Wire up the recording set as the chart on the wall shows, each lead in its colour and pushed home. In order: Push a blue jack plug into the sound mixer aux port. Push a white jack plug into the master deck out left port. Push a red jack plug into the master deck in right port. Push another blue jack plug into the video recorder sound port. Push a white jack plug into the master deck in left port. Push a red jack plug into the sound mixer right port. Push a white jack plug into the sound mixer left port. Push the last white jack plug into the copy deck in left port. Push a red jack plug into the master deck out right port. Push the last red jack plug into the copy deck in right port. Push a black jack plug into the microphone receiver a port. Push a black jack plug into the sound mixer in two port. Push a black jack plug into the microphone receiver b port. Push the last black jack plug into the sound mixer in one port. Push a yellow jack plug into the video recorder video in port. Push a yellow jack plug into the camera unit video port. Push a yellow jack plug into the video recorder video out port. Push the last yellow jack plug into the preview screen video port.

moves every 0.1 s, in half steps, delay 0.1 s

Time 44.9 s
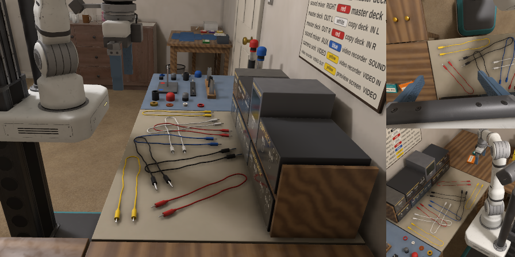C526 R465553419500600500498500600110e408462484

hold
R500502500
R500508500e500510500
R500518500e500520500
R500528500e500530500
R500536500e500536500
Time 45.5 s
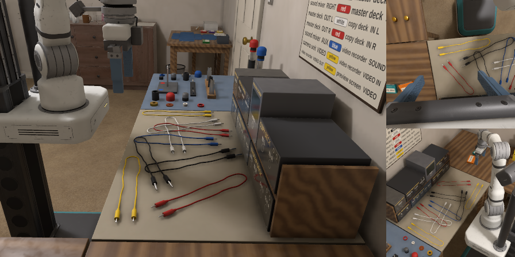C526 R465556419499600500498500600110e408466484

R500544500e500542500
R500550500e501544498
R500552500e501544498
R500548500e501542498
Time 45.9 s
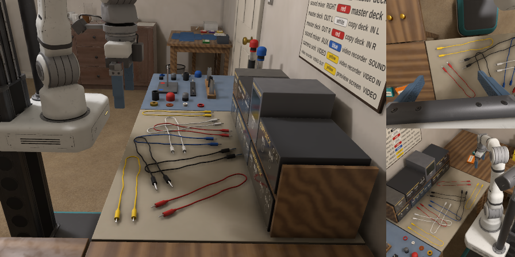C526 R465566419499600500498500600110e408475484

R500542500e500542500
R500540500e500542500
R500538500e499542502
R500540500e500542500
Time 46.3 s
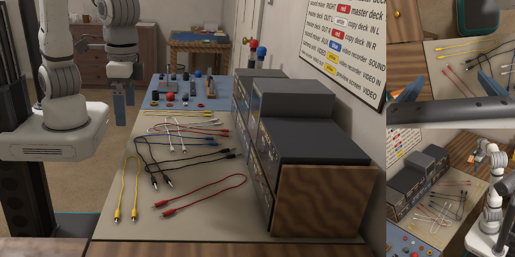C526 R465576419499600500498500600110e408484484

R500542500e500542500
R500542500e500542500
R500542500e500542500
R500540500e500542500
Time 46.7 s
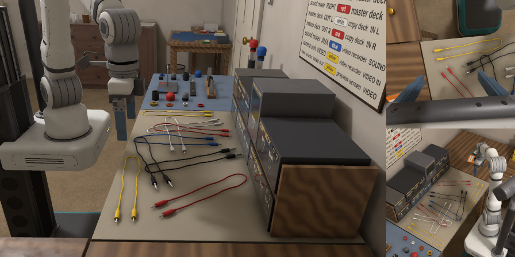C526 R465585419499600500498500600110e408493484

R500542500e500542500
R500540500e500542500
R500540500e500542500
R500542500e500542500
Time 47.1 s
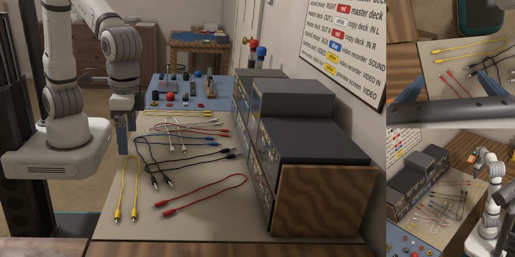C526 R465594419499600500498500600110e408502484

R500542500e500542500
R500540500e500542500
R500542500e500542500
R500542500e500542500
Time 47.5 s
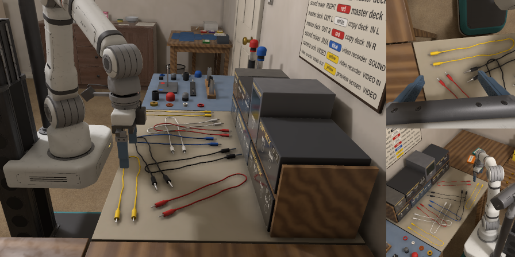C526 R465603419499600500498500600110e408511484

R500540500e500542500
R500538500e499542502
R500540500e499542502
R500538500e499542502
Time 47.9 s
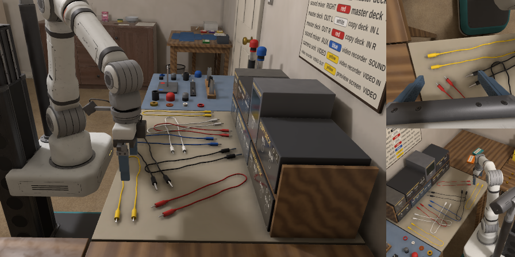C526 R465611419500600500498500600110e408520484

R500532500e498542503
R500522500e498532503
R500514500e499516502
hold
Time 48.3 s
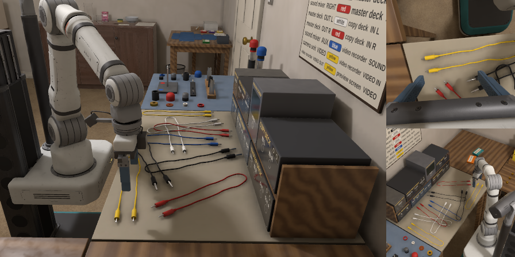C526 R465617419500600500498500600110e408527484

hold
hold
hold
R506502512500500497460
R518502526501500496460
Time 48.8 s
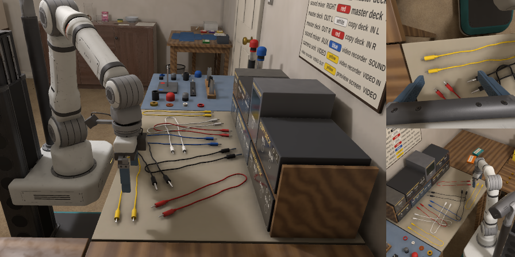C526 R465618419500600500498500600110e407527485

R530502543500500493460
R541506556500500490460
R547508568500500487460
R551506571501500486460
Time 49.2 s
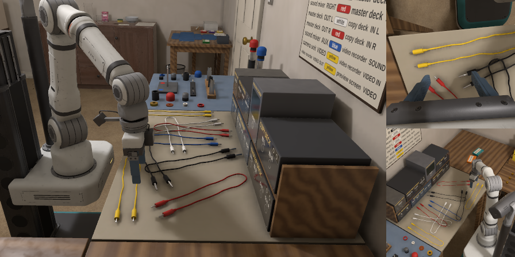C526 R472619429506600500498500600075e406526490

R552506574501500486460
R552506574501500486465
R552506574501500486500
R553508573501498486500
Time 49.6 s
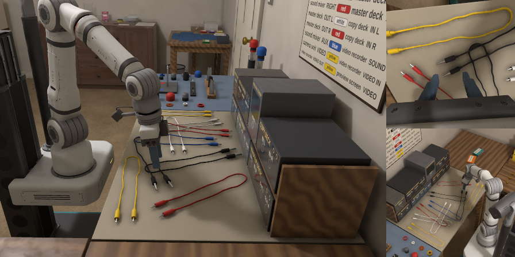C526 R481620443515599500498500600044e404525493

R553508573501498486500
R551506571501500486500
R550506573501500486500
R552506574501500486500
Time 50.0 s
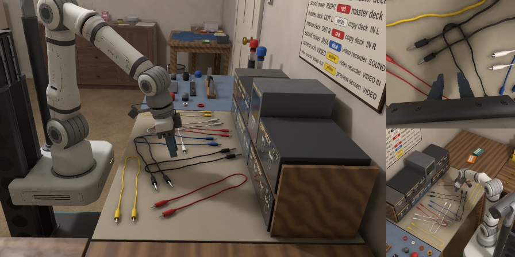C526 R494622461526597500498500600027e403525497

R552508574501500486500
R553508573502500487500
R551506571502498487500
R553506573501498486500
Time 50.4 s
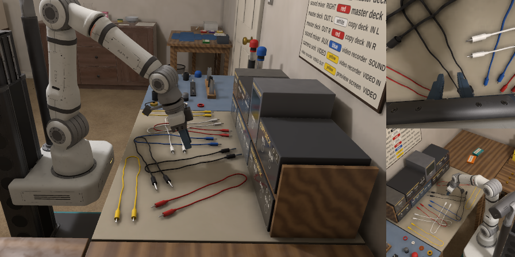C526 R505624477535594501498500600027e405525498

R552506574501500486500
R550506573500500487500
R548506569500500487500
R546506562501500488500
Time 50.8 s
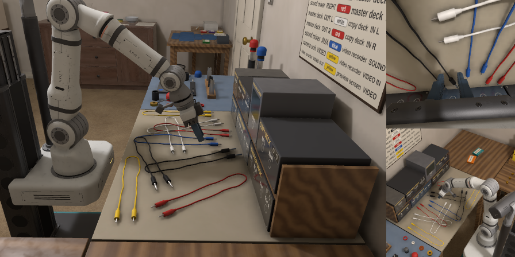C526 R515625493544590501497500600027e410526500

R534504548502500491500
R523502532500498493500
R510500517
R504502505
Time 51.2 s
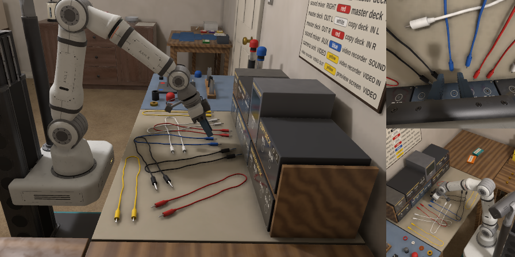C526 R522626502550587501497500600027e413526501

hold
hold
R501512498
R505524496
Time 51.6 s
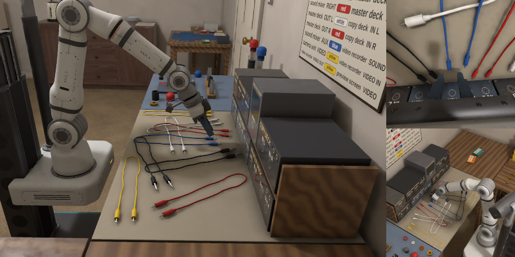C526 R522626503550587502497500600027e414527501

R506532495
R506534495
R508534499
R510528500
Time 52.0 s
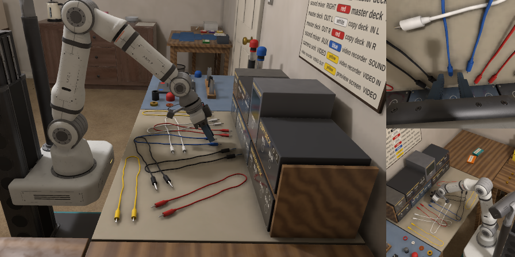C526 R523633502549587502497500600027e420528501

R507520500
R503514500
R501508498
hold
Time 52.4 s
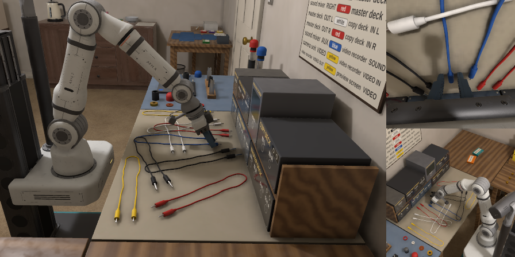C526 R525637502550587502497500600027e422529501

R500502500
hold
R500502500500500500473
hold
hold
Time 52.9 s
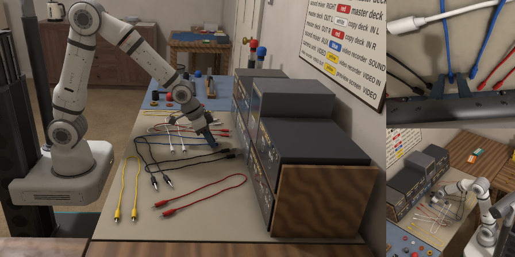C526 R525637502550587501497500600015e422529501

hold
hold
hold
R500500500
R500488500
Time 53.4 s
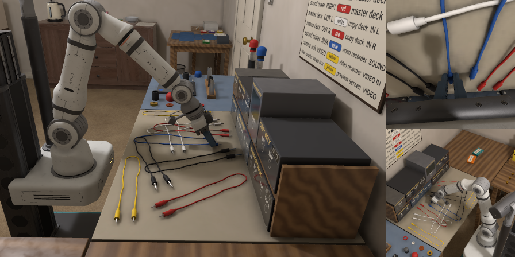C526 R525637502550587501497500600011e422529501

R504472501
R517456500500502500500
R532452501
R543464503
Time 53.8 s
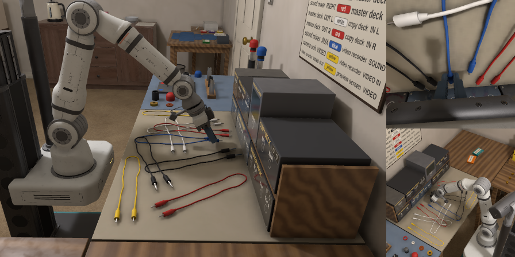C526 R527631502550587501498500600011e421528501

R549482502502502501500
R543500500
R531510498500500500500
R516508499
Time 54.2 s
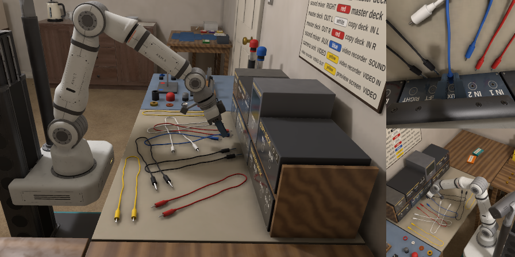C526 R536628502549587501498499600011e428531501

hold
R500500500
hold
hold
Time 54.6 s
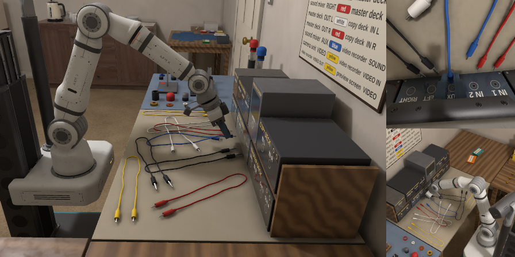C526 R538629502549587501498500600011e428531501

hold
R512500501500500497500
R523500502
R526502502500500497500
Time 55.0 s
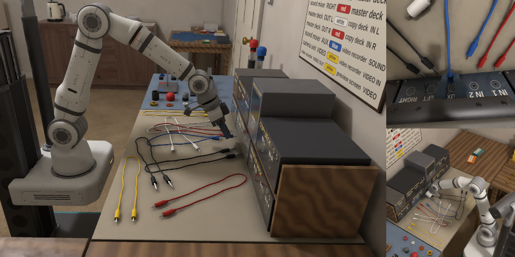C526 R539629502550587501498500600011e430532501

R524500501
R523498500
R524500501
R527500500
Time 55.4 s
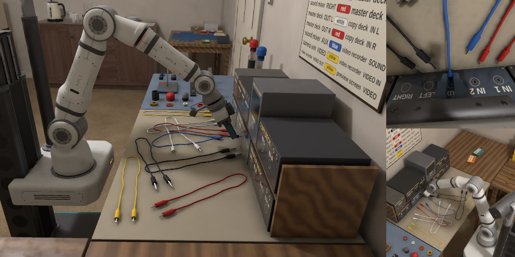C526 R544629503550586501498500600011e434533501

R530500500
hold
hold
R512500501
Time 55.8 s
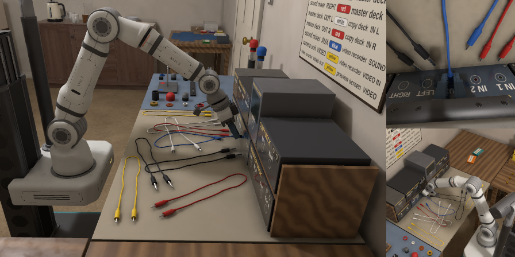C526 R546629503548587501498500600011e436534501

R504500501
R499500502
R496500502
hold
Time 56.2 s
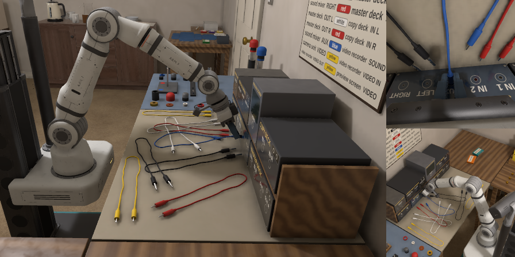C526 R546629503550586501498500600011e435533501

hold
R496500502500500500516
hold
R497498500
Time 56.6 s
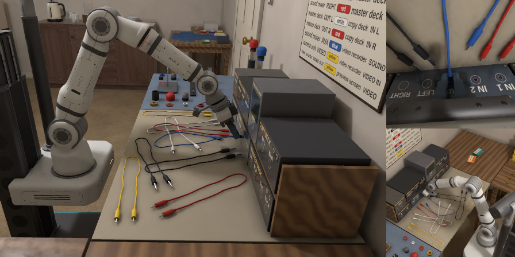C526 R546629503551586501498500600018e434533501

hold
R493494500
R484484501
R471472498500504500500
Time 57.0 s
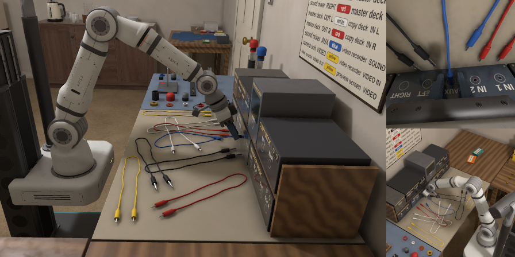C526 R544628503551586501498500600027e432532501

R458464499500510500500
R444462498500524500500
R432468497502544501500
R428476493502560501500
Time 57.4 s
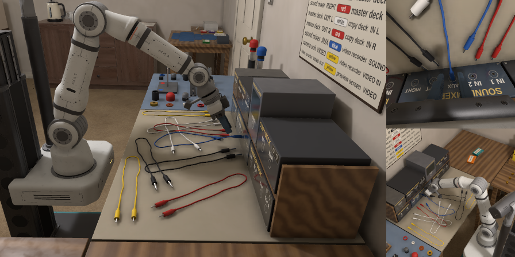C526 R535621502551586494512500599027e420528502

R430488493500568503500
R435498493500570503500
R438508493500570500500
R439518491500568500500
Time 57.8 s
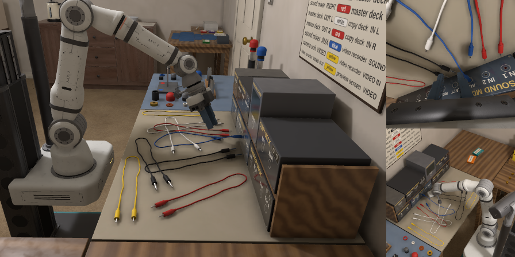C526 R520619500541587471557500582027e413527505

R445530493502560501500
R456536495502548501500
R468534499500534500500
R481524498500520500500
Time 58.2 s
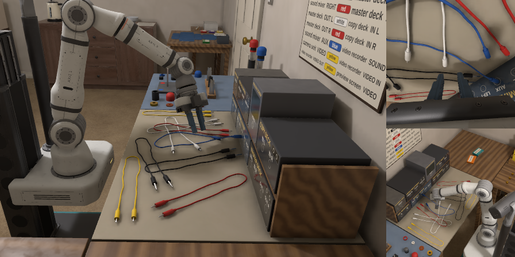C526 R509625499527586458585500553027e416527506

R491512498
hold
hold
hold
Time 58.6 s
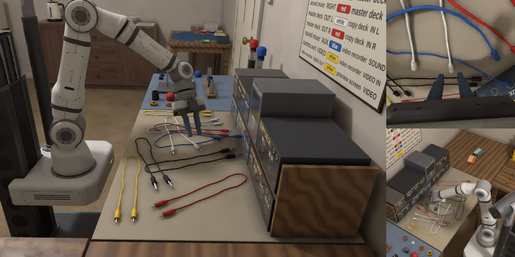C526 R507627499524586456588500548027e416527507

R502510497
R506520492
R508528489
R507530488500498500500
R507530488
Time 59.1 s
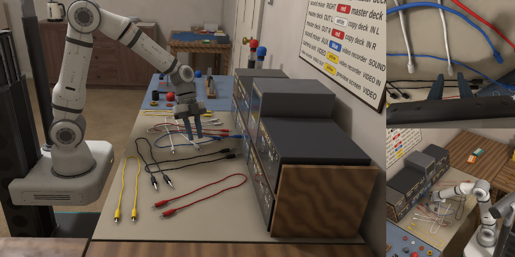C526 R509632497524587456588500548027e420528507

R507526490
R504520495
R501514496
R500506497
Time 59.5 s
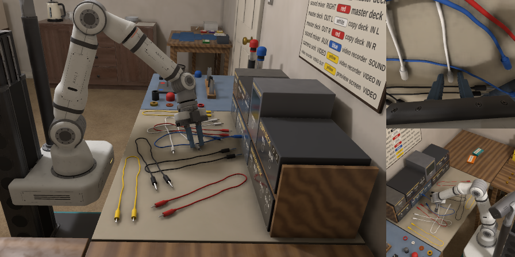C526 R510637495525587456587500549027e423529507

hold
hold
R500504497500500500473
hold
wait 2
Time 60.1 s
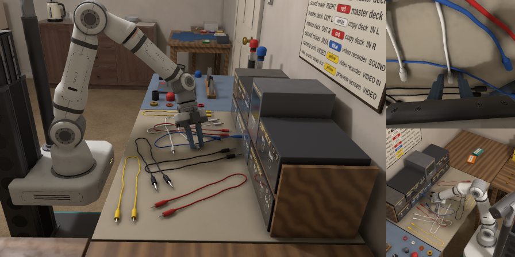C526 R509637495524587456587500549023e423529507

hold
hold
hold
hold
R503496500
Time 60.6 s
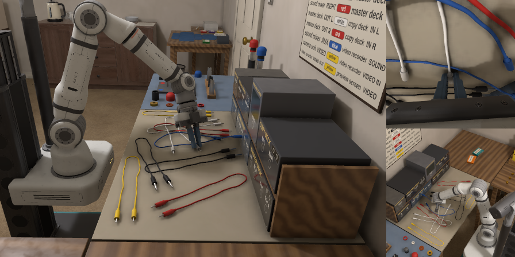C526 R509637495524587456587500549011e423529507

R503482500
R502460494500498500500
R504442488500494500500
R510434470500488500500
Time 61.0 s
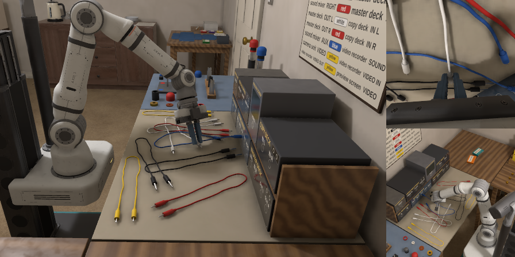C526 R510630494525587457586500551011e419528506

R515432446500480500500
R523444422500470500500
R530468407500462500500
R533488400498458499500
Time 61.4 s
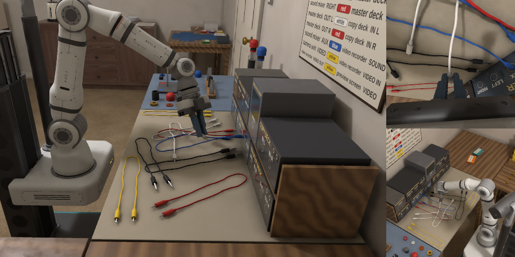C526 R515619479533587464574500568011e412526501

R533496397498456499500
R531498396498454499500
R532500394497454500500
R533500397497456500500
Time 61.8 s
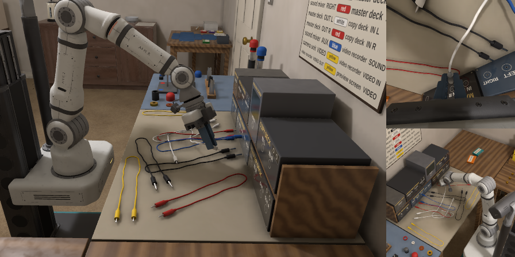C526 R523618457544587477548500588011e416527494

R531500398499456502500
R531500398500456500500
R533500397498458499500
R531508403498462499500
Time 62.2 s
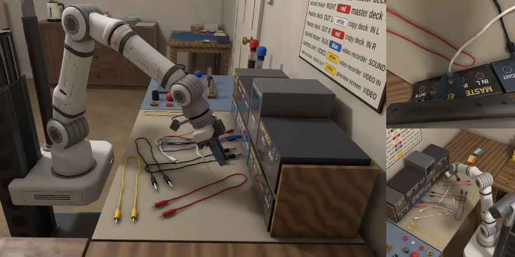C526 R530618435548587491518499598011e427532482

R529522412498468499500
R527534428498476499500
R526538452498484499500
R524534475500492500500
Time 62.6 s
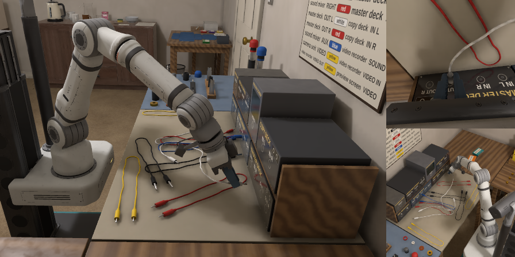C526 R536625419550587500500500600011e437540469

R524528491499496502500
R520518497
R510506500
hold
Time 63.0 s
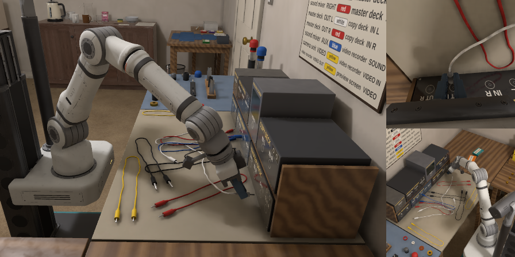C526 R540629418549587501498500600011e441543467

hold
hold
R511500506500500497500
R520498507501500496500
R522498507
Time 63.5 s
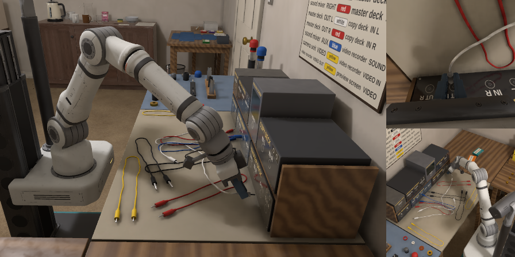C526 R542629419550587501498500600011e441544467

R520498503
R522500501
R523500500500500497500
R527500500
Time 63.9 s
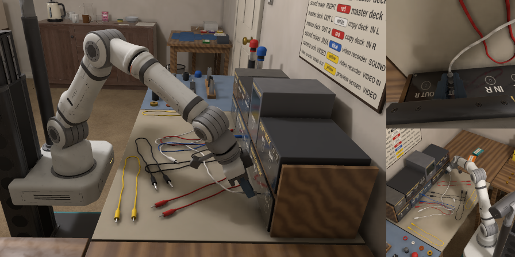C526 R546629419550586501498500600011e444546467

R527498500
R524498501
hold
R509498502
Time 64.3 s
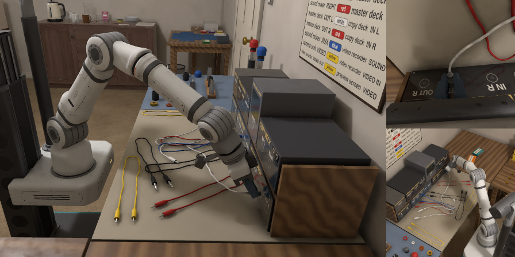C526 R548629419550587501498500600011e446547466

R502498501
R497498500500500497500
R494498501
hold
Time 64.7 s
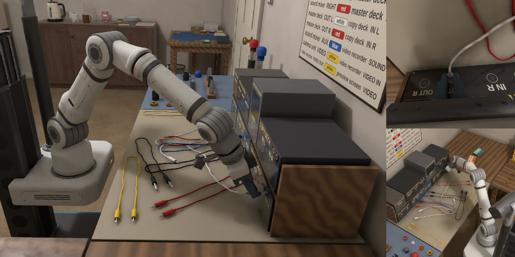C526 R548629419551586501498500600011e445546467

hold
R494498501500500500510
R494498501500500500508
hold
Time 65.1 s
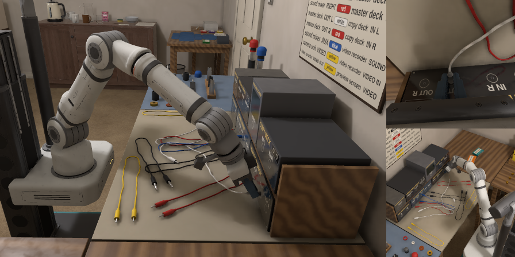C526 R548629419552586501498500600015e444546467

hold
R494494501
R484484501
R474476511
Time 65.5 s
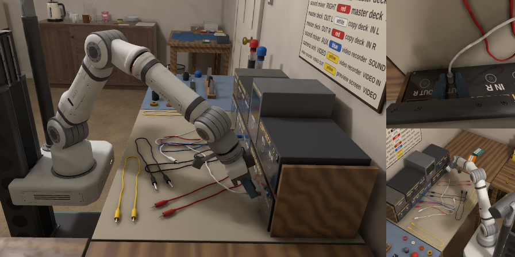C526 R546627419551586501498500600019e443545467

R468474526502498501500
R467476550502494501500
R467482578500490500500
R468486596499488502500
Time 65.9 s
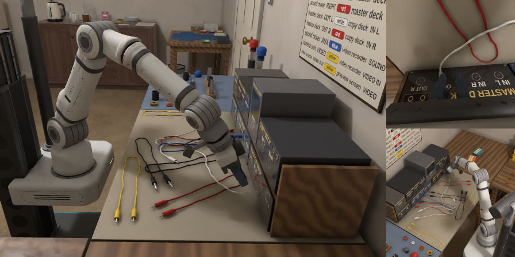C526 R539622430551586503494500600019e435538474

R467488603499486502500
R469488604502484501500
R472488607502482501500
R478490606500480500500
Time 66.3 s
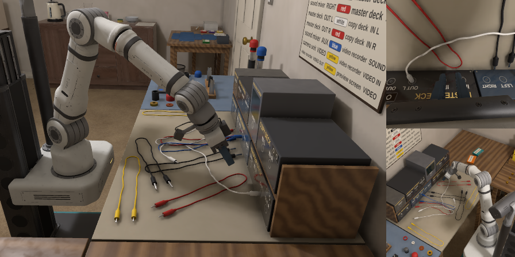C526 R532620452550586509483500599019e426531485

R484494608500480500500
R488496609502480501500
R494496611500478503500
R497496610502480501500
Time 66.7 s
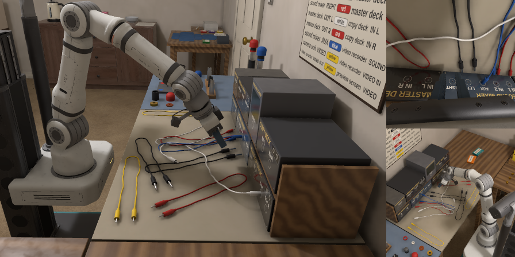C526 R528619475548586516468500595019e420529492

R497496610502480501500
R498500609500482500500
R502510607500482500500
R507526593502484501500
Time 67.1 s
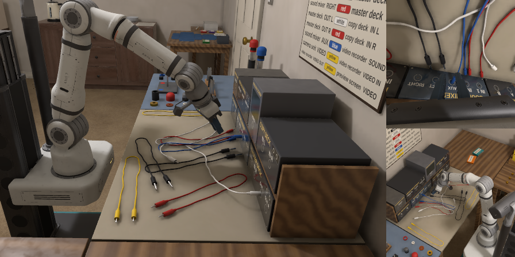C526 R528619499545587522456501590019e419528498

R513542570502486501500
R516548545500490500500
R515540524500494500500
R510526510
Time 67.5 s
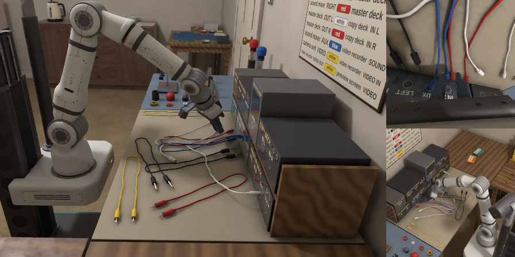C526 R531628510543587525449500586019e426530499

hold
hold
hold
hold
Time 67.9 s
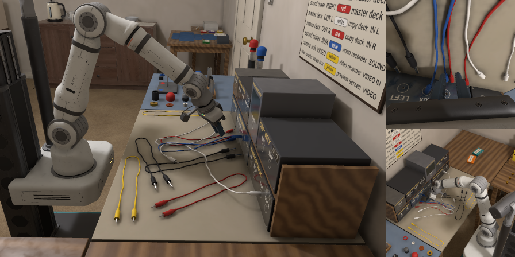C526 R531630510542587525449500586019e427530499

R502510507
R506522515
R510528517
R510526513
R511524508
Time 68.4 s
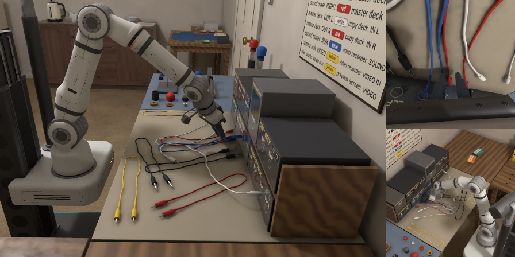C526 R532634513542587525449500586019e431532500

R510522507
R505514504
R503510502
hold
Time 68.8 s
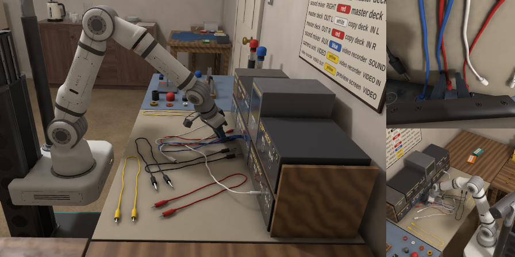C526 R534637514543587525449501586019e433532500

hold
hold
R503510502502498501481
hold
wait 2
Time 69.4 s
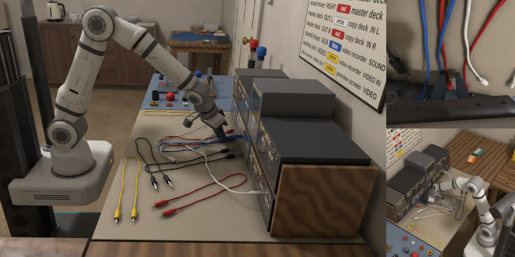C526 R534637514543587525449501586014e433533500

hold
hold
hold
hold
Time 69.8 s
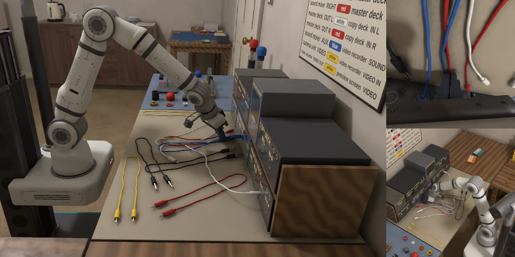C526 R534637513544586525449501586002e433533500

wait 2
R494502505
R486498505
R479500502502500501500
R472502497
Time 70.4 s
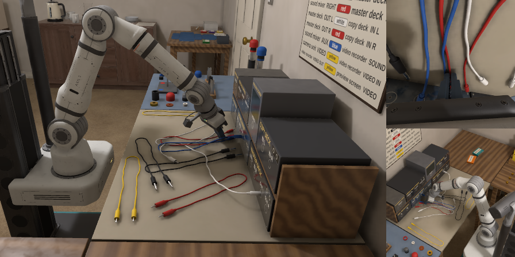C526 R533636514543587526448500586002e431532500

R472504497
R477504498
R484504498
hold
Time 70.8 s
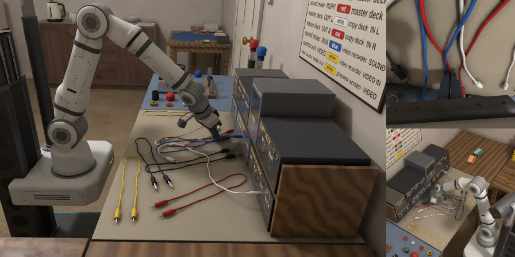C526 R528637513544586526448500586002e428531500

hold
hold
R498504499500500503525
hold
hold
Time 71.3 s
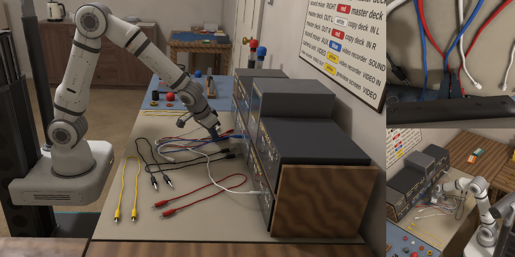C526 R528637513543586526448500586003e428531500

hold
hold
hold
R502504497
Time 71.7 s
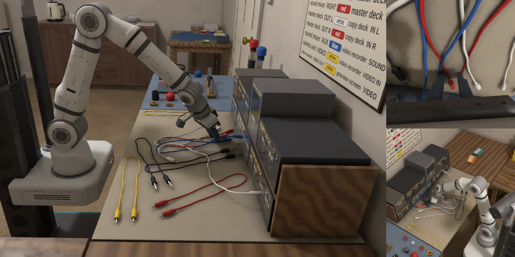C526 R527637513543587526448500586027e428531500

R505504494
R503504492
R502504494
hold
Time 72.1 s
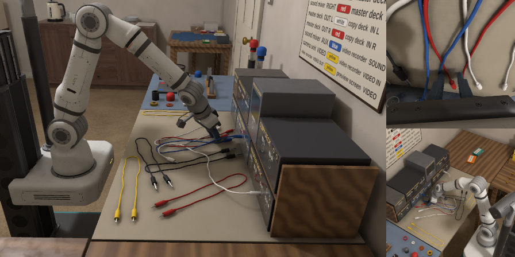C526 R528637513543587526448500586027e428531500

hold
hold
R501500498500498500495
R503496500500494500500
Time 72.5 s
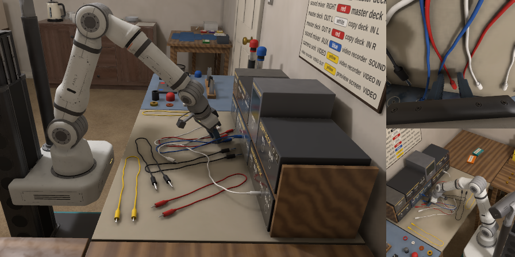C526 R528637512543587526448500585027e428531500

R507496500500484500500
R511498506500476500500
R514502508500478500500
R516502512500488500500
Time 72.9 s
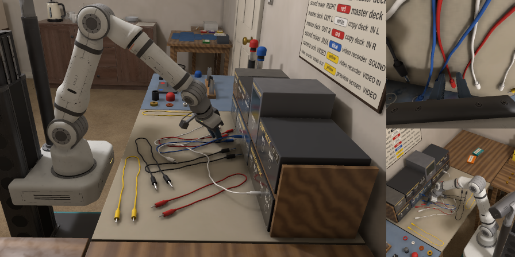C526 R529636513539587531438500578022e431532499

R518502516500494500500
R521502518500498500500
R519504514
R511508508
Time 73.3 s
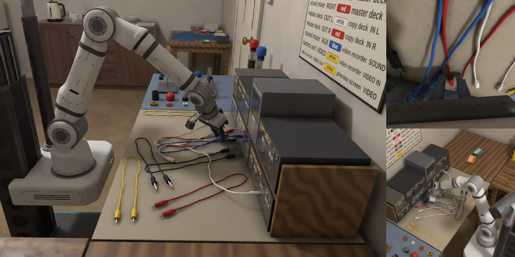C526 R533637517537587533434500575022e435534500

R505504504
hold
hold
R506500505500496500500
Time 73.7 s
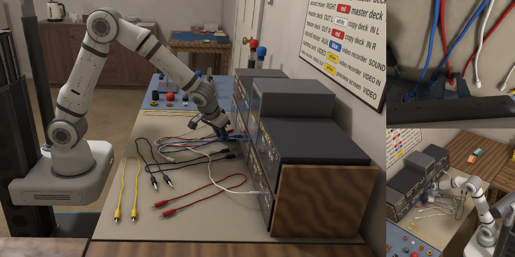C526 R534637517538587533435500576022e436534500

R510500507500492500500
R507502508
R505504506501496498500
hold
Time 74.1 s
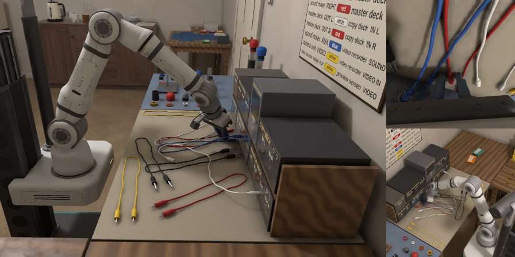C526 R536637518536587534431500573022e437535500

hold
hold
R502504501500500500478
hold
hold
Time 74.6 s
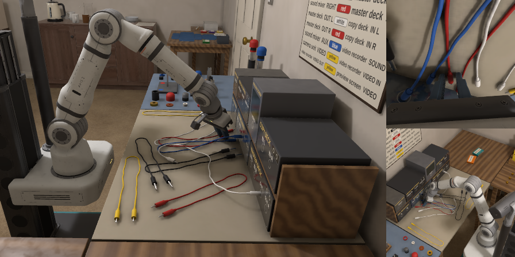C526 R536637519536587535431500572016e437535500

hold
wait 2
R500498500
R494484501
R484466498500502500500
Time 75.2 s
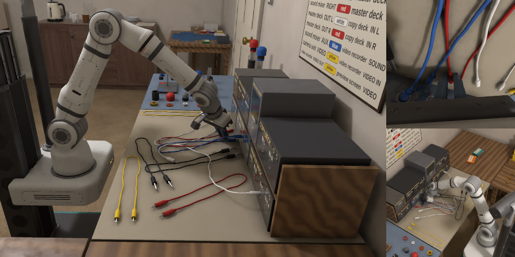C526 R536637519536587535431500572011e436534500

R473450492
R464442481500508500500
R458436463500514500500
R457442440500520500500
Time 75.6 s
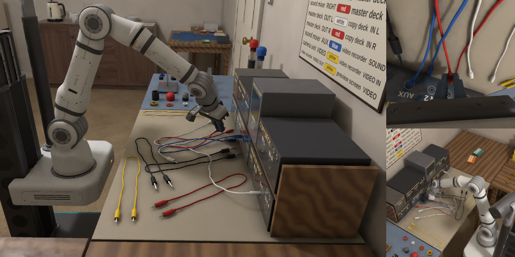C526 R530626516538586533434500575011e424529499

R469460414500526500500
R483480397499530502500
R493490390499532502500
R502498388500534500500
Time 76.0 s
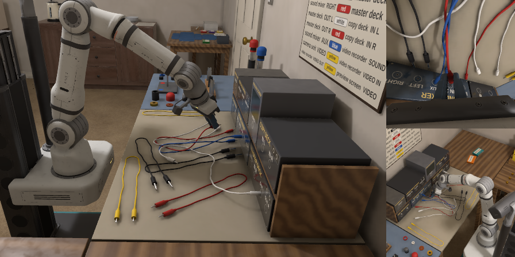C526 R524619497543587525450500587011e416527496

R508504390500534500500
R514510395500532500500
R517514400497530500500
R522518401497528500500
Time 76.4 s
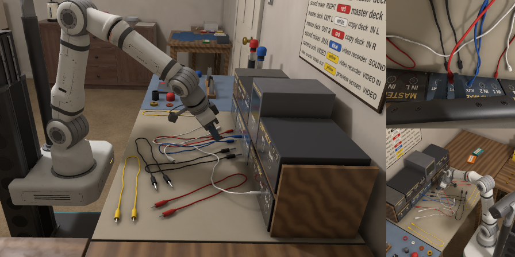C526 R526620474548586515472499596011e420529491

R525518404500526500500
R525518404500524500500
R524518408498522499500
R525516421498516499500
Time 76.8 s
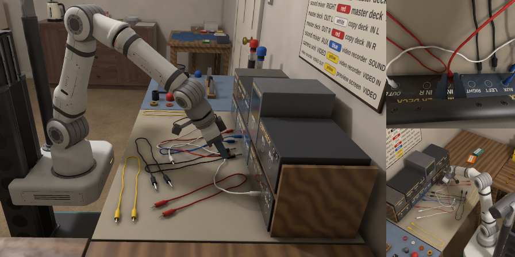C526 R532624453549587505491500600011e428532484

R526518439500512500500
R526518462
R526518482
R521512496
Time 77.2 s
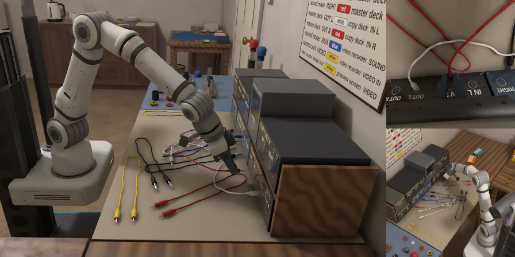C526 R538627442550587501498499600011e435536479

hold
hold
hold
hold
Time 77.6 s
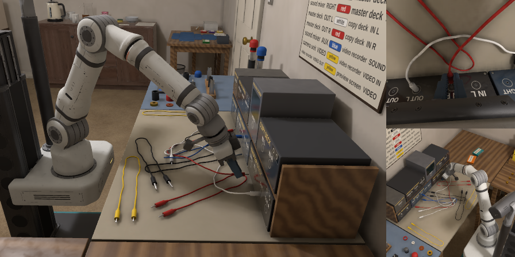C526 R540629442550587501498500600011e436537479

R510500500
R520500500
R523502500
R520500500
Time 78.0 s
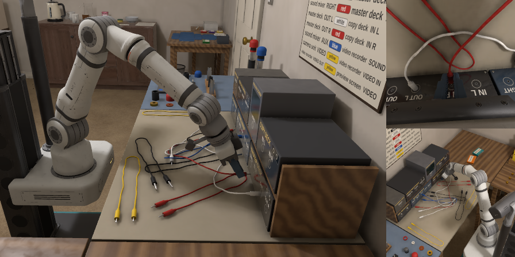C526 R543629442550587501498500600011e438538478

R522498501
R524498501
R527500500
R527500500500500497500
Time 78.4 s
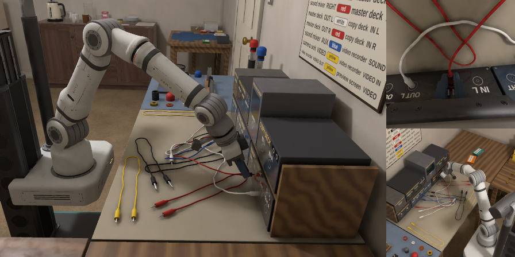C526 R546629442549587501498500600011e441540477

R527500500
R517500500
R510500500
R502500501
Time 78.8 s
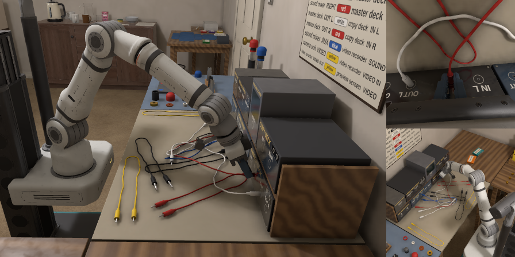C526 R547629442548588501498500600011e442541477

R497500500
R496498502
R494498501
hold
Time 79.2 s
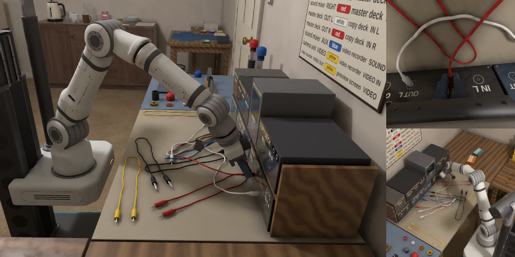C526 R547629442550586501498500600011e441540478

hold
R494498501500500500516
hold
hold
hold
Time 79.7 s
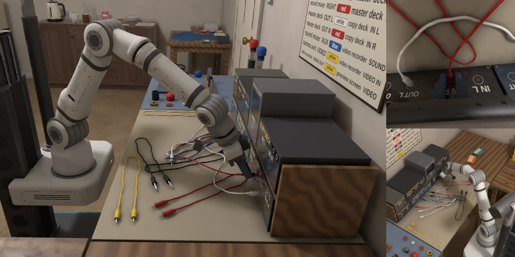C526 R547629442551586501498500600027e441540478

hold
R500500500
R496494499
R484484501
R474474511
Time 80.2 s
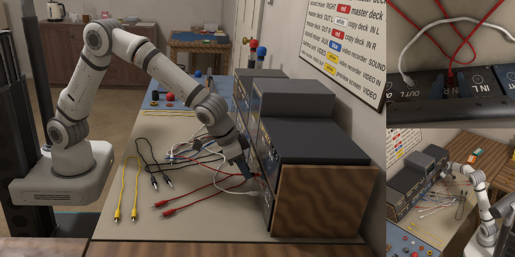C526 R545627442550586501498500600027e439539478

R467470528500500503500
R465470554
R463474579499500504500
R464478598501500506500
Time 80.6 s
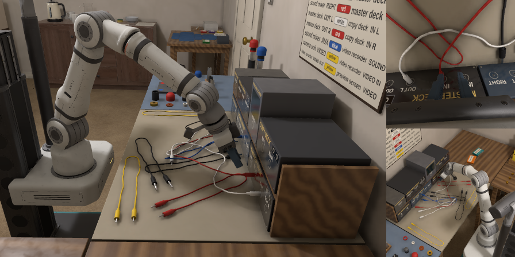C526 R538621452549587501498500600027e430533485

R468480606501500506500
R476484608501500506500
R484488611501500506500
R491492611501500508500
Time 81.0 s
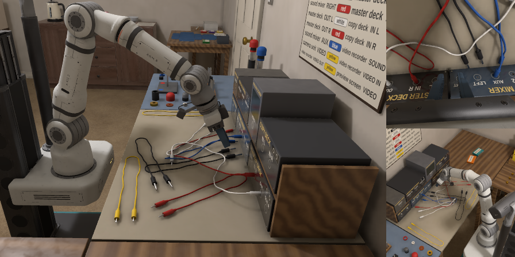C526 R532618475545589500499500600027e422529494

R494494611
R498496612501500506500
R501498611501500506500
R515512594502500507500
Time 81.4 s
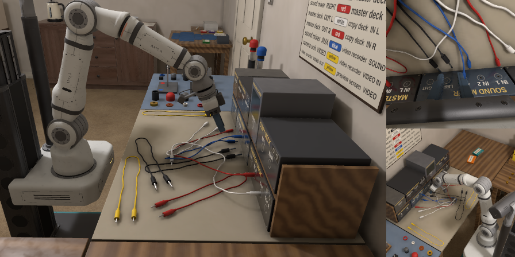C526 R531617499541591500499500600027e420528501

R532532564502500507500
R540542533501500506500
R534534508
R520520497
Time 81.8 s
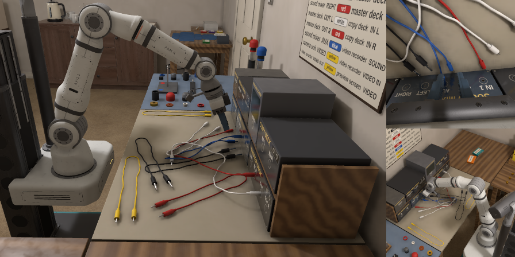C526 R537624508538593500499500600027e431532503

R508508496
hold
hold
R494506508500498500495
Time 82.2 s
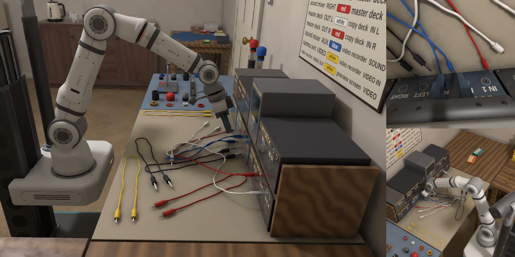C526 R539625508538593500499500600027e432532503

R489514514500496500500
R496526512
R506534505501498498500
R509534494
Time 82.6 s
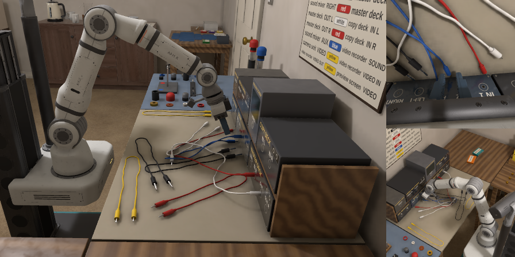C526 R538629510538593501497500600022e432532504

R508524486
R510520487
R511522496
R511524498
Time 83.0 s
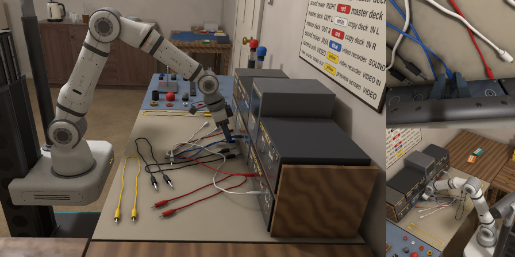C526 R540634508539592502497500600021e437534503

R510524497
R507518498
hold
hold
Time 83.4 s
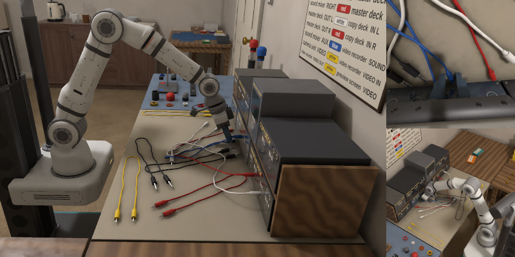C526 R540636508539592501497500600021e438535503

hold
hold
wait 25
R504510498501498496500
R502508497501498486500
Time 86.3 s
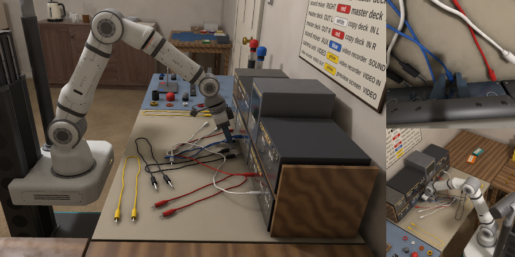C526 R540636508540592501497500600021e437535503

R501506498502500481500
R501506498503500480500
R500510497502500484500
R498512496
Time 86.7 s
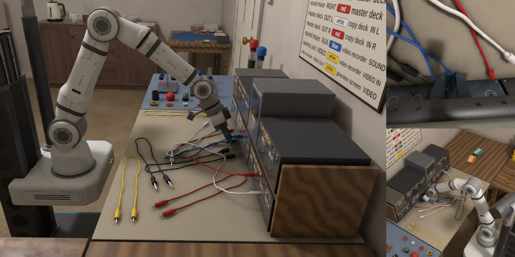C526 R541636509553585502496500600021e433533503

R498512496
hold
hold
hold
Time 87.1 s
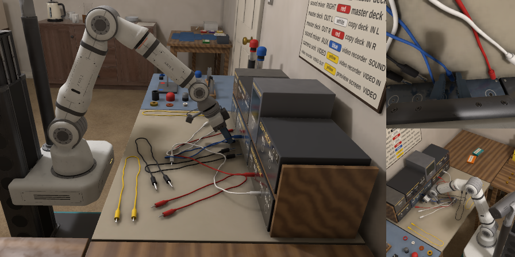C526 R541636508554584502496501600021e433533503

hold
R496510502
R495508506
R497508508
R498506506
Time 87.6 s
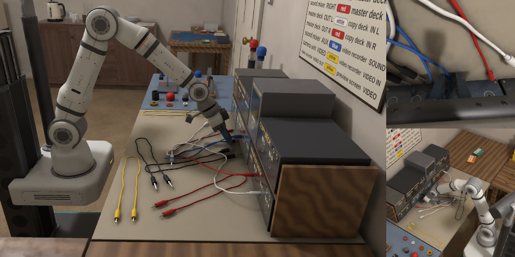C526 R540637509554584502496500600022e433533504

R499502504
hold
hold
R499502502500500500478
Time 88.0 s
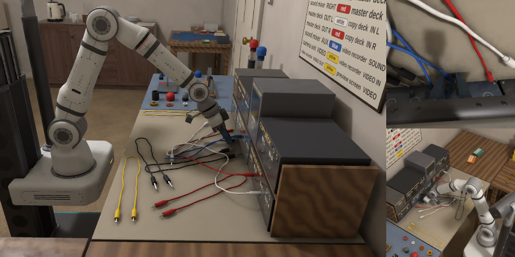C526 R540637510553584502497500600022e434533504

hold
hold
hold
R500500500
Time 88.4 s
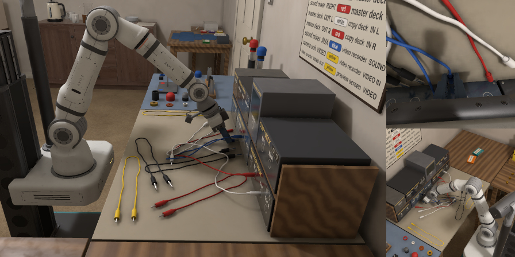C526 R540637510554584502497500600011e433533504

R493492500
R484482501
R476466502
R472456504501500498500
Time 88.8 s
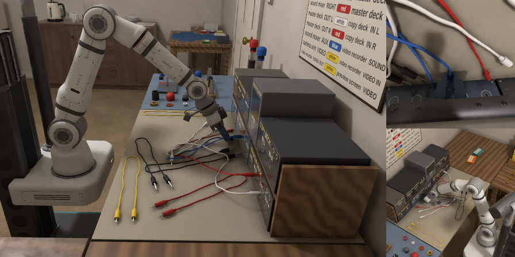C526 R537634510554584502497500600011e429531504

R474442511501500496500
R481430518500502493500
R489418522499502492500
R494410521500500490500
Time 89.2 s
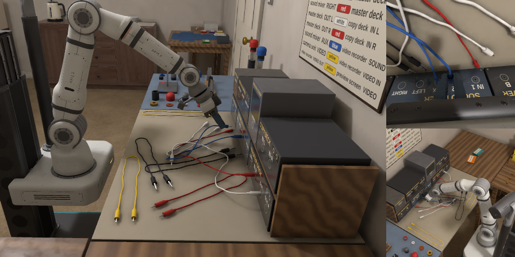C526 R533619513558582501497500600011e417527504

R500410517500500490500
R503416512500502490500
R512436507500502493500
R519456504501500496500
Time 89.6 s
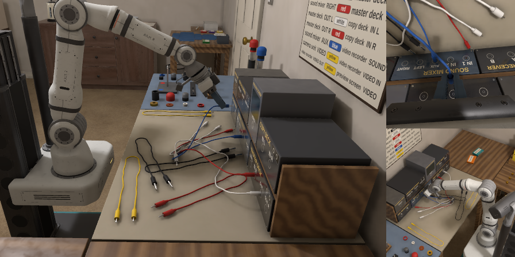C526 R533602516563578501498500600011e410526503

R525484504500500497500
R523504502
R514510501
hold
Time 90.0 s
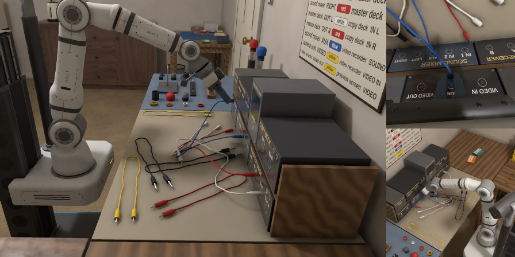C526 R538601517564577501498500600011e413526504

hold
hold
R511500498501500506500
R521500498500498510500
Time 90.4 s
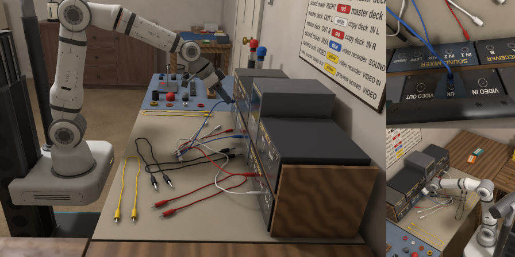C526 R539600516563578501498500600011e414527504

R524502498
R521500498
R521498498500500500500
R526500499
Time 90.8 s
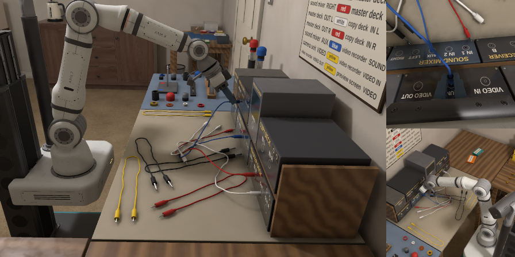C526 R543601516560580502497500600011e420528504

R527500500
R530500500
hold
hold
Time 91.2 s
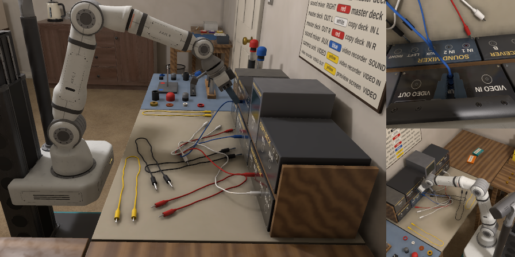C526 R545600516558582501498500600011e423529505

R514500501
R507500500
R503500500
R502500501
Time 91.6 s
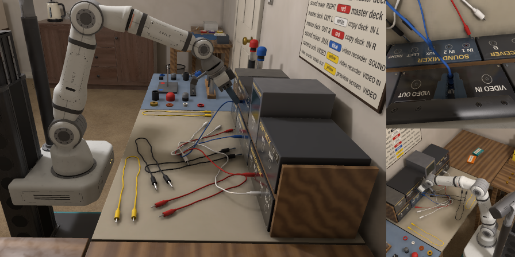C526 R545600516559581501497500600011e422529505

R500500500
hold
hold
R499500502
R497500500
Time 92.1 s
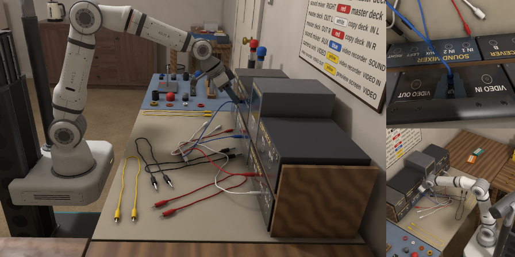C526 R545600516560580501497500600011e421528505

hold
hold
R497500500502500501516
hold
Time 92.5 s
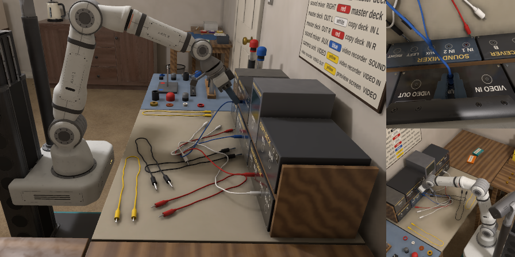C526 R545601516560580502497500600013e421528504

hold
hold
R493494500
R483486500
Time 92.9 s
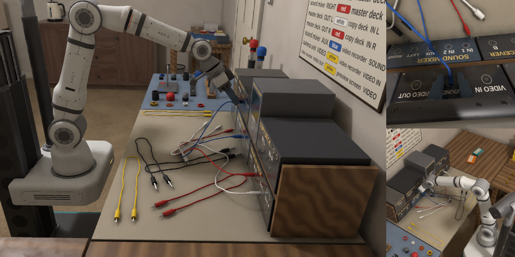C526 R544600516560580502497500600027e420528504

R472480507500498500500
R464482521500496500500
R460488543499488502500
R460500570499480504500
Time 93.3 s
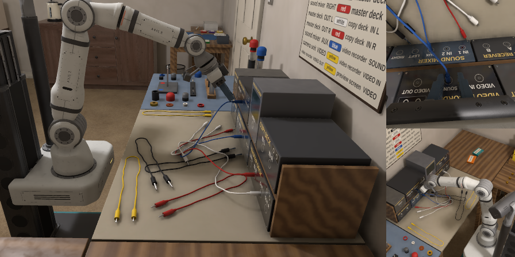C526 R537597521560580504493500600027e413527504

R459516587499470504500
R459532591498458506500
R462552577500452507500
R469576557498450509500
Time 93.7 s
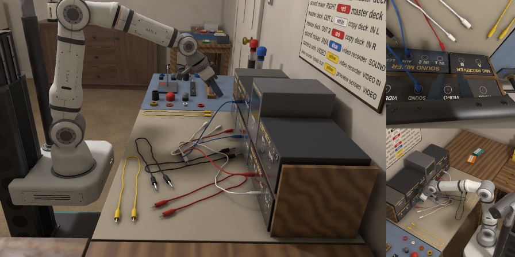C526 R528603539553583519466500594027e411526506

R479592534497452508500
R488598516498452506500
R499588494496458505500
R515566474498466503500
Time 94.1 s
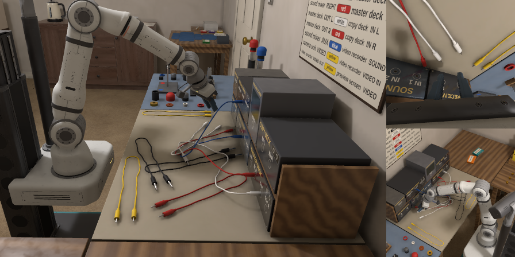C526 R525623543540586533436500577027e422529507

R524540465498476503500
R522520467499486502500
R513506480
R504502491500498500500
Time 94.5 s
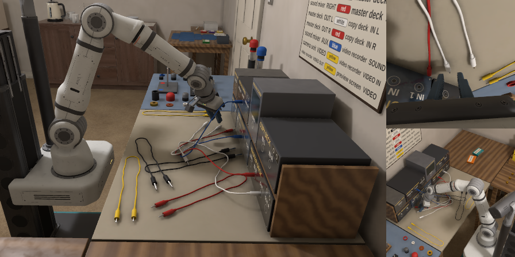C526 R529629536534586537428500569027e429531505

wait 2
R500498500
hold
R500500500
R501512498498498499500
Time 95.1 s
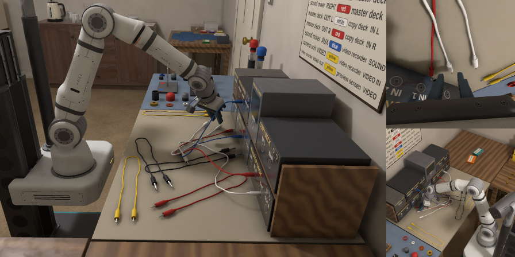C526 R530629536534587537427500569027e430531505

R503526500498494499500
R504532501
R505530504
R504524505
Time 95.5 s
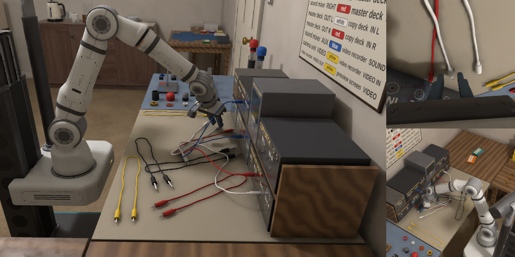C526 R531635536534587537426500567027e434533506

R504518505
R502510501
hold
hold
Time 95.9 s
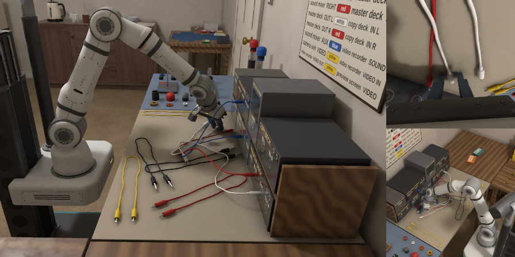C526 R531637537534587537426500567027e435534506

R500500500500500500473
hold
hold
hold
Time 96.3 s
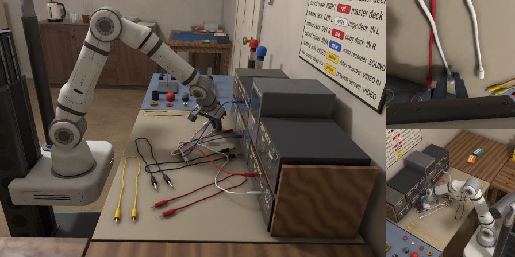C526 R531637537534587537426500567011e435534506

hold
hold
R498494499
R496480499
R486466502
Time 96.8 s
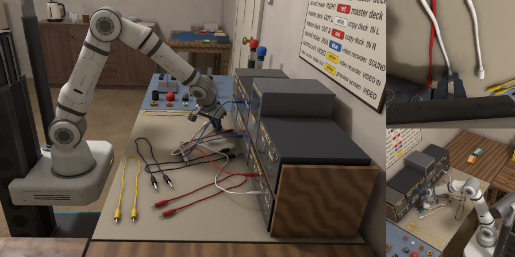C526 R531636537534587537426500567011e434533506

R471456506500502500500
R453450502500508500500
R436446492500514503500
R436442472500518503500
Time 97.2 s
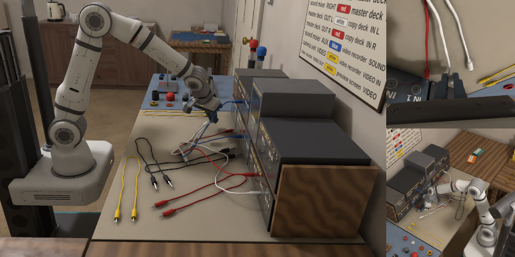C526 R523627537535587536428500570011e421528505

R450434447500520500500
R467430428500524500500
R475432416499526502500
R486446409499528502500
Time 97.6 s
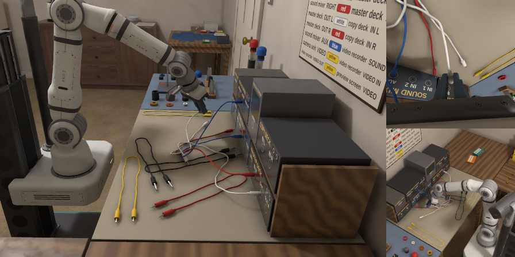C526 R514613525540587530441500581011e403525502

R497462400499530502500
R511482393499530502500
R522500391499528502500
R529512392499528502500
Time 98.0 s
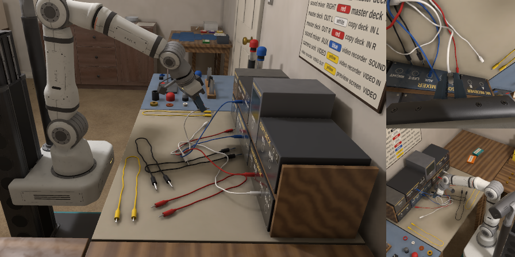C526 R514606503545587521459499591011e401525500

R531518393497528500500
R533522397498528499500
R535530404500526500500
R540538410500524500500
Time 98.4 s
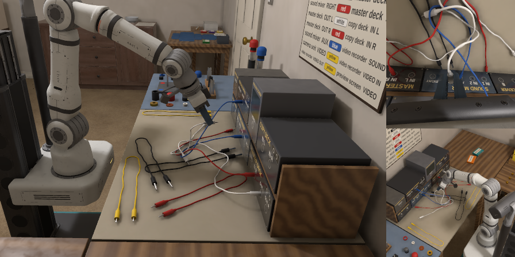C526 R521610481548587511479499598011e411526496

R543546420498520499500
R543550427498518499500
R542550431499516502500
R541546443499512502500
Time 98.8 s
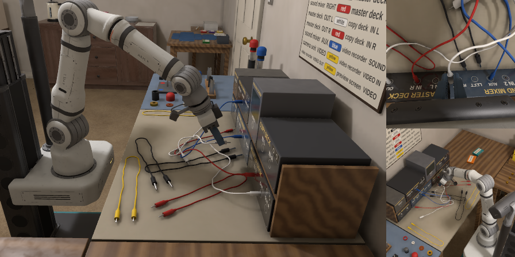C526 R530620464548587504493499600011e424530490

R536538459498508499500
R531530476
R527522490
R522514497
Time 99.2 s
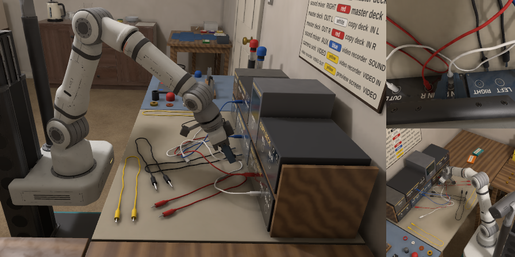C526 R538628457549587501498500600011e433534485

hold
hold
hold
hold
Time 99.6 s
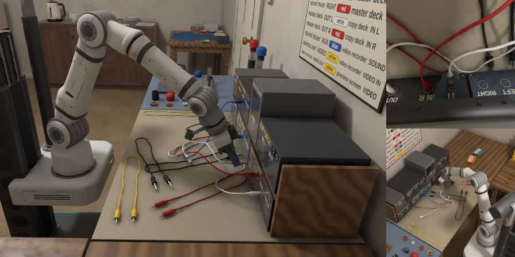C526 R540629457549587501498500600011e434535485

R509500502
R517500500501502498500
R520500500
R520500500
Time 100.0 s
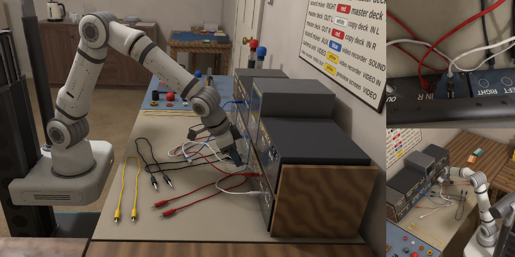C526 R543629457549587501499500600011e436536485

R522500501
R523500500
R527500500
R527500500
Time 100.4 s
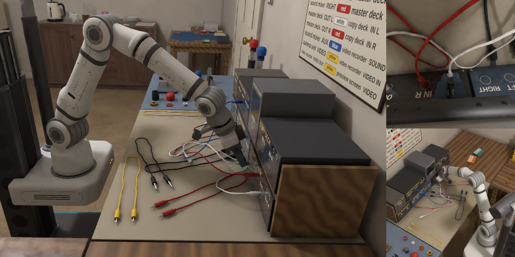C526 R546629457548588501499499600011e439537484

R527500500
R517500500
R512500501
R503500500499500494500
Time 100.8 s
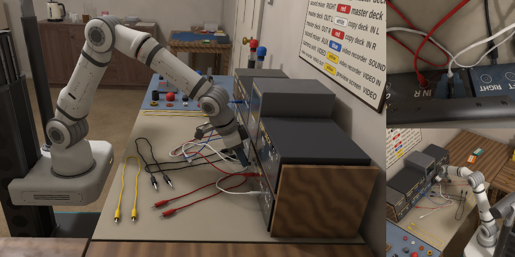C526 R547629457547588501499500600011e440538484

R499500502
R497500500
hold
hold
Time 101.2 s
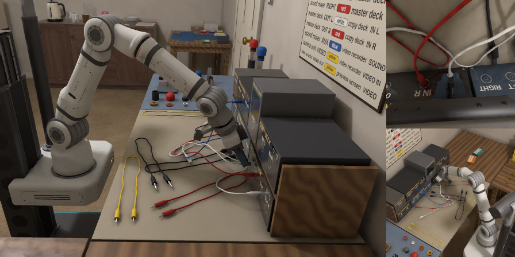C526 R547629457549587501498500600011e439537484

R497500500500500500516
hold
hold
hold
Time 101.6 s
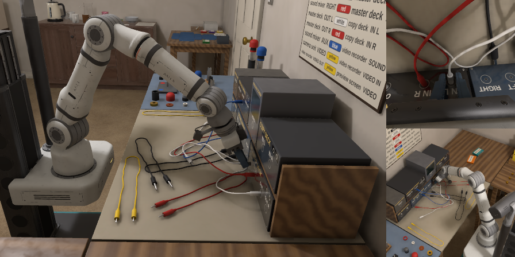C526 R546629457549587501498500600025e439537484

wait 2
R493494500
R484484501
R472470507
R461462515500498500500
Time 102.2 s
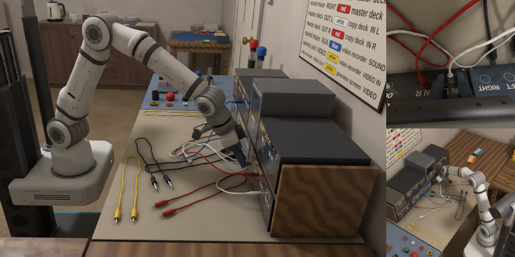C526 R544627457549587501499500600027e435535485

R449458531500496500500
R440454550500496500500
R435452566497494500500
R435452573497492500500
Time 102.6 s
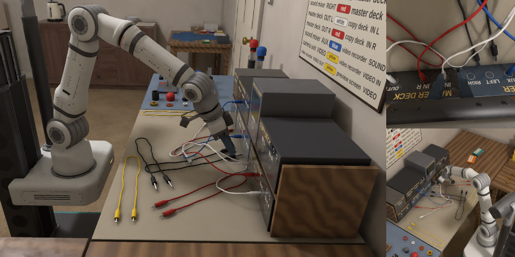C526 R533617465550587502496500600027e420529492

R439462581499490502500
R445474589499490502500
R454486598498490499500
R462496604498490499500
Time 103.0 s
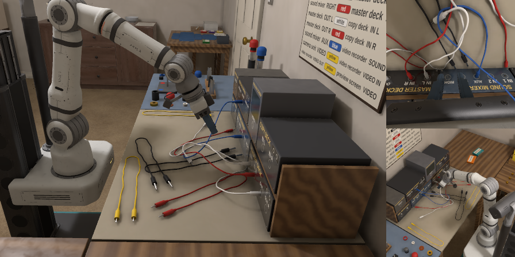C526 R520610483550587503489503599027e404525499

R468504606498488499500
R471508608499488502500
R476510608499488502500
R486516608498488499500
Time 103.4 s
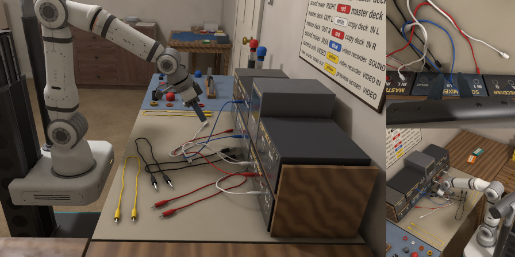C526 R512611505550587506481504598027e397525501

R507528603498488499500
R529538597498488499500
R548546589500488500500
R555548584500488500500
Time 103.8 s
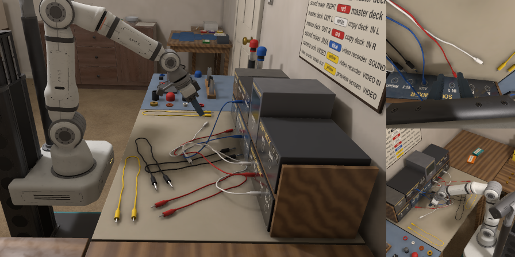C526 R515617527550586508473507596027e407525504

R565546567498490499500
R577542538498490499500
R578532503498490499500
R570518470500492497500
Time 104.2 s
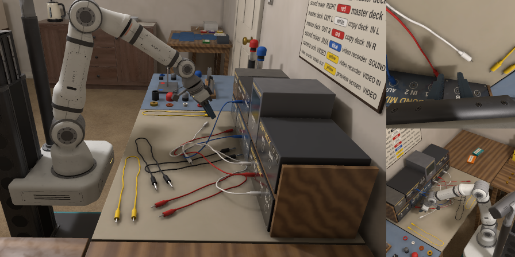C526 R529627539549586511466508594027e425530510

R554506458
R539502465500498500500
R524500478500498500500
hold
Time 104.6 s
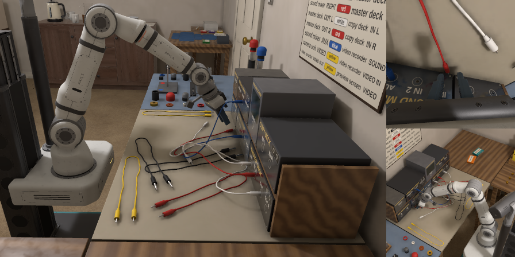C526 R540629532549586512463508592027e432532508

hold
hold
hold
R500514497498498499500
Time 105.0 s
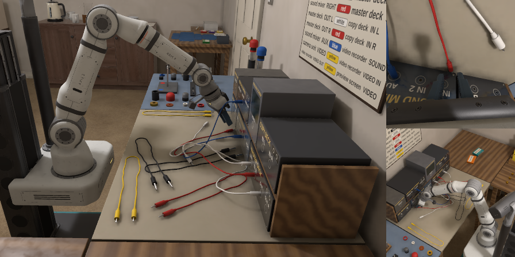C526 R540628531550586513462508592027e432532508

R501528496
R504532498500498500500
R507528500
R507526500
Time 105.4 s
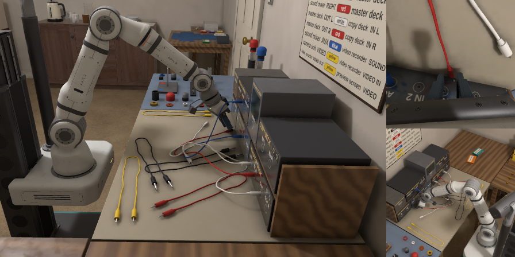C526 R541634531550586513461509592027e435534509

R504520501
R502510501
hold
hold
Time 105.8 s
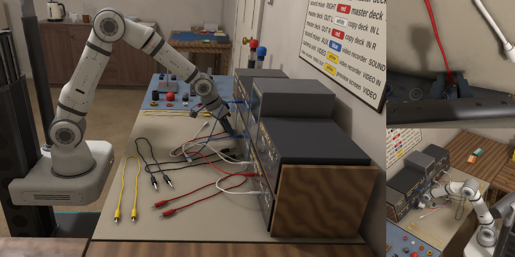C526 R542637531550586513461509592027e437535509

R500502500500500500473
hold
hold
hold
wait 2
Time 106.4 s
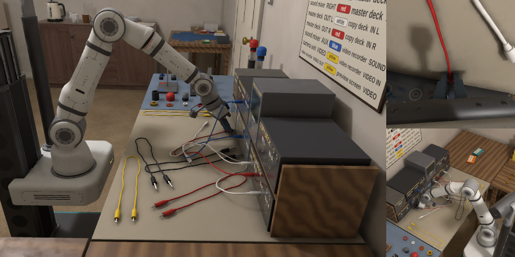C526 R542637531550586513461509592011e437535509

R495498504
R484492511
R470484520
R455478526
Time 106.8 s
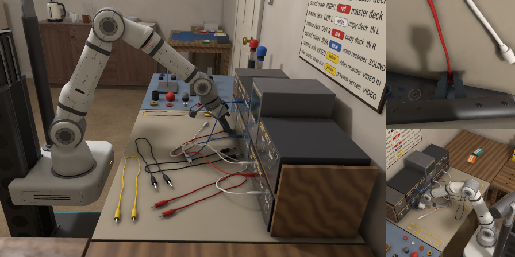C526 R539636532550586513461509592011e433533509

R438472526502502501500
R423462522502506501500
R419450501502508501500
R428438473502512504500
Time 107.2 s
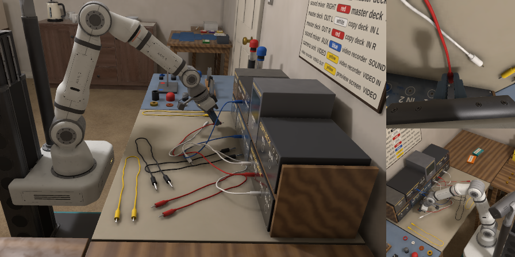C526 R525629537550586512464508593011e418528508

R441430445502514504500
R455426431503514502500
R467430418503514502500
R480440407503514502500
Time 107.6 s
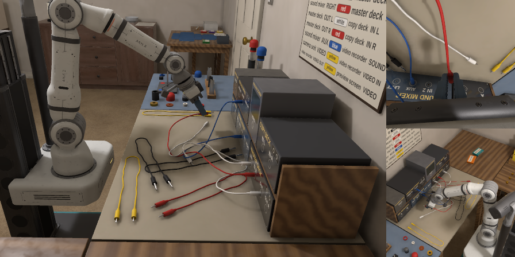C526 R514614525550586509473505596011e400525502

R497458400503516502500
R519480394502516501500
R535502394502516501500
R544514395502516501500
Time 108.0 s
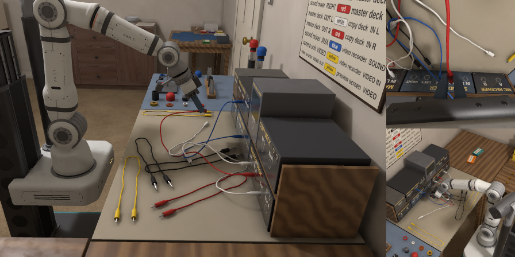C526 R515607503549587506483503599011e400525501

R548526403502514501500
R551540413502512501500
R553552427500512500500
R552562441500510500500
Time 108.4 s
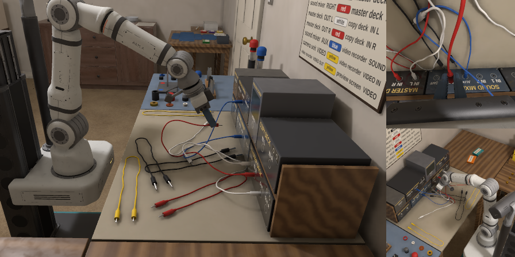C526 R525614484548587503493501600011e414527497

R549560459501508498500
R543550473
R535536484500502500500
R530526493
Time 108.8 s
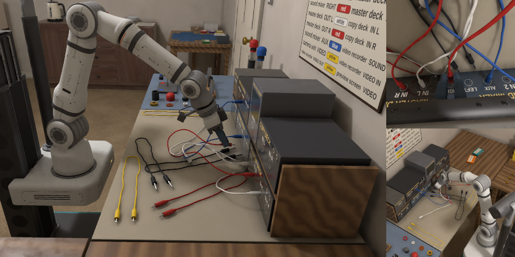C526 R535625476549587501498500600011e428531493

R521516498
hold
hold
R500498500
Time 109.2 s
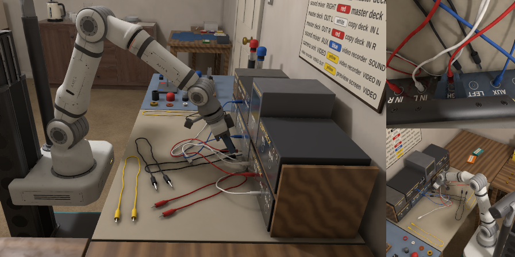C526 R539628476549587501498500600011e431532493

hold
hold
hold
R507500500500500497500
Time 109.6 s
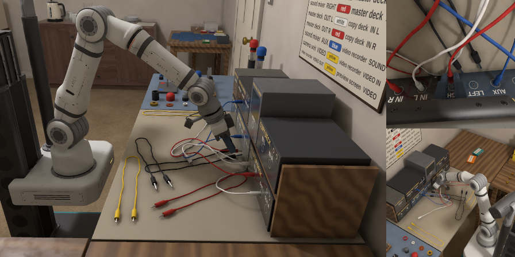C526 R539628476549587501498500600011e431532493

R517500500501500496500
R522500501
R520500500500500497500
R520498500
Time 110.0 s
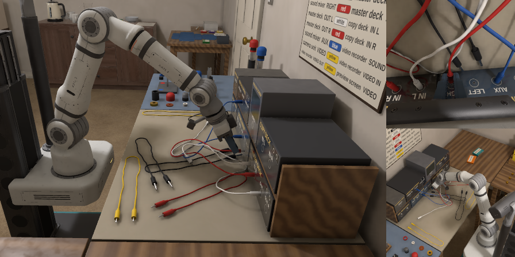C526 R542628476550586501498500600011e433533492

R523500500
R526498499
R526498499
R524500501
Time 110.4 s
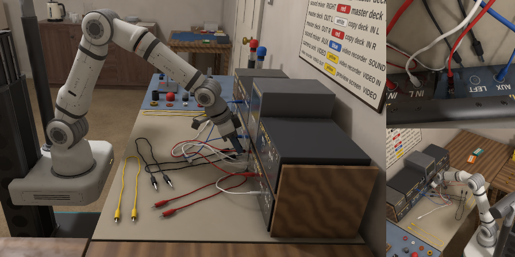C526 R545628476549587501498500600011e436535492

R517500500
R507498500
R500498500
R494498501500500497500
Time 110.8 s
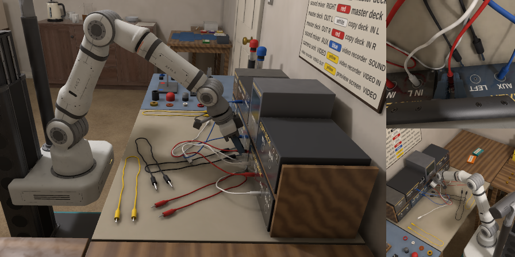C526 R546628476550587501498500600011e436535492

R493498500
hold
hold
R493498500500500500516
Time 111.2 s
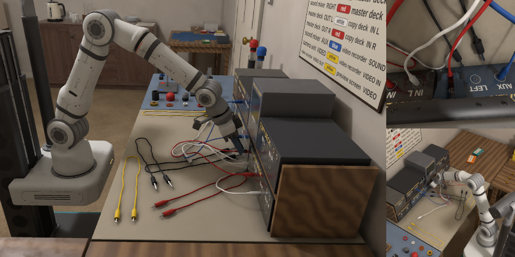C526 R546629476551586501498500600011e436534492

hold
hold
hold
hold
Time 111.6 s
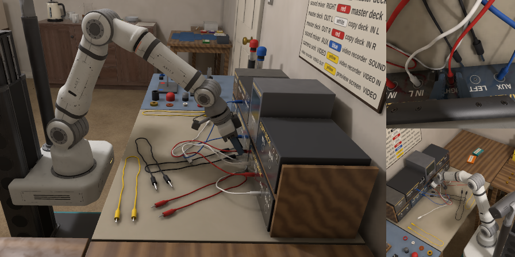C526 R545628476551586501498500600027e435534492

hold
R493494500
R484484501
R472468504500498500500
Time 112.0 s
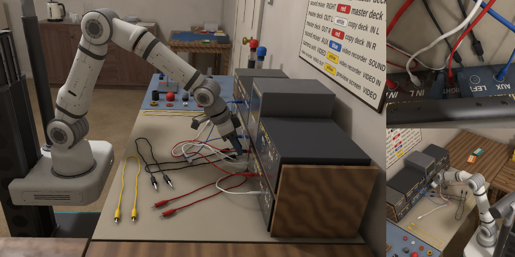C526 R544627476551586501498500600027e433533492

R462458511500496500500
R450446523500488500500
R444434538500478503500
R437434553500468503500
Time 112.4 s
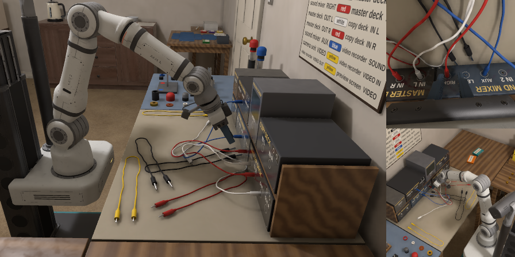C526 R534616480550586506489500599027e421528495

R434444571500458500500
R437464587500452500500
R443482599500450500500
R449500604500448503500
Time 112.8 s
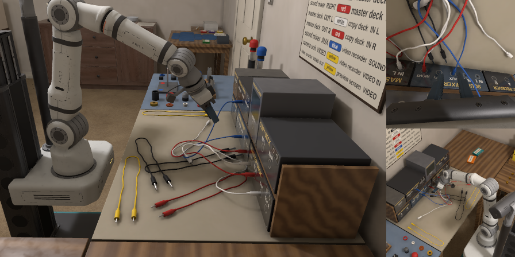C526 R520607498546586521457501591027e407525499

R452510609500444503500
R468522612502444501500
R485536609500446500500
R501548606500450500500
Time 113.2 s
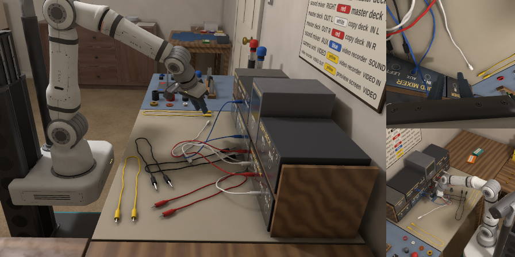C526 R513611520534587537426501567027e407525501

R511556601502456501500
R520556593502462501500
R525552579500468500500
R527542558500478500500
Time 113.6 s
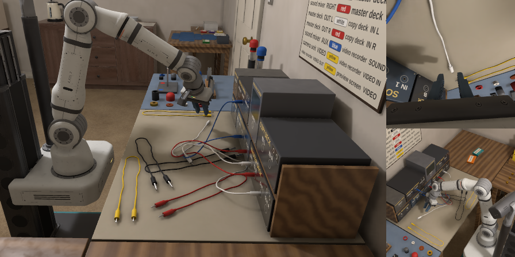C526 R516623540521587545410500543027e421529504

R527530538500488500500
R520518517501494498500
R508508506
R502500501
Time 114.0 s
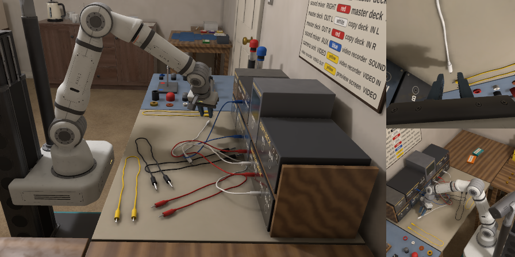C526 R519627545519587546407500537027e428531506

hold
hold
R503510502500498500500
R504522505500496500500
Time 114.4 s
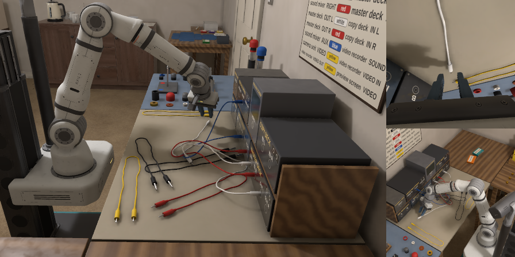C526 R520628545519587546407501537027e429531506

R506530509502494501500
R504530511500494500500
R504530511
R503526510
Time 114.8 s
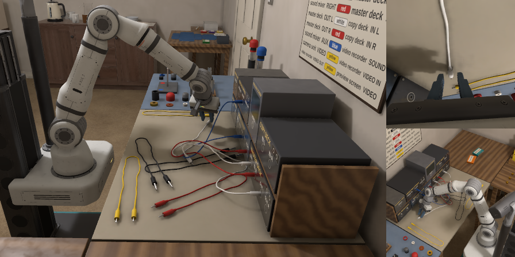C526 R521634548517587547406500533027e434533507

R504520505
R502514504
R499506502
hold
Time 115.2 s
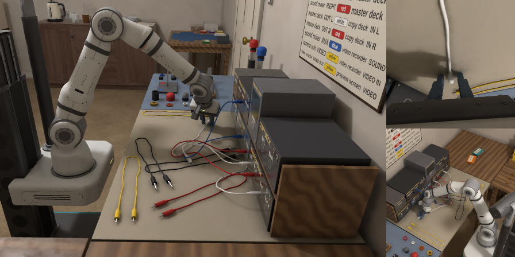C526 R521637548517587547406500533027e435534508

hold
R500504500499500502473
hold
R500504500500500500500
hold
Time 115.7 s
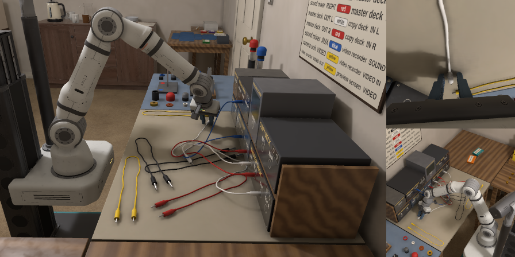C526 R521637549516587547406500533016e436534508

hold
hold
R502496501
R502482501
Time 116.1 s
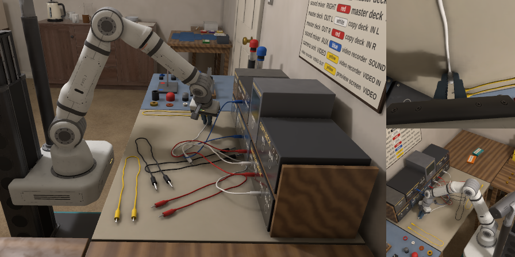C526 R521637548516587547406500533011e435534508

R495464494500502500500
R483450480500506500500
R472446461500512500500
R462444441500520500500
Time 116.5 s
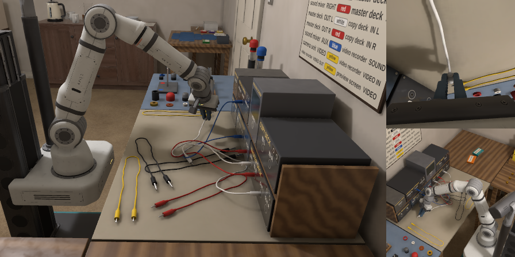C526 R518628544519587546407500538011e427530506

R463440427499530502500
R471436418499538502500
R482436414499544502500
R491436408499550502500
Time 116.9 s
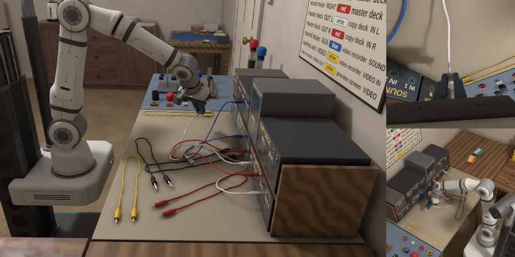C526 R512614527530587539421500561011e410526502

R505446404499552502500
R524460398499556502500
R543480397498556503500
R556494399499554502500
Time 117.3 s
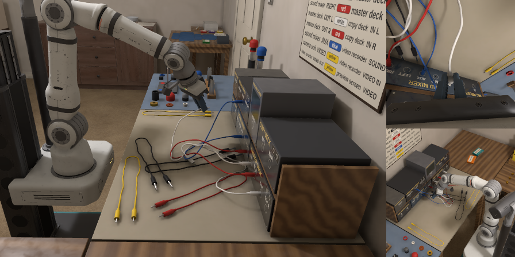C526 R517606506542588524451499587011e404525500

R560518410499552502500
R560544427499550502500
R556566452497544500500
R548578473497534500500
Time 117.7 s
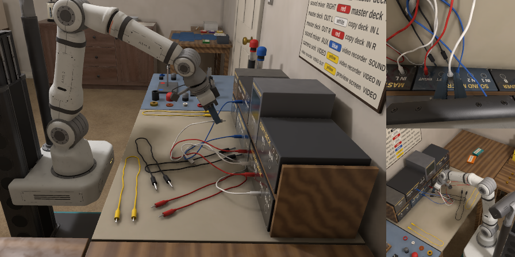C526 R529613490546588507485499599011e416527498

R540576490500524500500
R535562496500516500500
R531544498
R527528500
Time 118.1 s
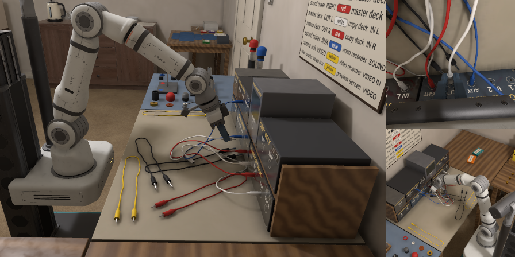C526 R537627489547588501498500600011e428531497

R520516500
hold
R502500501
hold
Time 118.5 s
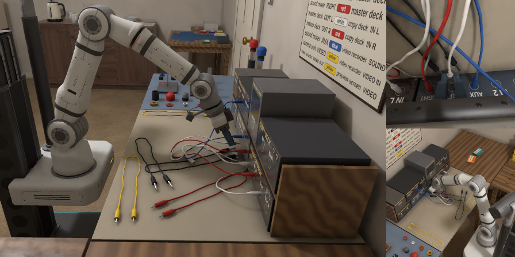C526 R539629489547588501498500600011e431532497

hold
R510500500501502496500
R518500499500502493500
R520500500499500494500
R520500500
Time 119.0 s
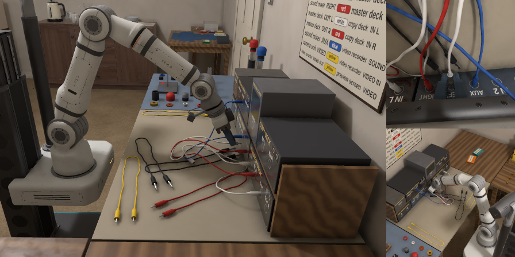C526 R542629489549587501499500600011e432533497

R522500501
R523500500
R527500500
R527500500
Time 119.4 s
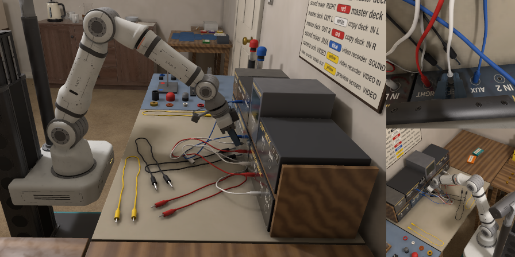C526 R545629489549587501498500600011e436534497

R523500500
hold
R510500500
R503500500
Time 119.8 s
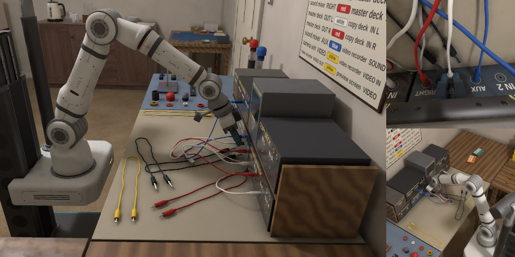C526 R546629489548588501498500600011e436534497

R500500500
R497500500
hold
hold
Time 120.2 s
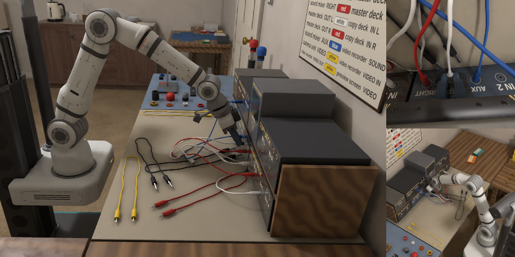C526 R546629489550587501498500600011e435534497

R497498500500500500516
hold
hold
hold
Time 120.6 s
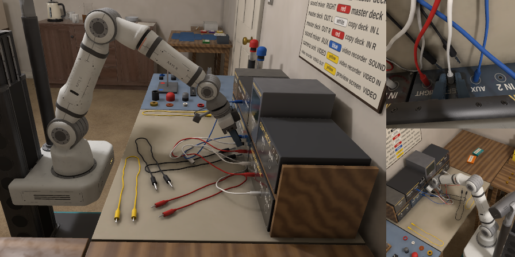C526 R546629489550587501498500600027e435534497

R493496500
R486486499
R477472498500502500500
R470460497500504500500
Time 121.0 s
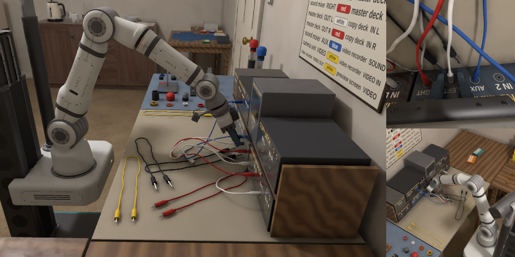C526 R544627489550587501498500600027e432532497

R464444491500512503500
R462430481501522506500
R452434464501534508500
R438454443503548510500
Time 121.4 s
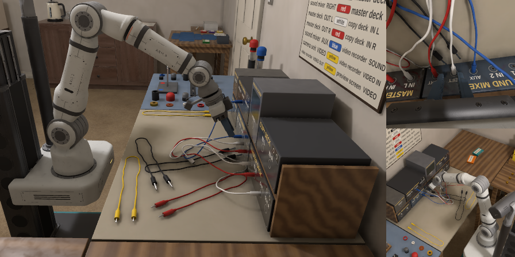C526 R536614486548588495511500599027e421528498

R427480430504556511500
R424500425504558511500
R425520433504554511500
R429538449504548511500
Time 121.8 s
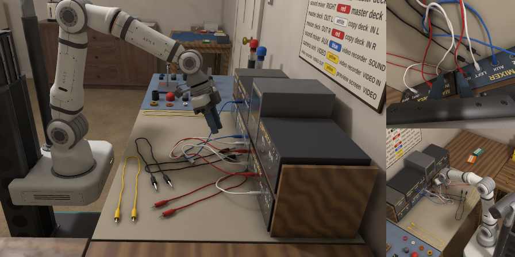C526 R521611471536591481549499587027e413526497

R436550465506542509500
R446556479505532506500
R457550490502522504500
R469536494500514503500
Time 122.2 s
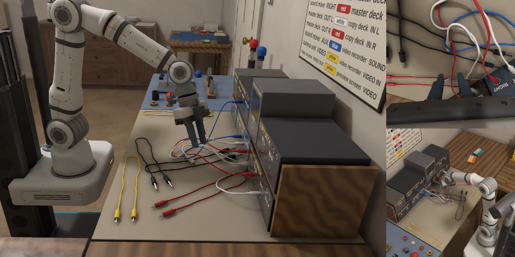C526 R508621464525594476571500571027e412526497

R482522497502508501500
hold
hold
hold
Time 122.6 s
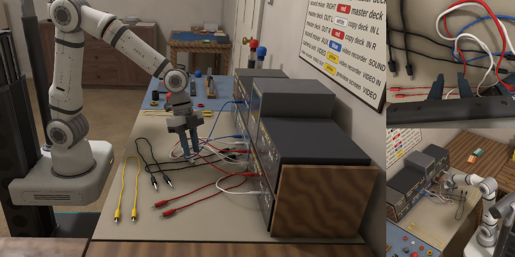C526 R505625464523594475575500567027e412526497

hold
R506508495505496504492
R513520492508492509500
R517532488513490512500
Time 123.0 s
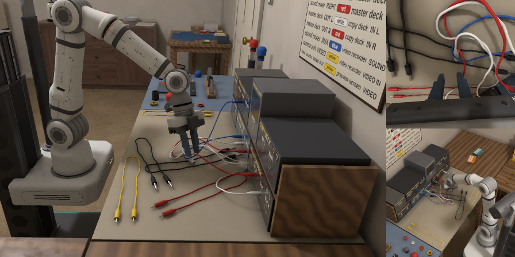C526 R506627463520595478573500569019e415527495

R517534490512492511500
R511534498507496508500
R507530508503498502500
R505520516
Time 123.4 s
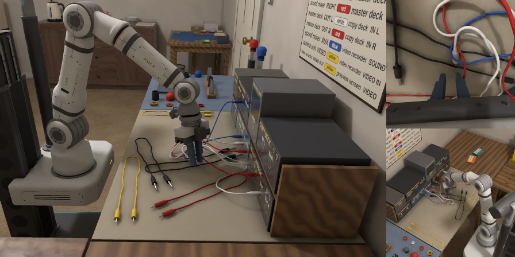C526 R509634462516598485570500572019e423529493

R507508520
R506502515
R502500504
hold
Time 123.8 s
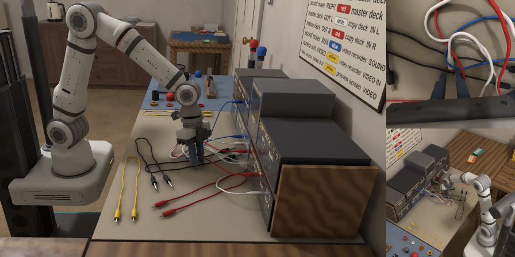C526 R510636465516598485570500572019e424530493

hold
hold
R497500508500502500500
R492500514498504499500
R487500518
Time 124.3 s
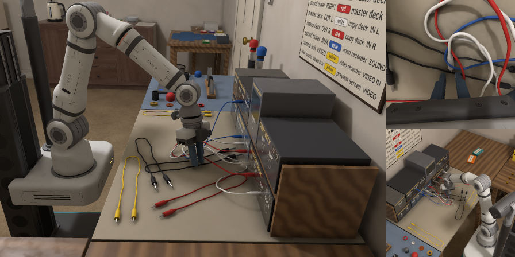C526 R510636466516598485570500571019e423529494

R484500518
R484502518
R484502518
R484500518
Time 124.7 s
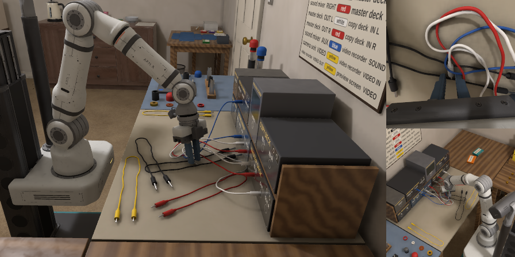C526 R506636470516597484571500570019e420528495

R484500518
R488500513
hold
R501502498
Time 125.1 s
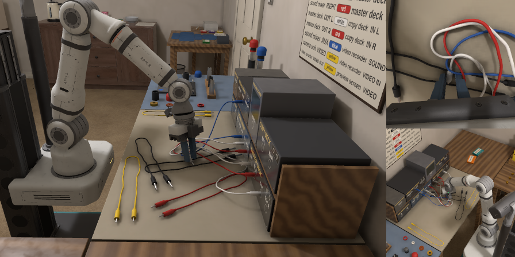C526 R503636473516597484571500570019e418528496

R506504492
hold
hold
R502500501
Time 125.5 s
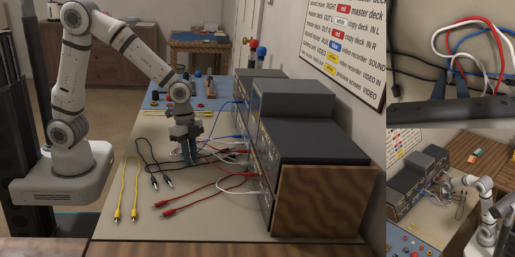C526 R504637472516597484571500570019e419528496

hold
hold
hold
hold
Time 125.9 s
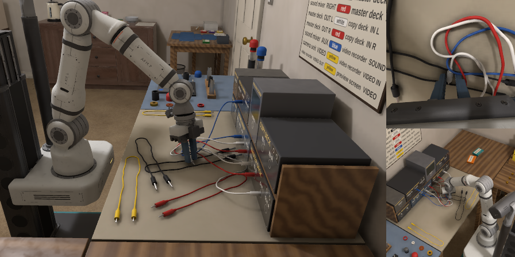C526 R504637472516597484571500570019e419528496

R497500500495506496500
R495500504490512490500
R494498505487514488500
R495498504486514489500
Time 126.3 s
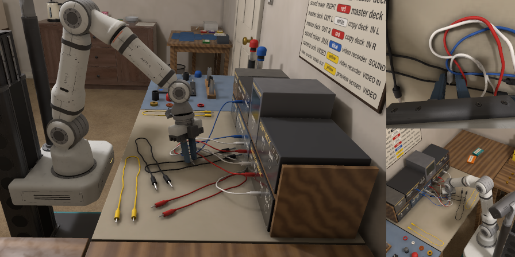C526 R504637472520596478575500566019e416527497

R496500502492508494500
hold
hold
R500500500500500500500
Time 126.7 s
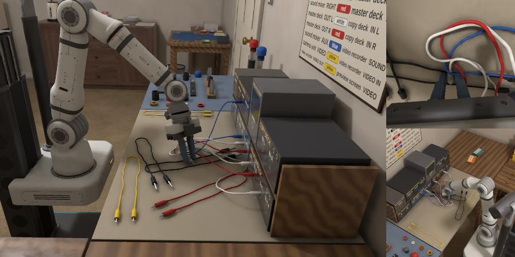C526 R503637472522594473578500563019e415527498

hold
hold
R500500500500500500481
hold
hold
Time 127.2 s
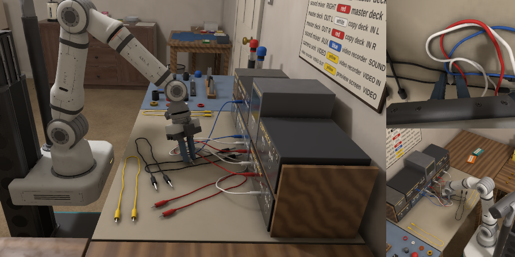C526 R503637472522594473578500562019e416527498

hold
hold
hold
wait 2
R502492497
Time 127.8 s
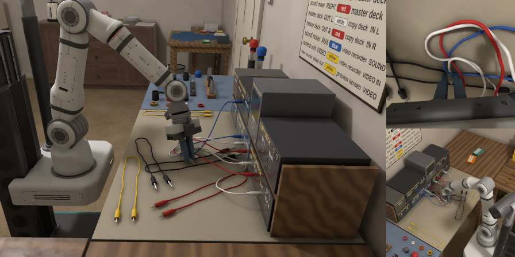C526 R503637472522594473578500563011e416527498

R507486490
R513482480
R518484469
R522484461
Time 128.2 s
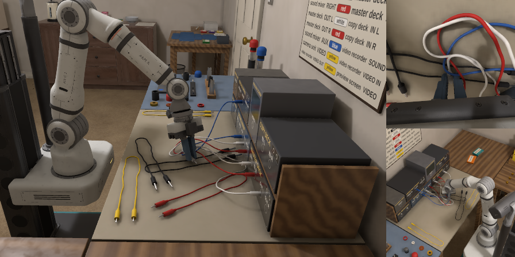C526 R506633468522594473578500563011e416527497

R521482458
R518474453498492499500
R515464451497484498500
R514458448497476498500
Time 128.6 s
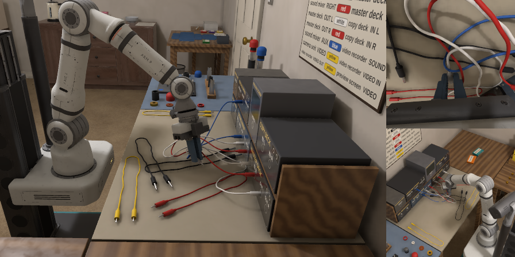C526 R510628459524593474574500567011e417528495

R517454448497472498500
R521452448495466496500
R525450454495460496500
R530450457496458495500
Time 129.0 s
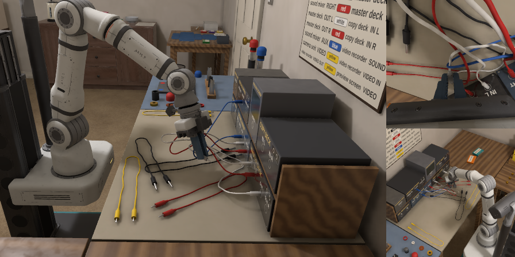C526 R515618448532592479555500583011e416528492

R533450457496456495500
R534450458496454495500
R537452461496454495500
R543454463496460495500
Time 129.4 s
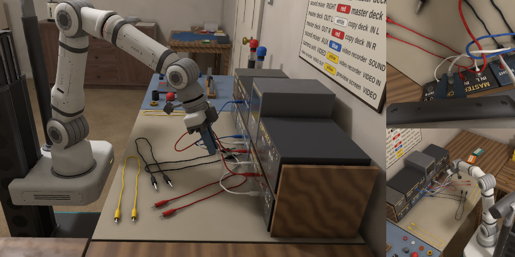C526 R522607440541591489525500597011e419529487

R545456464498466496500
R547462468500470497500
R547468471500474497500
R547482478500482497500
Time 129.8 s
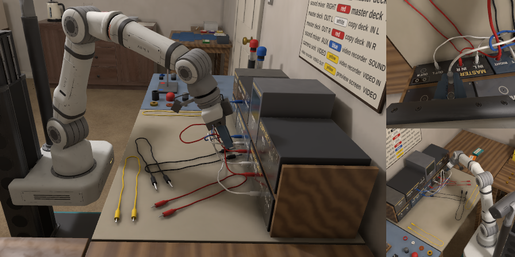C526 R533599433544590499503500600011e427533480

R541496486500490497500
R532506494
R521508498
R511504498
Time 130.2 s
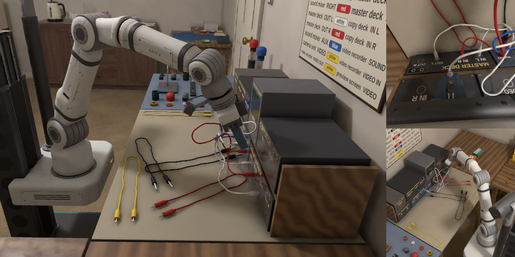C526 R540599431545589501498500600011e433536477

R503502500
hold
hold
hold
R510500500501500498500
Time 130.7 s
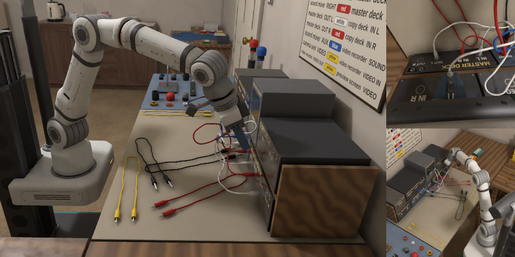C526 R540600431546589501499500600011e434536477

R518502499500500497500
R521502498
R520498500
R523498500
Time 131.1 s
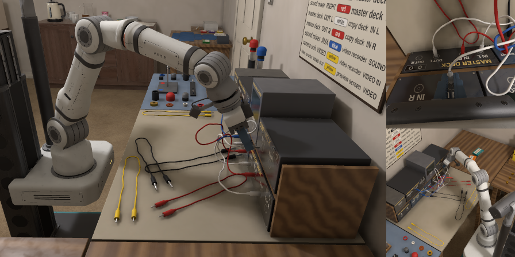C526 R544600431547589500499500600011e436538476

R524502501
R526498499
R526498499
R524498501
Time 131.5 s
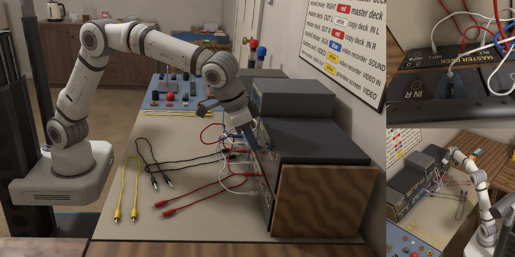C526 R547600431545589501498500600011e440540475

hold
R513500500
R506500499
R502500501
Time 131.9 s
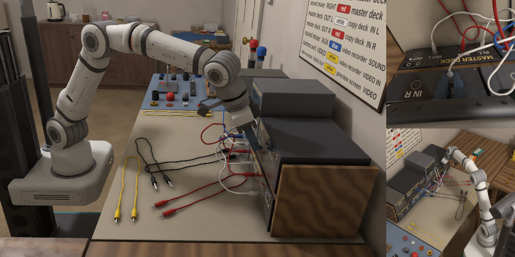C526 R547600431545589501498500600011e439540475

R500498500501500496500
hold
R498498499
hold
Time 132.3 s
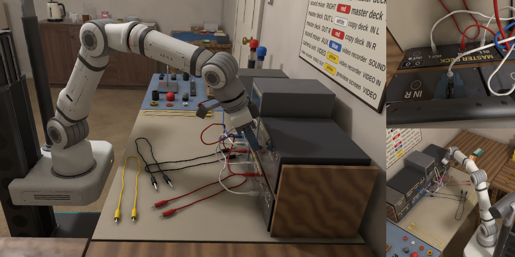C526 R547600431547588501498500600011e439539475

hold
R506498499
R513498500
R520498500
R526498499
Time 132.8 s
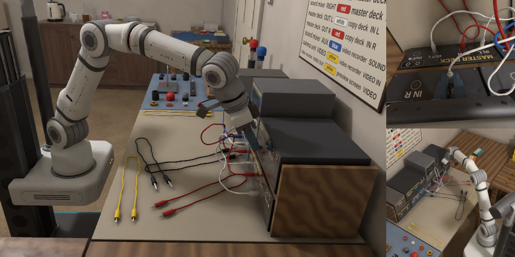C526 R547600431545589501498499600011e440540475

hold
R520498500
R510498500
R500498500
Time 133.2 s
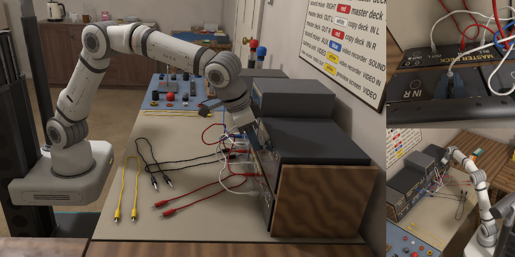C526 R548600431545589501498499600011e440540475

R496498499
R493498500
hold
hold
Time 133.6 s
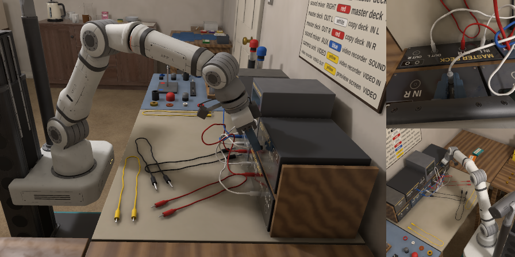C526 R548600431548588501499500600011e439539475

R493498500499500502516
hold
hold
hold
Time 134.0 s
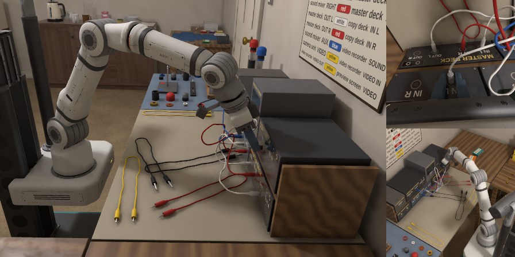C526 R547600431547588500499500600027e438539476

R497498500
R489488502
R478478499500502500500
R460472493500510500500
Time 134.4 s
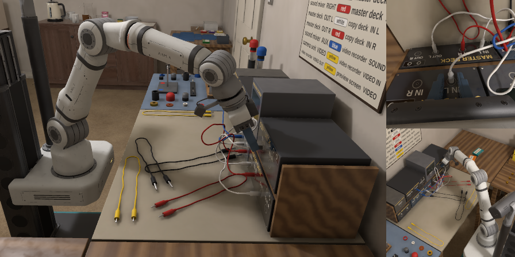C526 R545598431547588500499500600027e436538476

R445472483502524501500
R435476473500544500500
R430488467500562500500
R433500469500570500500
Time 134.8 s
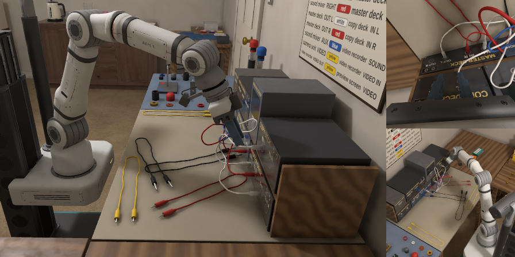C526 R532593425545588486529500596027e426532481

R442510471500572500500
R451518475500572500500
R454520478500574500500
R454524481498574499500
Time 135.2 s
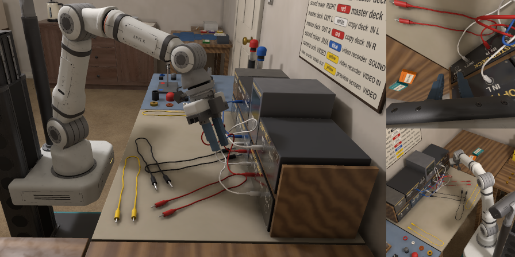C526 R520596420532588465574500567027e421530485

R456528482498574499500
R456528479500574500500
R456528479500574500500
R457530480500574500500
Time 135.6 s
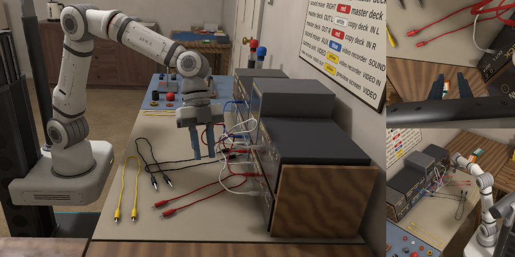C526 R511602415509587452598500519027e424531485

R458532483500574500500
R460536483500572500500
R461540485499572502500
R464548488499574502500
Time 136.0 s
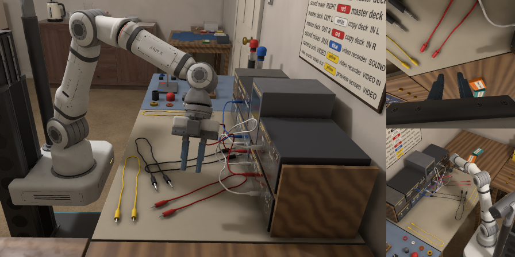C526 R502610411483587454594500466027e432535480

R467554490499572502500
R468558493500566500500
R471558496500556500500
R480550497500542500500
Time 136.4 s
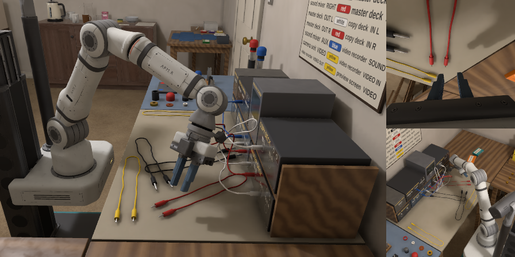C526 R495622410463587467567500426027e441541473

R487538500500528500500
R493520500
R497506500500504500500
hold
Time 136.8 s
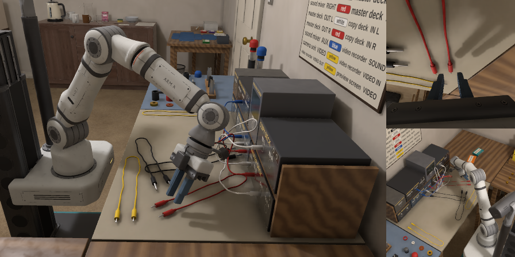C526 R493627410459587472557500418027e443543471

hold
R497510498
R494520495500498500500
R492530494
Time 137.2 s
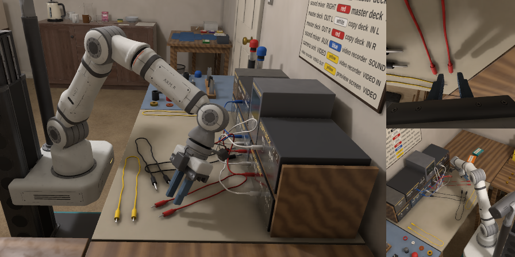C526 R493629409459587472557500418027e443543470

R491530496
R492528494
R492526494
R494520495
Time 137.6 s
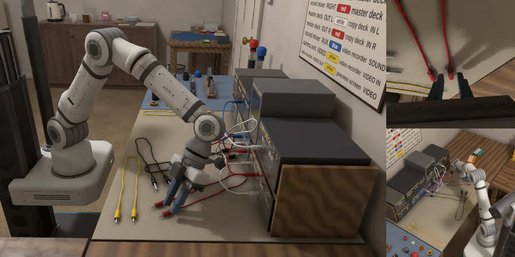C526 R491636408459587472557500418027e444545469

R494514498
R498508499
hold
hold
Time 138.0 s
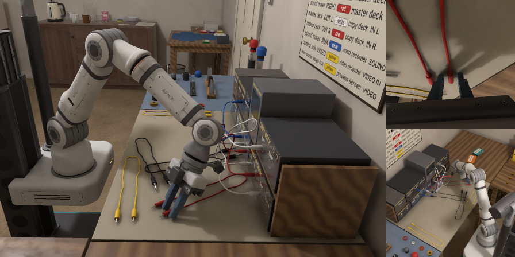C526 R490637407459587472557500418027e444545468

R500504500500500500473
hold
hold
hold
hold
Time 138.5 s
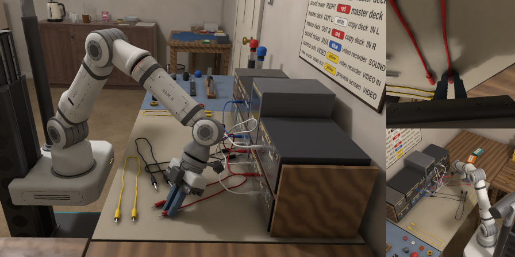C526 R490637408459587472557500418011e444545468

hold
R498502499
R498490499
R501474498500498500500
R511456498500488500500
R524446498500476500500
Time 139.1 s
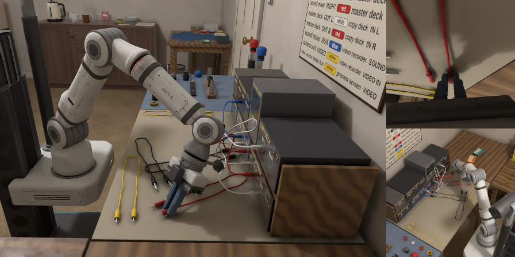C526 R491634407460587471559500419011e443543470

R538446496498456499500
R548452496498440499500
R551458496500432500500
R551464496500430500500
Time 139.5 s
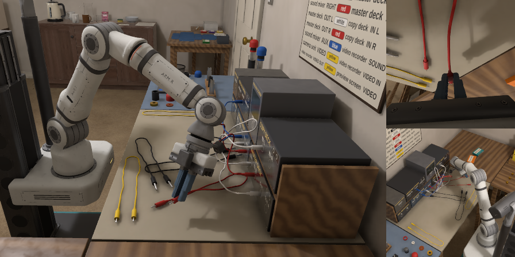C526 R499623407473587459583500444011e439540475

R548472496500428500500
R545476497500428500500
R542480494500430500500
R542482494501430498500
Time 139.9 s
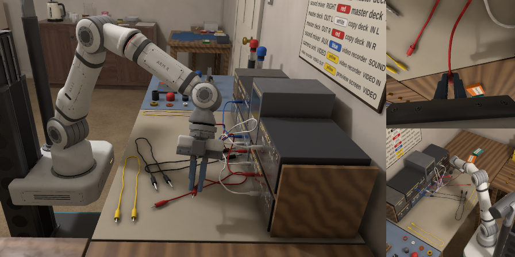C526 R510617406497587451600500494011e434536478

R545486494501428498500
R546486495500428500500
R545488497500428500500
R544490495500428500500
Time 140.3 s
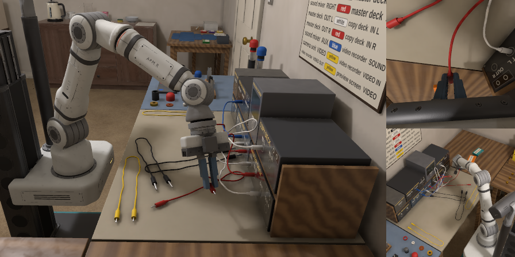C526 R519614405522587456589500546011e431535477

R541494496500428500500
R541500496500428500500
R538510496500428500500
R538522496500428500500
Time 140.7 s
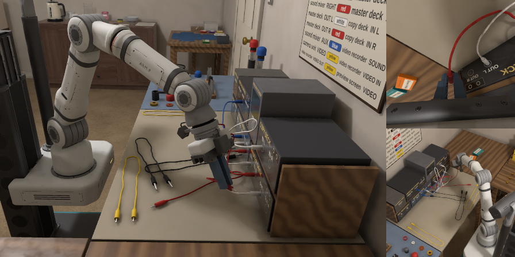C526 R528613404541587474554500584011e432537471

R535538496498432499500
R530550497498438499500
R527552498500450500500
R527544498500466500500
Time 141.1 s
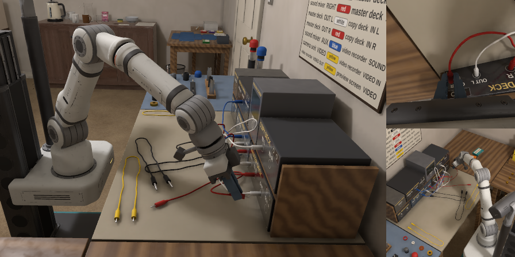C526 R535622404549587496509500600011e439545462

R527532500
R524522501498496499500
R514510501
hold
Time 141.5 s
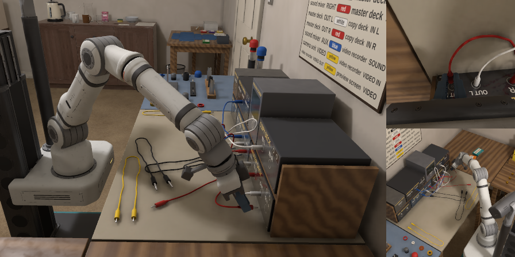C526 R541629404549587501498500600011e443549459

hold
R500500500
hold
R509500502501498498500
R519500502500498497500
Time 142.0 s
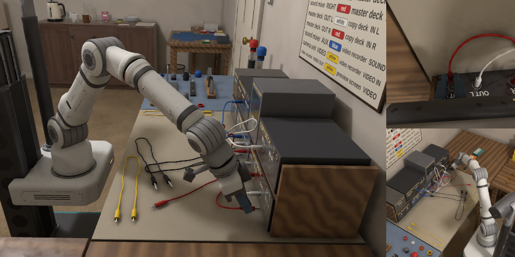C526 R541629404549587501498500600011e444549459

R522500501500498497500
R522498501
R522500501
R526500502
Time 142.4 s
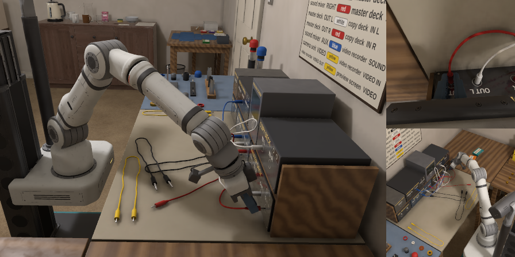C526 R546629404550586502497500600011e447552458

R526500502
R527500500
R524500501
R519500502
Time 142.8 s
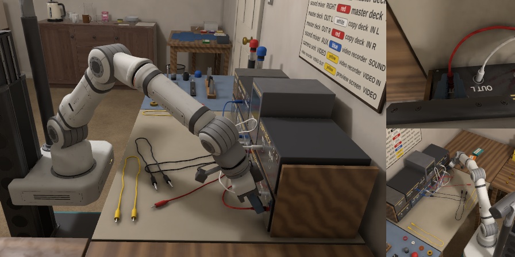C526 R548629404549587502497500600011e449554458

R512500501
R504500501
R499500502
R497500500
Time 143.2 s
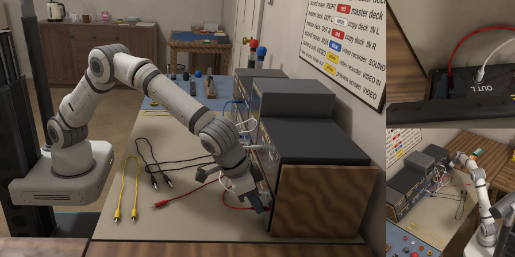C526 R548629404550587501497500600011e448553458

hold
hold
R497498500500500500516
hold
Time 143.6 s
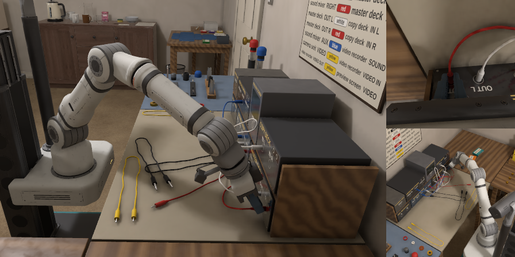C526 R548629404550586501497500600011e448552458

hold
hold
hold
hold
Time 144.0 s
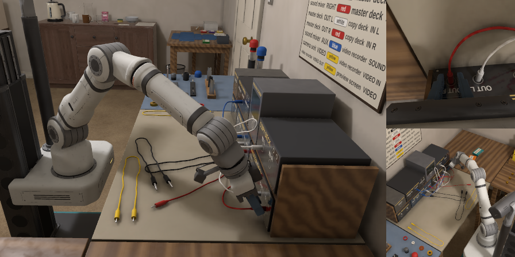C526 R548629404550586501497500600027e447552458

R494494501
R484484501
R467474500500506500500
R453468502500516500500
R442470504500534500500
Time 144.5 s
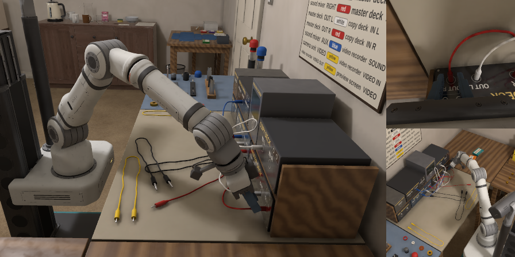C526 R543625404551586500501500600027e442547461

R436474505500554500500
R436480505502566501500
R441484505502572501500
R445488503502574501500
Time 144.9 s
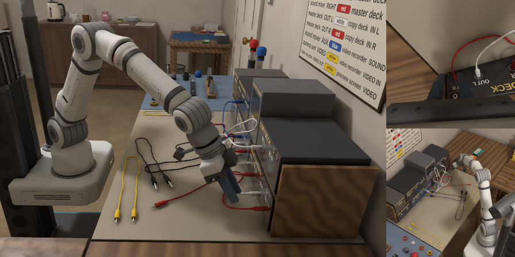C526 R530620405546586480540500592027e432537471

R449488504500574500500
R451492505500574500500
R452494507502574501500
R451496508502574501500
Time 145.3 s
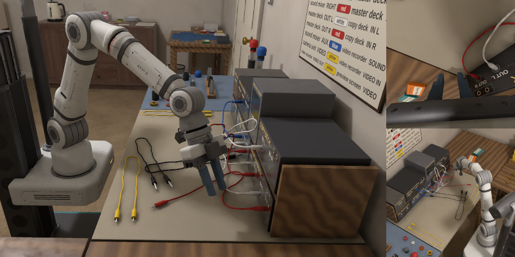C526 R519618406529586459582500558027e429534478

R451498508500574500500
R450502510500574500500
R452506511500574500500
R452508514500574500500
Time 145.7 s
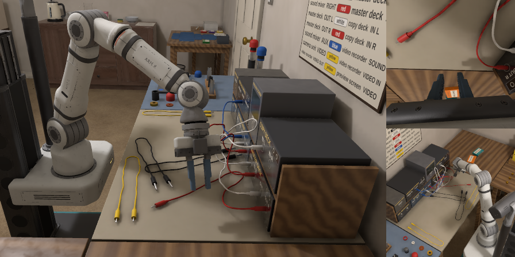C526 R508618408504587450600500507027e431534480

R451512518502574501500
R452518521502574501500
R455520523500574500500
R456522525500570500500
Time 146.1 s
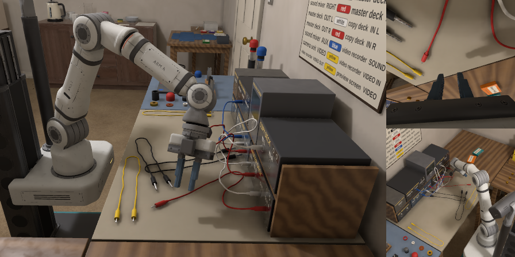C526 R498621412477587456589500454027e435537478

R457526527500562500500
R464526525500550500500
R470522523500536500500
R482514514502522501500
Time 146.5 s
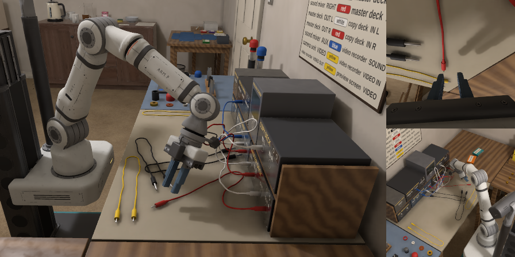C526 R489626417461586469562499421027e437538476

R491504506
R499502502
hold
hold
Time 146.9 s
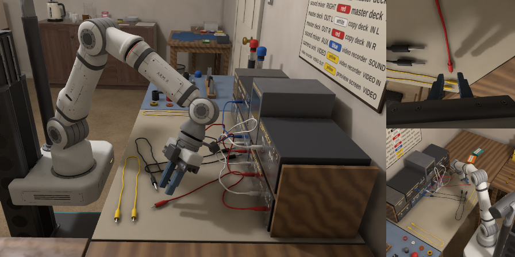C526 R487627418458586472557500417027e438538476

R497510498
R495520496
R494528495500498500500
R492530494
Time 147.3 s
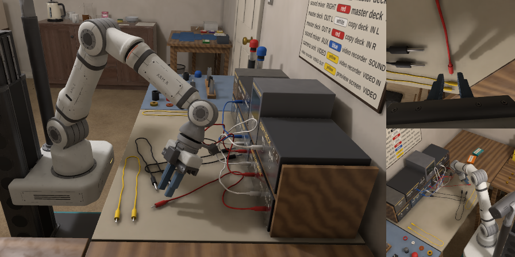C526 R487630418459586472557500418027e438539475

R492530494
R492526494
R494520498
R496514499
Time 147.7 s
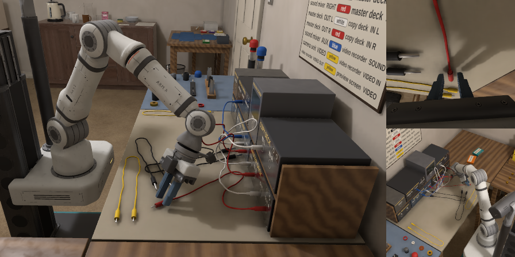C526 R485636417459586471557500418027e439540474

hold
hold
R498504499501500498473
hold
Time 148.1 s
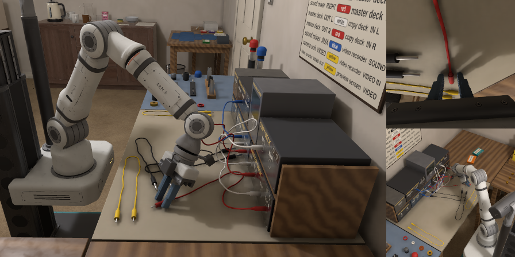C526 R485637417459587471557500418027e439540474

hold
hold
hold
hold
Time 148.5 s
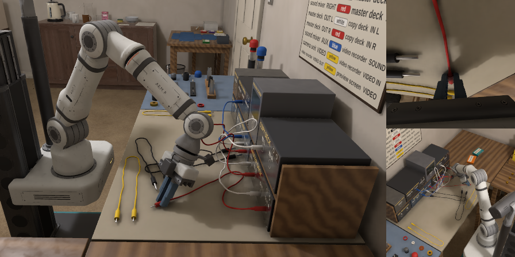C526 R485637417459587472557500418011e439540474

R498496499
R500482500
R507464498500494500500
R519450492498482499500
R531448486499466502500
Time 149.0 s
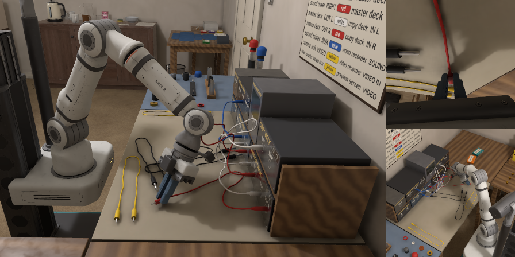C526 R486632416460587470560500420011e437538475

R540448483499448502500
R546454482500434500500
R546458482501430498500
R544462485498430499500
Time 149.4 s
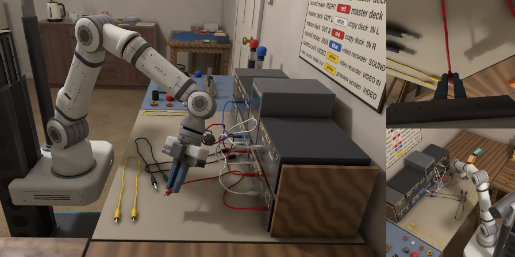C526 R495622413475587457587500451011e433535479

R541464489498430499500
R539464492500428500500
R538466493500428500500
R536470495500430500500
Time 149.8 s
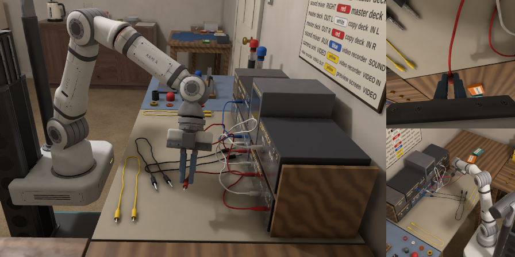C526 R504614410500587450600500501011e426532483

R536470495500430500500
R539468495500428500500
R540468497500428500500
R538470499500428500500
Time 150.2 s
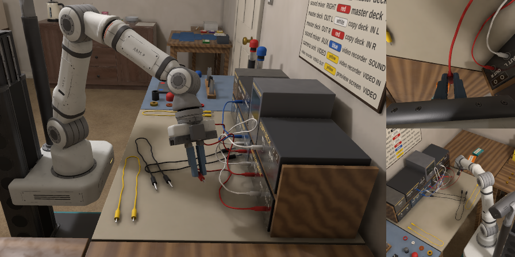C526 R512607410525587458586500551011e422530482

R538472499498428499500
R541472499498428499500
R547472498500428500500
R556476499500430500500
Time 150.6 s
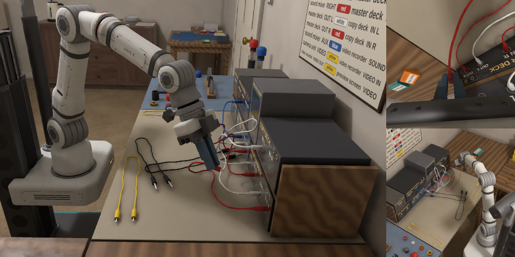C526 R521601410543587476548500587011e423532478

R563480503500432500500
R564488505500442500500
R559498505498460499500
R548506503498476499500
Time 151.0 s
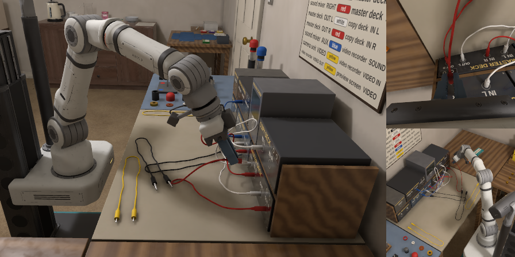C526 R534598410549587498505500600011e433539469

R536510502
R523510500
R510506500
hold
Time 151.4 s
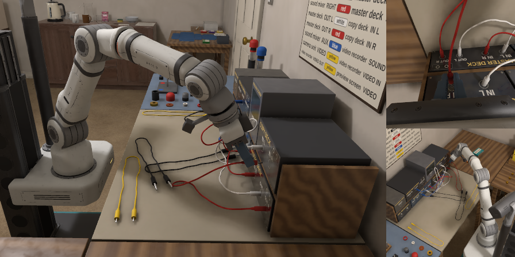C526 R540600411549587501498500600011e438542466

hold
hold
R507500500
R516500502500500503500
R522502501
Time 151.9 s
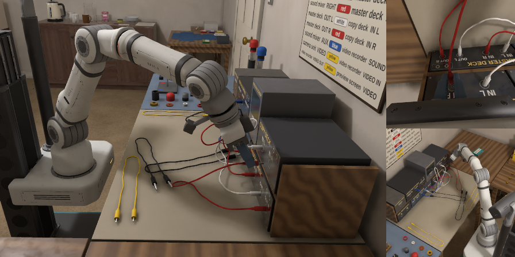C526 R541600411549587501498500600011e439543466

R520500500
R520498500
R522498501
R526500502
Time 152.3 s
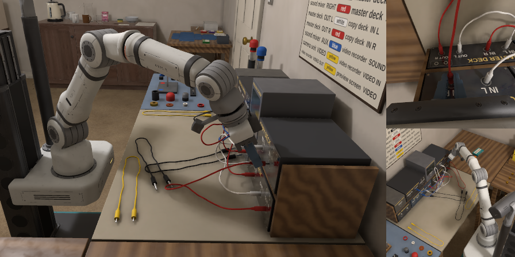C526 R546600411548588501498500600011e443546465

R526500502
R524500501
hold
R507500500
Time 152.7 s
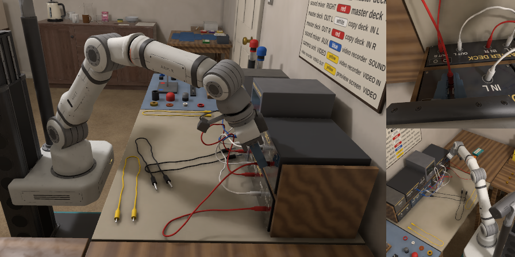C526 R548600411546589501498500600011e445547464

R499500502
R496500502
R494500501
hold
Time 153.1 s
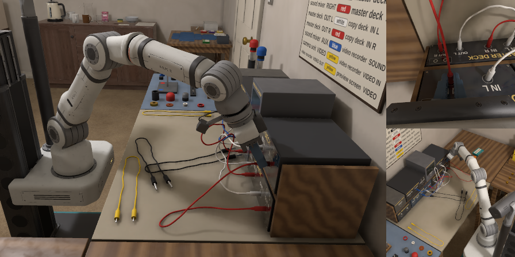C526 R548600411549587500499500600011e443546465

hold
hold
hold
hold
R493498502500500500511
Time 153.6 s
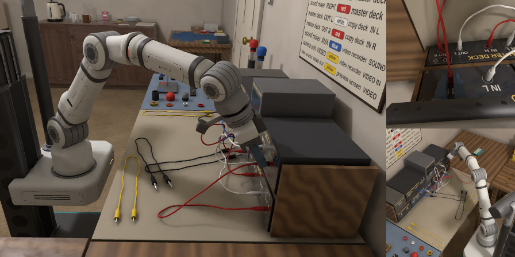C526 R548600411549587501498500600011e443546465

hold
hold
R496498499
hold
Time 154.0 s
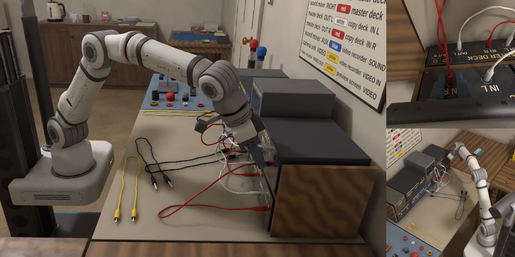C526 R547600411549587500499500600022e442545465

R493492500
R483482500
R468472506500498503500
R455466513501498506500
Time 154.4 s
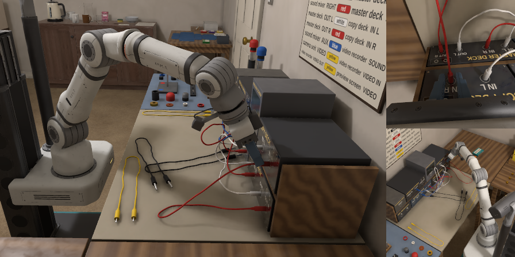C526 R543597411548588501498500600022e440543466

R438464529501496508500
R422468544500494513500
R417482557498494516500
R417498567500494517500
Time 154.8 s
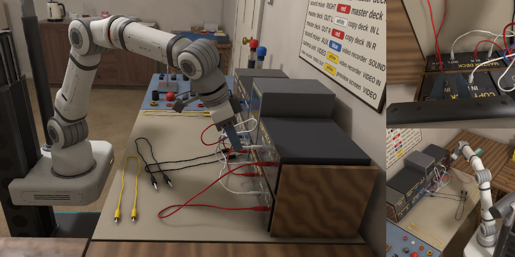C526 R528591420541591502495500600022e429535474

R420518573501492518500
R425534573500492517500
R429544574498492519500
R431544575498494519500
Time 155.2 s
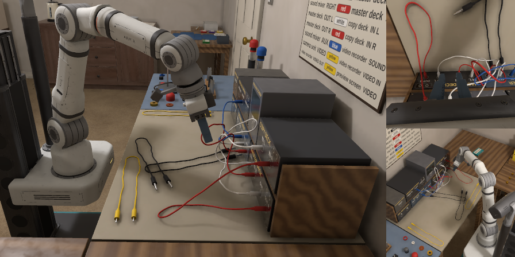C526 R511597435529596503489500599022e417529485

R431546575500494517500
R431546575500494517500
R436550572500492517500
R443556569498492516500
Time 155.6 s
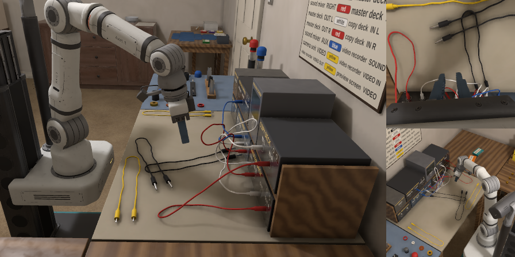C526 R496607451517599503484500599022e408526493

R451562565498494516500
R457566560498494516500
R465568554498494516500
R471562548498494513500
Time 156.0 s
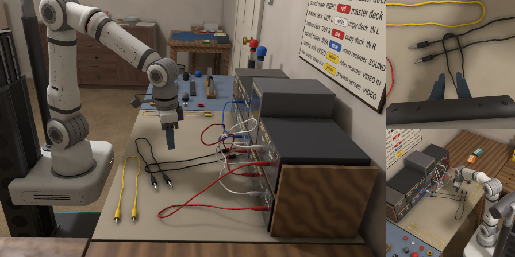C526 R486621464505600501480500598022e405525496

R478550539500496510500
R485536526500498507500
R492520514
R496506505
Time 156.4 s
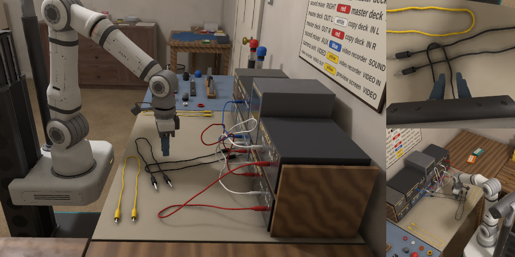C526 R483629470500600500478500597022e406525497

hold
hold
R501512498
R501526496
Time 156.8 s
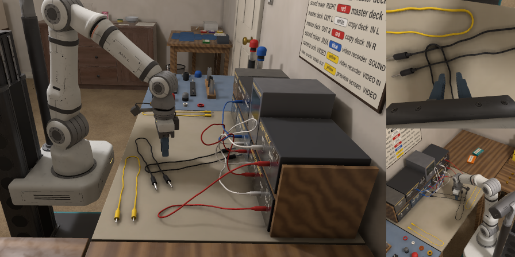C526 R482630470500600500478500597022e406525497

R501532496
R500530497
R501528498
R500526500
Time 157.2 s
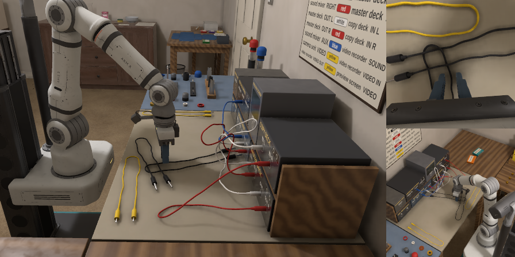C526 R483637469500600500478500597022e410526495

R500514500
R500504500
hold
hold
R500504500500500500478
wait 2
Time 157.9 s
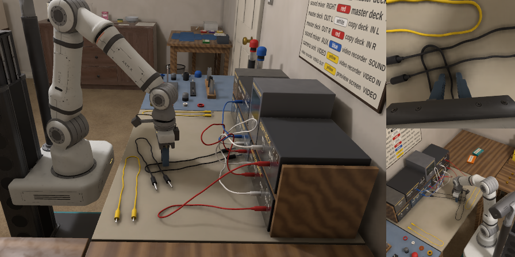C526 R483638469500600500478500597021e411526495

hold
hold
hold
hold
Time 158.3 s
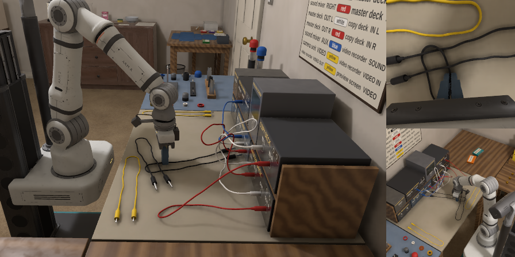C526 R483638469500600500478500597003e411526495

hold
R496494505
R491484516500502500500
R481476536500508500500
R472478554500512500500
R466482565502516501500
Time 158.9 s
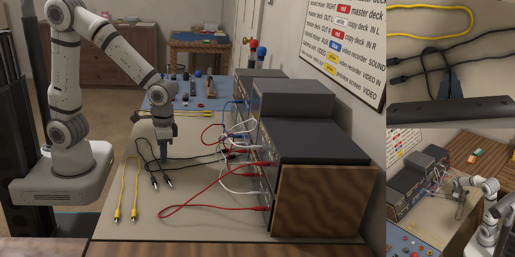C526 R480635474500600500481500598003e404525498

R467488570502520501500
R469494574502524501500
R469496577502526501500
R471498578503526500500
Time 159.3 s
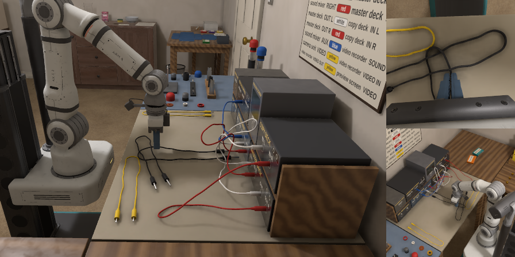C526 R472633490500600500497500600003e394524501

R472500577501528498500
R472500577500528500500
R474502578502528501500
R478502579502530501500
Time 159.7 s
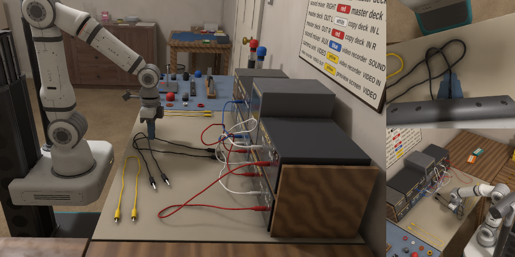C526 R466633506500600499518501598003e387525501

R480504580502530501500
R480504580503528500500
R480504580503526500500
R481504581502524501500
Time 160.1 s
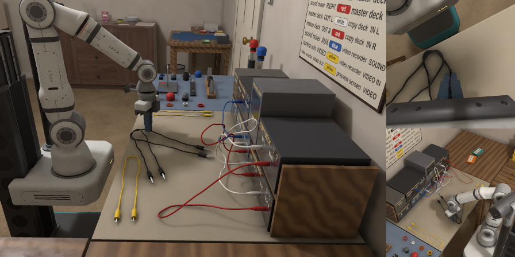C526 R461634523500600499538500592003e387525499

R484506581502522501500
R484506578502518501500
R484504571503516500500
R488502556503512500500
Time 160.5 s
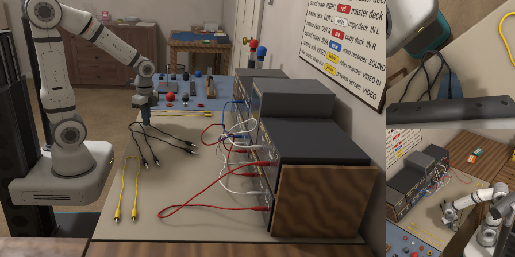C526 R457635539500600499552501586003e391524500

R492502537502506501500
R497502520
R500500507500502500500
hold
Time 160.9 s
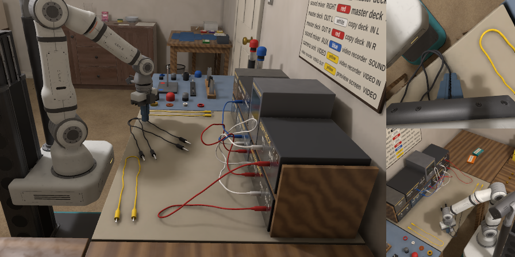C526 R455635546500600500556500583003e393524501

hold
R500500500500500500524
hold
hold
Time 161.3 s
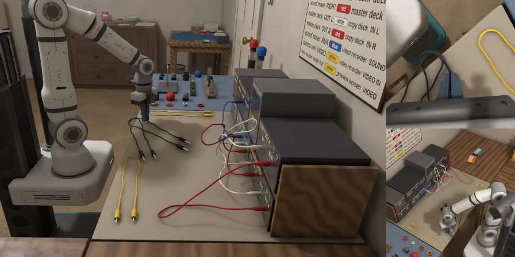C526 R455635546500600500556500583006e393524501

hold
hold
hold
R500498500
R500488500
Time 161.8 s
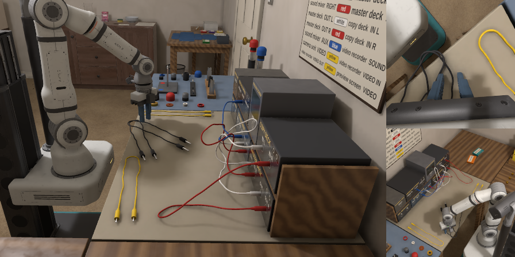C526 R455635546500600500556500583027e393524501

R501474498
R510460490498500496500
R521456478495502494500
R541468459490506487500
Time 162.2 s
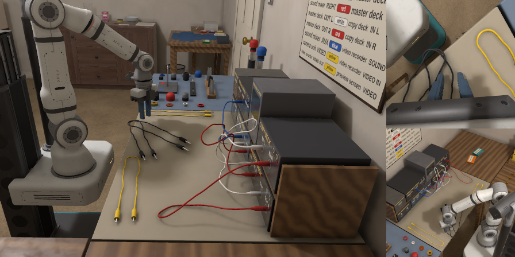C526 R457629545502600499556500583027e389525498

R563484440486510479500
R577494428481512476500
R582498421478514473500
R583502420475514474500
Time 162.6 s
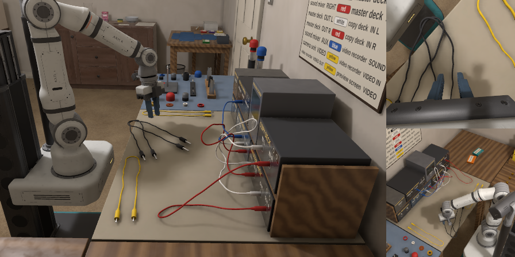C526 R471625532516598488562500578027e390524500

R579502422475514474500
R572504431478512476500
R562504441482508481500
R545506457485506486500
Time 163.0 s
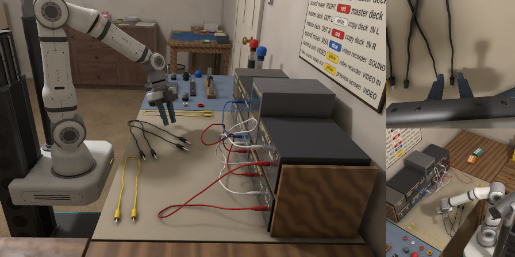C526 R487626517531590470569500572027e397525503

R530506473490504490500
R515504486
hold
hold
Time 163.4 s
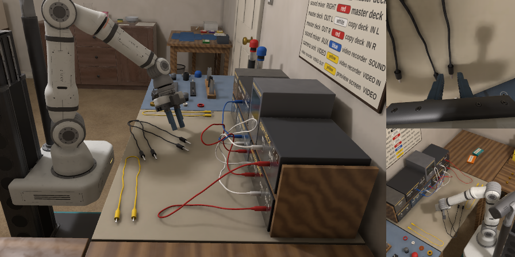C526 R492627511535587465571500570027e400525504

hold
R502510497500502500503
R508522493
R511530488500502500500
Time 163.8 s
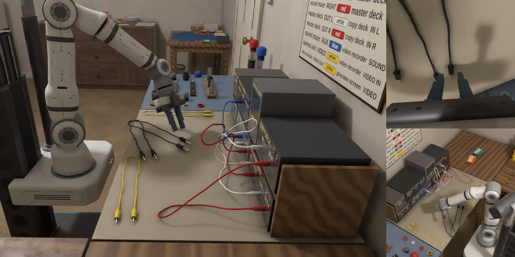C526 R493629511535587464572500570030e402525505

R511530488500502500500
R510528490
R509526492
R505520494
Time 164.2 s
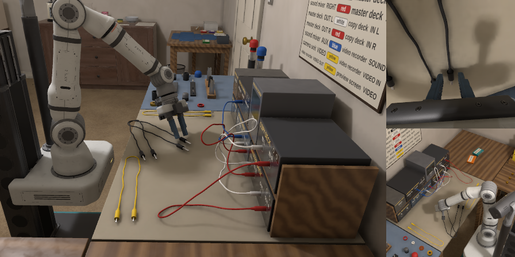C526 R496636509534587464572500569030e408526506

R502514497
R500508500
hold
hold
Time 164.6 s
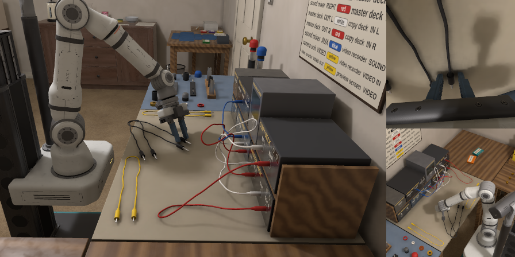C526 R496637508534587464572500569030e409526507

R500504500500502500470
hold
hold
hold
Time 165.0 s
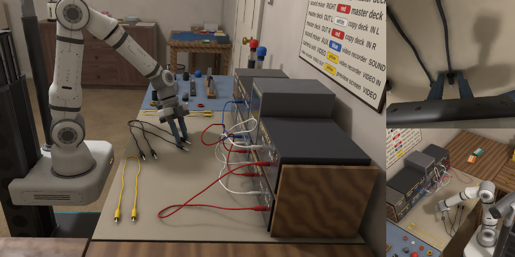C526 R496637508534587463573500568017e409526507

hold
hold
R500496500
R500482500
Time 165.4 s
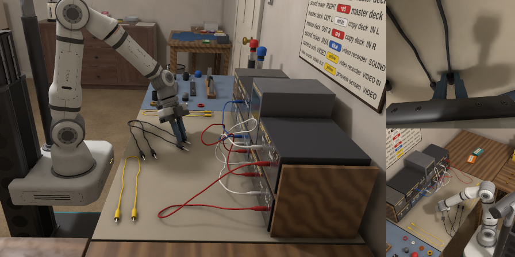C526 R496637508534587463573500569014e409526507

R506466512501496498500
R516460529500492500500
R530466553500484500500
R543476575500474500500
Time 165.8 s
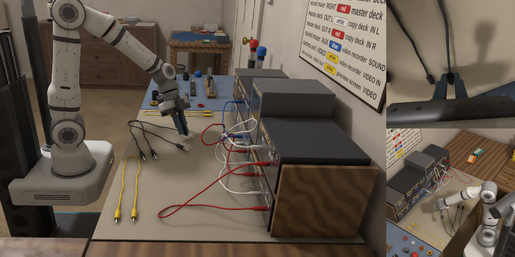C526 R499630514536587466568500573014e407526507

R550482593500464500500
R555484599502456501500
R555486599502454501500
R555490597501452498500
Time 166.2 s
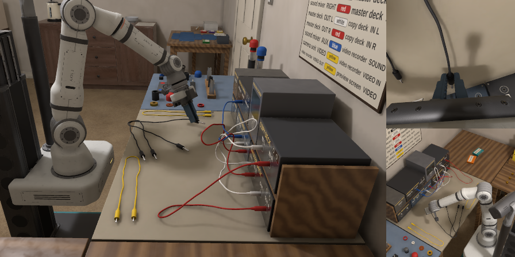C526 R510626535544587478544500590014e413527512

R555494594501454498500
R554498591502456501500
R555500587500460500500
R553502585501464498500
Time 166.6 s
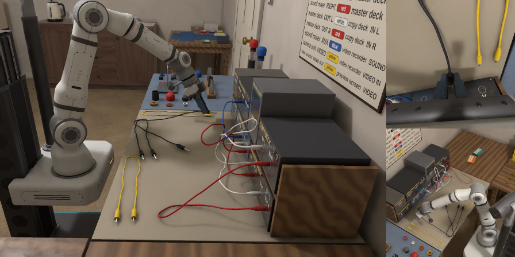C526 R521626555548587493513501599014e422530518

R547504573501472498500
R543508553500482500500
R539510532
R532514514
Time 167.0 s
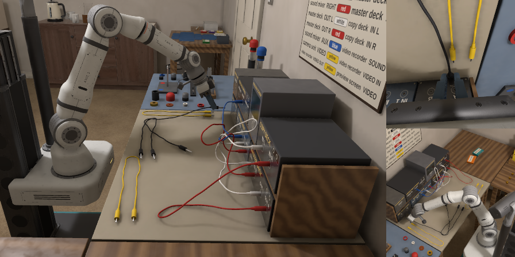C526 R531627567549587500499501600014e431535524

R522512504501498498500
hold
hold
hold
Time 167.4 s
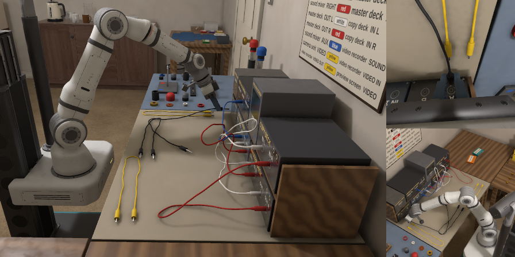C526 R533629568549587501498500600014e433536525

hold
R510500497
R519500494
R522502494
R520500497
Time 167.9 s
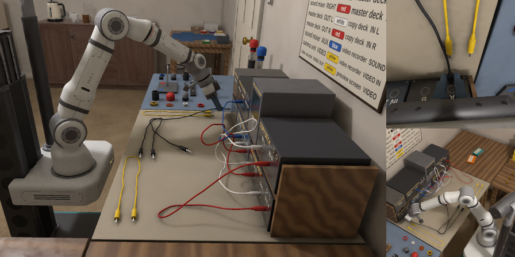C526 R536629567549587501498500600014e435537525

R523498500
R527500500
R528500499
R528500499
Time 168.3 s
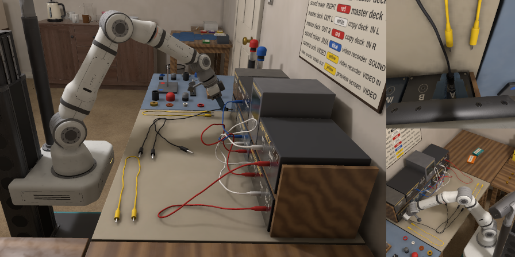C526 R541629567549587501498500600014e439539526

R530500500
R534500498
R528500499
R516500499
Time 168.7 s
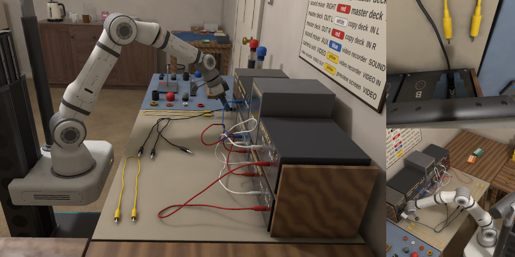C526 R545629567548588501498500600014e442541527

R508500499
R500500500
R496500499
R493498500
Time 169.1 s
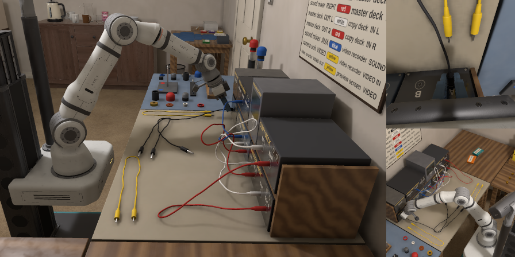C526 R545629567549587501498500600014e441540526

hold
R493498500500502500500
hold
hold
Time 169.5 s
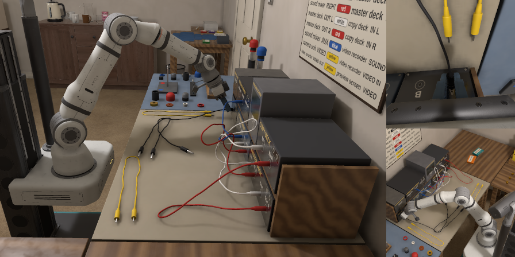C526 R545629568550587501498500600014e441540526

hold
R493498500500500500513
hold
hold
hold
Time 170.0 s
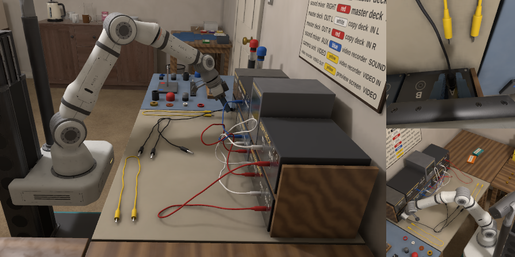C526 R544629567550587501498500600027e440540526

R498498499
R490490500
R480480497
R466472489500502500500
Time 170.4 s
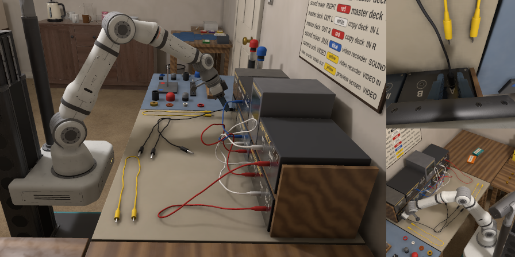C526 R542627567550587501498500600027e438538525

R454468475500506500500
R441472455498512499500
R434478438500518497500
R435486426501522496500
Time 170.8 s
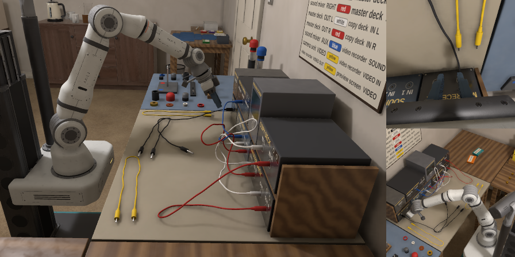C526 R530621558551586497506500600027e426532519

R441494423498524496500
R448502423498526496500
R453506422498528496500
R455510421498528496500
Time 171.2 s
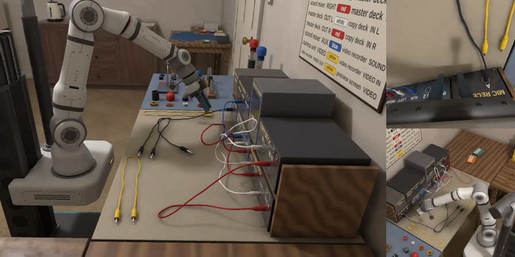C526 R519621541553584487525500597027e415527512

R455510421496528495500
R455510421496528495500
R456510422496528495500
R456512422496528495500
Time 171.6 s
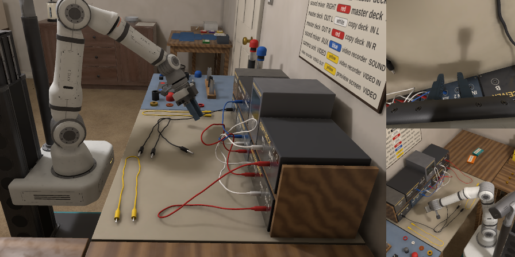C526 R509623524552581474544500590027e407526507

R455512421496526495500
R456510419498526496500
R456510422497524498500
R458510426497520498500
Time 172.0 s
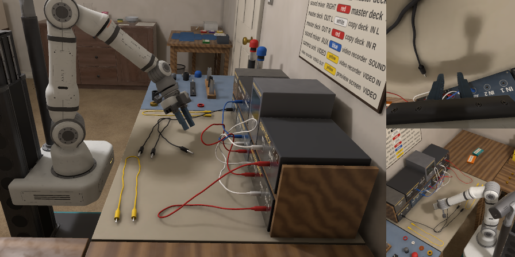C526 R500626507549579463560500580027e400525504

R461510433497516498500
R470506447498510499500
R481504466497506500500
R490502483
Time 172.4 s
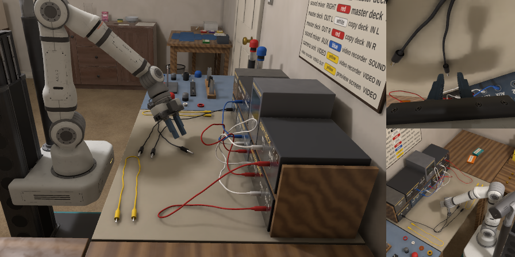C526 R494627495547578458567500574027e395524502

hold
hold
hold
R505508494500500500503
R510518490500498500500
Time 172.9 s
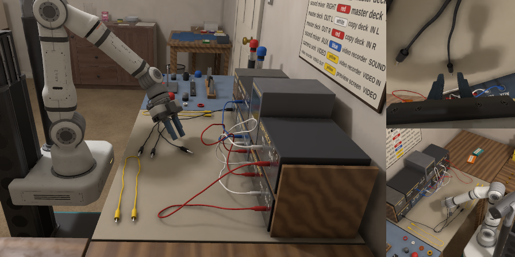C526 R493628494547578458567500574027e396524502

R512526487
R512528487501498498500
R512528487
R510524490500498500500
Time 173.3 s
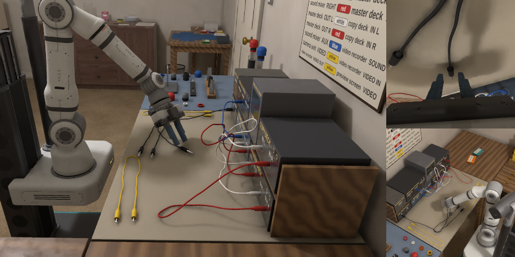C526 R496633491547578459566500575030e402525503

R508518493
R505512496
R503508500
hold
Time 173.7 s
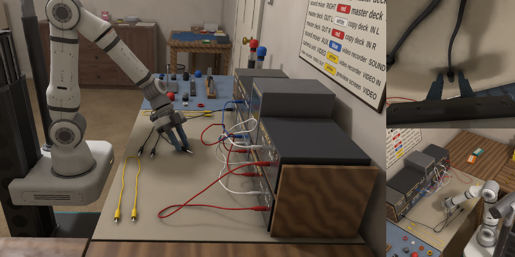C526 R498637490547578459566500575030e405525503

hold
R500502500500500500470
hold
hold
hold
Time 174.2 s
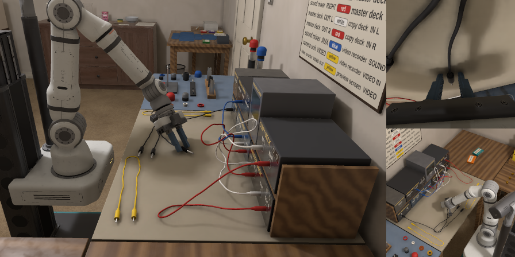C526 R497637490547578458566500575023e405525503

hold
hold
R502498501
R502488501
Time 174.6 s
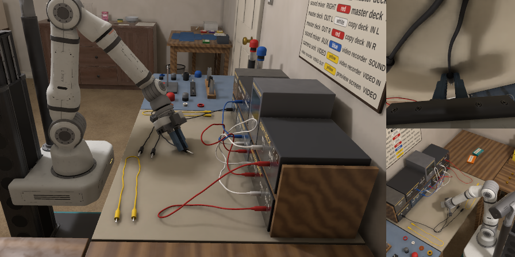C526 R498637490547578458566500575014e405525503

R503472502
R514462515500494500500
R529462534500484500500
R549470557500466500500
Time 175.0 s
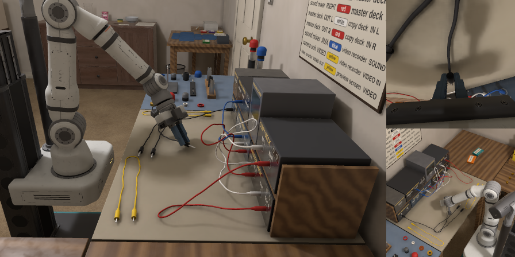C526 R501630494550578461561500579014e402525503

R566478572502448501500
R575484574502438501500
R575488567500438500500
R574492551501446498500
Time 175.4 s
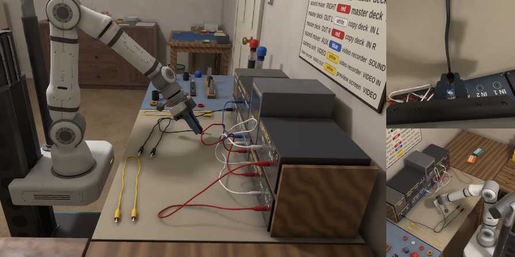C526 R515626509560578484524501597014e407525504

R574494535501456498500
R568498523500468500500
R558504516500480500500
R546510509500490500500
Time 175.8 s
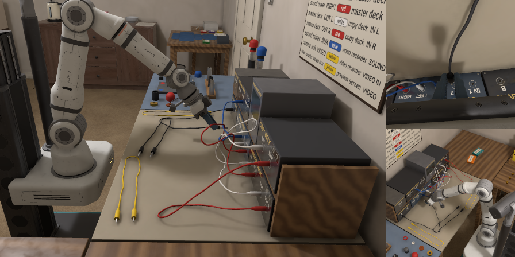C526 R530626516562579500500500600014e417527505

R534514505
R520512503
R508506499
hold
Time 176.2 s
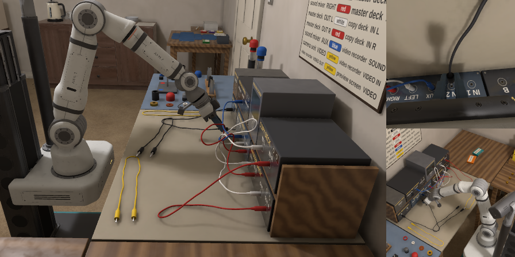C526 R535629516562579501499500600014e423529505

R500500500
hold
R504500501
R516500499500498497500
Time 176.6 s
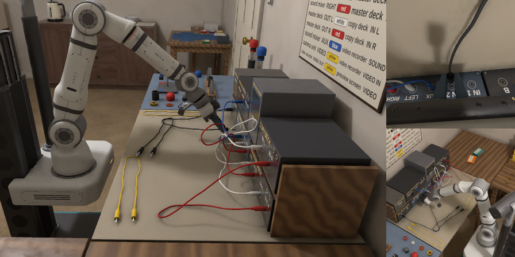C526 R535629516562579501499500600014e423529505

R521500498
R523500500
R523500500
R526500499
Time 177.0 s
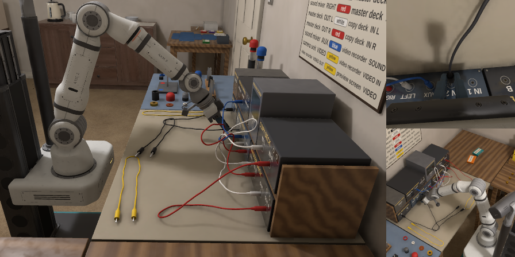C526 R540629516563578501498500600014e427530505

R527500500
R527500500
R529500502
R532500501
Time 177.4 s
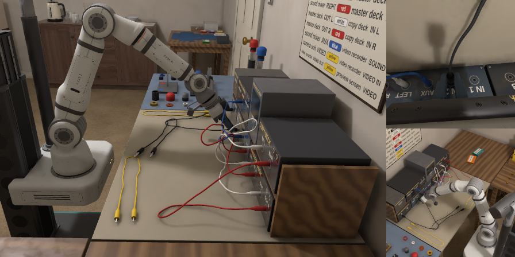C526 R544629516562578501498500600014e431532506

R527500500
R519498502501500498500
R512498501
R504498501
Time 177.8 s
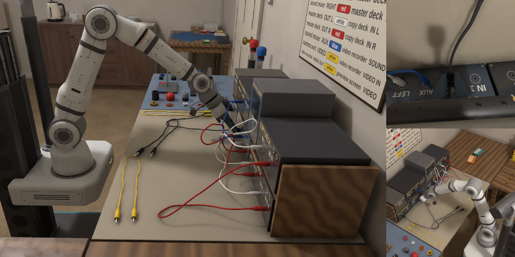C526 R546629516562579501498500600014e432532506

R499498502
R496498502
R494498501
hold
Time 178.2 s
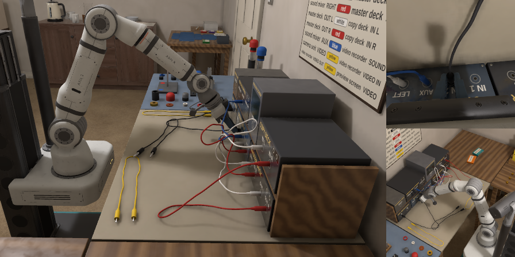C526 R546629516563578501498500600014e431532506

hold
R494498501500500500513
hold
hold
hold
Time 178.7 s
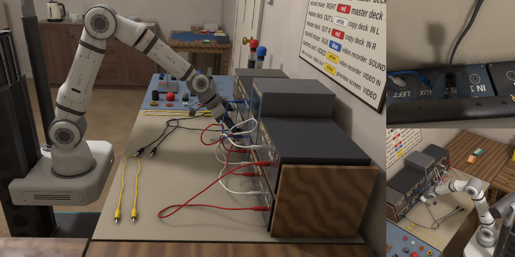C526 R545629516563578501498500600027e431532506

R497498500
R487490500
R474480501
R457472500
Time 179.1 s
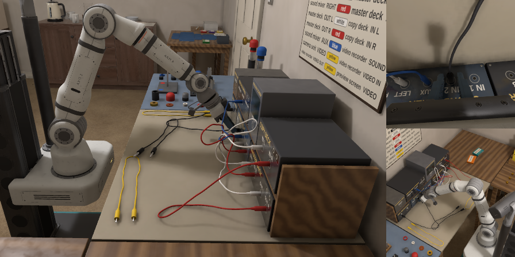C526 R543627516563578501498500600027e428531505

R443470499
R426470499
R414474498499504502500
R408484493500516503500
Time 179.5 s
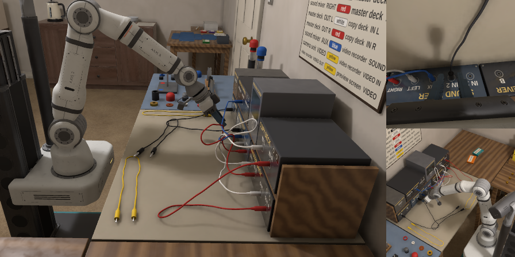C526 R530621516563578501499500600027e412526504

R408494486502532504500
R413502479501550506500
R421506475501564506500
R429508474502570507500
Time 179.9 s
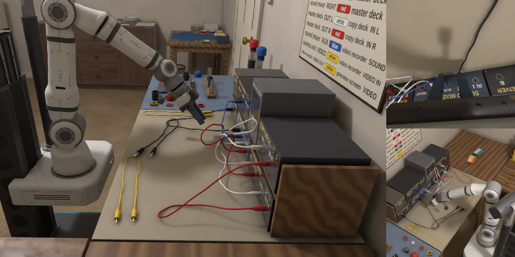C526 R510620512559579484526500596027e398525503

R435508473502572507500
R440510473504572505500
R443512472505572506500
R442512471505572506500
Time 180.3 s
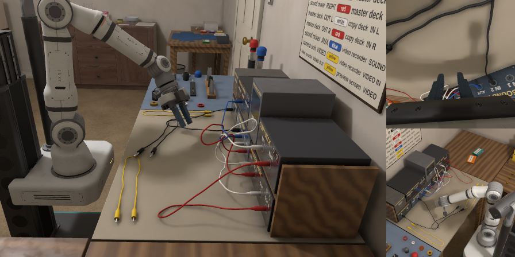C526 R497622506541582460571499570027e399525503

R443512469506570505500
R442512464505570504500
R439512461506570502500
R441514463506564502500
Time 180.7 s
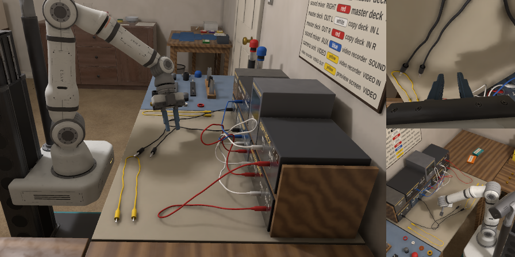C526 R484624498514585449597500525027e402525504

R441512463506556502500
R453510469503540502500
R464506478502524501500
R481504488500512500500
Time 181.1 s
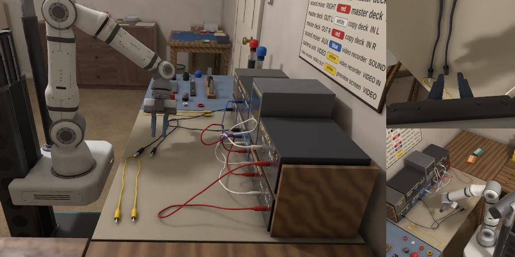C526 R473627491494587450599500489027e400525503

hold
R500500500
hold
R500500500500500500503
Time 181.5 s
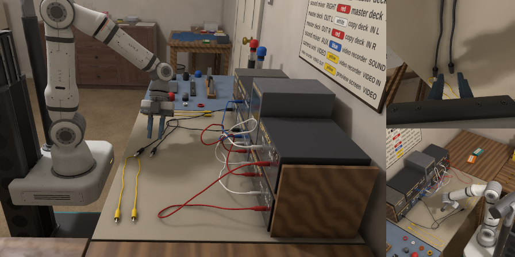C526 R472627490493587450599500485027e400525503

R501508496
R502520491
R501528488
R500530487
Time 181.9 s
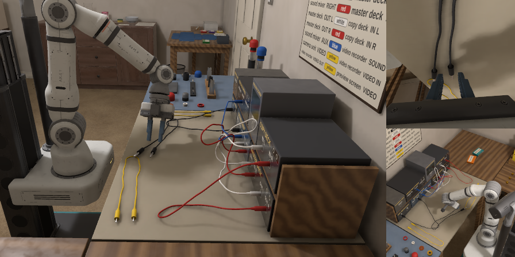C526 R472631489492587451599500485030e403525503

R498530486
R498526489
R500520493
R500516497
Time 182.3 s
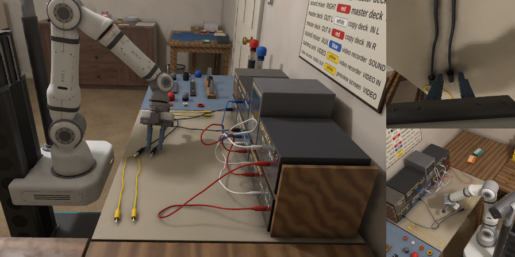C526 R472636486493587451599500485030e406525503

hold
R498504499
hold
hold
R498504499500500500471
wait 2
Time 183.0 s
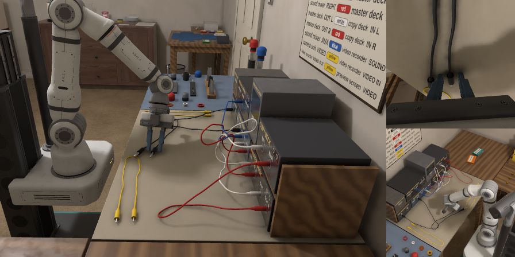C526 R471637486492587450599500485028e407525503

hold
hold
hold
R502498497
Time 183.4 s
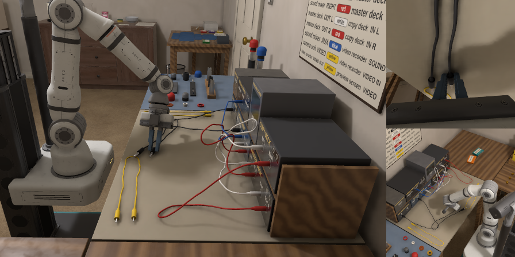C526 R471637486492587450599500485013e407525503

R502484497
R510468503500496500500
R528458513500490500500
R553462523500478500500
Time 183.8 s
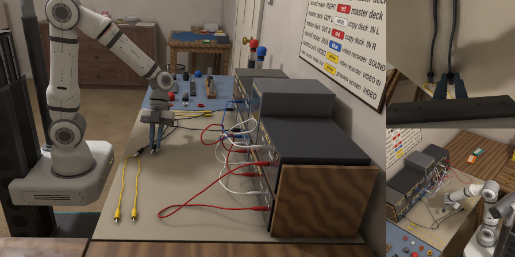C526 R474631487494587450599500489014e404525503

R579470532500464500500
R597474538500452500500
R606476542501440498500
R601478549501434498500
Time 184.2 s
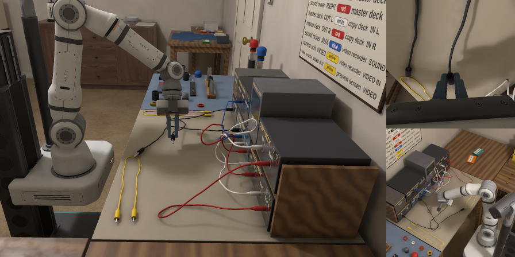C526 R493625495511587452597500522014e410526505

R591480556501430498500
R578486566500428500500
R565490577501428498500
R558494586501428498500
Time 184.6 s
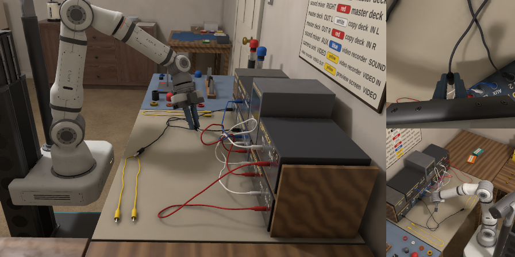C526 R510622509533587464573500568014e413527507

R555494594501428498500
R551498599500430500500
R548504599500434500500
R547510598502440501500
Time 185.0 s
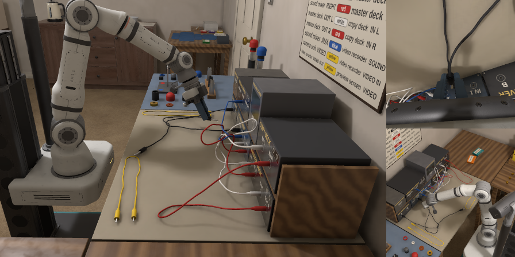C526 R521622530547587484531501595014e417528510

R542514594503450500500
R537518583503460500500
R532520564501472498500
R530522540500484500500
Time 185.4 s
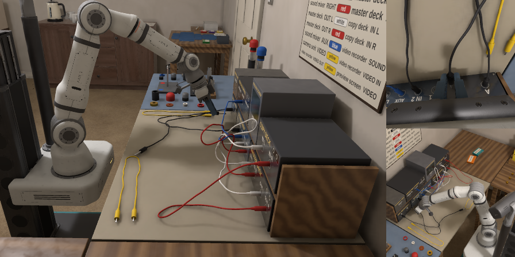C526 R529626548549587499501500600014e425531515

R528518519
R522514504
R510508500
hold
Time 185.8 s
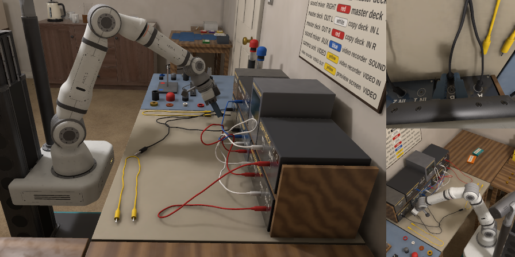C526 R534629550549587501498500600014e430533517

hold
hold
R510500497
R521500496500498500500
R524500498
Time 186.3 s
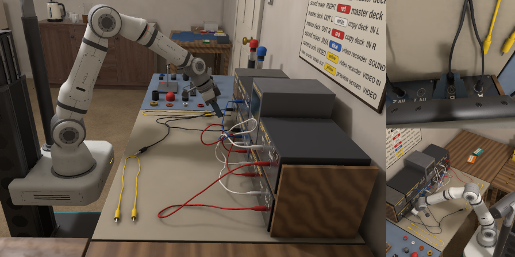C526 R535629550549587501498500600014e432534517

R521500498
R523498500
R527500500
R527500500
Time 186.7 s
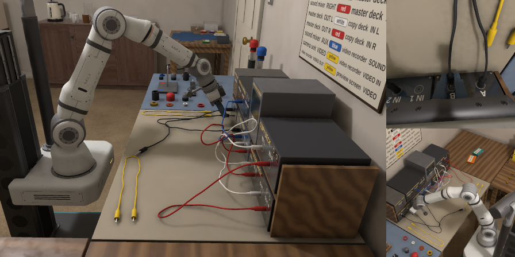C526 R540629550549587501497500600014e436535518

R530500500
R533500500
R537500501501500496500
R530500500
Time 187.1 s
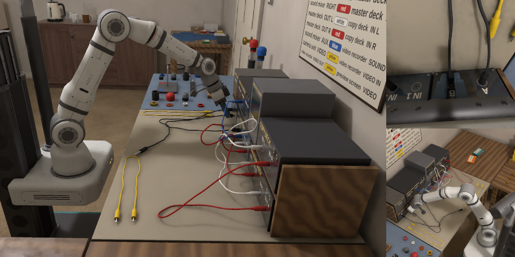C526 R544629550547588501497500600014e439537519

hold
R510498500
R503498500
R497498500
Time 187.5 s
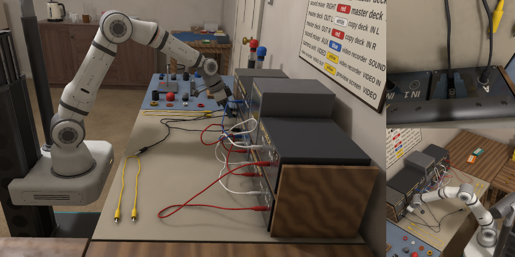C526 R545629550548588501497500600014e439537519

R494498501
hold
hold
R494496501500500500513
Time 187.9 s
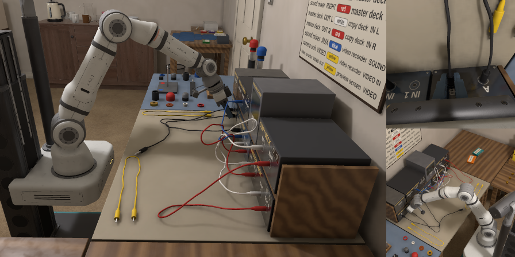C526 R545629550549587501497500600014e438537519

hold
hold
R498498499
hold
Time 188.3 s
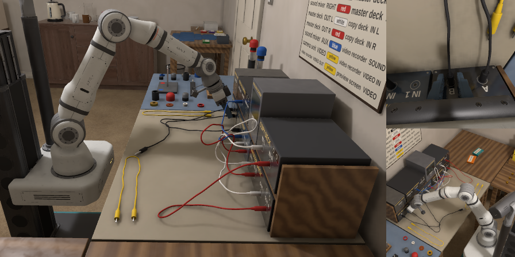C526 R544629550549587501497500600027e438537519

hold
R494494501
R484486501
R471476496500502500500
R458470486500508500500
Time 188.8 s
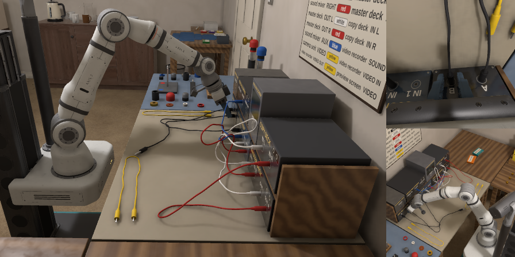C526 R542627550549587501498500600027e434535518

R442470471500522500500
R425474453500538500500
R418480443500554500500
R417486437502564501500
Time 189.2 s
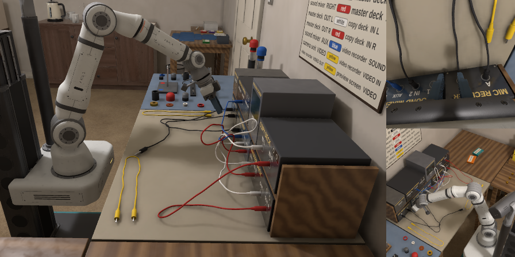C526 R529621542549587491518500598027e421529514

R420496440500568503500
R423502442499570502500
R427506445499570502500
R431508445499570502500
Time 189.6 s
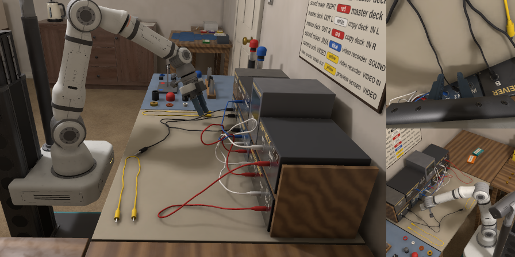C526 R512620529539587469563499577027e414527511

R433510447499572502500
R431510448499572502500
R430510447500570500500
R433510447500570500500
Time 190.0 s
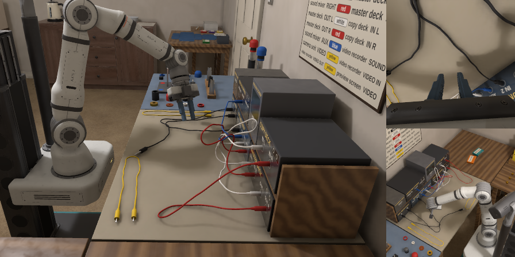C526 R498622517518587454594500535027e413527510

R431510445499570502500
R429510444499568502500
R427510445500564500500
R427510445502560501500
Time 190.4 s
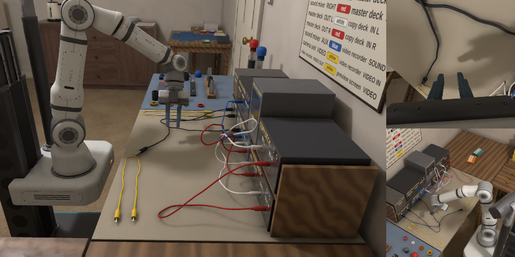C526 R483624505493587451599500485027e410526507

R430510447500552503500
R435510451499544502500
R446506459500534500500
R460504470500522500500
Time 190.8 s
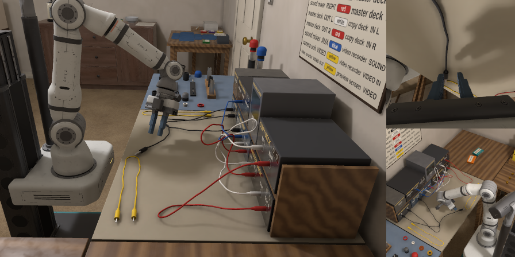C526 R468626494475587457587500450027e405525503

R477502480499510502500
R492502491499504502500
hold
hold
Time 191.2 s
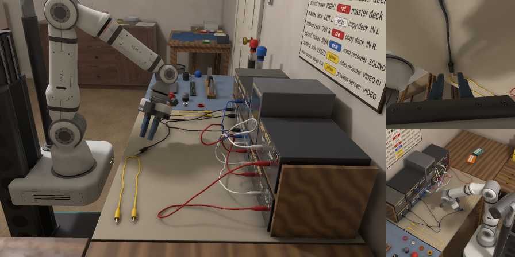C526 R464627490472587459583500444027e404525503

hold
R500510497500498500503
R498520493
R494528491
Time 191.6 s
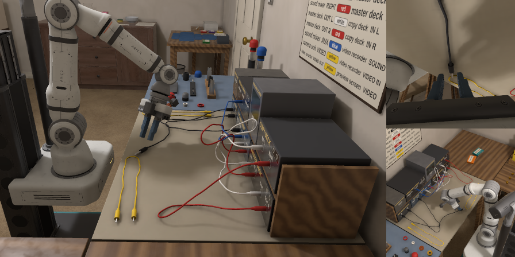C526 R464628490472587459583500444027e405525503

R496532489
R494530491
R496526492
R496520495
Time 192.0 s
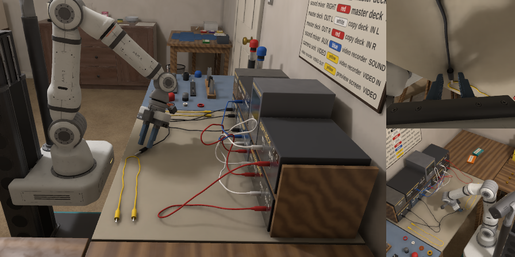C526 R463635488472587459583500444030e408526503

R498514496
R498506499
hold
R498504499500498500500
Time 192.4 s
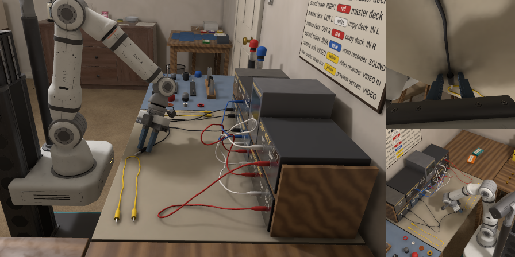C526 R462637487472587459583500444029e409526503

hold
R498504499500500500471
hold
hold
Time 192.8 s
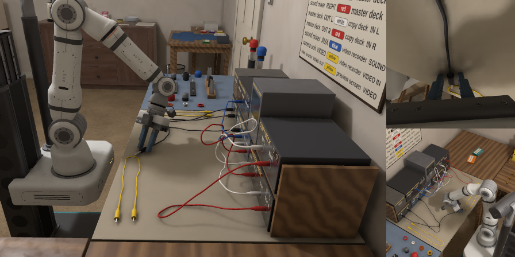C526 R462637487472587459583500445020e409526503

hold
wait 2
R501502498
R501490498
R504474498500498500500
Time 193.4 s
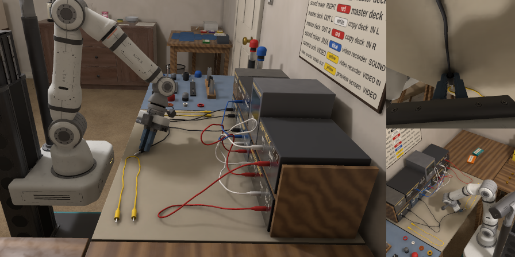C526 R462637487472587459583500445013e408526503

R521460498500490500500
R545458497500480500500
R576464495500460500500
R596472492500444500500
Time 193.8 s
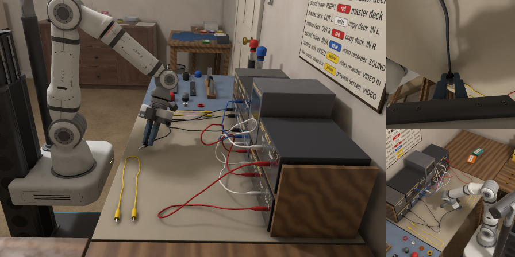C526 R469629487477587456589500454013e407525503

R602476494498434499500
R596478499500430497500
R583482513501428498500
R572486524501426498500
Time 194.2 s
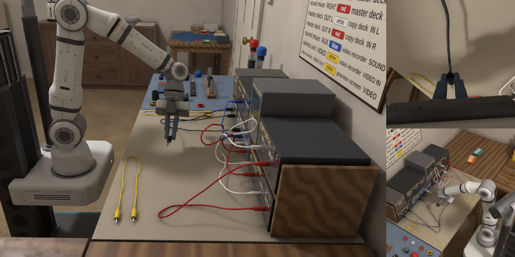C526 R490624487501587451600500501013e410526504

R564488538501428498500
R555490549500428500500
R551494561500428500500
R549496567501428498500
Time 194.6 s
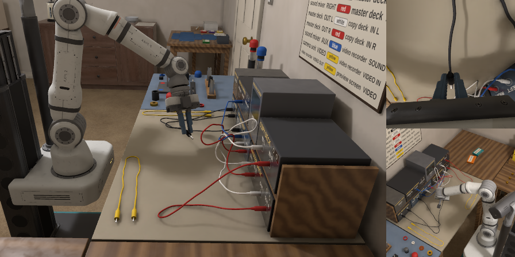C526 R503622496525587458585501553013e408526504

R550496570501428498500
R549498572502430501500
R551500571502430501500
R556504572500432500500
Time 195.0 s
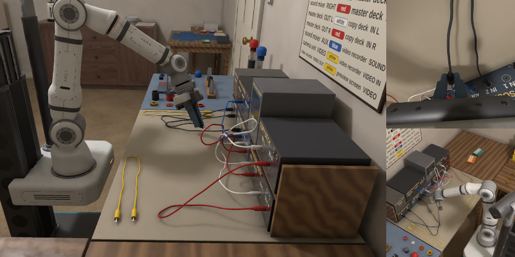C526 R514621511543588477547501588013e410526505

R561512571501438498500
R564520568501448498500
R557524551500462500500
R548524533500476500500
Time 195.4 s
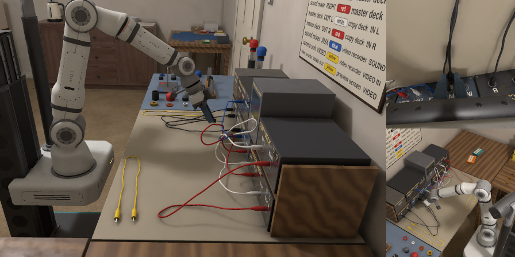C526 R526624526549587497506500600013e421529508

R538520516502488501500
R530516507
R514510501
hold
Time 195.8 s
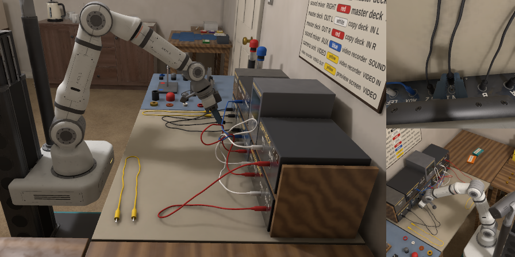C526 R534629530548588501498500600013e428531510

R498500499
hold
R503502500
R511502498
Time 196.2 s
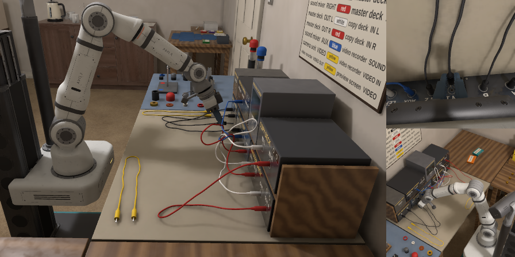C526 R534629530548588501498500600013e428531510

R520502497
R521500498
R521500498
R523500500
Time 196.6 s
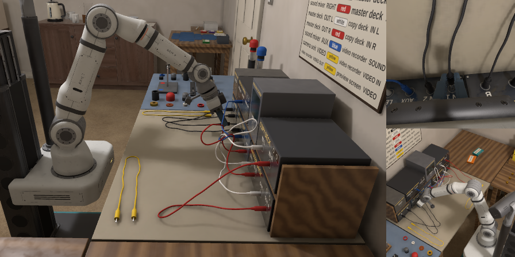C526 R538629529548588501498500600013e431532510

R527500500
R527500500
R531498498
R533498500
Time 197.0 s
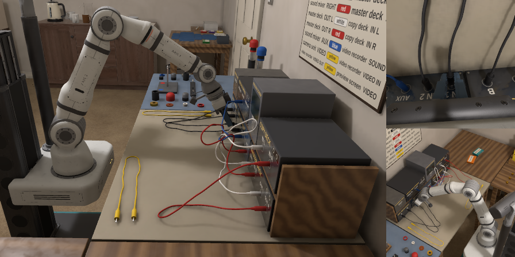C526 R543629530546589501498500600013e435534511

R537500501
R530500500
R518500499
R510500500
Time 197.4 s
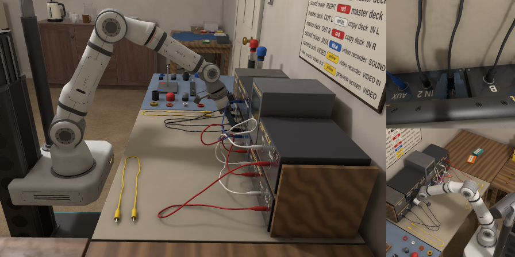C526 R545629530546589501498500600013e438535511

R503500500
R498500499
R496500499
hold
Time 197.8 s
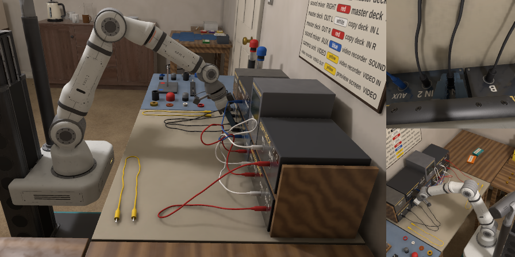C526 R545629530548588501498500600013e436535511

hold
R496500499500500500514
hold
hold
hold
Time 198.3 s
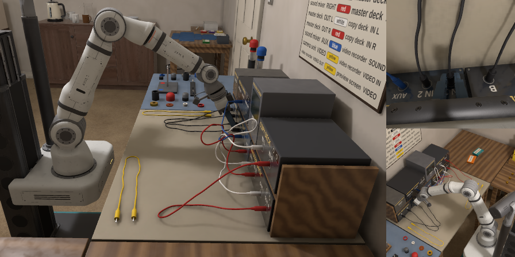C526 R545629530548587501498500600023e436535511

hold
hold
R494494501
R484484501
R471474506
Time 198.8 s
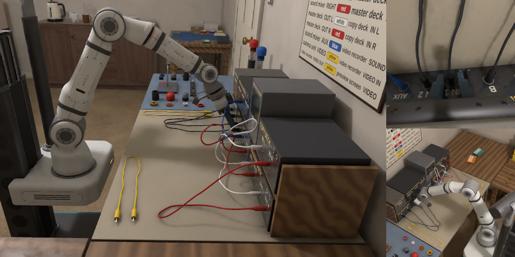C526 R544628530548588501498500600027e434534510

R460470517
R448472536500502500500
R438478556
R434486571
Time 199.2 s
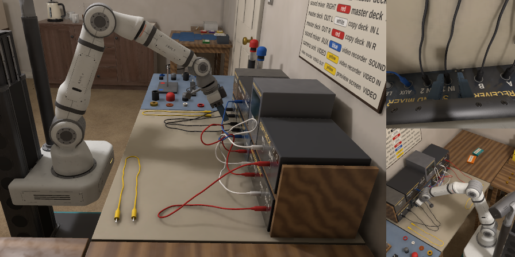C526 R534623535549587501499500600027e424530511

R441494578498500499500
R453502582
R463512582501500498500
R474520581
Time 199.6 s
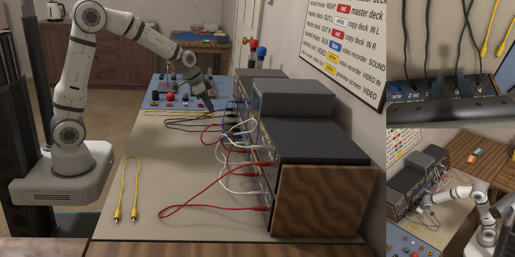C526 R522622551549587500499501600027e419529515

R481522576
R486520565
R491514548
R494508528500500500500
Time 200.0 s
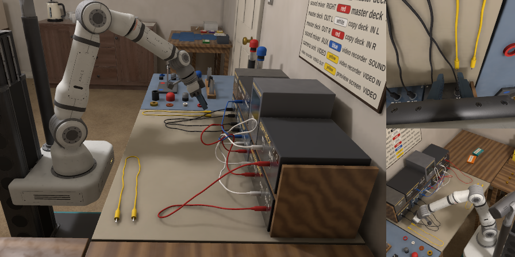C526 R518626566550587500499500600027e422531521

R497504510
hold
hold
hold
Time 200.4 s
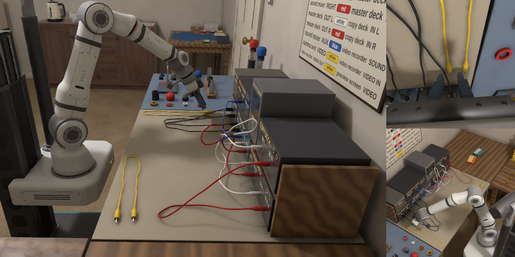C526 R518627569550587500499500600027e422531522

R488498499500500500495
R477498500
R472508501
R480520500
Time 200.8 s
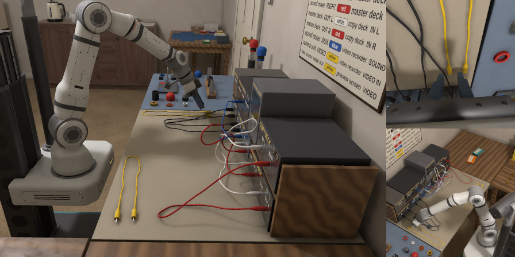C526 R514628569550587500499500600022e420530521

R494530501
R507534500
R513532500
R511526498
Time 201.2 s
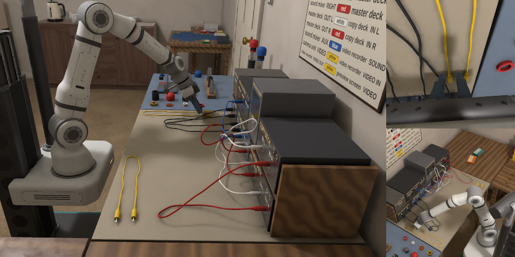C526 R514634569550587500499500600022e423531523

R514518498
R517510498
R523504500
R524500501
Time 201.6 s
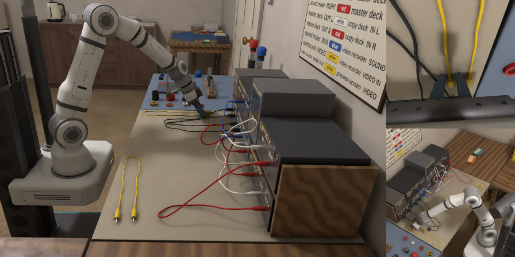C526 R518637569550587500499500600022e426533524

R523502500
R518504499
hold
hold
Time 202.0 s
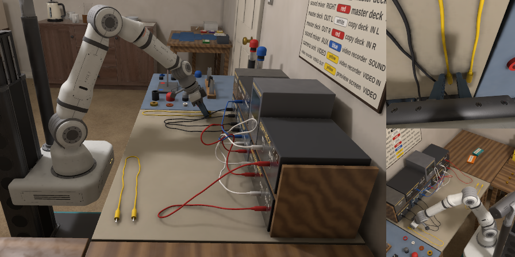C526 R521637569550587500499500600022e429534525

hold
R503502500500498500478
hold
hold
hold
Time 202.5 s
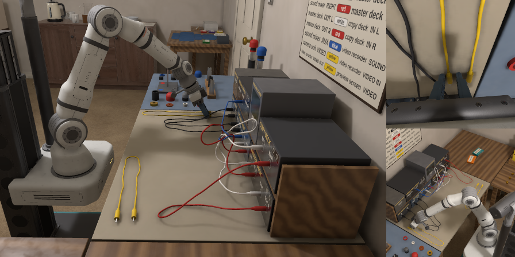C526 R521637568550587500499500600017e429534525

hold
hold
R502494501
R502482501
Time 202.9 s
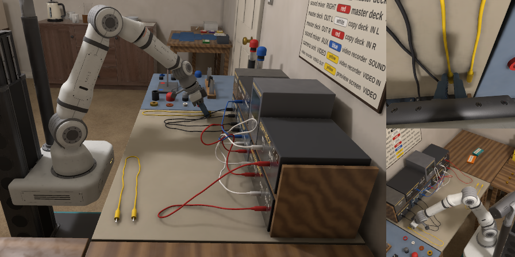C526 R522637568550587500498500600011e429534525

R497466490
R491454476
R486452452
R479456429
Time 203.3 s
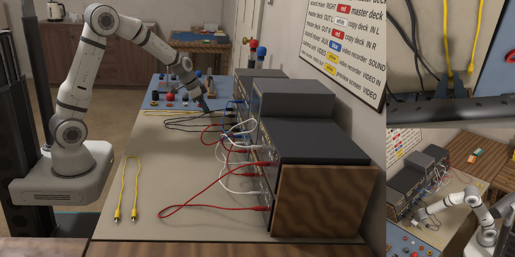C526 R521630565550587501498500600011e423531520

R473460412
R471458406
R472458404
R472458404
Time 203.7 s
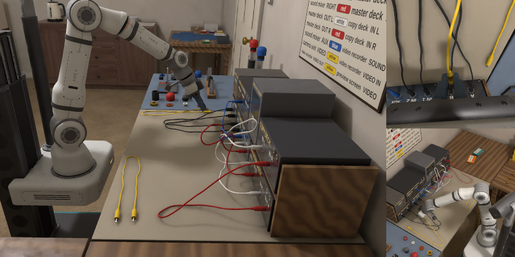C526 R516621546550587501498500600011e410526509

R472458404
R472456404
R489454422
R519448454
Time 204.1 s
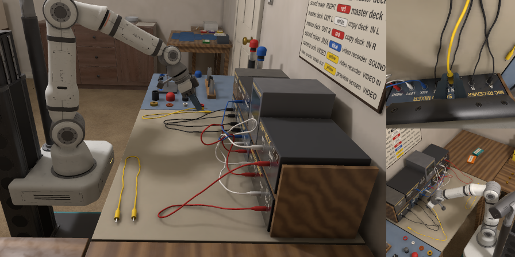C526 R510611526550587501498500600011e398525502

R549450495
R566460529
R573468550500500500500
R571470556
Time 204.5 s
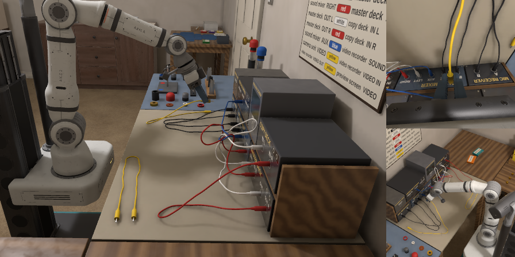C526 R521602527549587500499500600011e407525505

R564476548
R555488537
R544500521
R534510508
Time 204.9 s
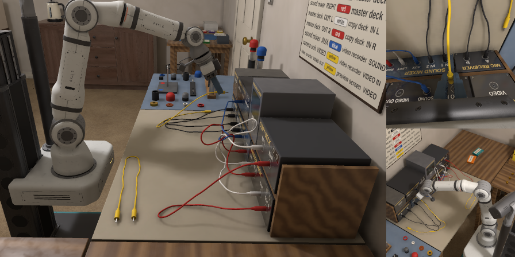C526 R534598536549587500499500600011e419528509

R522510501
R510506500
hold
hold
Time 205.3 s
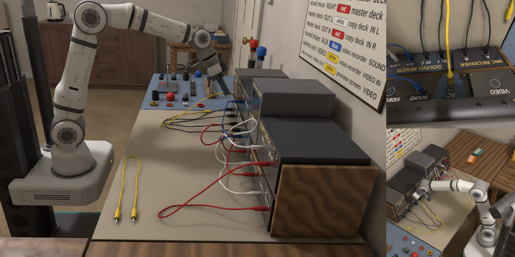C526 R538600537549587501499500600011e422529510

hold
R510500500
R520502497
R522502497501498498500
R521498498
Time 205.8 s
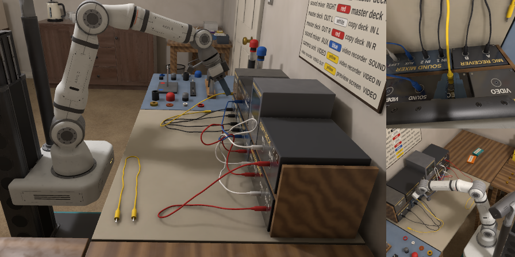C526 R540600536549587501498500600011e424530510

R520500500
R524502501
R526498502
R524500501
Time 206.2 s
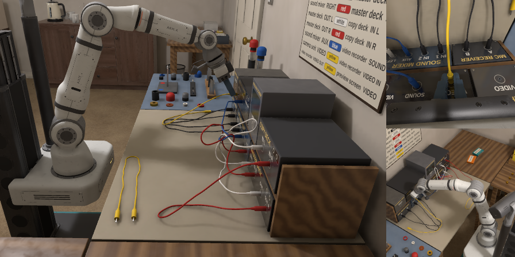C526 R544600536549587501498500600011e428531511

R520500500500500497500
hold
R507498500
R500498500
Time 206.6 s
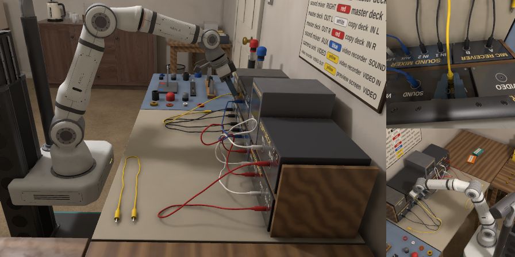C526 R545600536549587501498500600011e429532511

R496498502
R494498501
R493498502
hold
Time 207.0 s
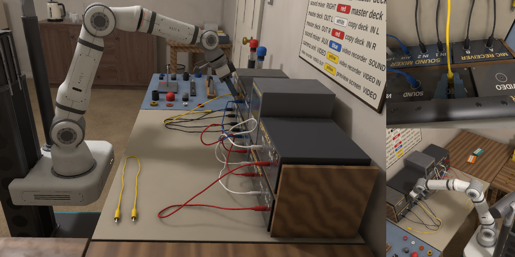C526 R545600536550586501498500600011e428531511

hold
R494498501500500503516
hold
hold
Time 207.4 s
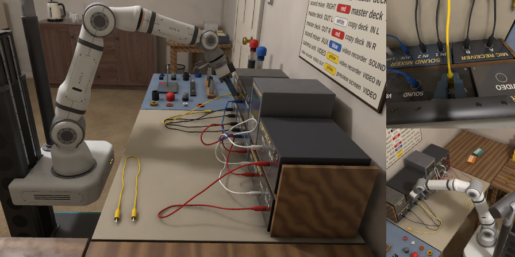C526 R545600536550587501498500600011e428531511

R494498501
hold
hold
R494494501
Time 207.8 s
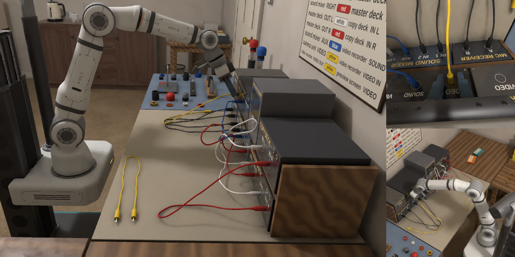C526 R544600536550587501498500600027e428531511

R487486500
R475478506
R467476518500498500500
R461482541
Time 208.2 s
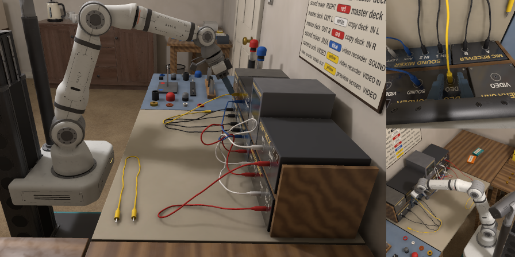C526 R540596538550587501498500600027e423529510

R461494565500496500500
R463508579500494500500
R463524579500494500500
R465536574500494500500
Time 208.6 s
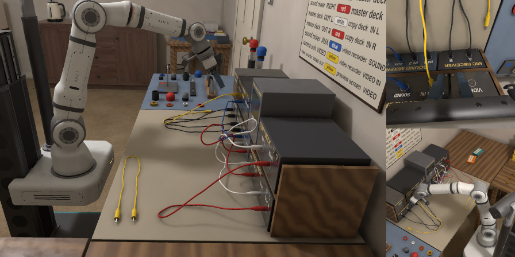C526 R531598553550587503494500600027e419529513

R468546566500494500500
R472556557502494501500
R474562551
R475562546500496500500
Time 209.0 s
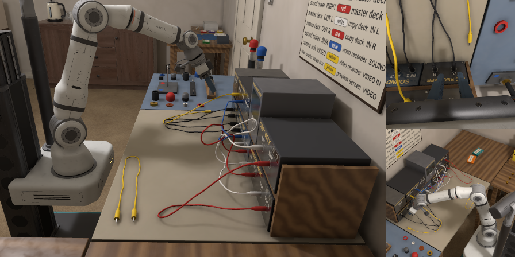C526 R525609566550587505491500600027e420529517

R475562546500494500500
R478560546
R477556543500496500500
R481546536500496500500
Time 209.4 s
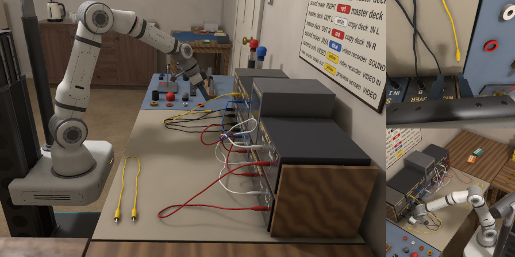C526 R520622576550587506487500599027e423531522

R485534526
R492520517502498501500
hold
hold
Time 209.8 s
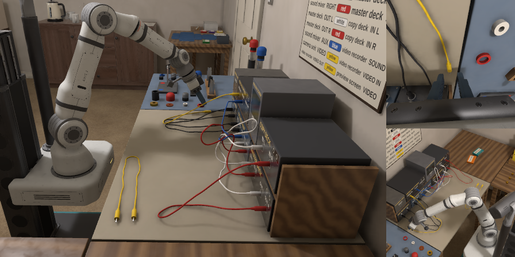C526 R518627580549587507486500599027e424532525

hold
hold
R504510498
R508520496500498500500
R511528496
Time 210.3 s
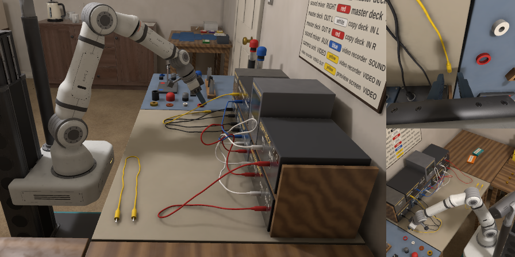C526 R518628579549587507486500599027e425533525

R511528498
R510530500
R510526500
R507518500
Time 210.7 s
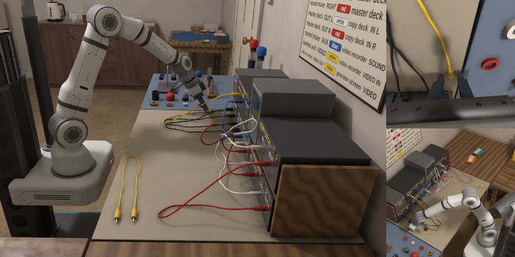C526 R520635579549587508485500599027e429535527

R504514501
hold
hold
hold
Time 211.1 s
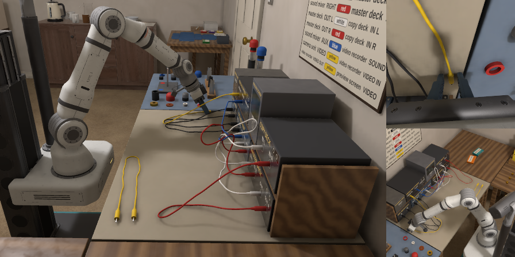C526 R521637579549587508485500599027e430535528

R500500500500498500473
hold
hold
hold
hold
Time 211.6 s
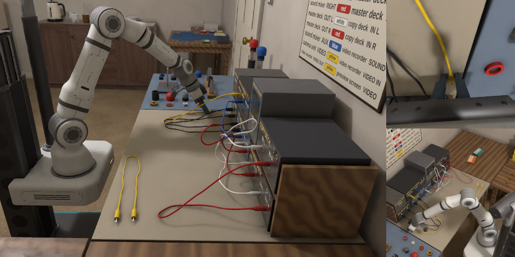C526 R521637579549587508484500599012e430535528

hold
R500496500
R500486500
R500472500
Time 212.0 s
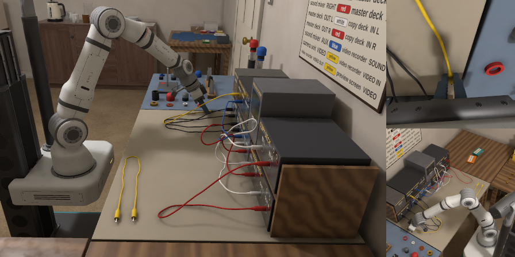C526 R521637579549587508484500599011e429535528

R498454496500502500500
R500440490500504500500
R500422483500506500500
R504410475500508500500
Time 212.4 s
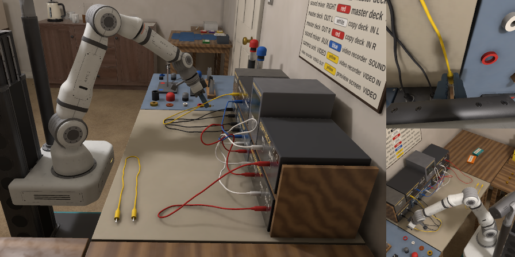C526 R521626578549587507486500599011e425532524

R514406468500510500500
R525412464500510500500
R535424461499510502500
R543434460499510502500
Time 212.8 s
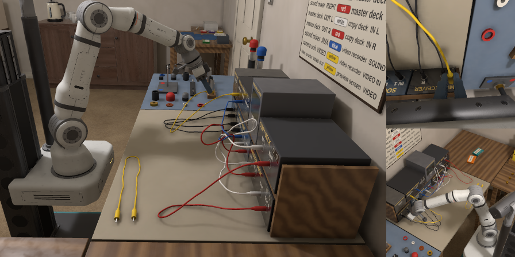C526 R525607571549587504493499600011e422530519

R545454467500508500500
R544476475498506499500
R535496486
R528508496
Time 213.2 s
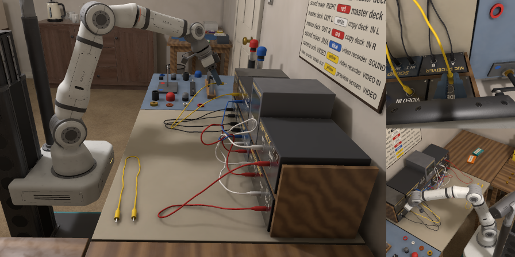C526 R534598564549587501498500600011e426532519

R516508499
hold
hold
hold
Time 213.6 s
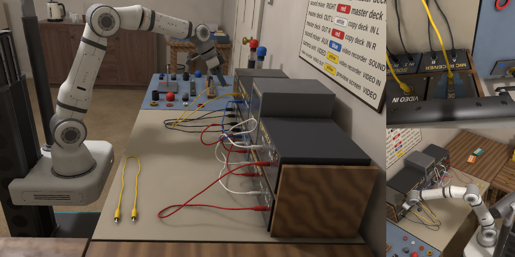C526 R537600564549587500498500600011e428533520

hold
R510500497
R518500496
R522502497
R518500499
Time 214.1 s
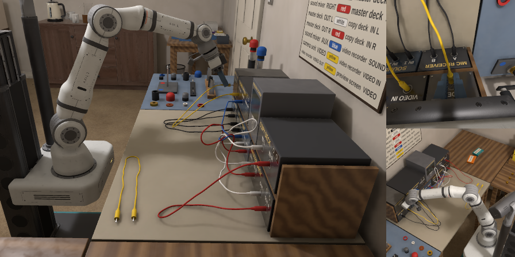C526 R540600564549587501498500600011e430534521

R521498498
R523500500
R527498500
R527498500
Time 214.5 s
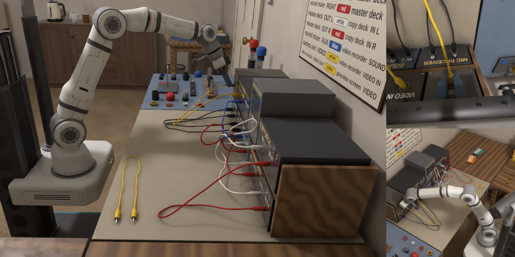C526 R544600564548588500498501600011e434536522

R526500499
R516500499
R508500499502500494500
R501500498
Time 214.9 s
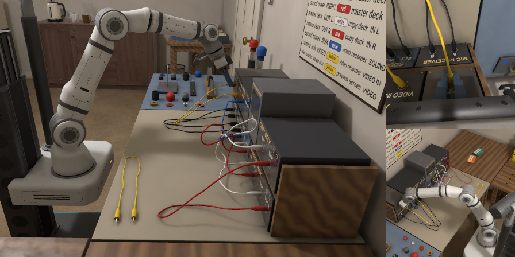C526 R545600564548588501498500600011e435536522

R497498500
R496498499
R494498501
hold
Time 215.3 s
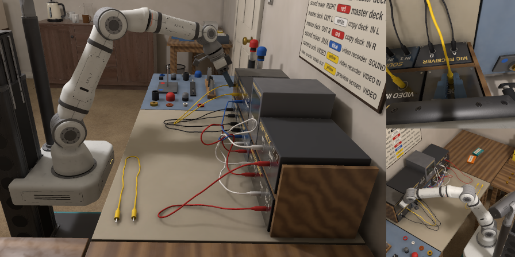C526 R545600564550587501498500600011e434535521

hold
R494498501500500500516
hold
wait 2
R498500499
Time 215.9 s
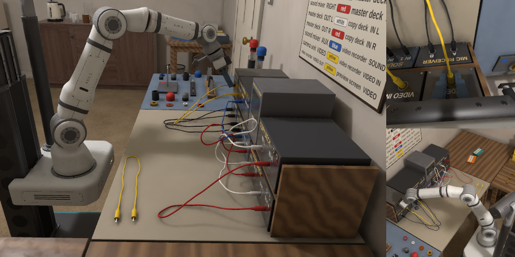C526 R544600564550587501498500600026e433535521

hold
R494494498
R486484499
R472476494500502500500
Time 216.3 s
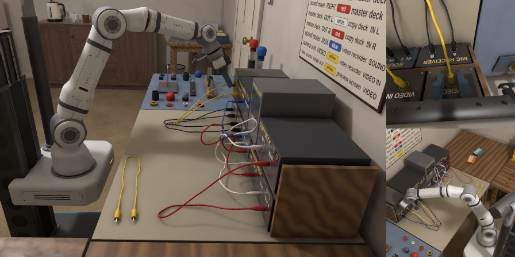C526 R543599564550587501498500600027e432534521

R459474481500504500500
R447478460500508500500
R439488439500512500500
R435496421499516502500
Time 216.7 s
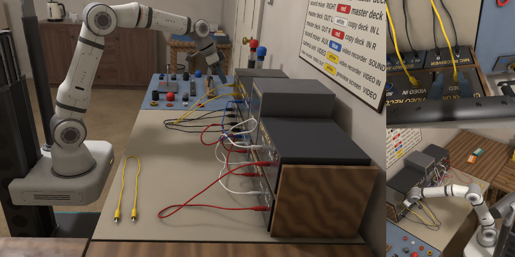C526 R534594558550587499503500600027e421529515

R436502412499520502500
R440508407500524500500
R445514403500526500500
R449516401499528502500
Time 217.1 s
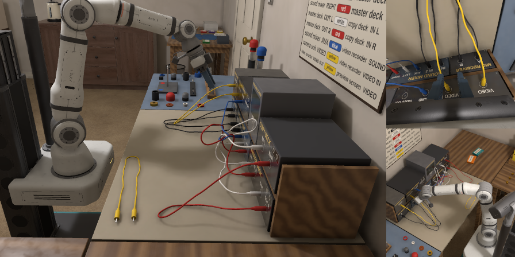C526 R521595538549587491518499598027e407525507

R453518402499528502500
R453520399500530500500
R453520399500532500500
R453520399499532502500
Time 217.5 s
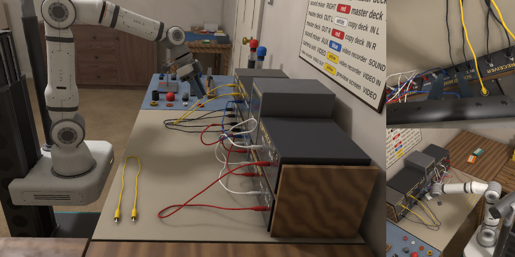C526 R511600516546587481539499592027e396524502

R455520401499534502500
R453518399500534500500
R453518399500534500500
R452520401499534502500
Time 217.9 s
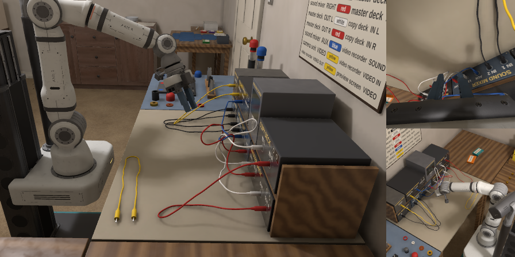C526 R501604495540587471560499580027e389525501

R455520401499534502500
R453518399497534500500
R453518399497534500500
R455520401499534502500
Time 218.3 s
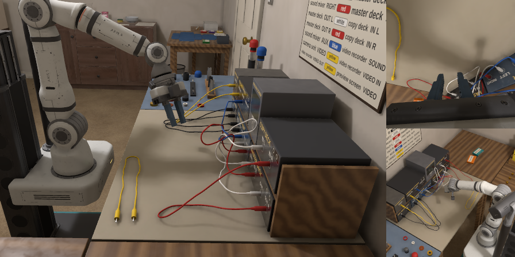C526 R491608473531587462578500563027e386525502

R459522404500532500500
R463522409500530500500
R467522415497526500500
R470524417497524500500
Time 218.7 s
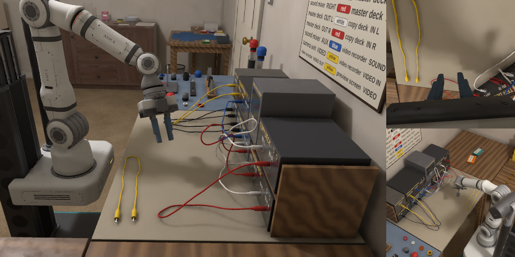C526 R483613453522587456590499543027e389525503

R470526417499522502500
R470526417500522500500
R471526418500520500500
R471524418497520500500
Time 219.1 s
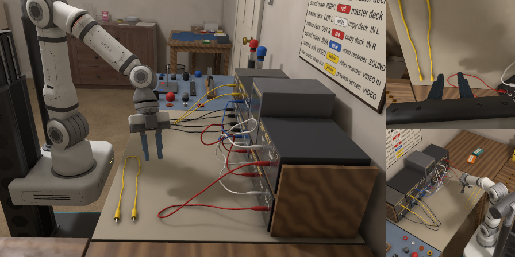C526 R476619435514587453596499528027e395524500

R473526417497518500500
R473526420500516500500
R474524425500514500500
R477518438497510500500
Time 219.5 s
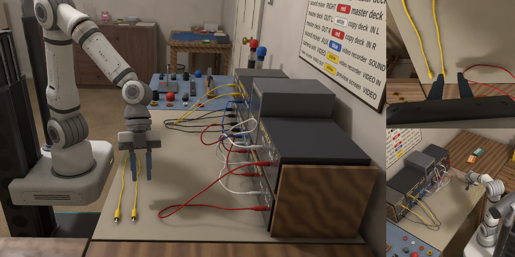C526 R470624418508587451599500515027e403525494

R485512454497506500500
R490508473500504500500
R496504489
hold
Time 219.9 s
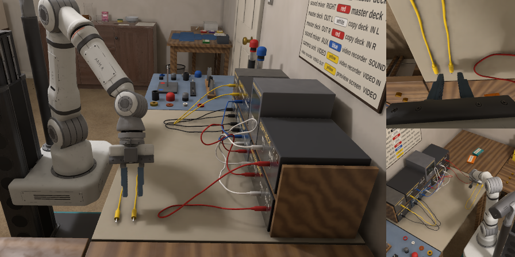C526 R467627410505587451599500511027e405526490

hold
hold
R502510497
R504522491
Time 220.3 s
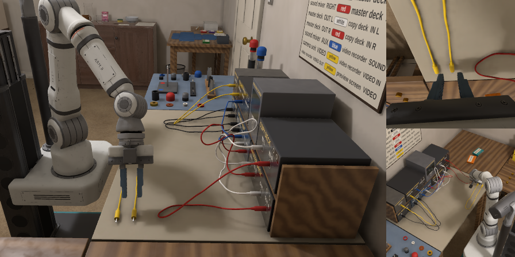C526 R467628409506587451599500511027e406526490

R506530489500498500500
R506530489
R503528490
R503526490
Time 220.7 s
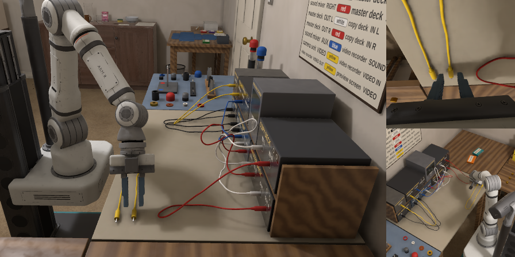C526 R469634407506587451599500511027e410527486

R500520493
R501514496
R501508498
R500502500
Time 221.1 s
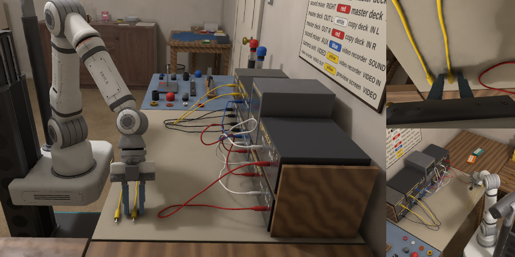C526 R469637406506587451599500511027e412528484

hold
hold
R500502500500500500473
hold
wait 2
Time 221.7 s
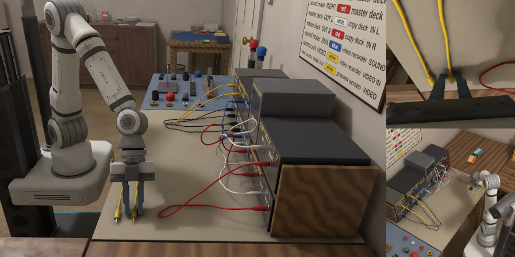C526 R468637406506587450599500511014e412528484

hold
hold
R500494500
R500482500
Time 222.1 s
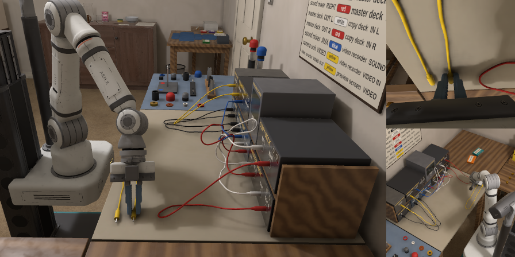C526 R469637406506587451599500511011e412528484

R504464505500498500500
R512450517500494500500
R524444535500488500500
R537440553500482500500
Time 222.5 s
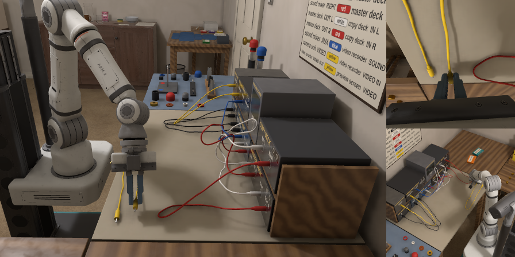C526 R471627410508587451599500516011e407526489

R545440567500474500500
R549438572500468500500
R549438575500464500500
R551440579502462501500
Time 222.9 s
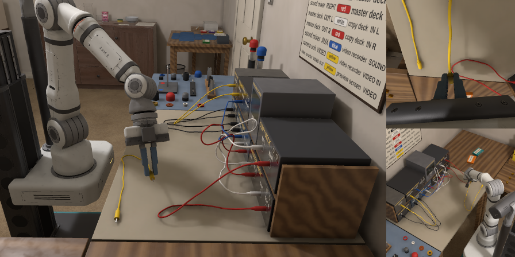C526 R481614425519586453593500537011e399525498

R550446583502458501500
R551452586501454498500
R551456589501452498500
R551462591501452498500
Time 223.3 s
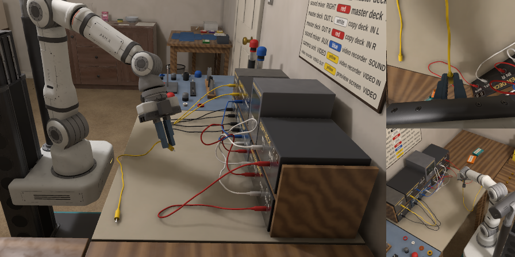C526 R491603443532587462576500565011e391524502

R552466594500452500500
R551466596502452501500
R555468594502452501500
R560474590501452498500
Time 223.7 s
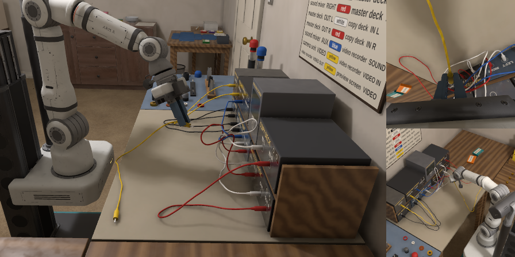C526 R502596464543587475549501587011e389525502

R563482585501456498500
R568492576500460500500
R573502570500462500500
R579510565501466498500
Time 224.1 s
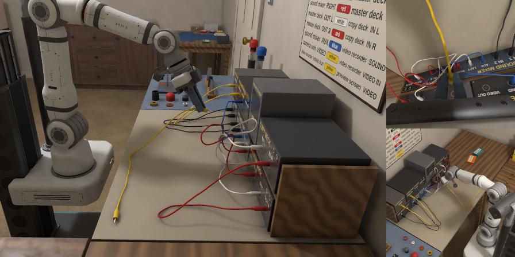C526 R516594481548587490520501598011e397525501

R577512561501470498500
R574512558500474500500
R565512549500482500500
R554514535501488498500
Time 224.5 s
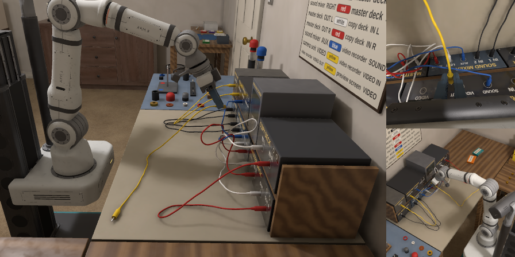C526 R531596494549587499501501600011e411526500

R543516520503492500500
R531516508
R522512501500500500500
R510504500
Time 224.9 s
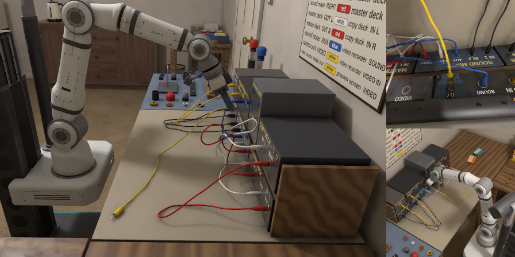C526 R538600497549587501498500600011e419528500

hold
R500500500
hold
R503500500
R513502500500500497500
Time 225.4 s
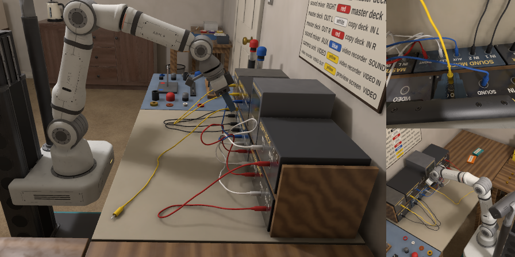C526 R539600497549587501498500600011e419528500

R521504498
R521502498
R518500499
R520500500
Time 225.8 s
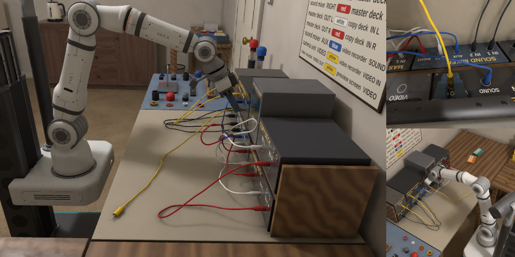C526 R543600496550586501498500600011e423529500

R526500499
R527500500
R526500499
R520500500
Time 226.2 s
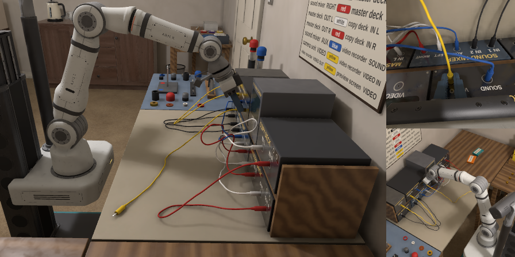C526 R546600496549587501498500600011e427530500

R513500500
R504500501
R500500500
R496500499
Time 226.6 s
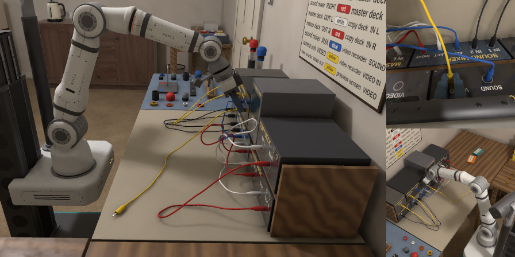C526 R546600496550587501498500600011e426530500

R494500501
hold
hold
R494498501500498500516
hold
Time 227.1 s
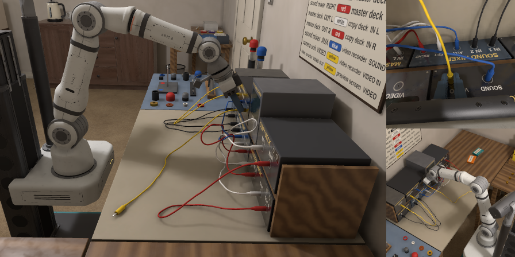C526 R546600496551586501498500600011e425530500

hold
hold
hold
hold
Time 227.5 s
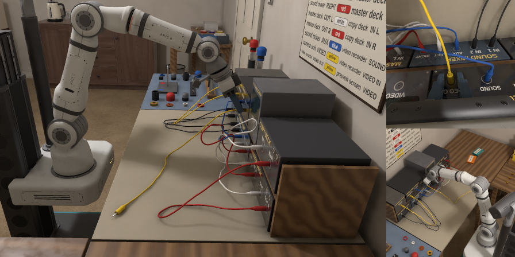C526 R545600497551586501497500600027e425530500

R494494501
R486484499
R466478495500504500500
R448478489500508500500
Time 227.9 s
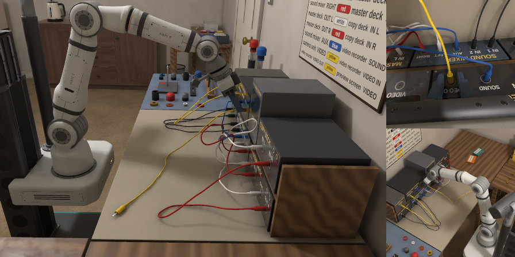C526 R543598496551586501498500600027e421528500

R430486480500518500500
R411496468500530500500
R400506460500540503500
R395510453500548503500
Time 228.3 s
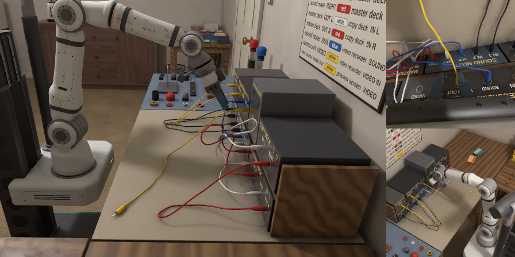C526 R527596491551586493515500599027e404525501

R398516446499556502500
R401520435500562500500
R410528427502566501500
R419534419500570503500
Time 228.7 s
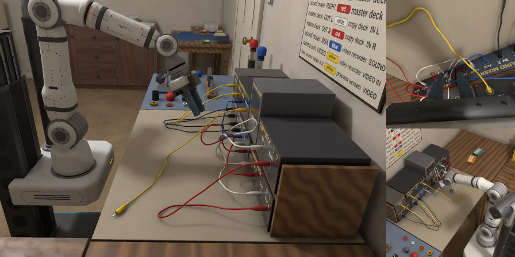C526 R506600478543586473554499584027e390524502

R422536414499572502500
R425538411499574502500
R425538411500574503500
R427540410500572503500
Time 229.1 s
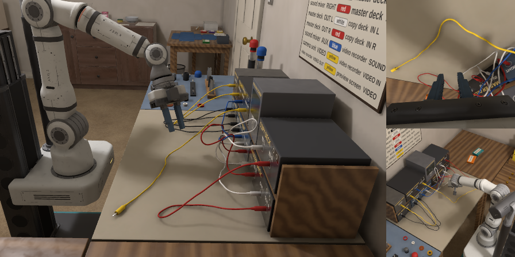C526 R489607460524586456589499546027e390524502

R432536414499568502500
R440534417499562502500
R447534420500556500500
R452532421500550500500
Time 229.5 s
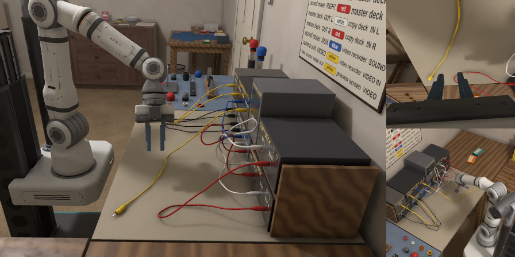C526 R476615441500587450600500500027e398525499

R456532422499546502500
R459532421499542502500
R461530423500536500500
R461528425500532500500
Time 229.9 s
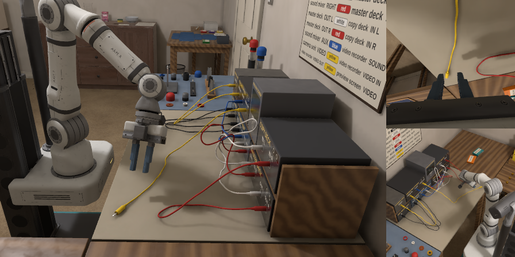C526 R466622425484587453594500467027e407526493

R467524438500524500500
R477518455499516502500
R486510475499508502500
R494504491
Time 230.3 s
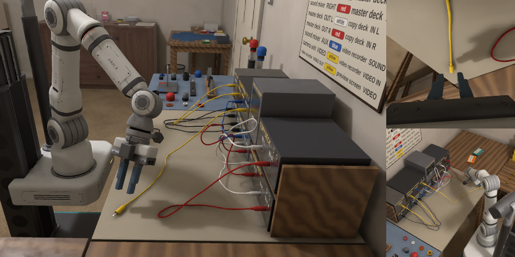C526 R460627413476587456588500452027e412527487

hold
hold
R500500500
R500506497
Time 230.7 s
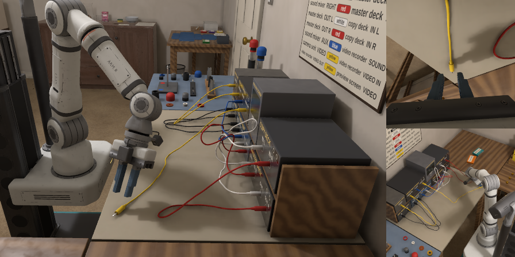C526 R460627412476587456588500452027e412527487

R501516496
R499526494
R499530492500498500500
R497530490
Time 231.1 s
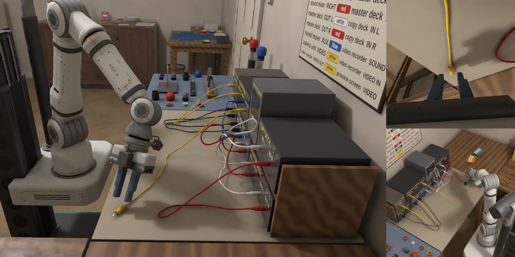C526 R460632411476587456588500453027e414528484

R497528490
R496522492
R496518495
R498512499
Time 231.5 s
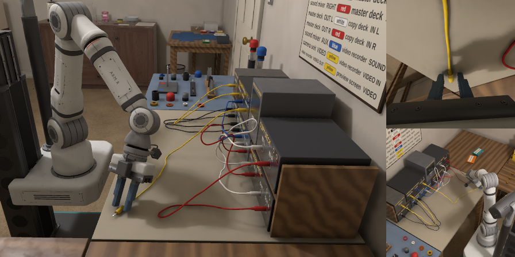C526 R459637409476587456588500453027e416529482

hold
hold
R500502500500500500473
hold
hold
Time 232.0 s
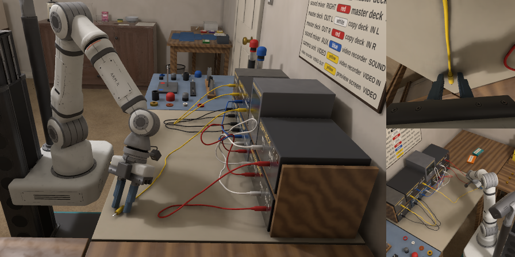C526 R459637409476586456588500453023e416529482

hold
hold
hold
R500496500
R500482500
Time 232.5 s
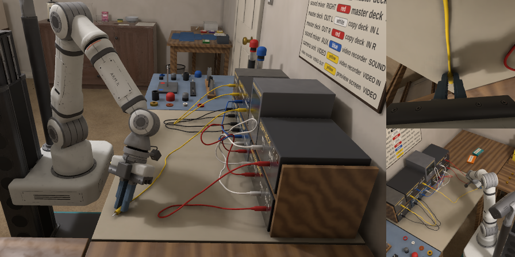C526 R459637409476586456588500453011e416529482

R505462506501498498500
R513450520500492500500
R525446539500482500500
R540444560500472500500
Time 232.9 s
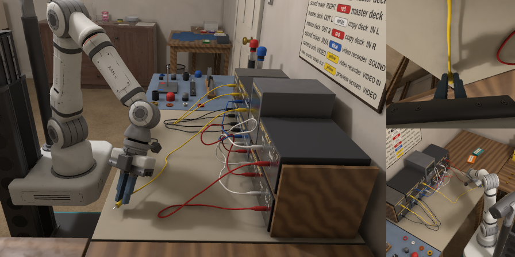C526 R461629412478587455590500457011e411527488

R549442572500462500500
R552442577500454500500
R551440579501448498500
R553440580501442498500
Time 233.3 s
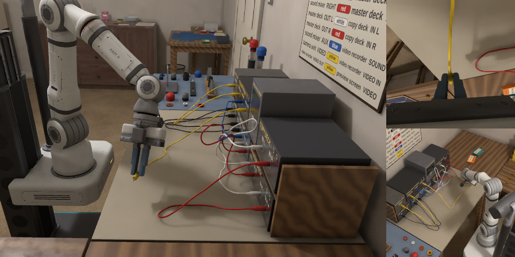C526 R471617428493586450599500486011e400525498

R557442581500436500500
R563446580502432501500
R569450577502430501500
R576456575501430498500
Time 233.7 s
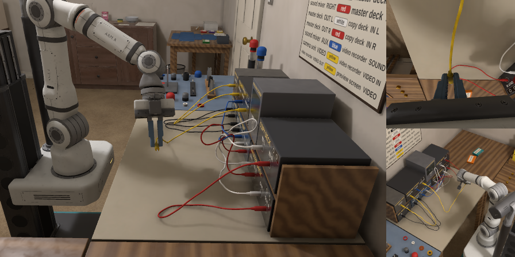C526 R483604445516587453595501532011e390524502

R583462575501428498500
R586466575501428498500
R587468573500430500500
R589468572500432500500
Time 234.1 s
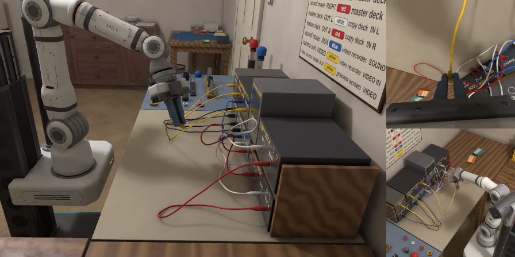C526 R500596462537587467566500575011e391524502

R592476564501434498500
R595490549501438498500
R593506530500446500500
R590522510500454500500
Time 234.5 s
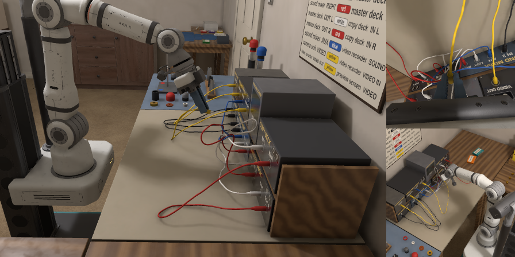C526 R519592475548587487525500597011e404525499

R581528496501464498500
R568528486501472498500
R550520477500482500500
R533514470500492500500
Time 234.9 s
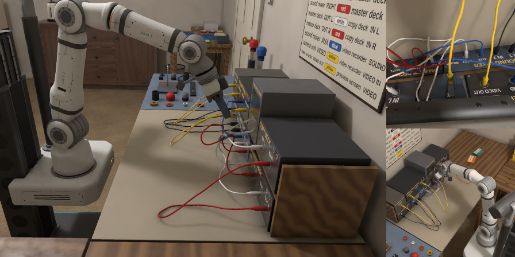C526 R535598474549587500500500600011e419528495

R518508466
R510502467
R505502476
R503500490
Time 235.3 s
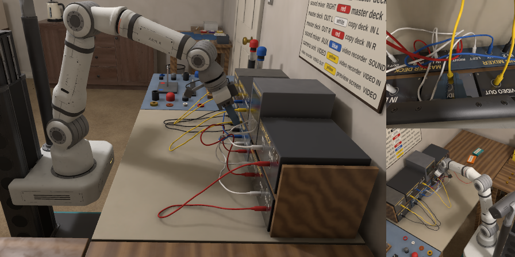C526 R539600467549587501498500600011e423529492

hold
R500500500
hold
R504500501500500497500
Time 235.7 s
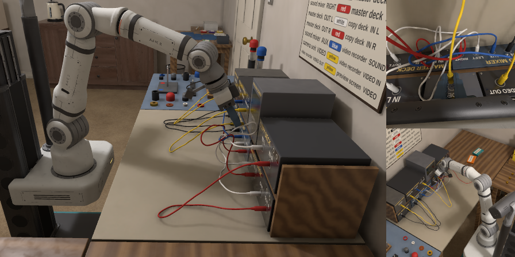C526 R539600466549587501498500600011e423530492

R514502501501500496500
R520502500501500496500
R521502498
R520500500
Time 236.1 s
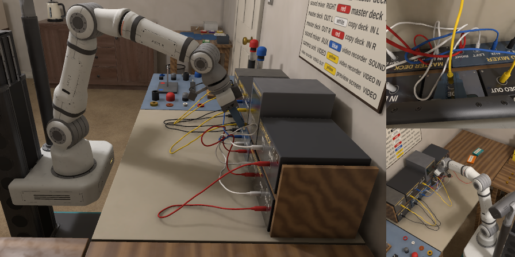C526 R543600466551586501498500600011e426530491

R523500500
R524498501
R527498500
R527500500
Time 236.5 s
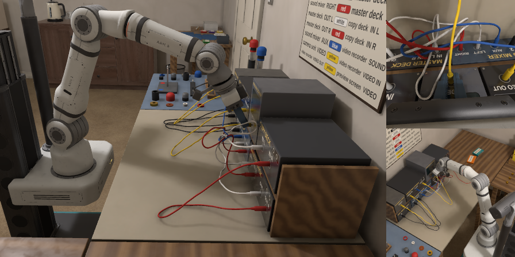C526 R546600467549587501498500600011e429532491

R524500501
R513498500
R504500501
R500498500
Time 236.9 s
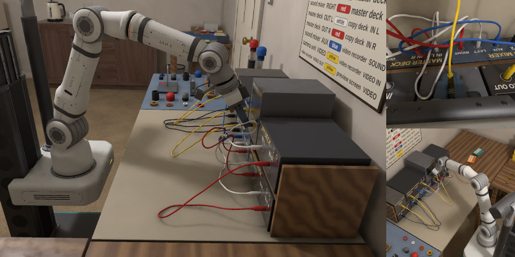C526 R547600467550587501498500600011e430532491

R497498500
R494498501
hold
hold
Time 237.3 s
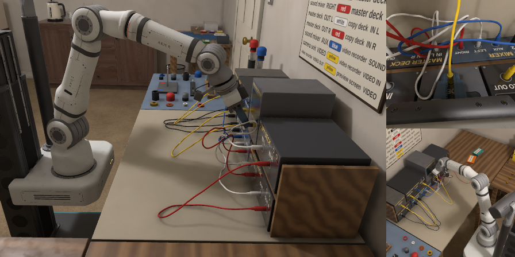C526 R547600467551586501498500600011e429531491

R494498501500498500519
hold
hold
hold
hold
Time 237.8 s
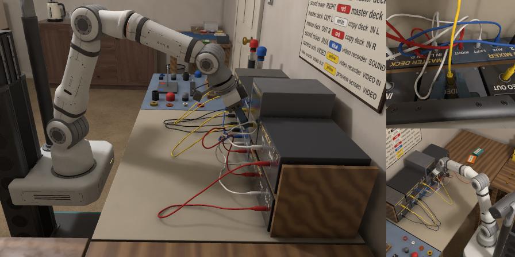C526 R546600467552586501498500600029e428531491

hold
R497494500
R492484501
R482468504
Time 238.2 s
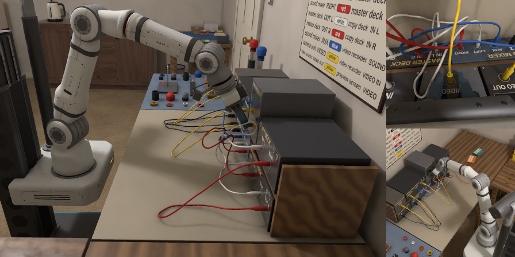C526 R545599467551586502497500600030e427531491

R474456508
R466442512
R461432515
R452430517
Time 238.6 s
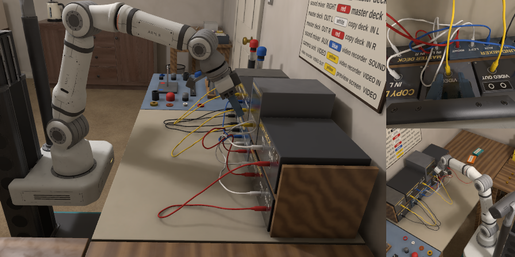C526 R538587469552586501498500600030e419528494

R441438518
R428450516
R419460514
R419470514
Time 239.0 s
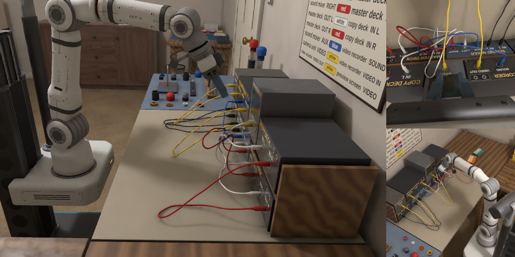C526 R523576472552586501498500600030e404525498

R426476512
R440484510
R458488506
R475492504
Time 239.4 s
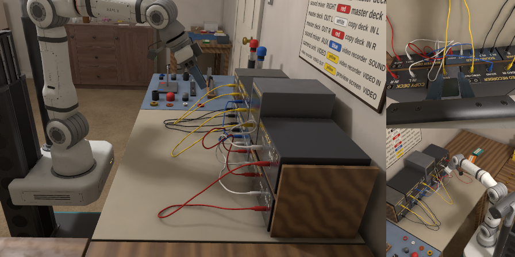C526 R510571474552586501498500600030e392524502

hold
hold
hold
hold
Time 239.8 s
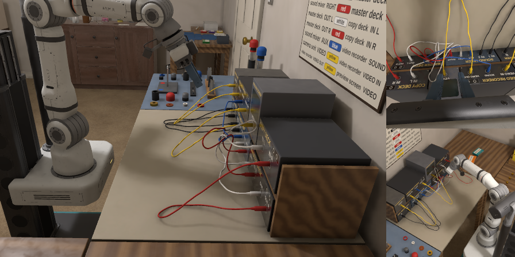C526 R509571474551586501498500600030e391524502

hold
R500500500
hold
hold
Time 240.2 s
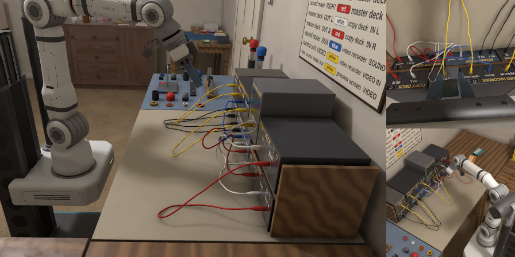C526 R509571474551586501498500600030e391524502

hold
hold
hold
hold
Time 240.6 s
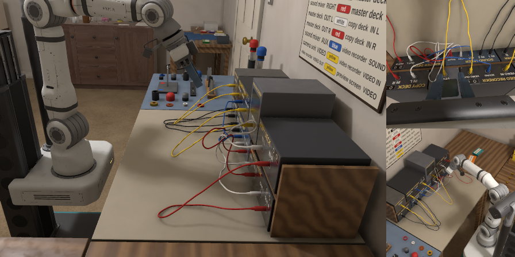C526 R509571474551586501498500600030e391524502

done
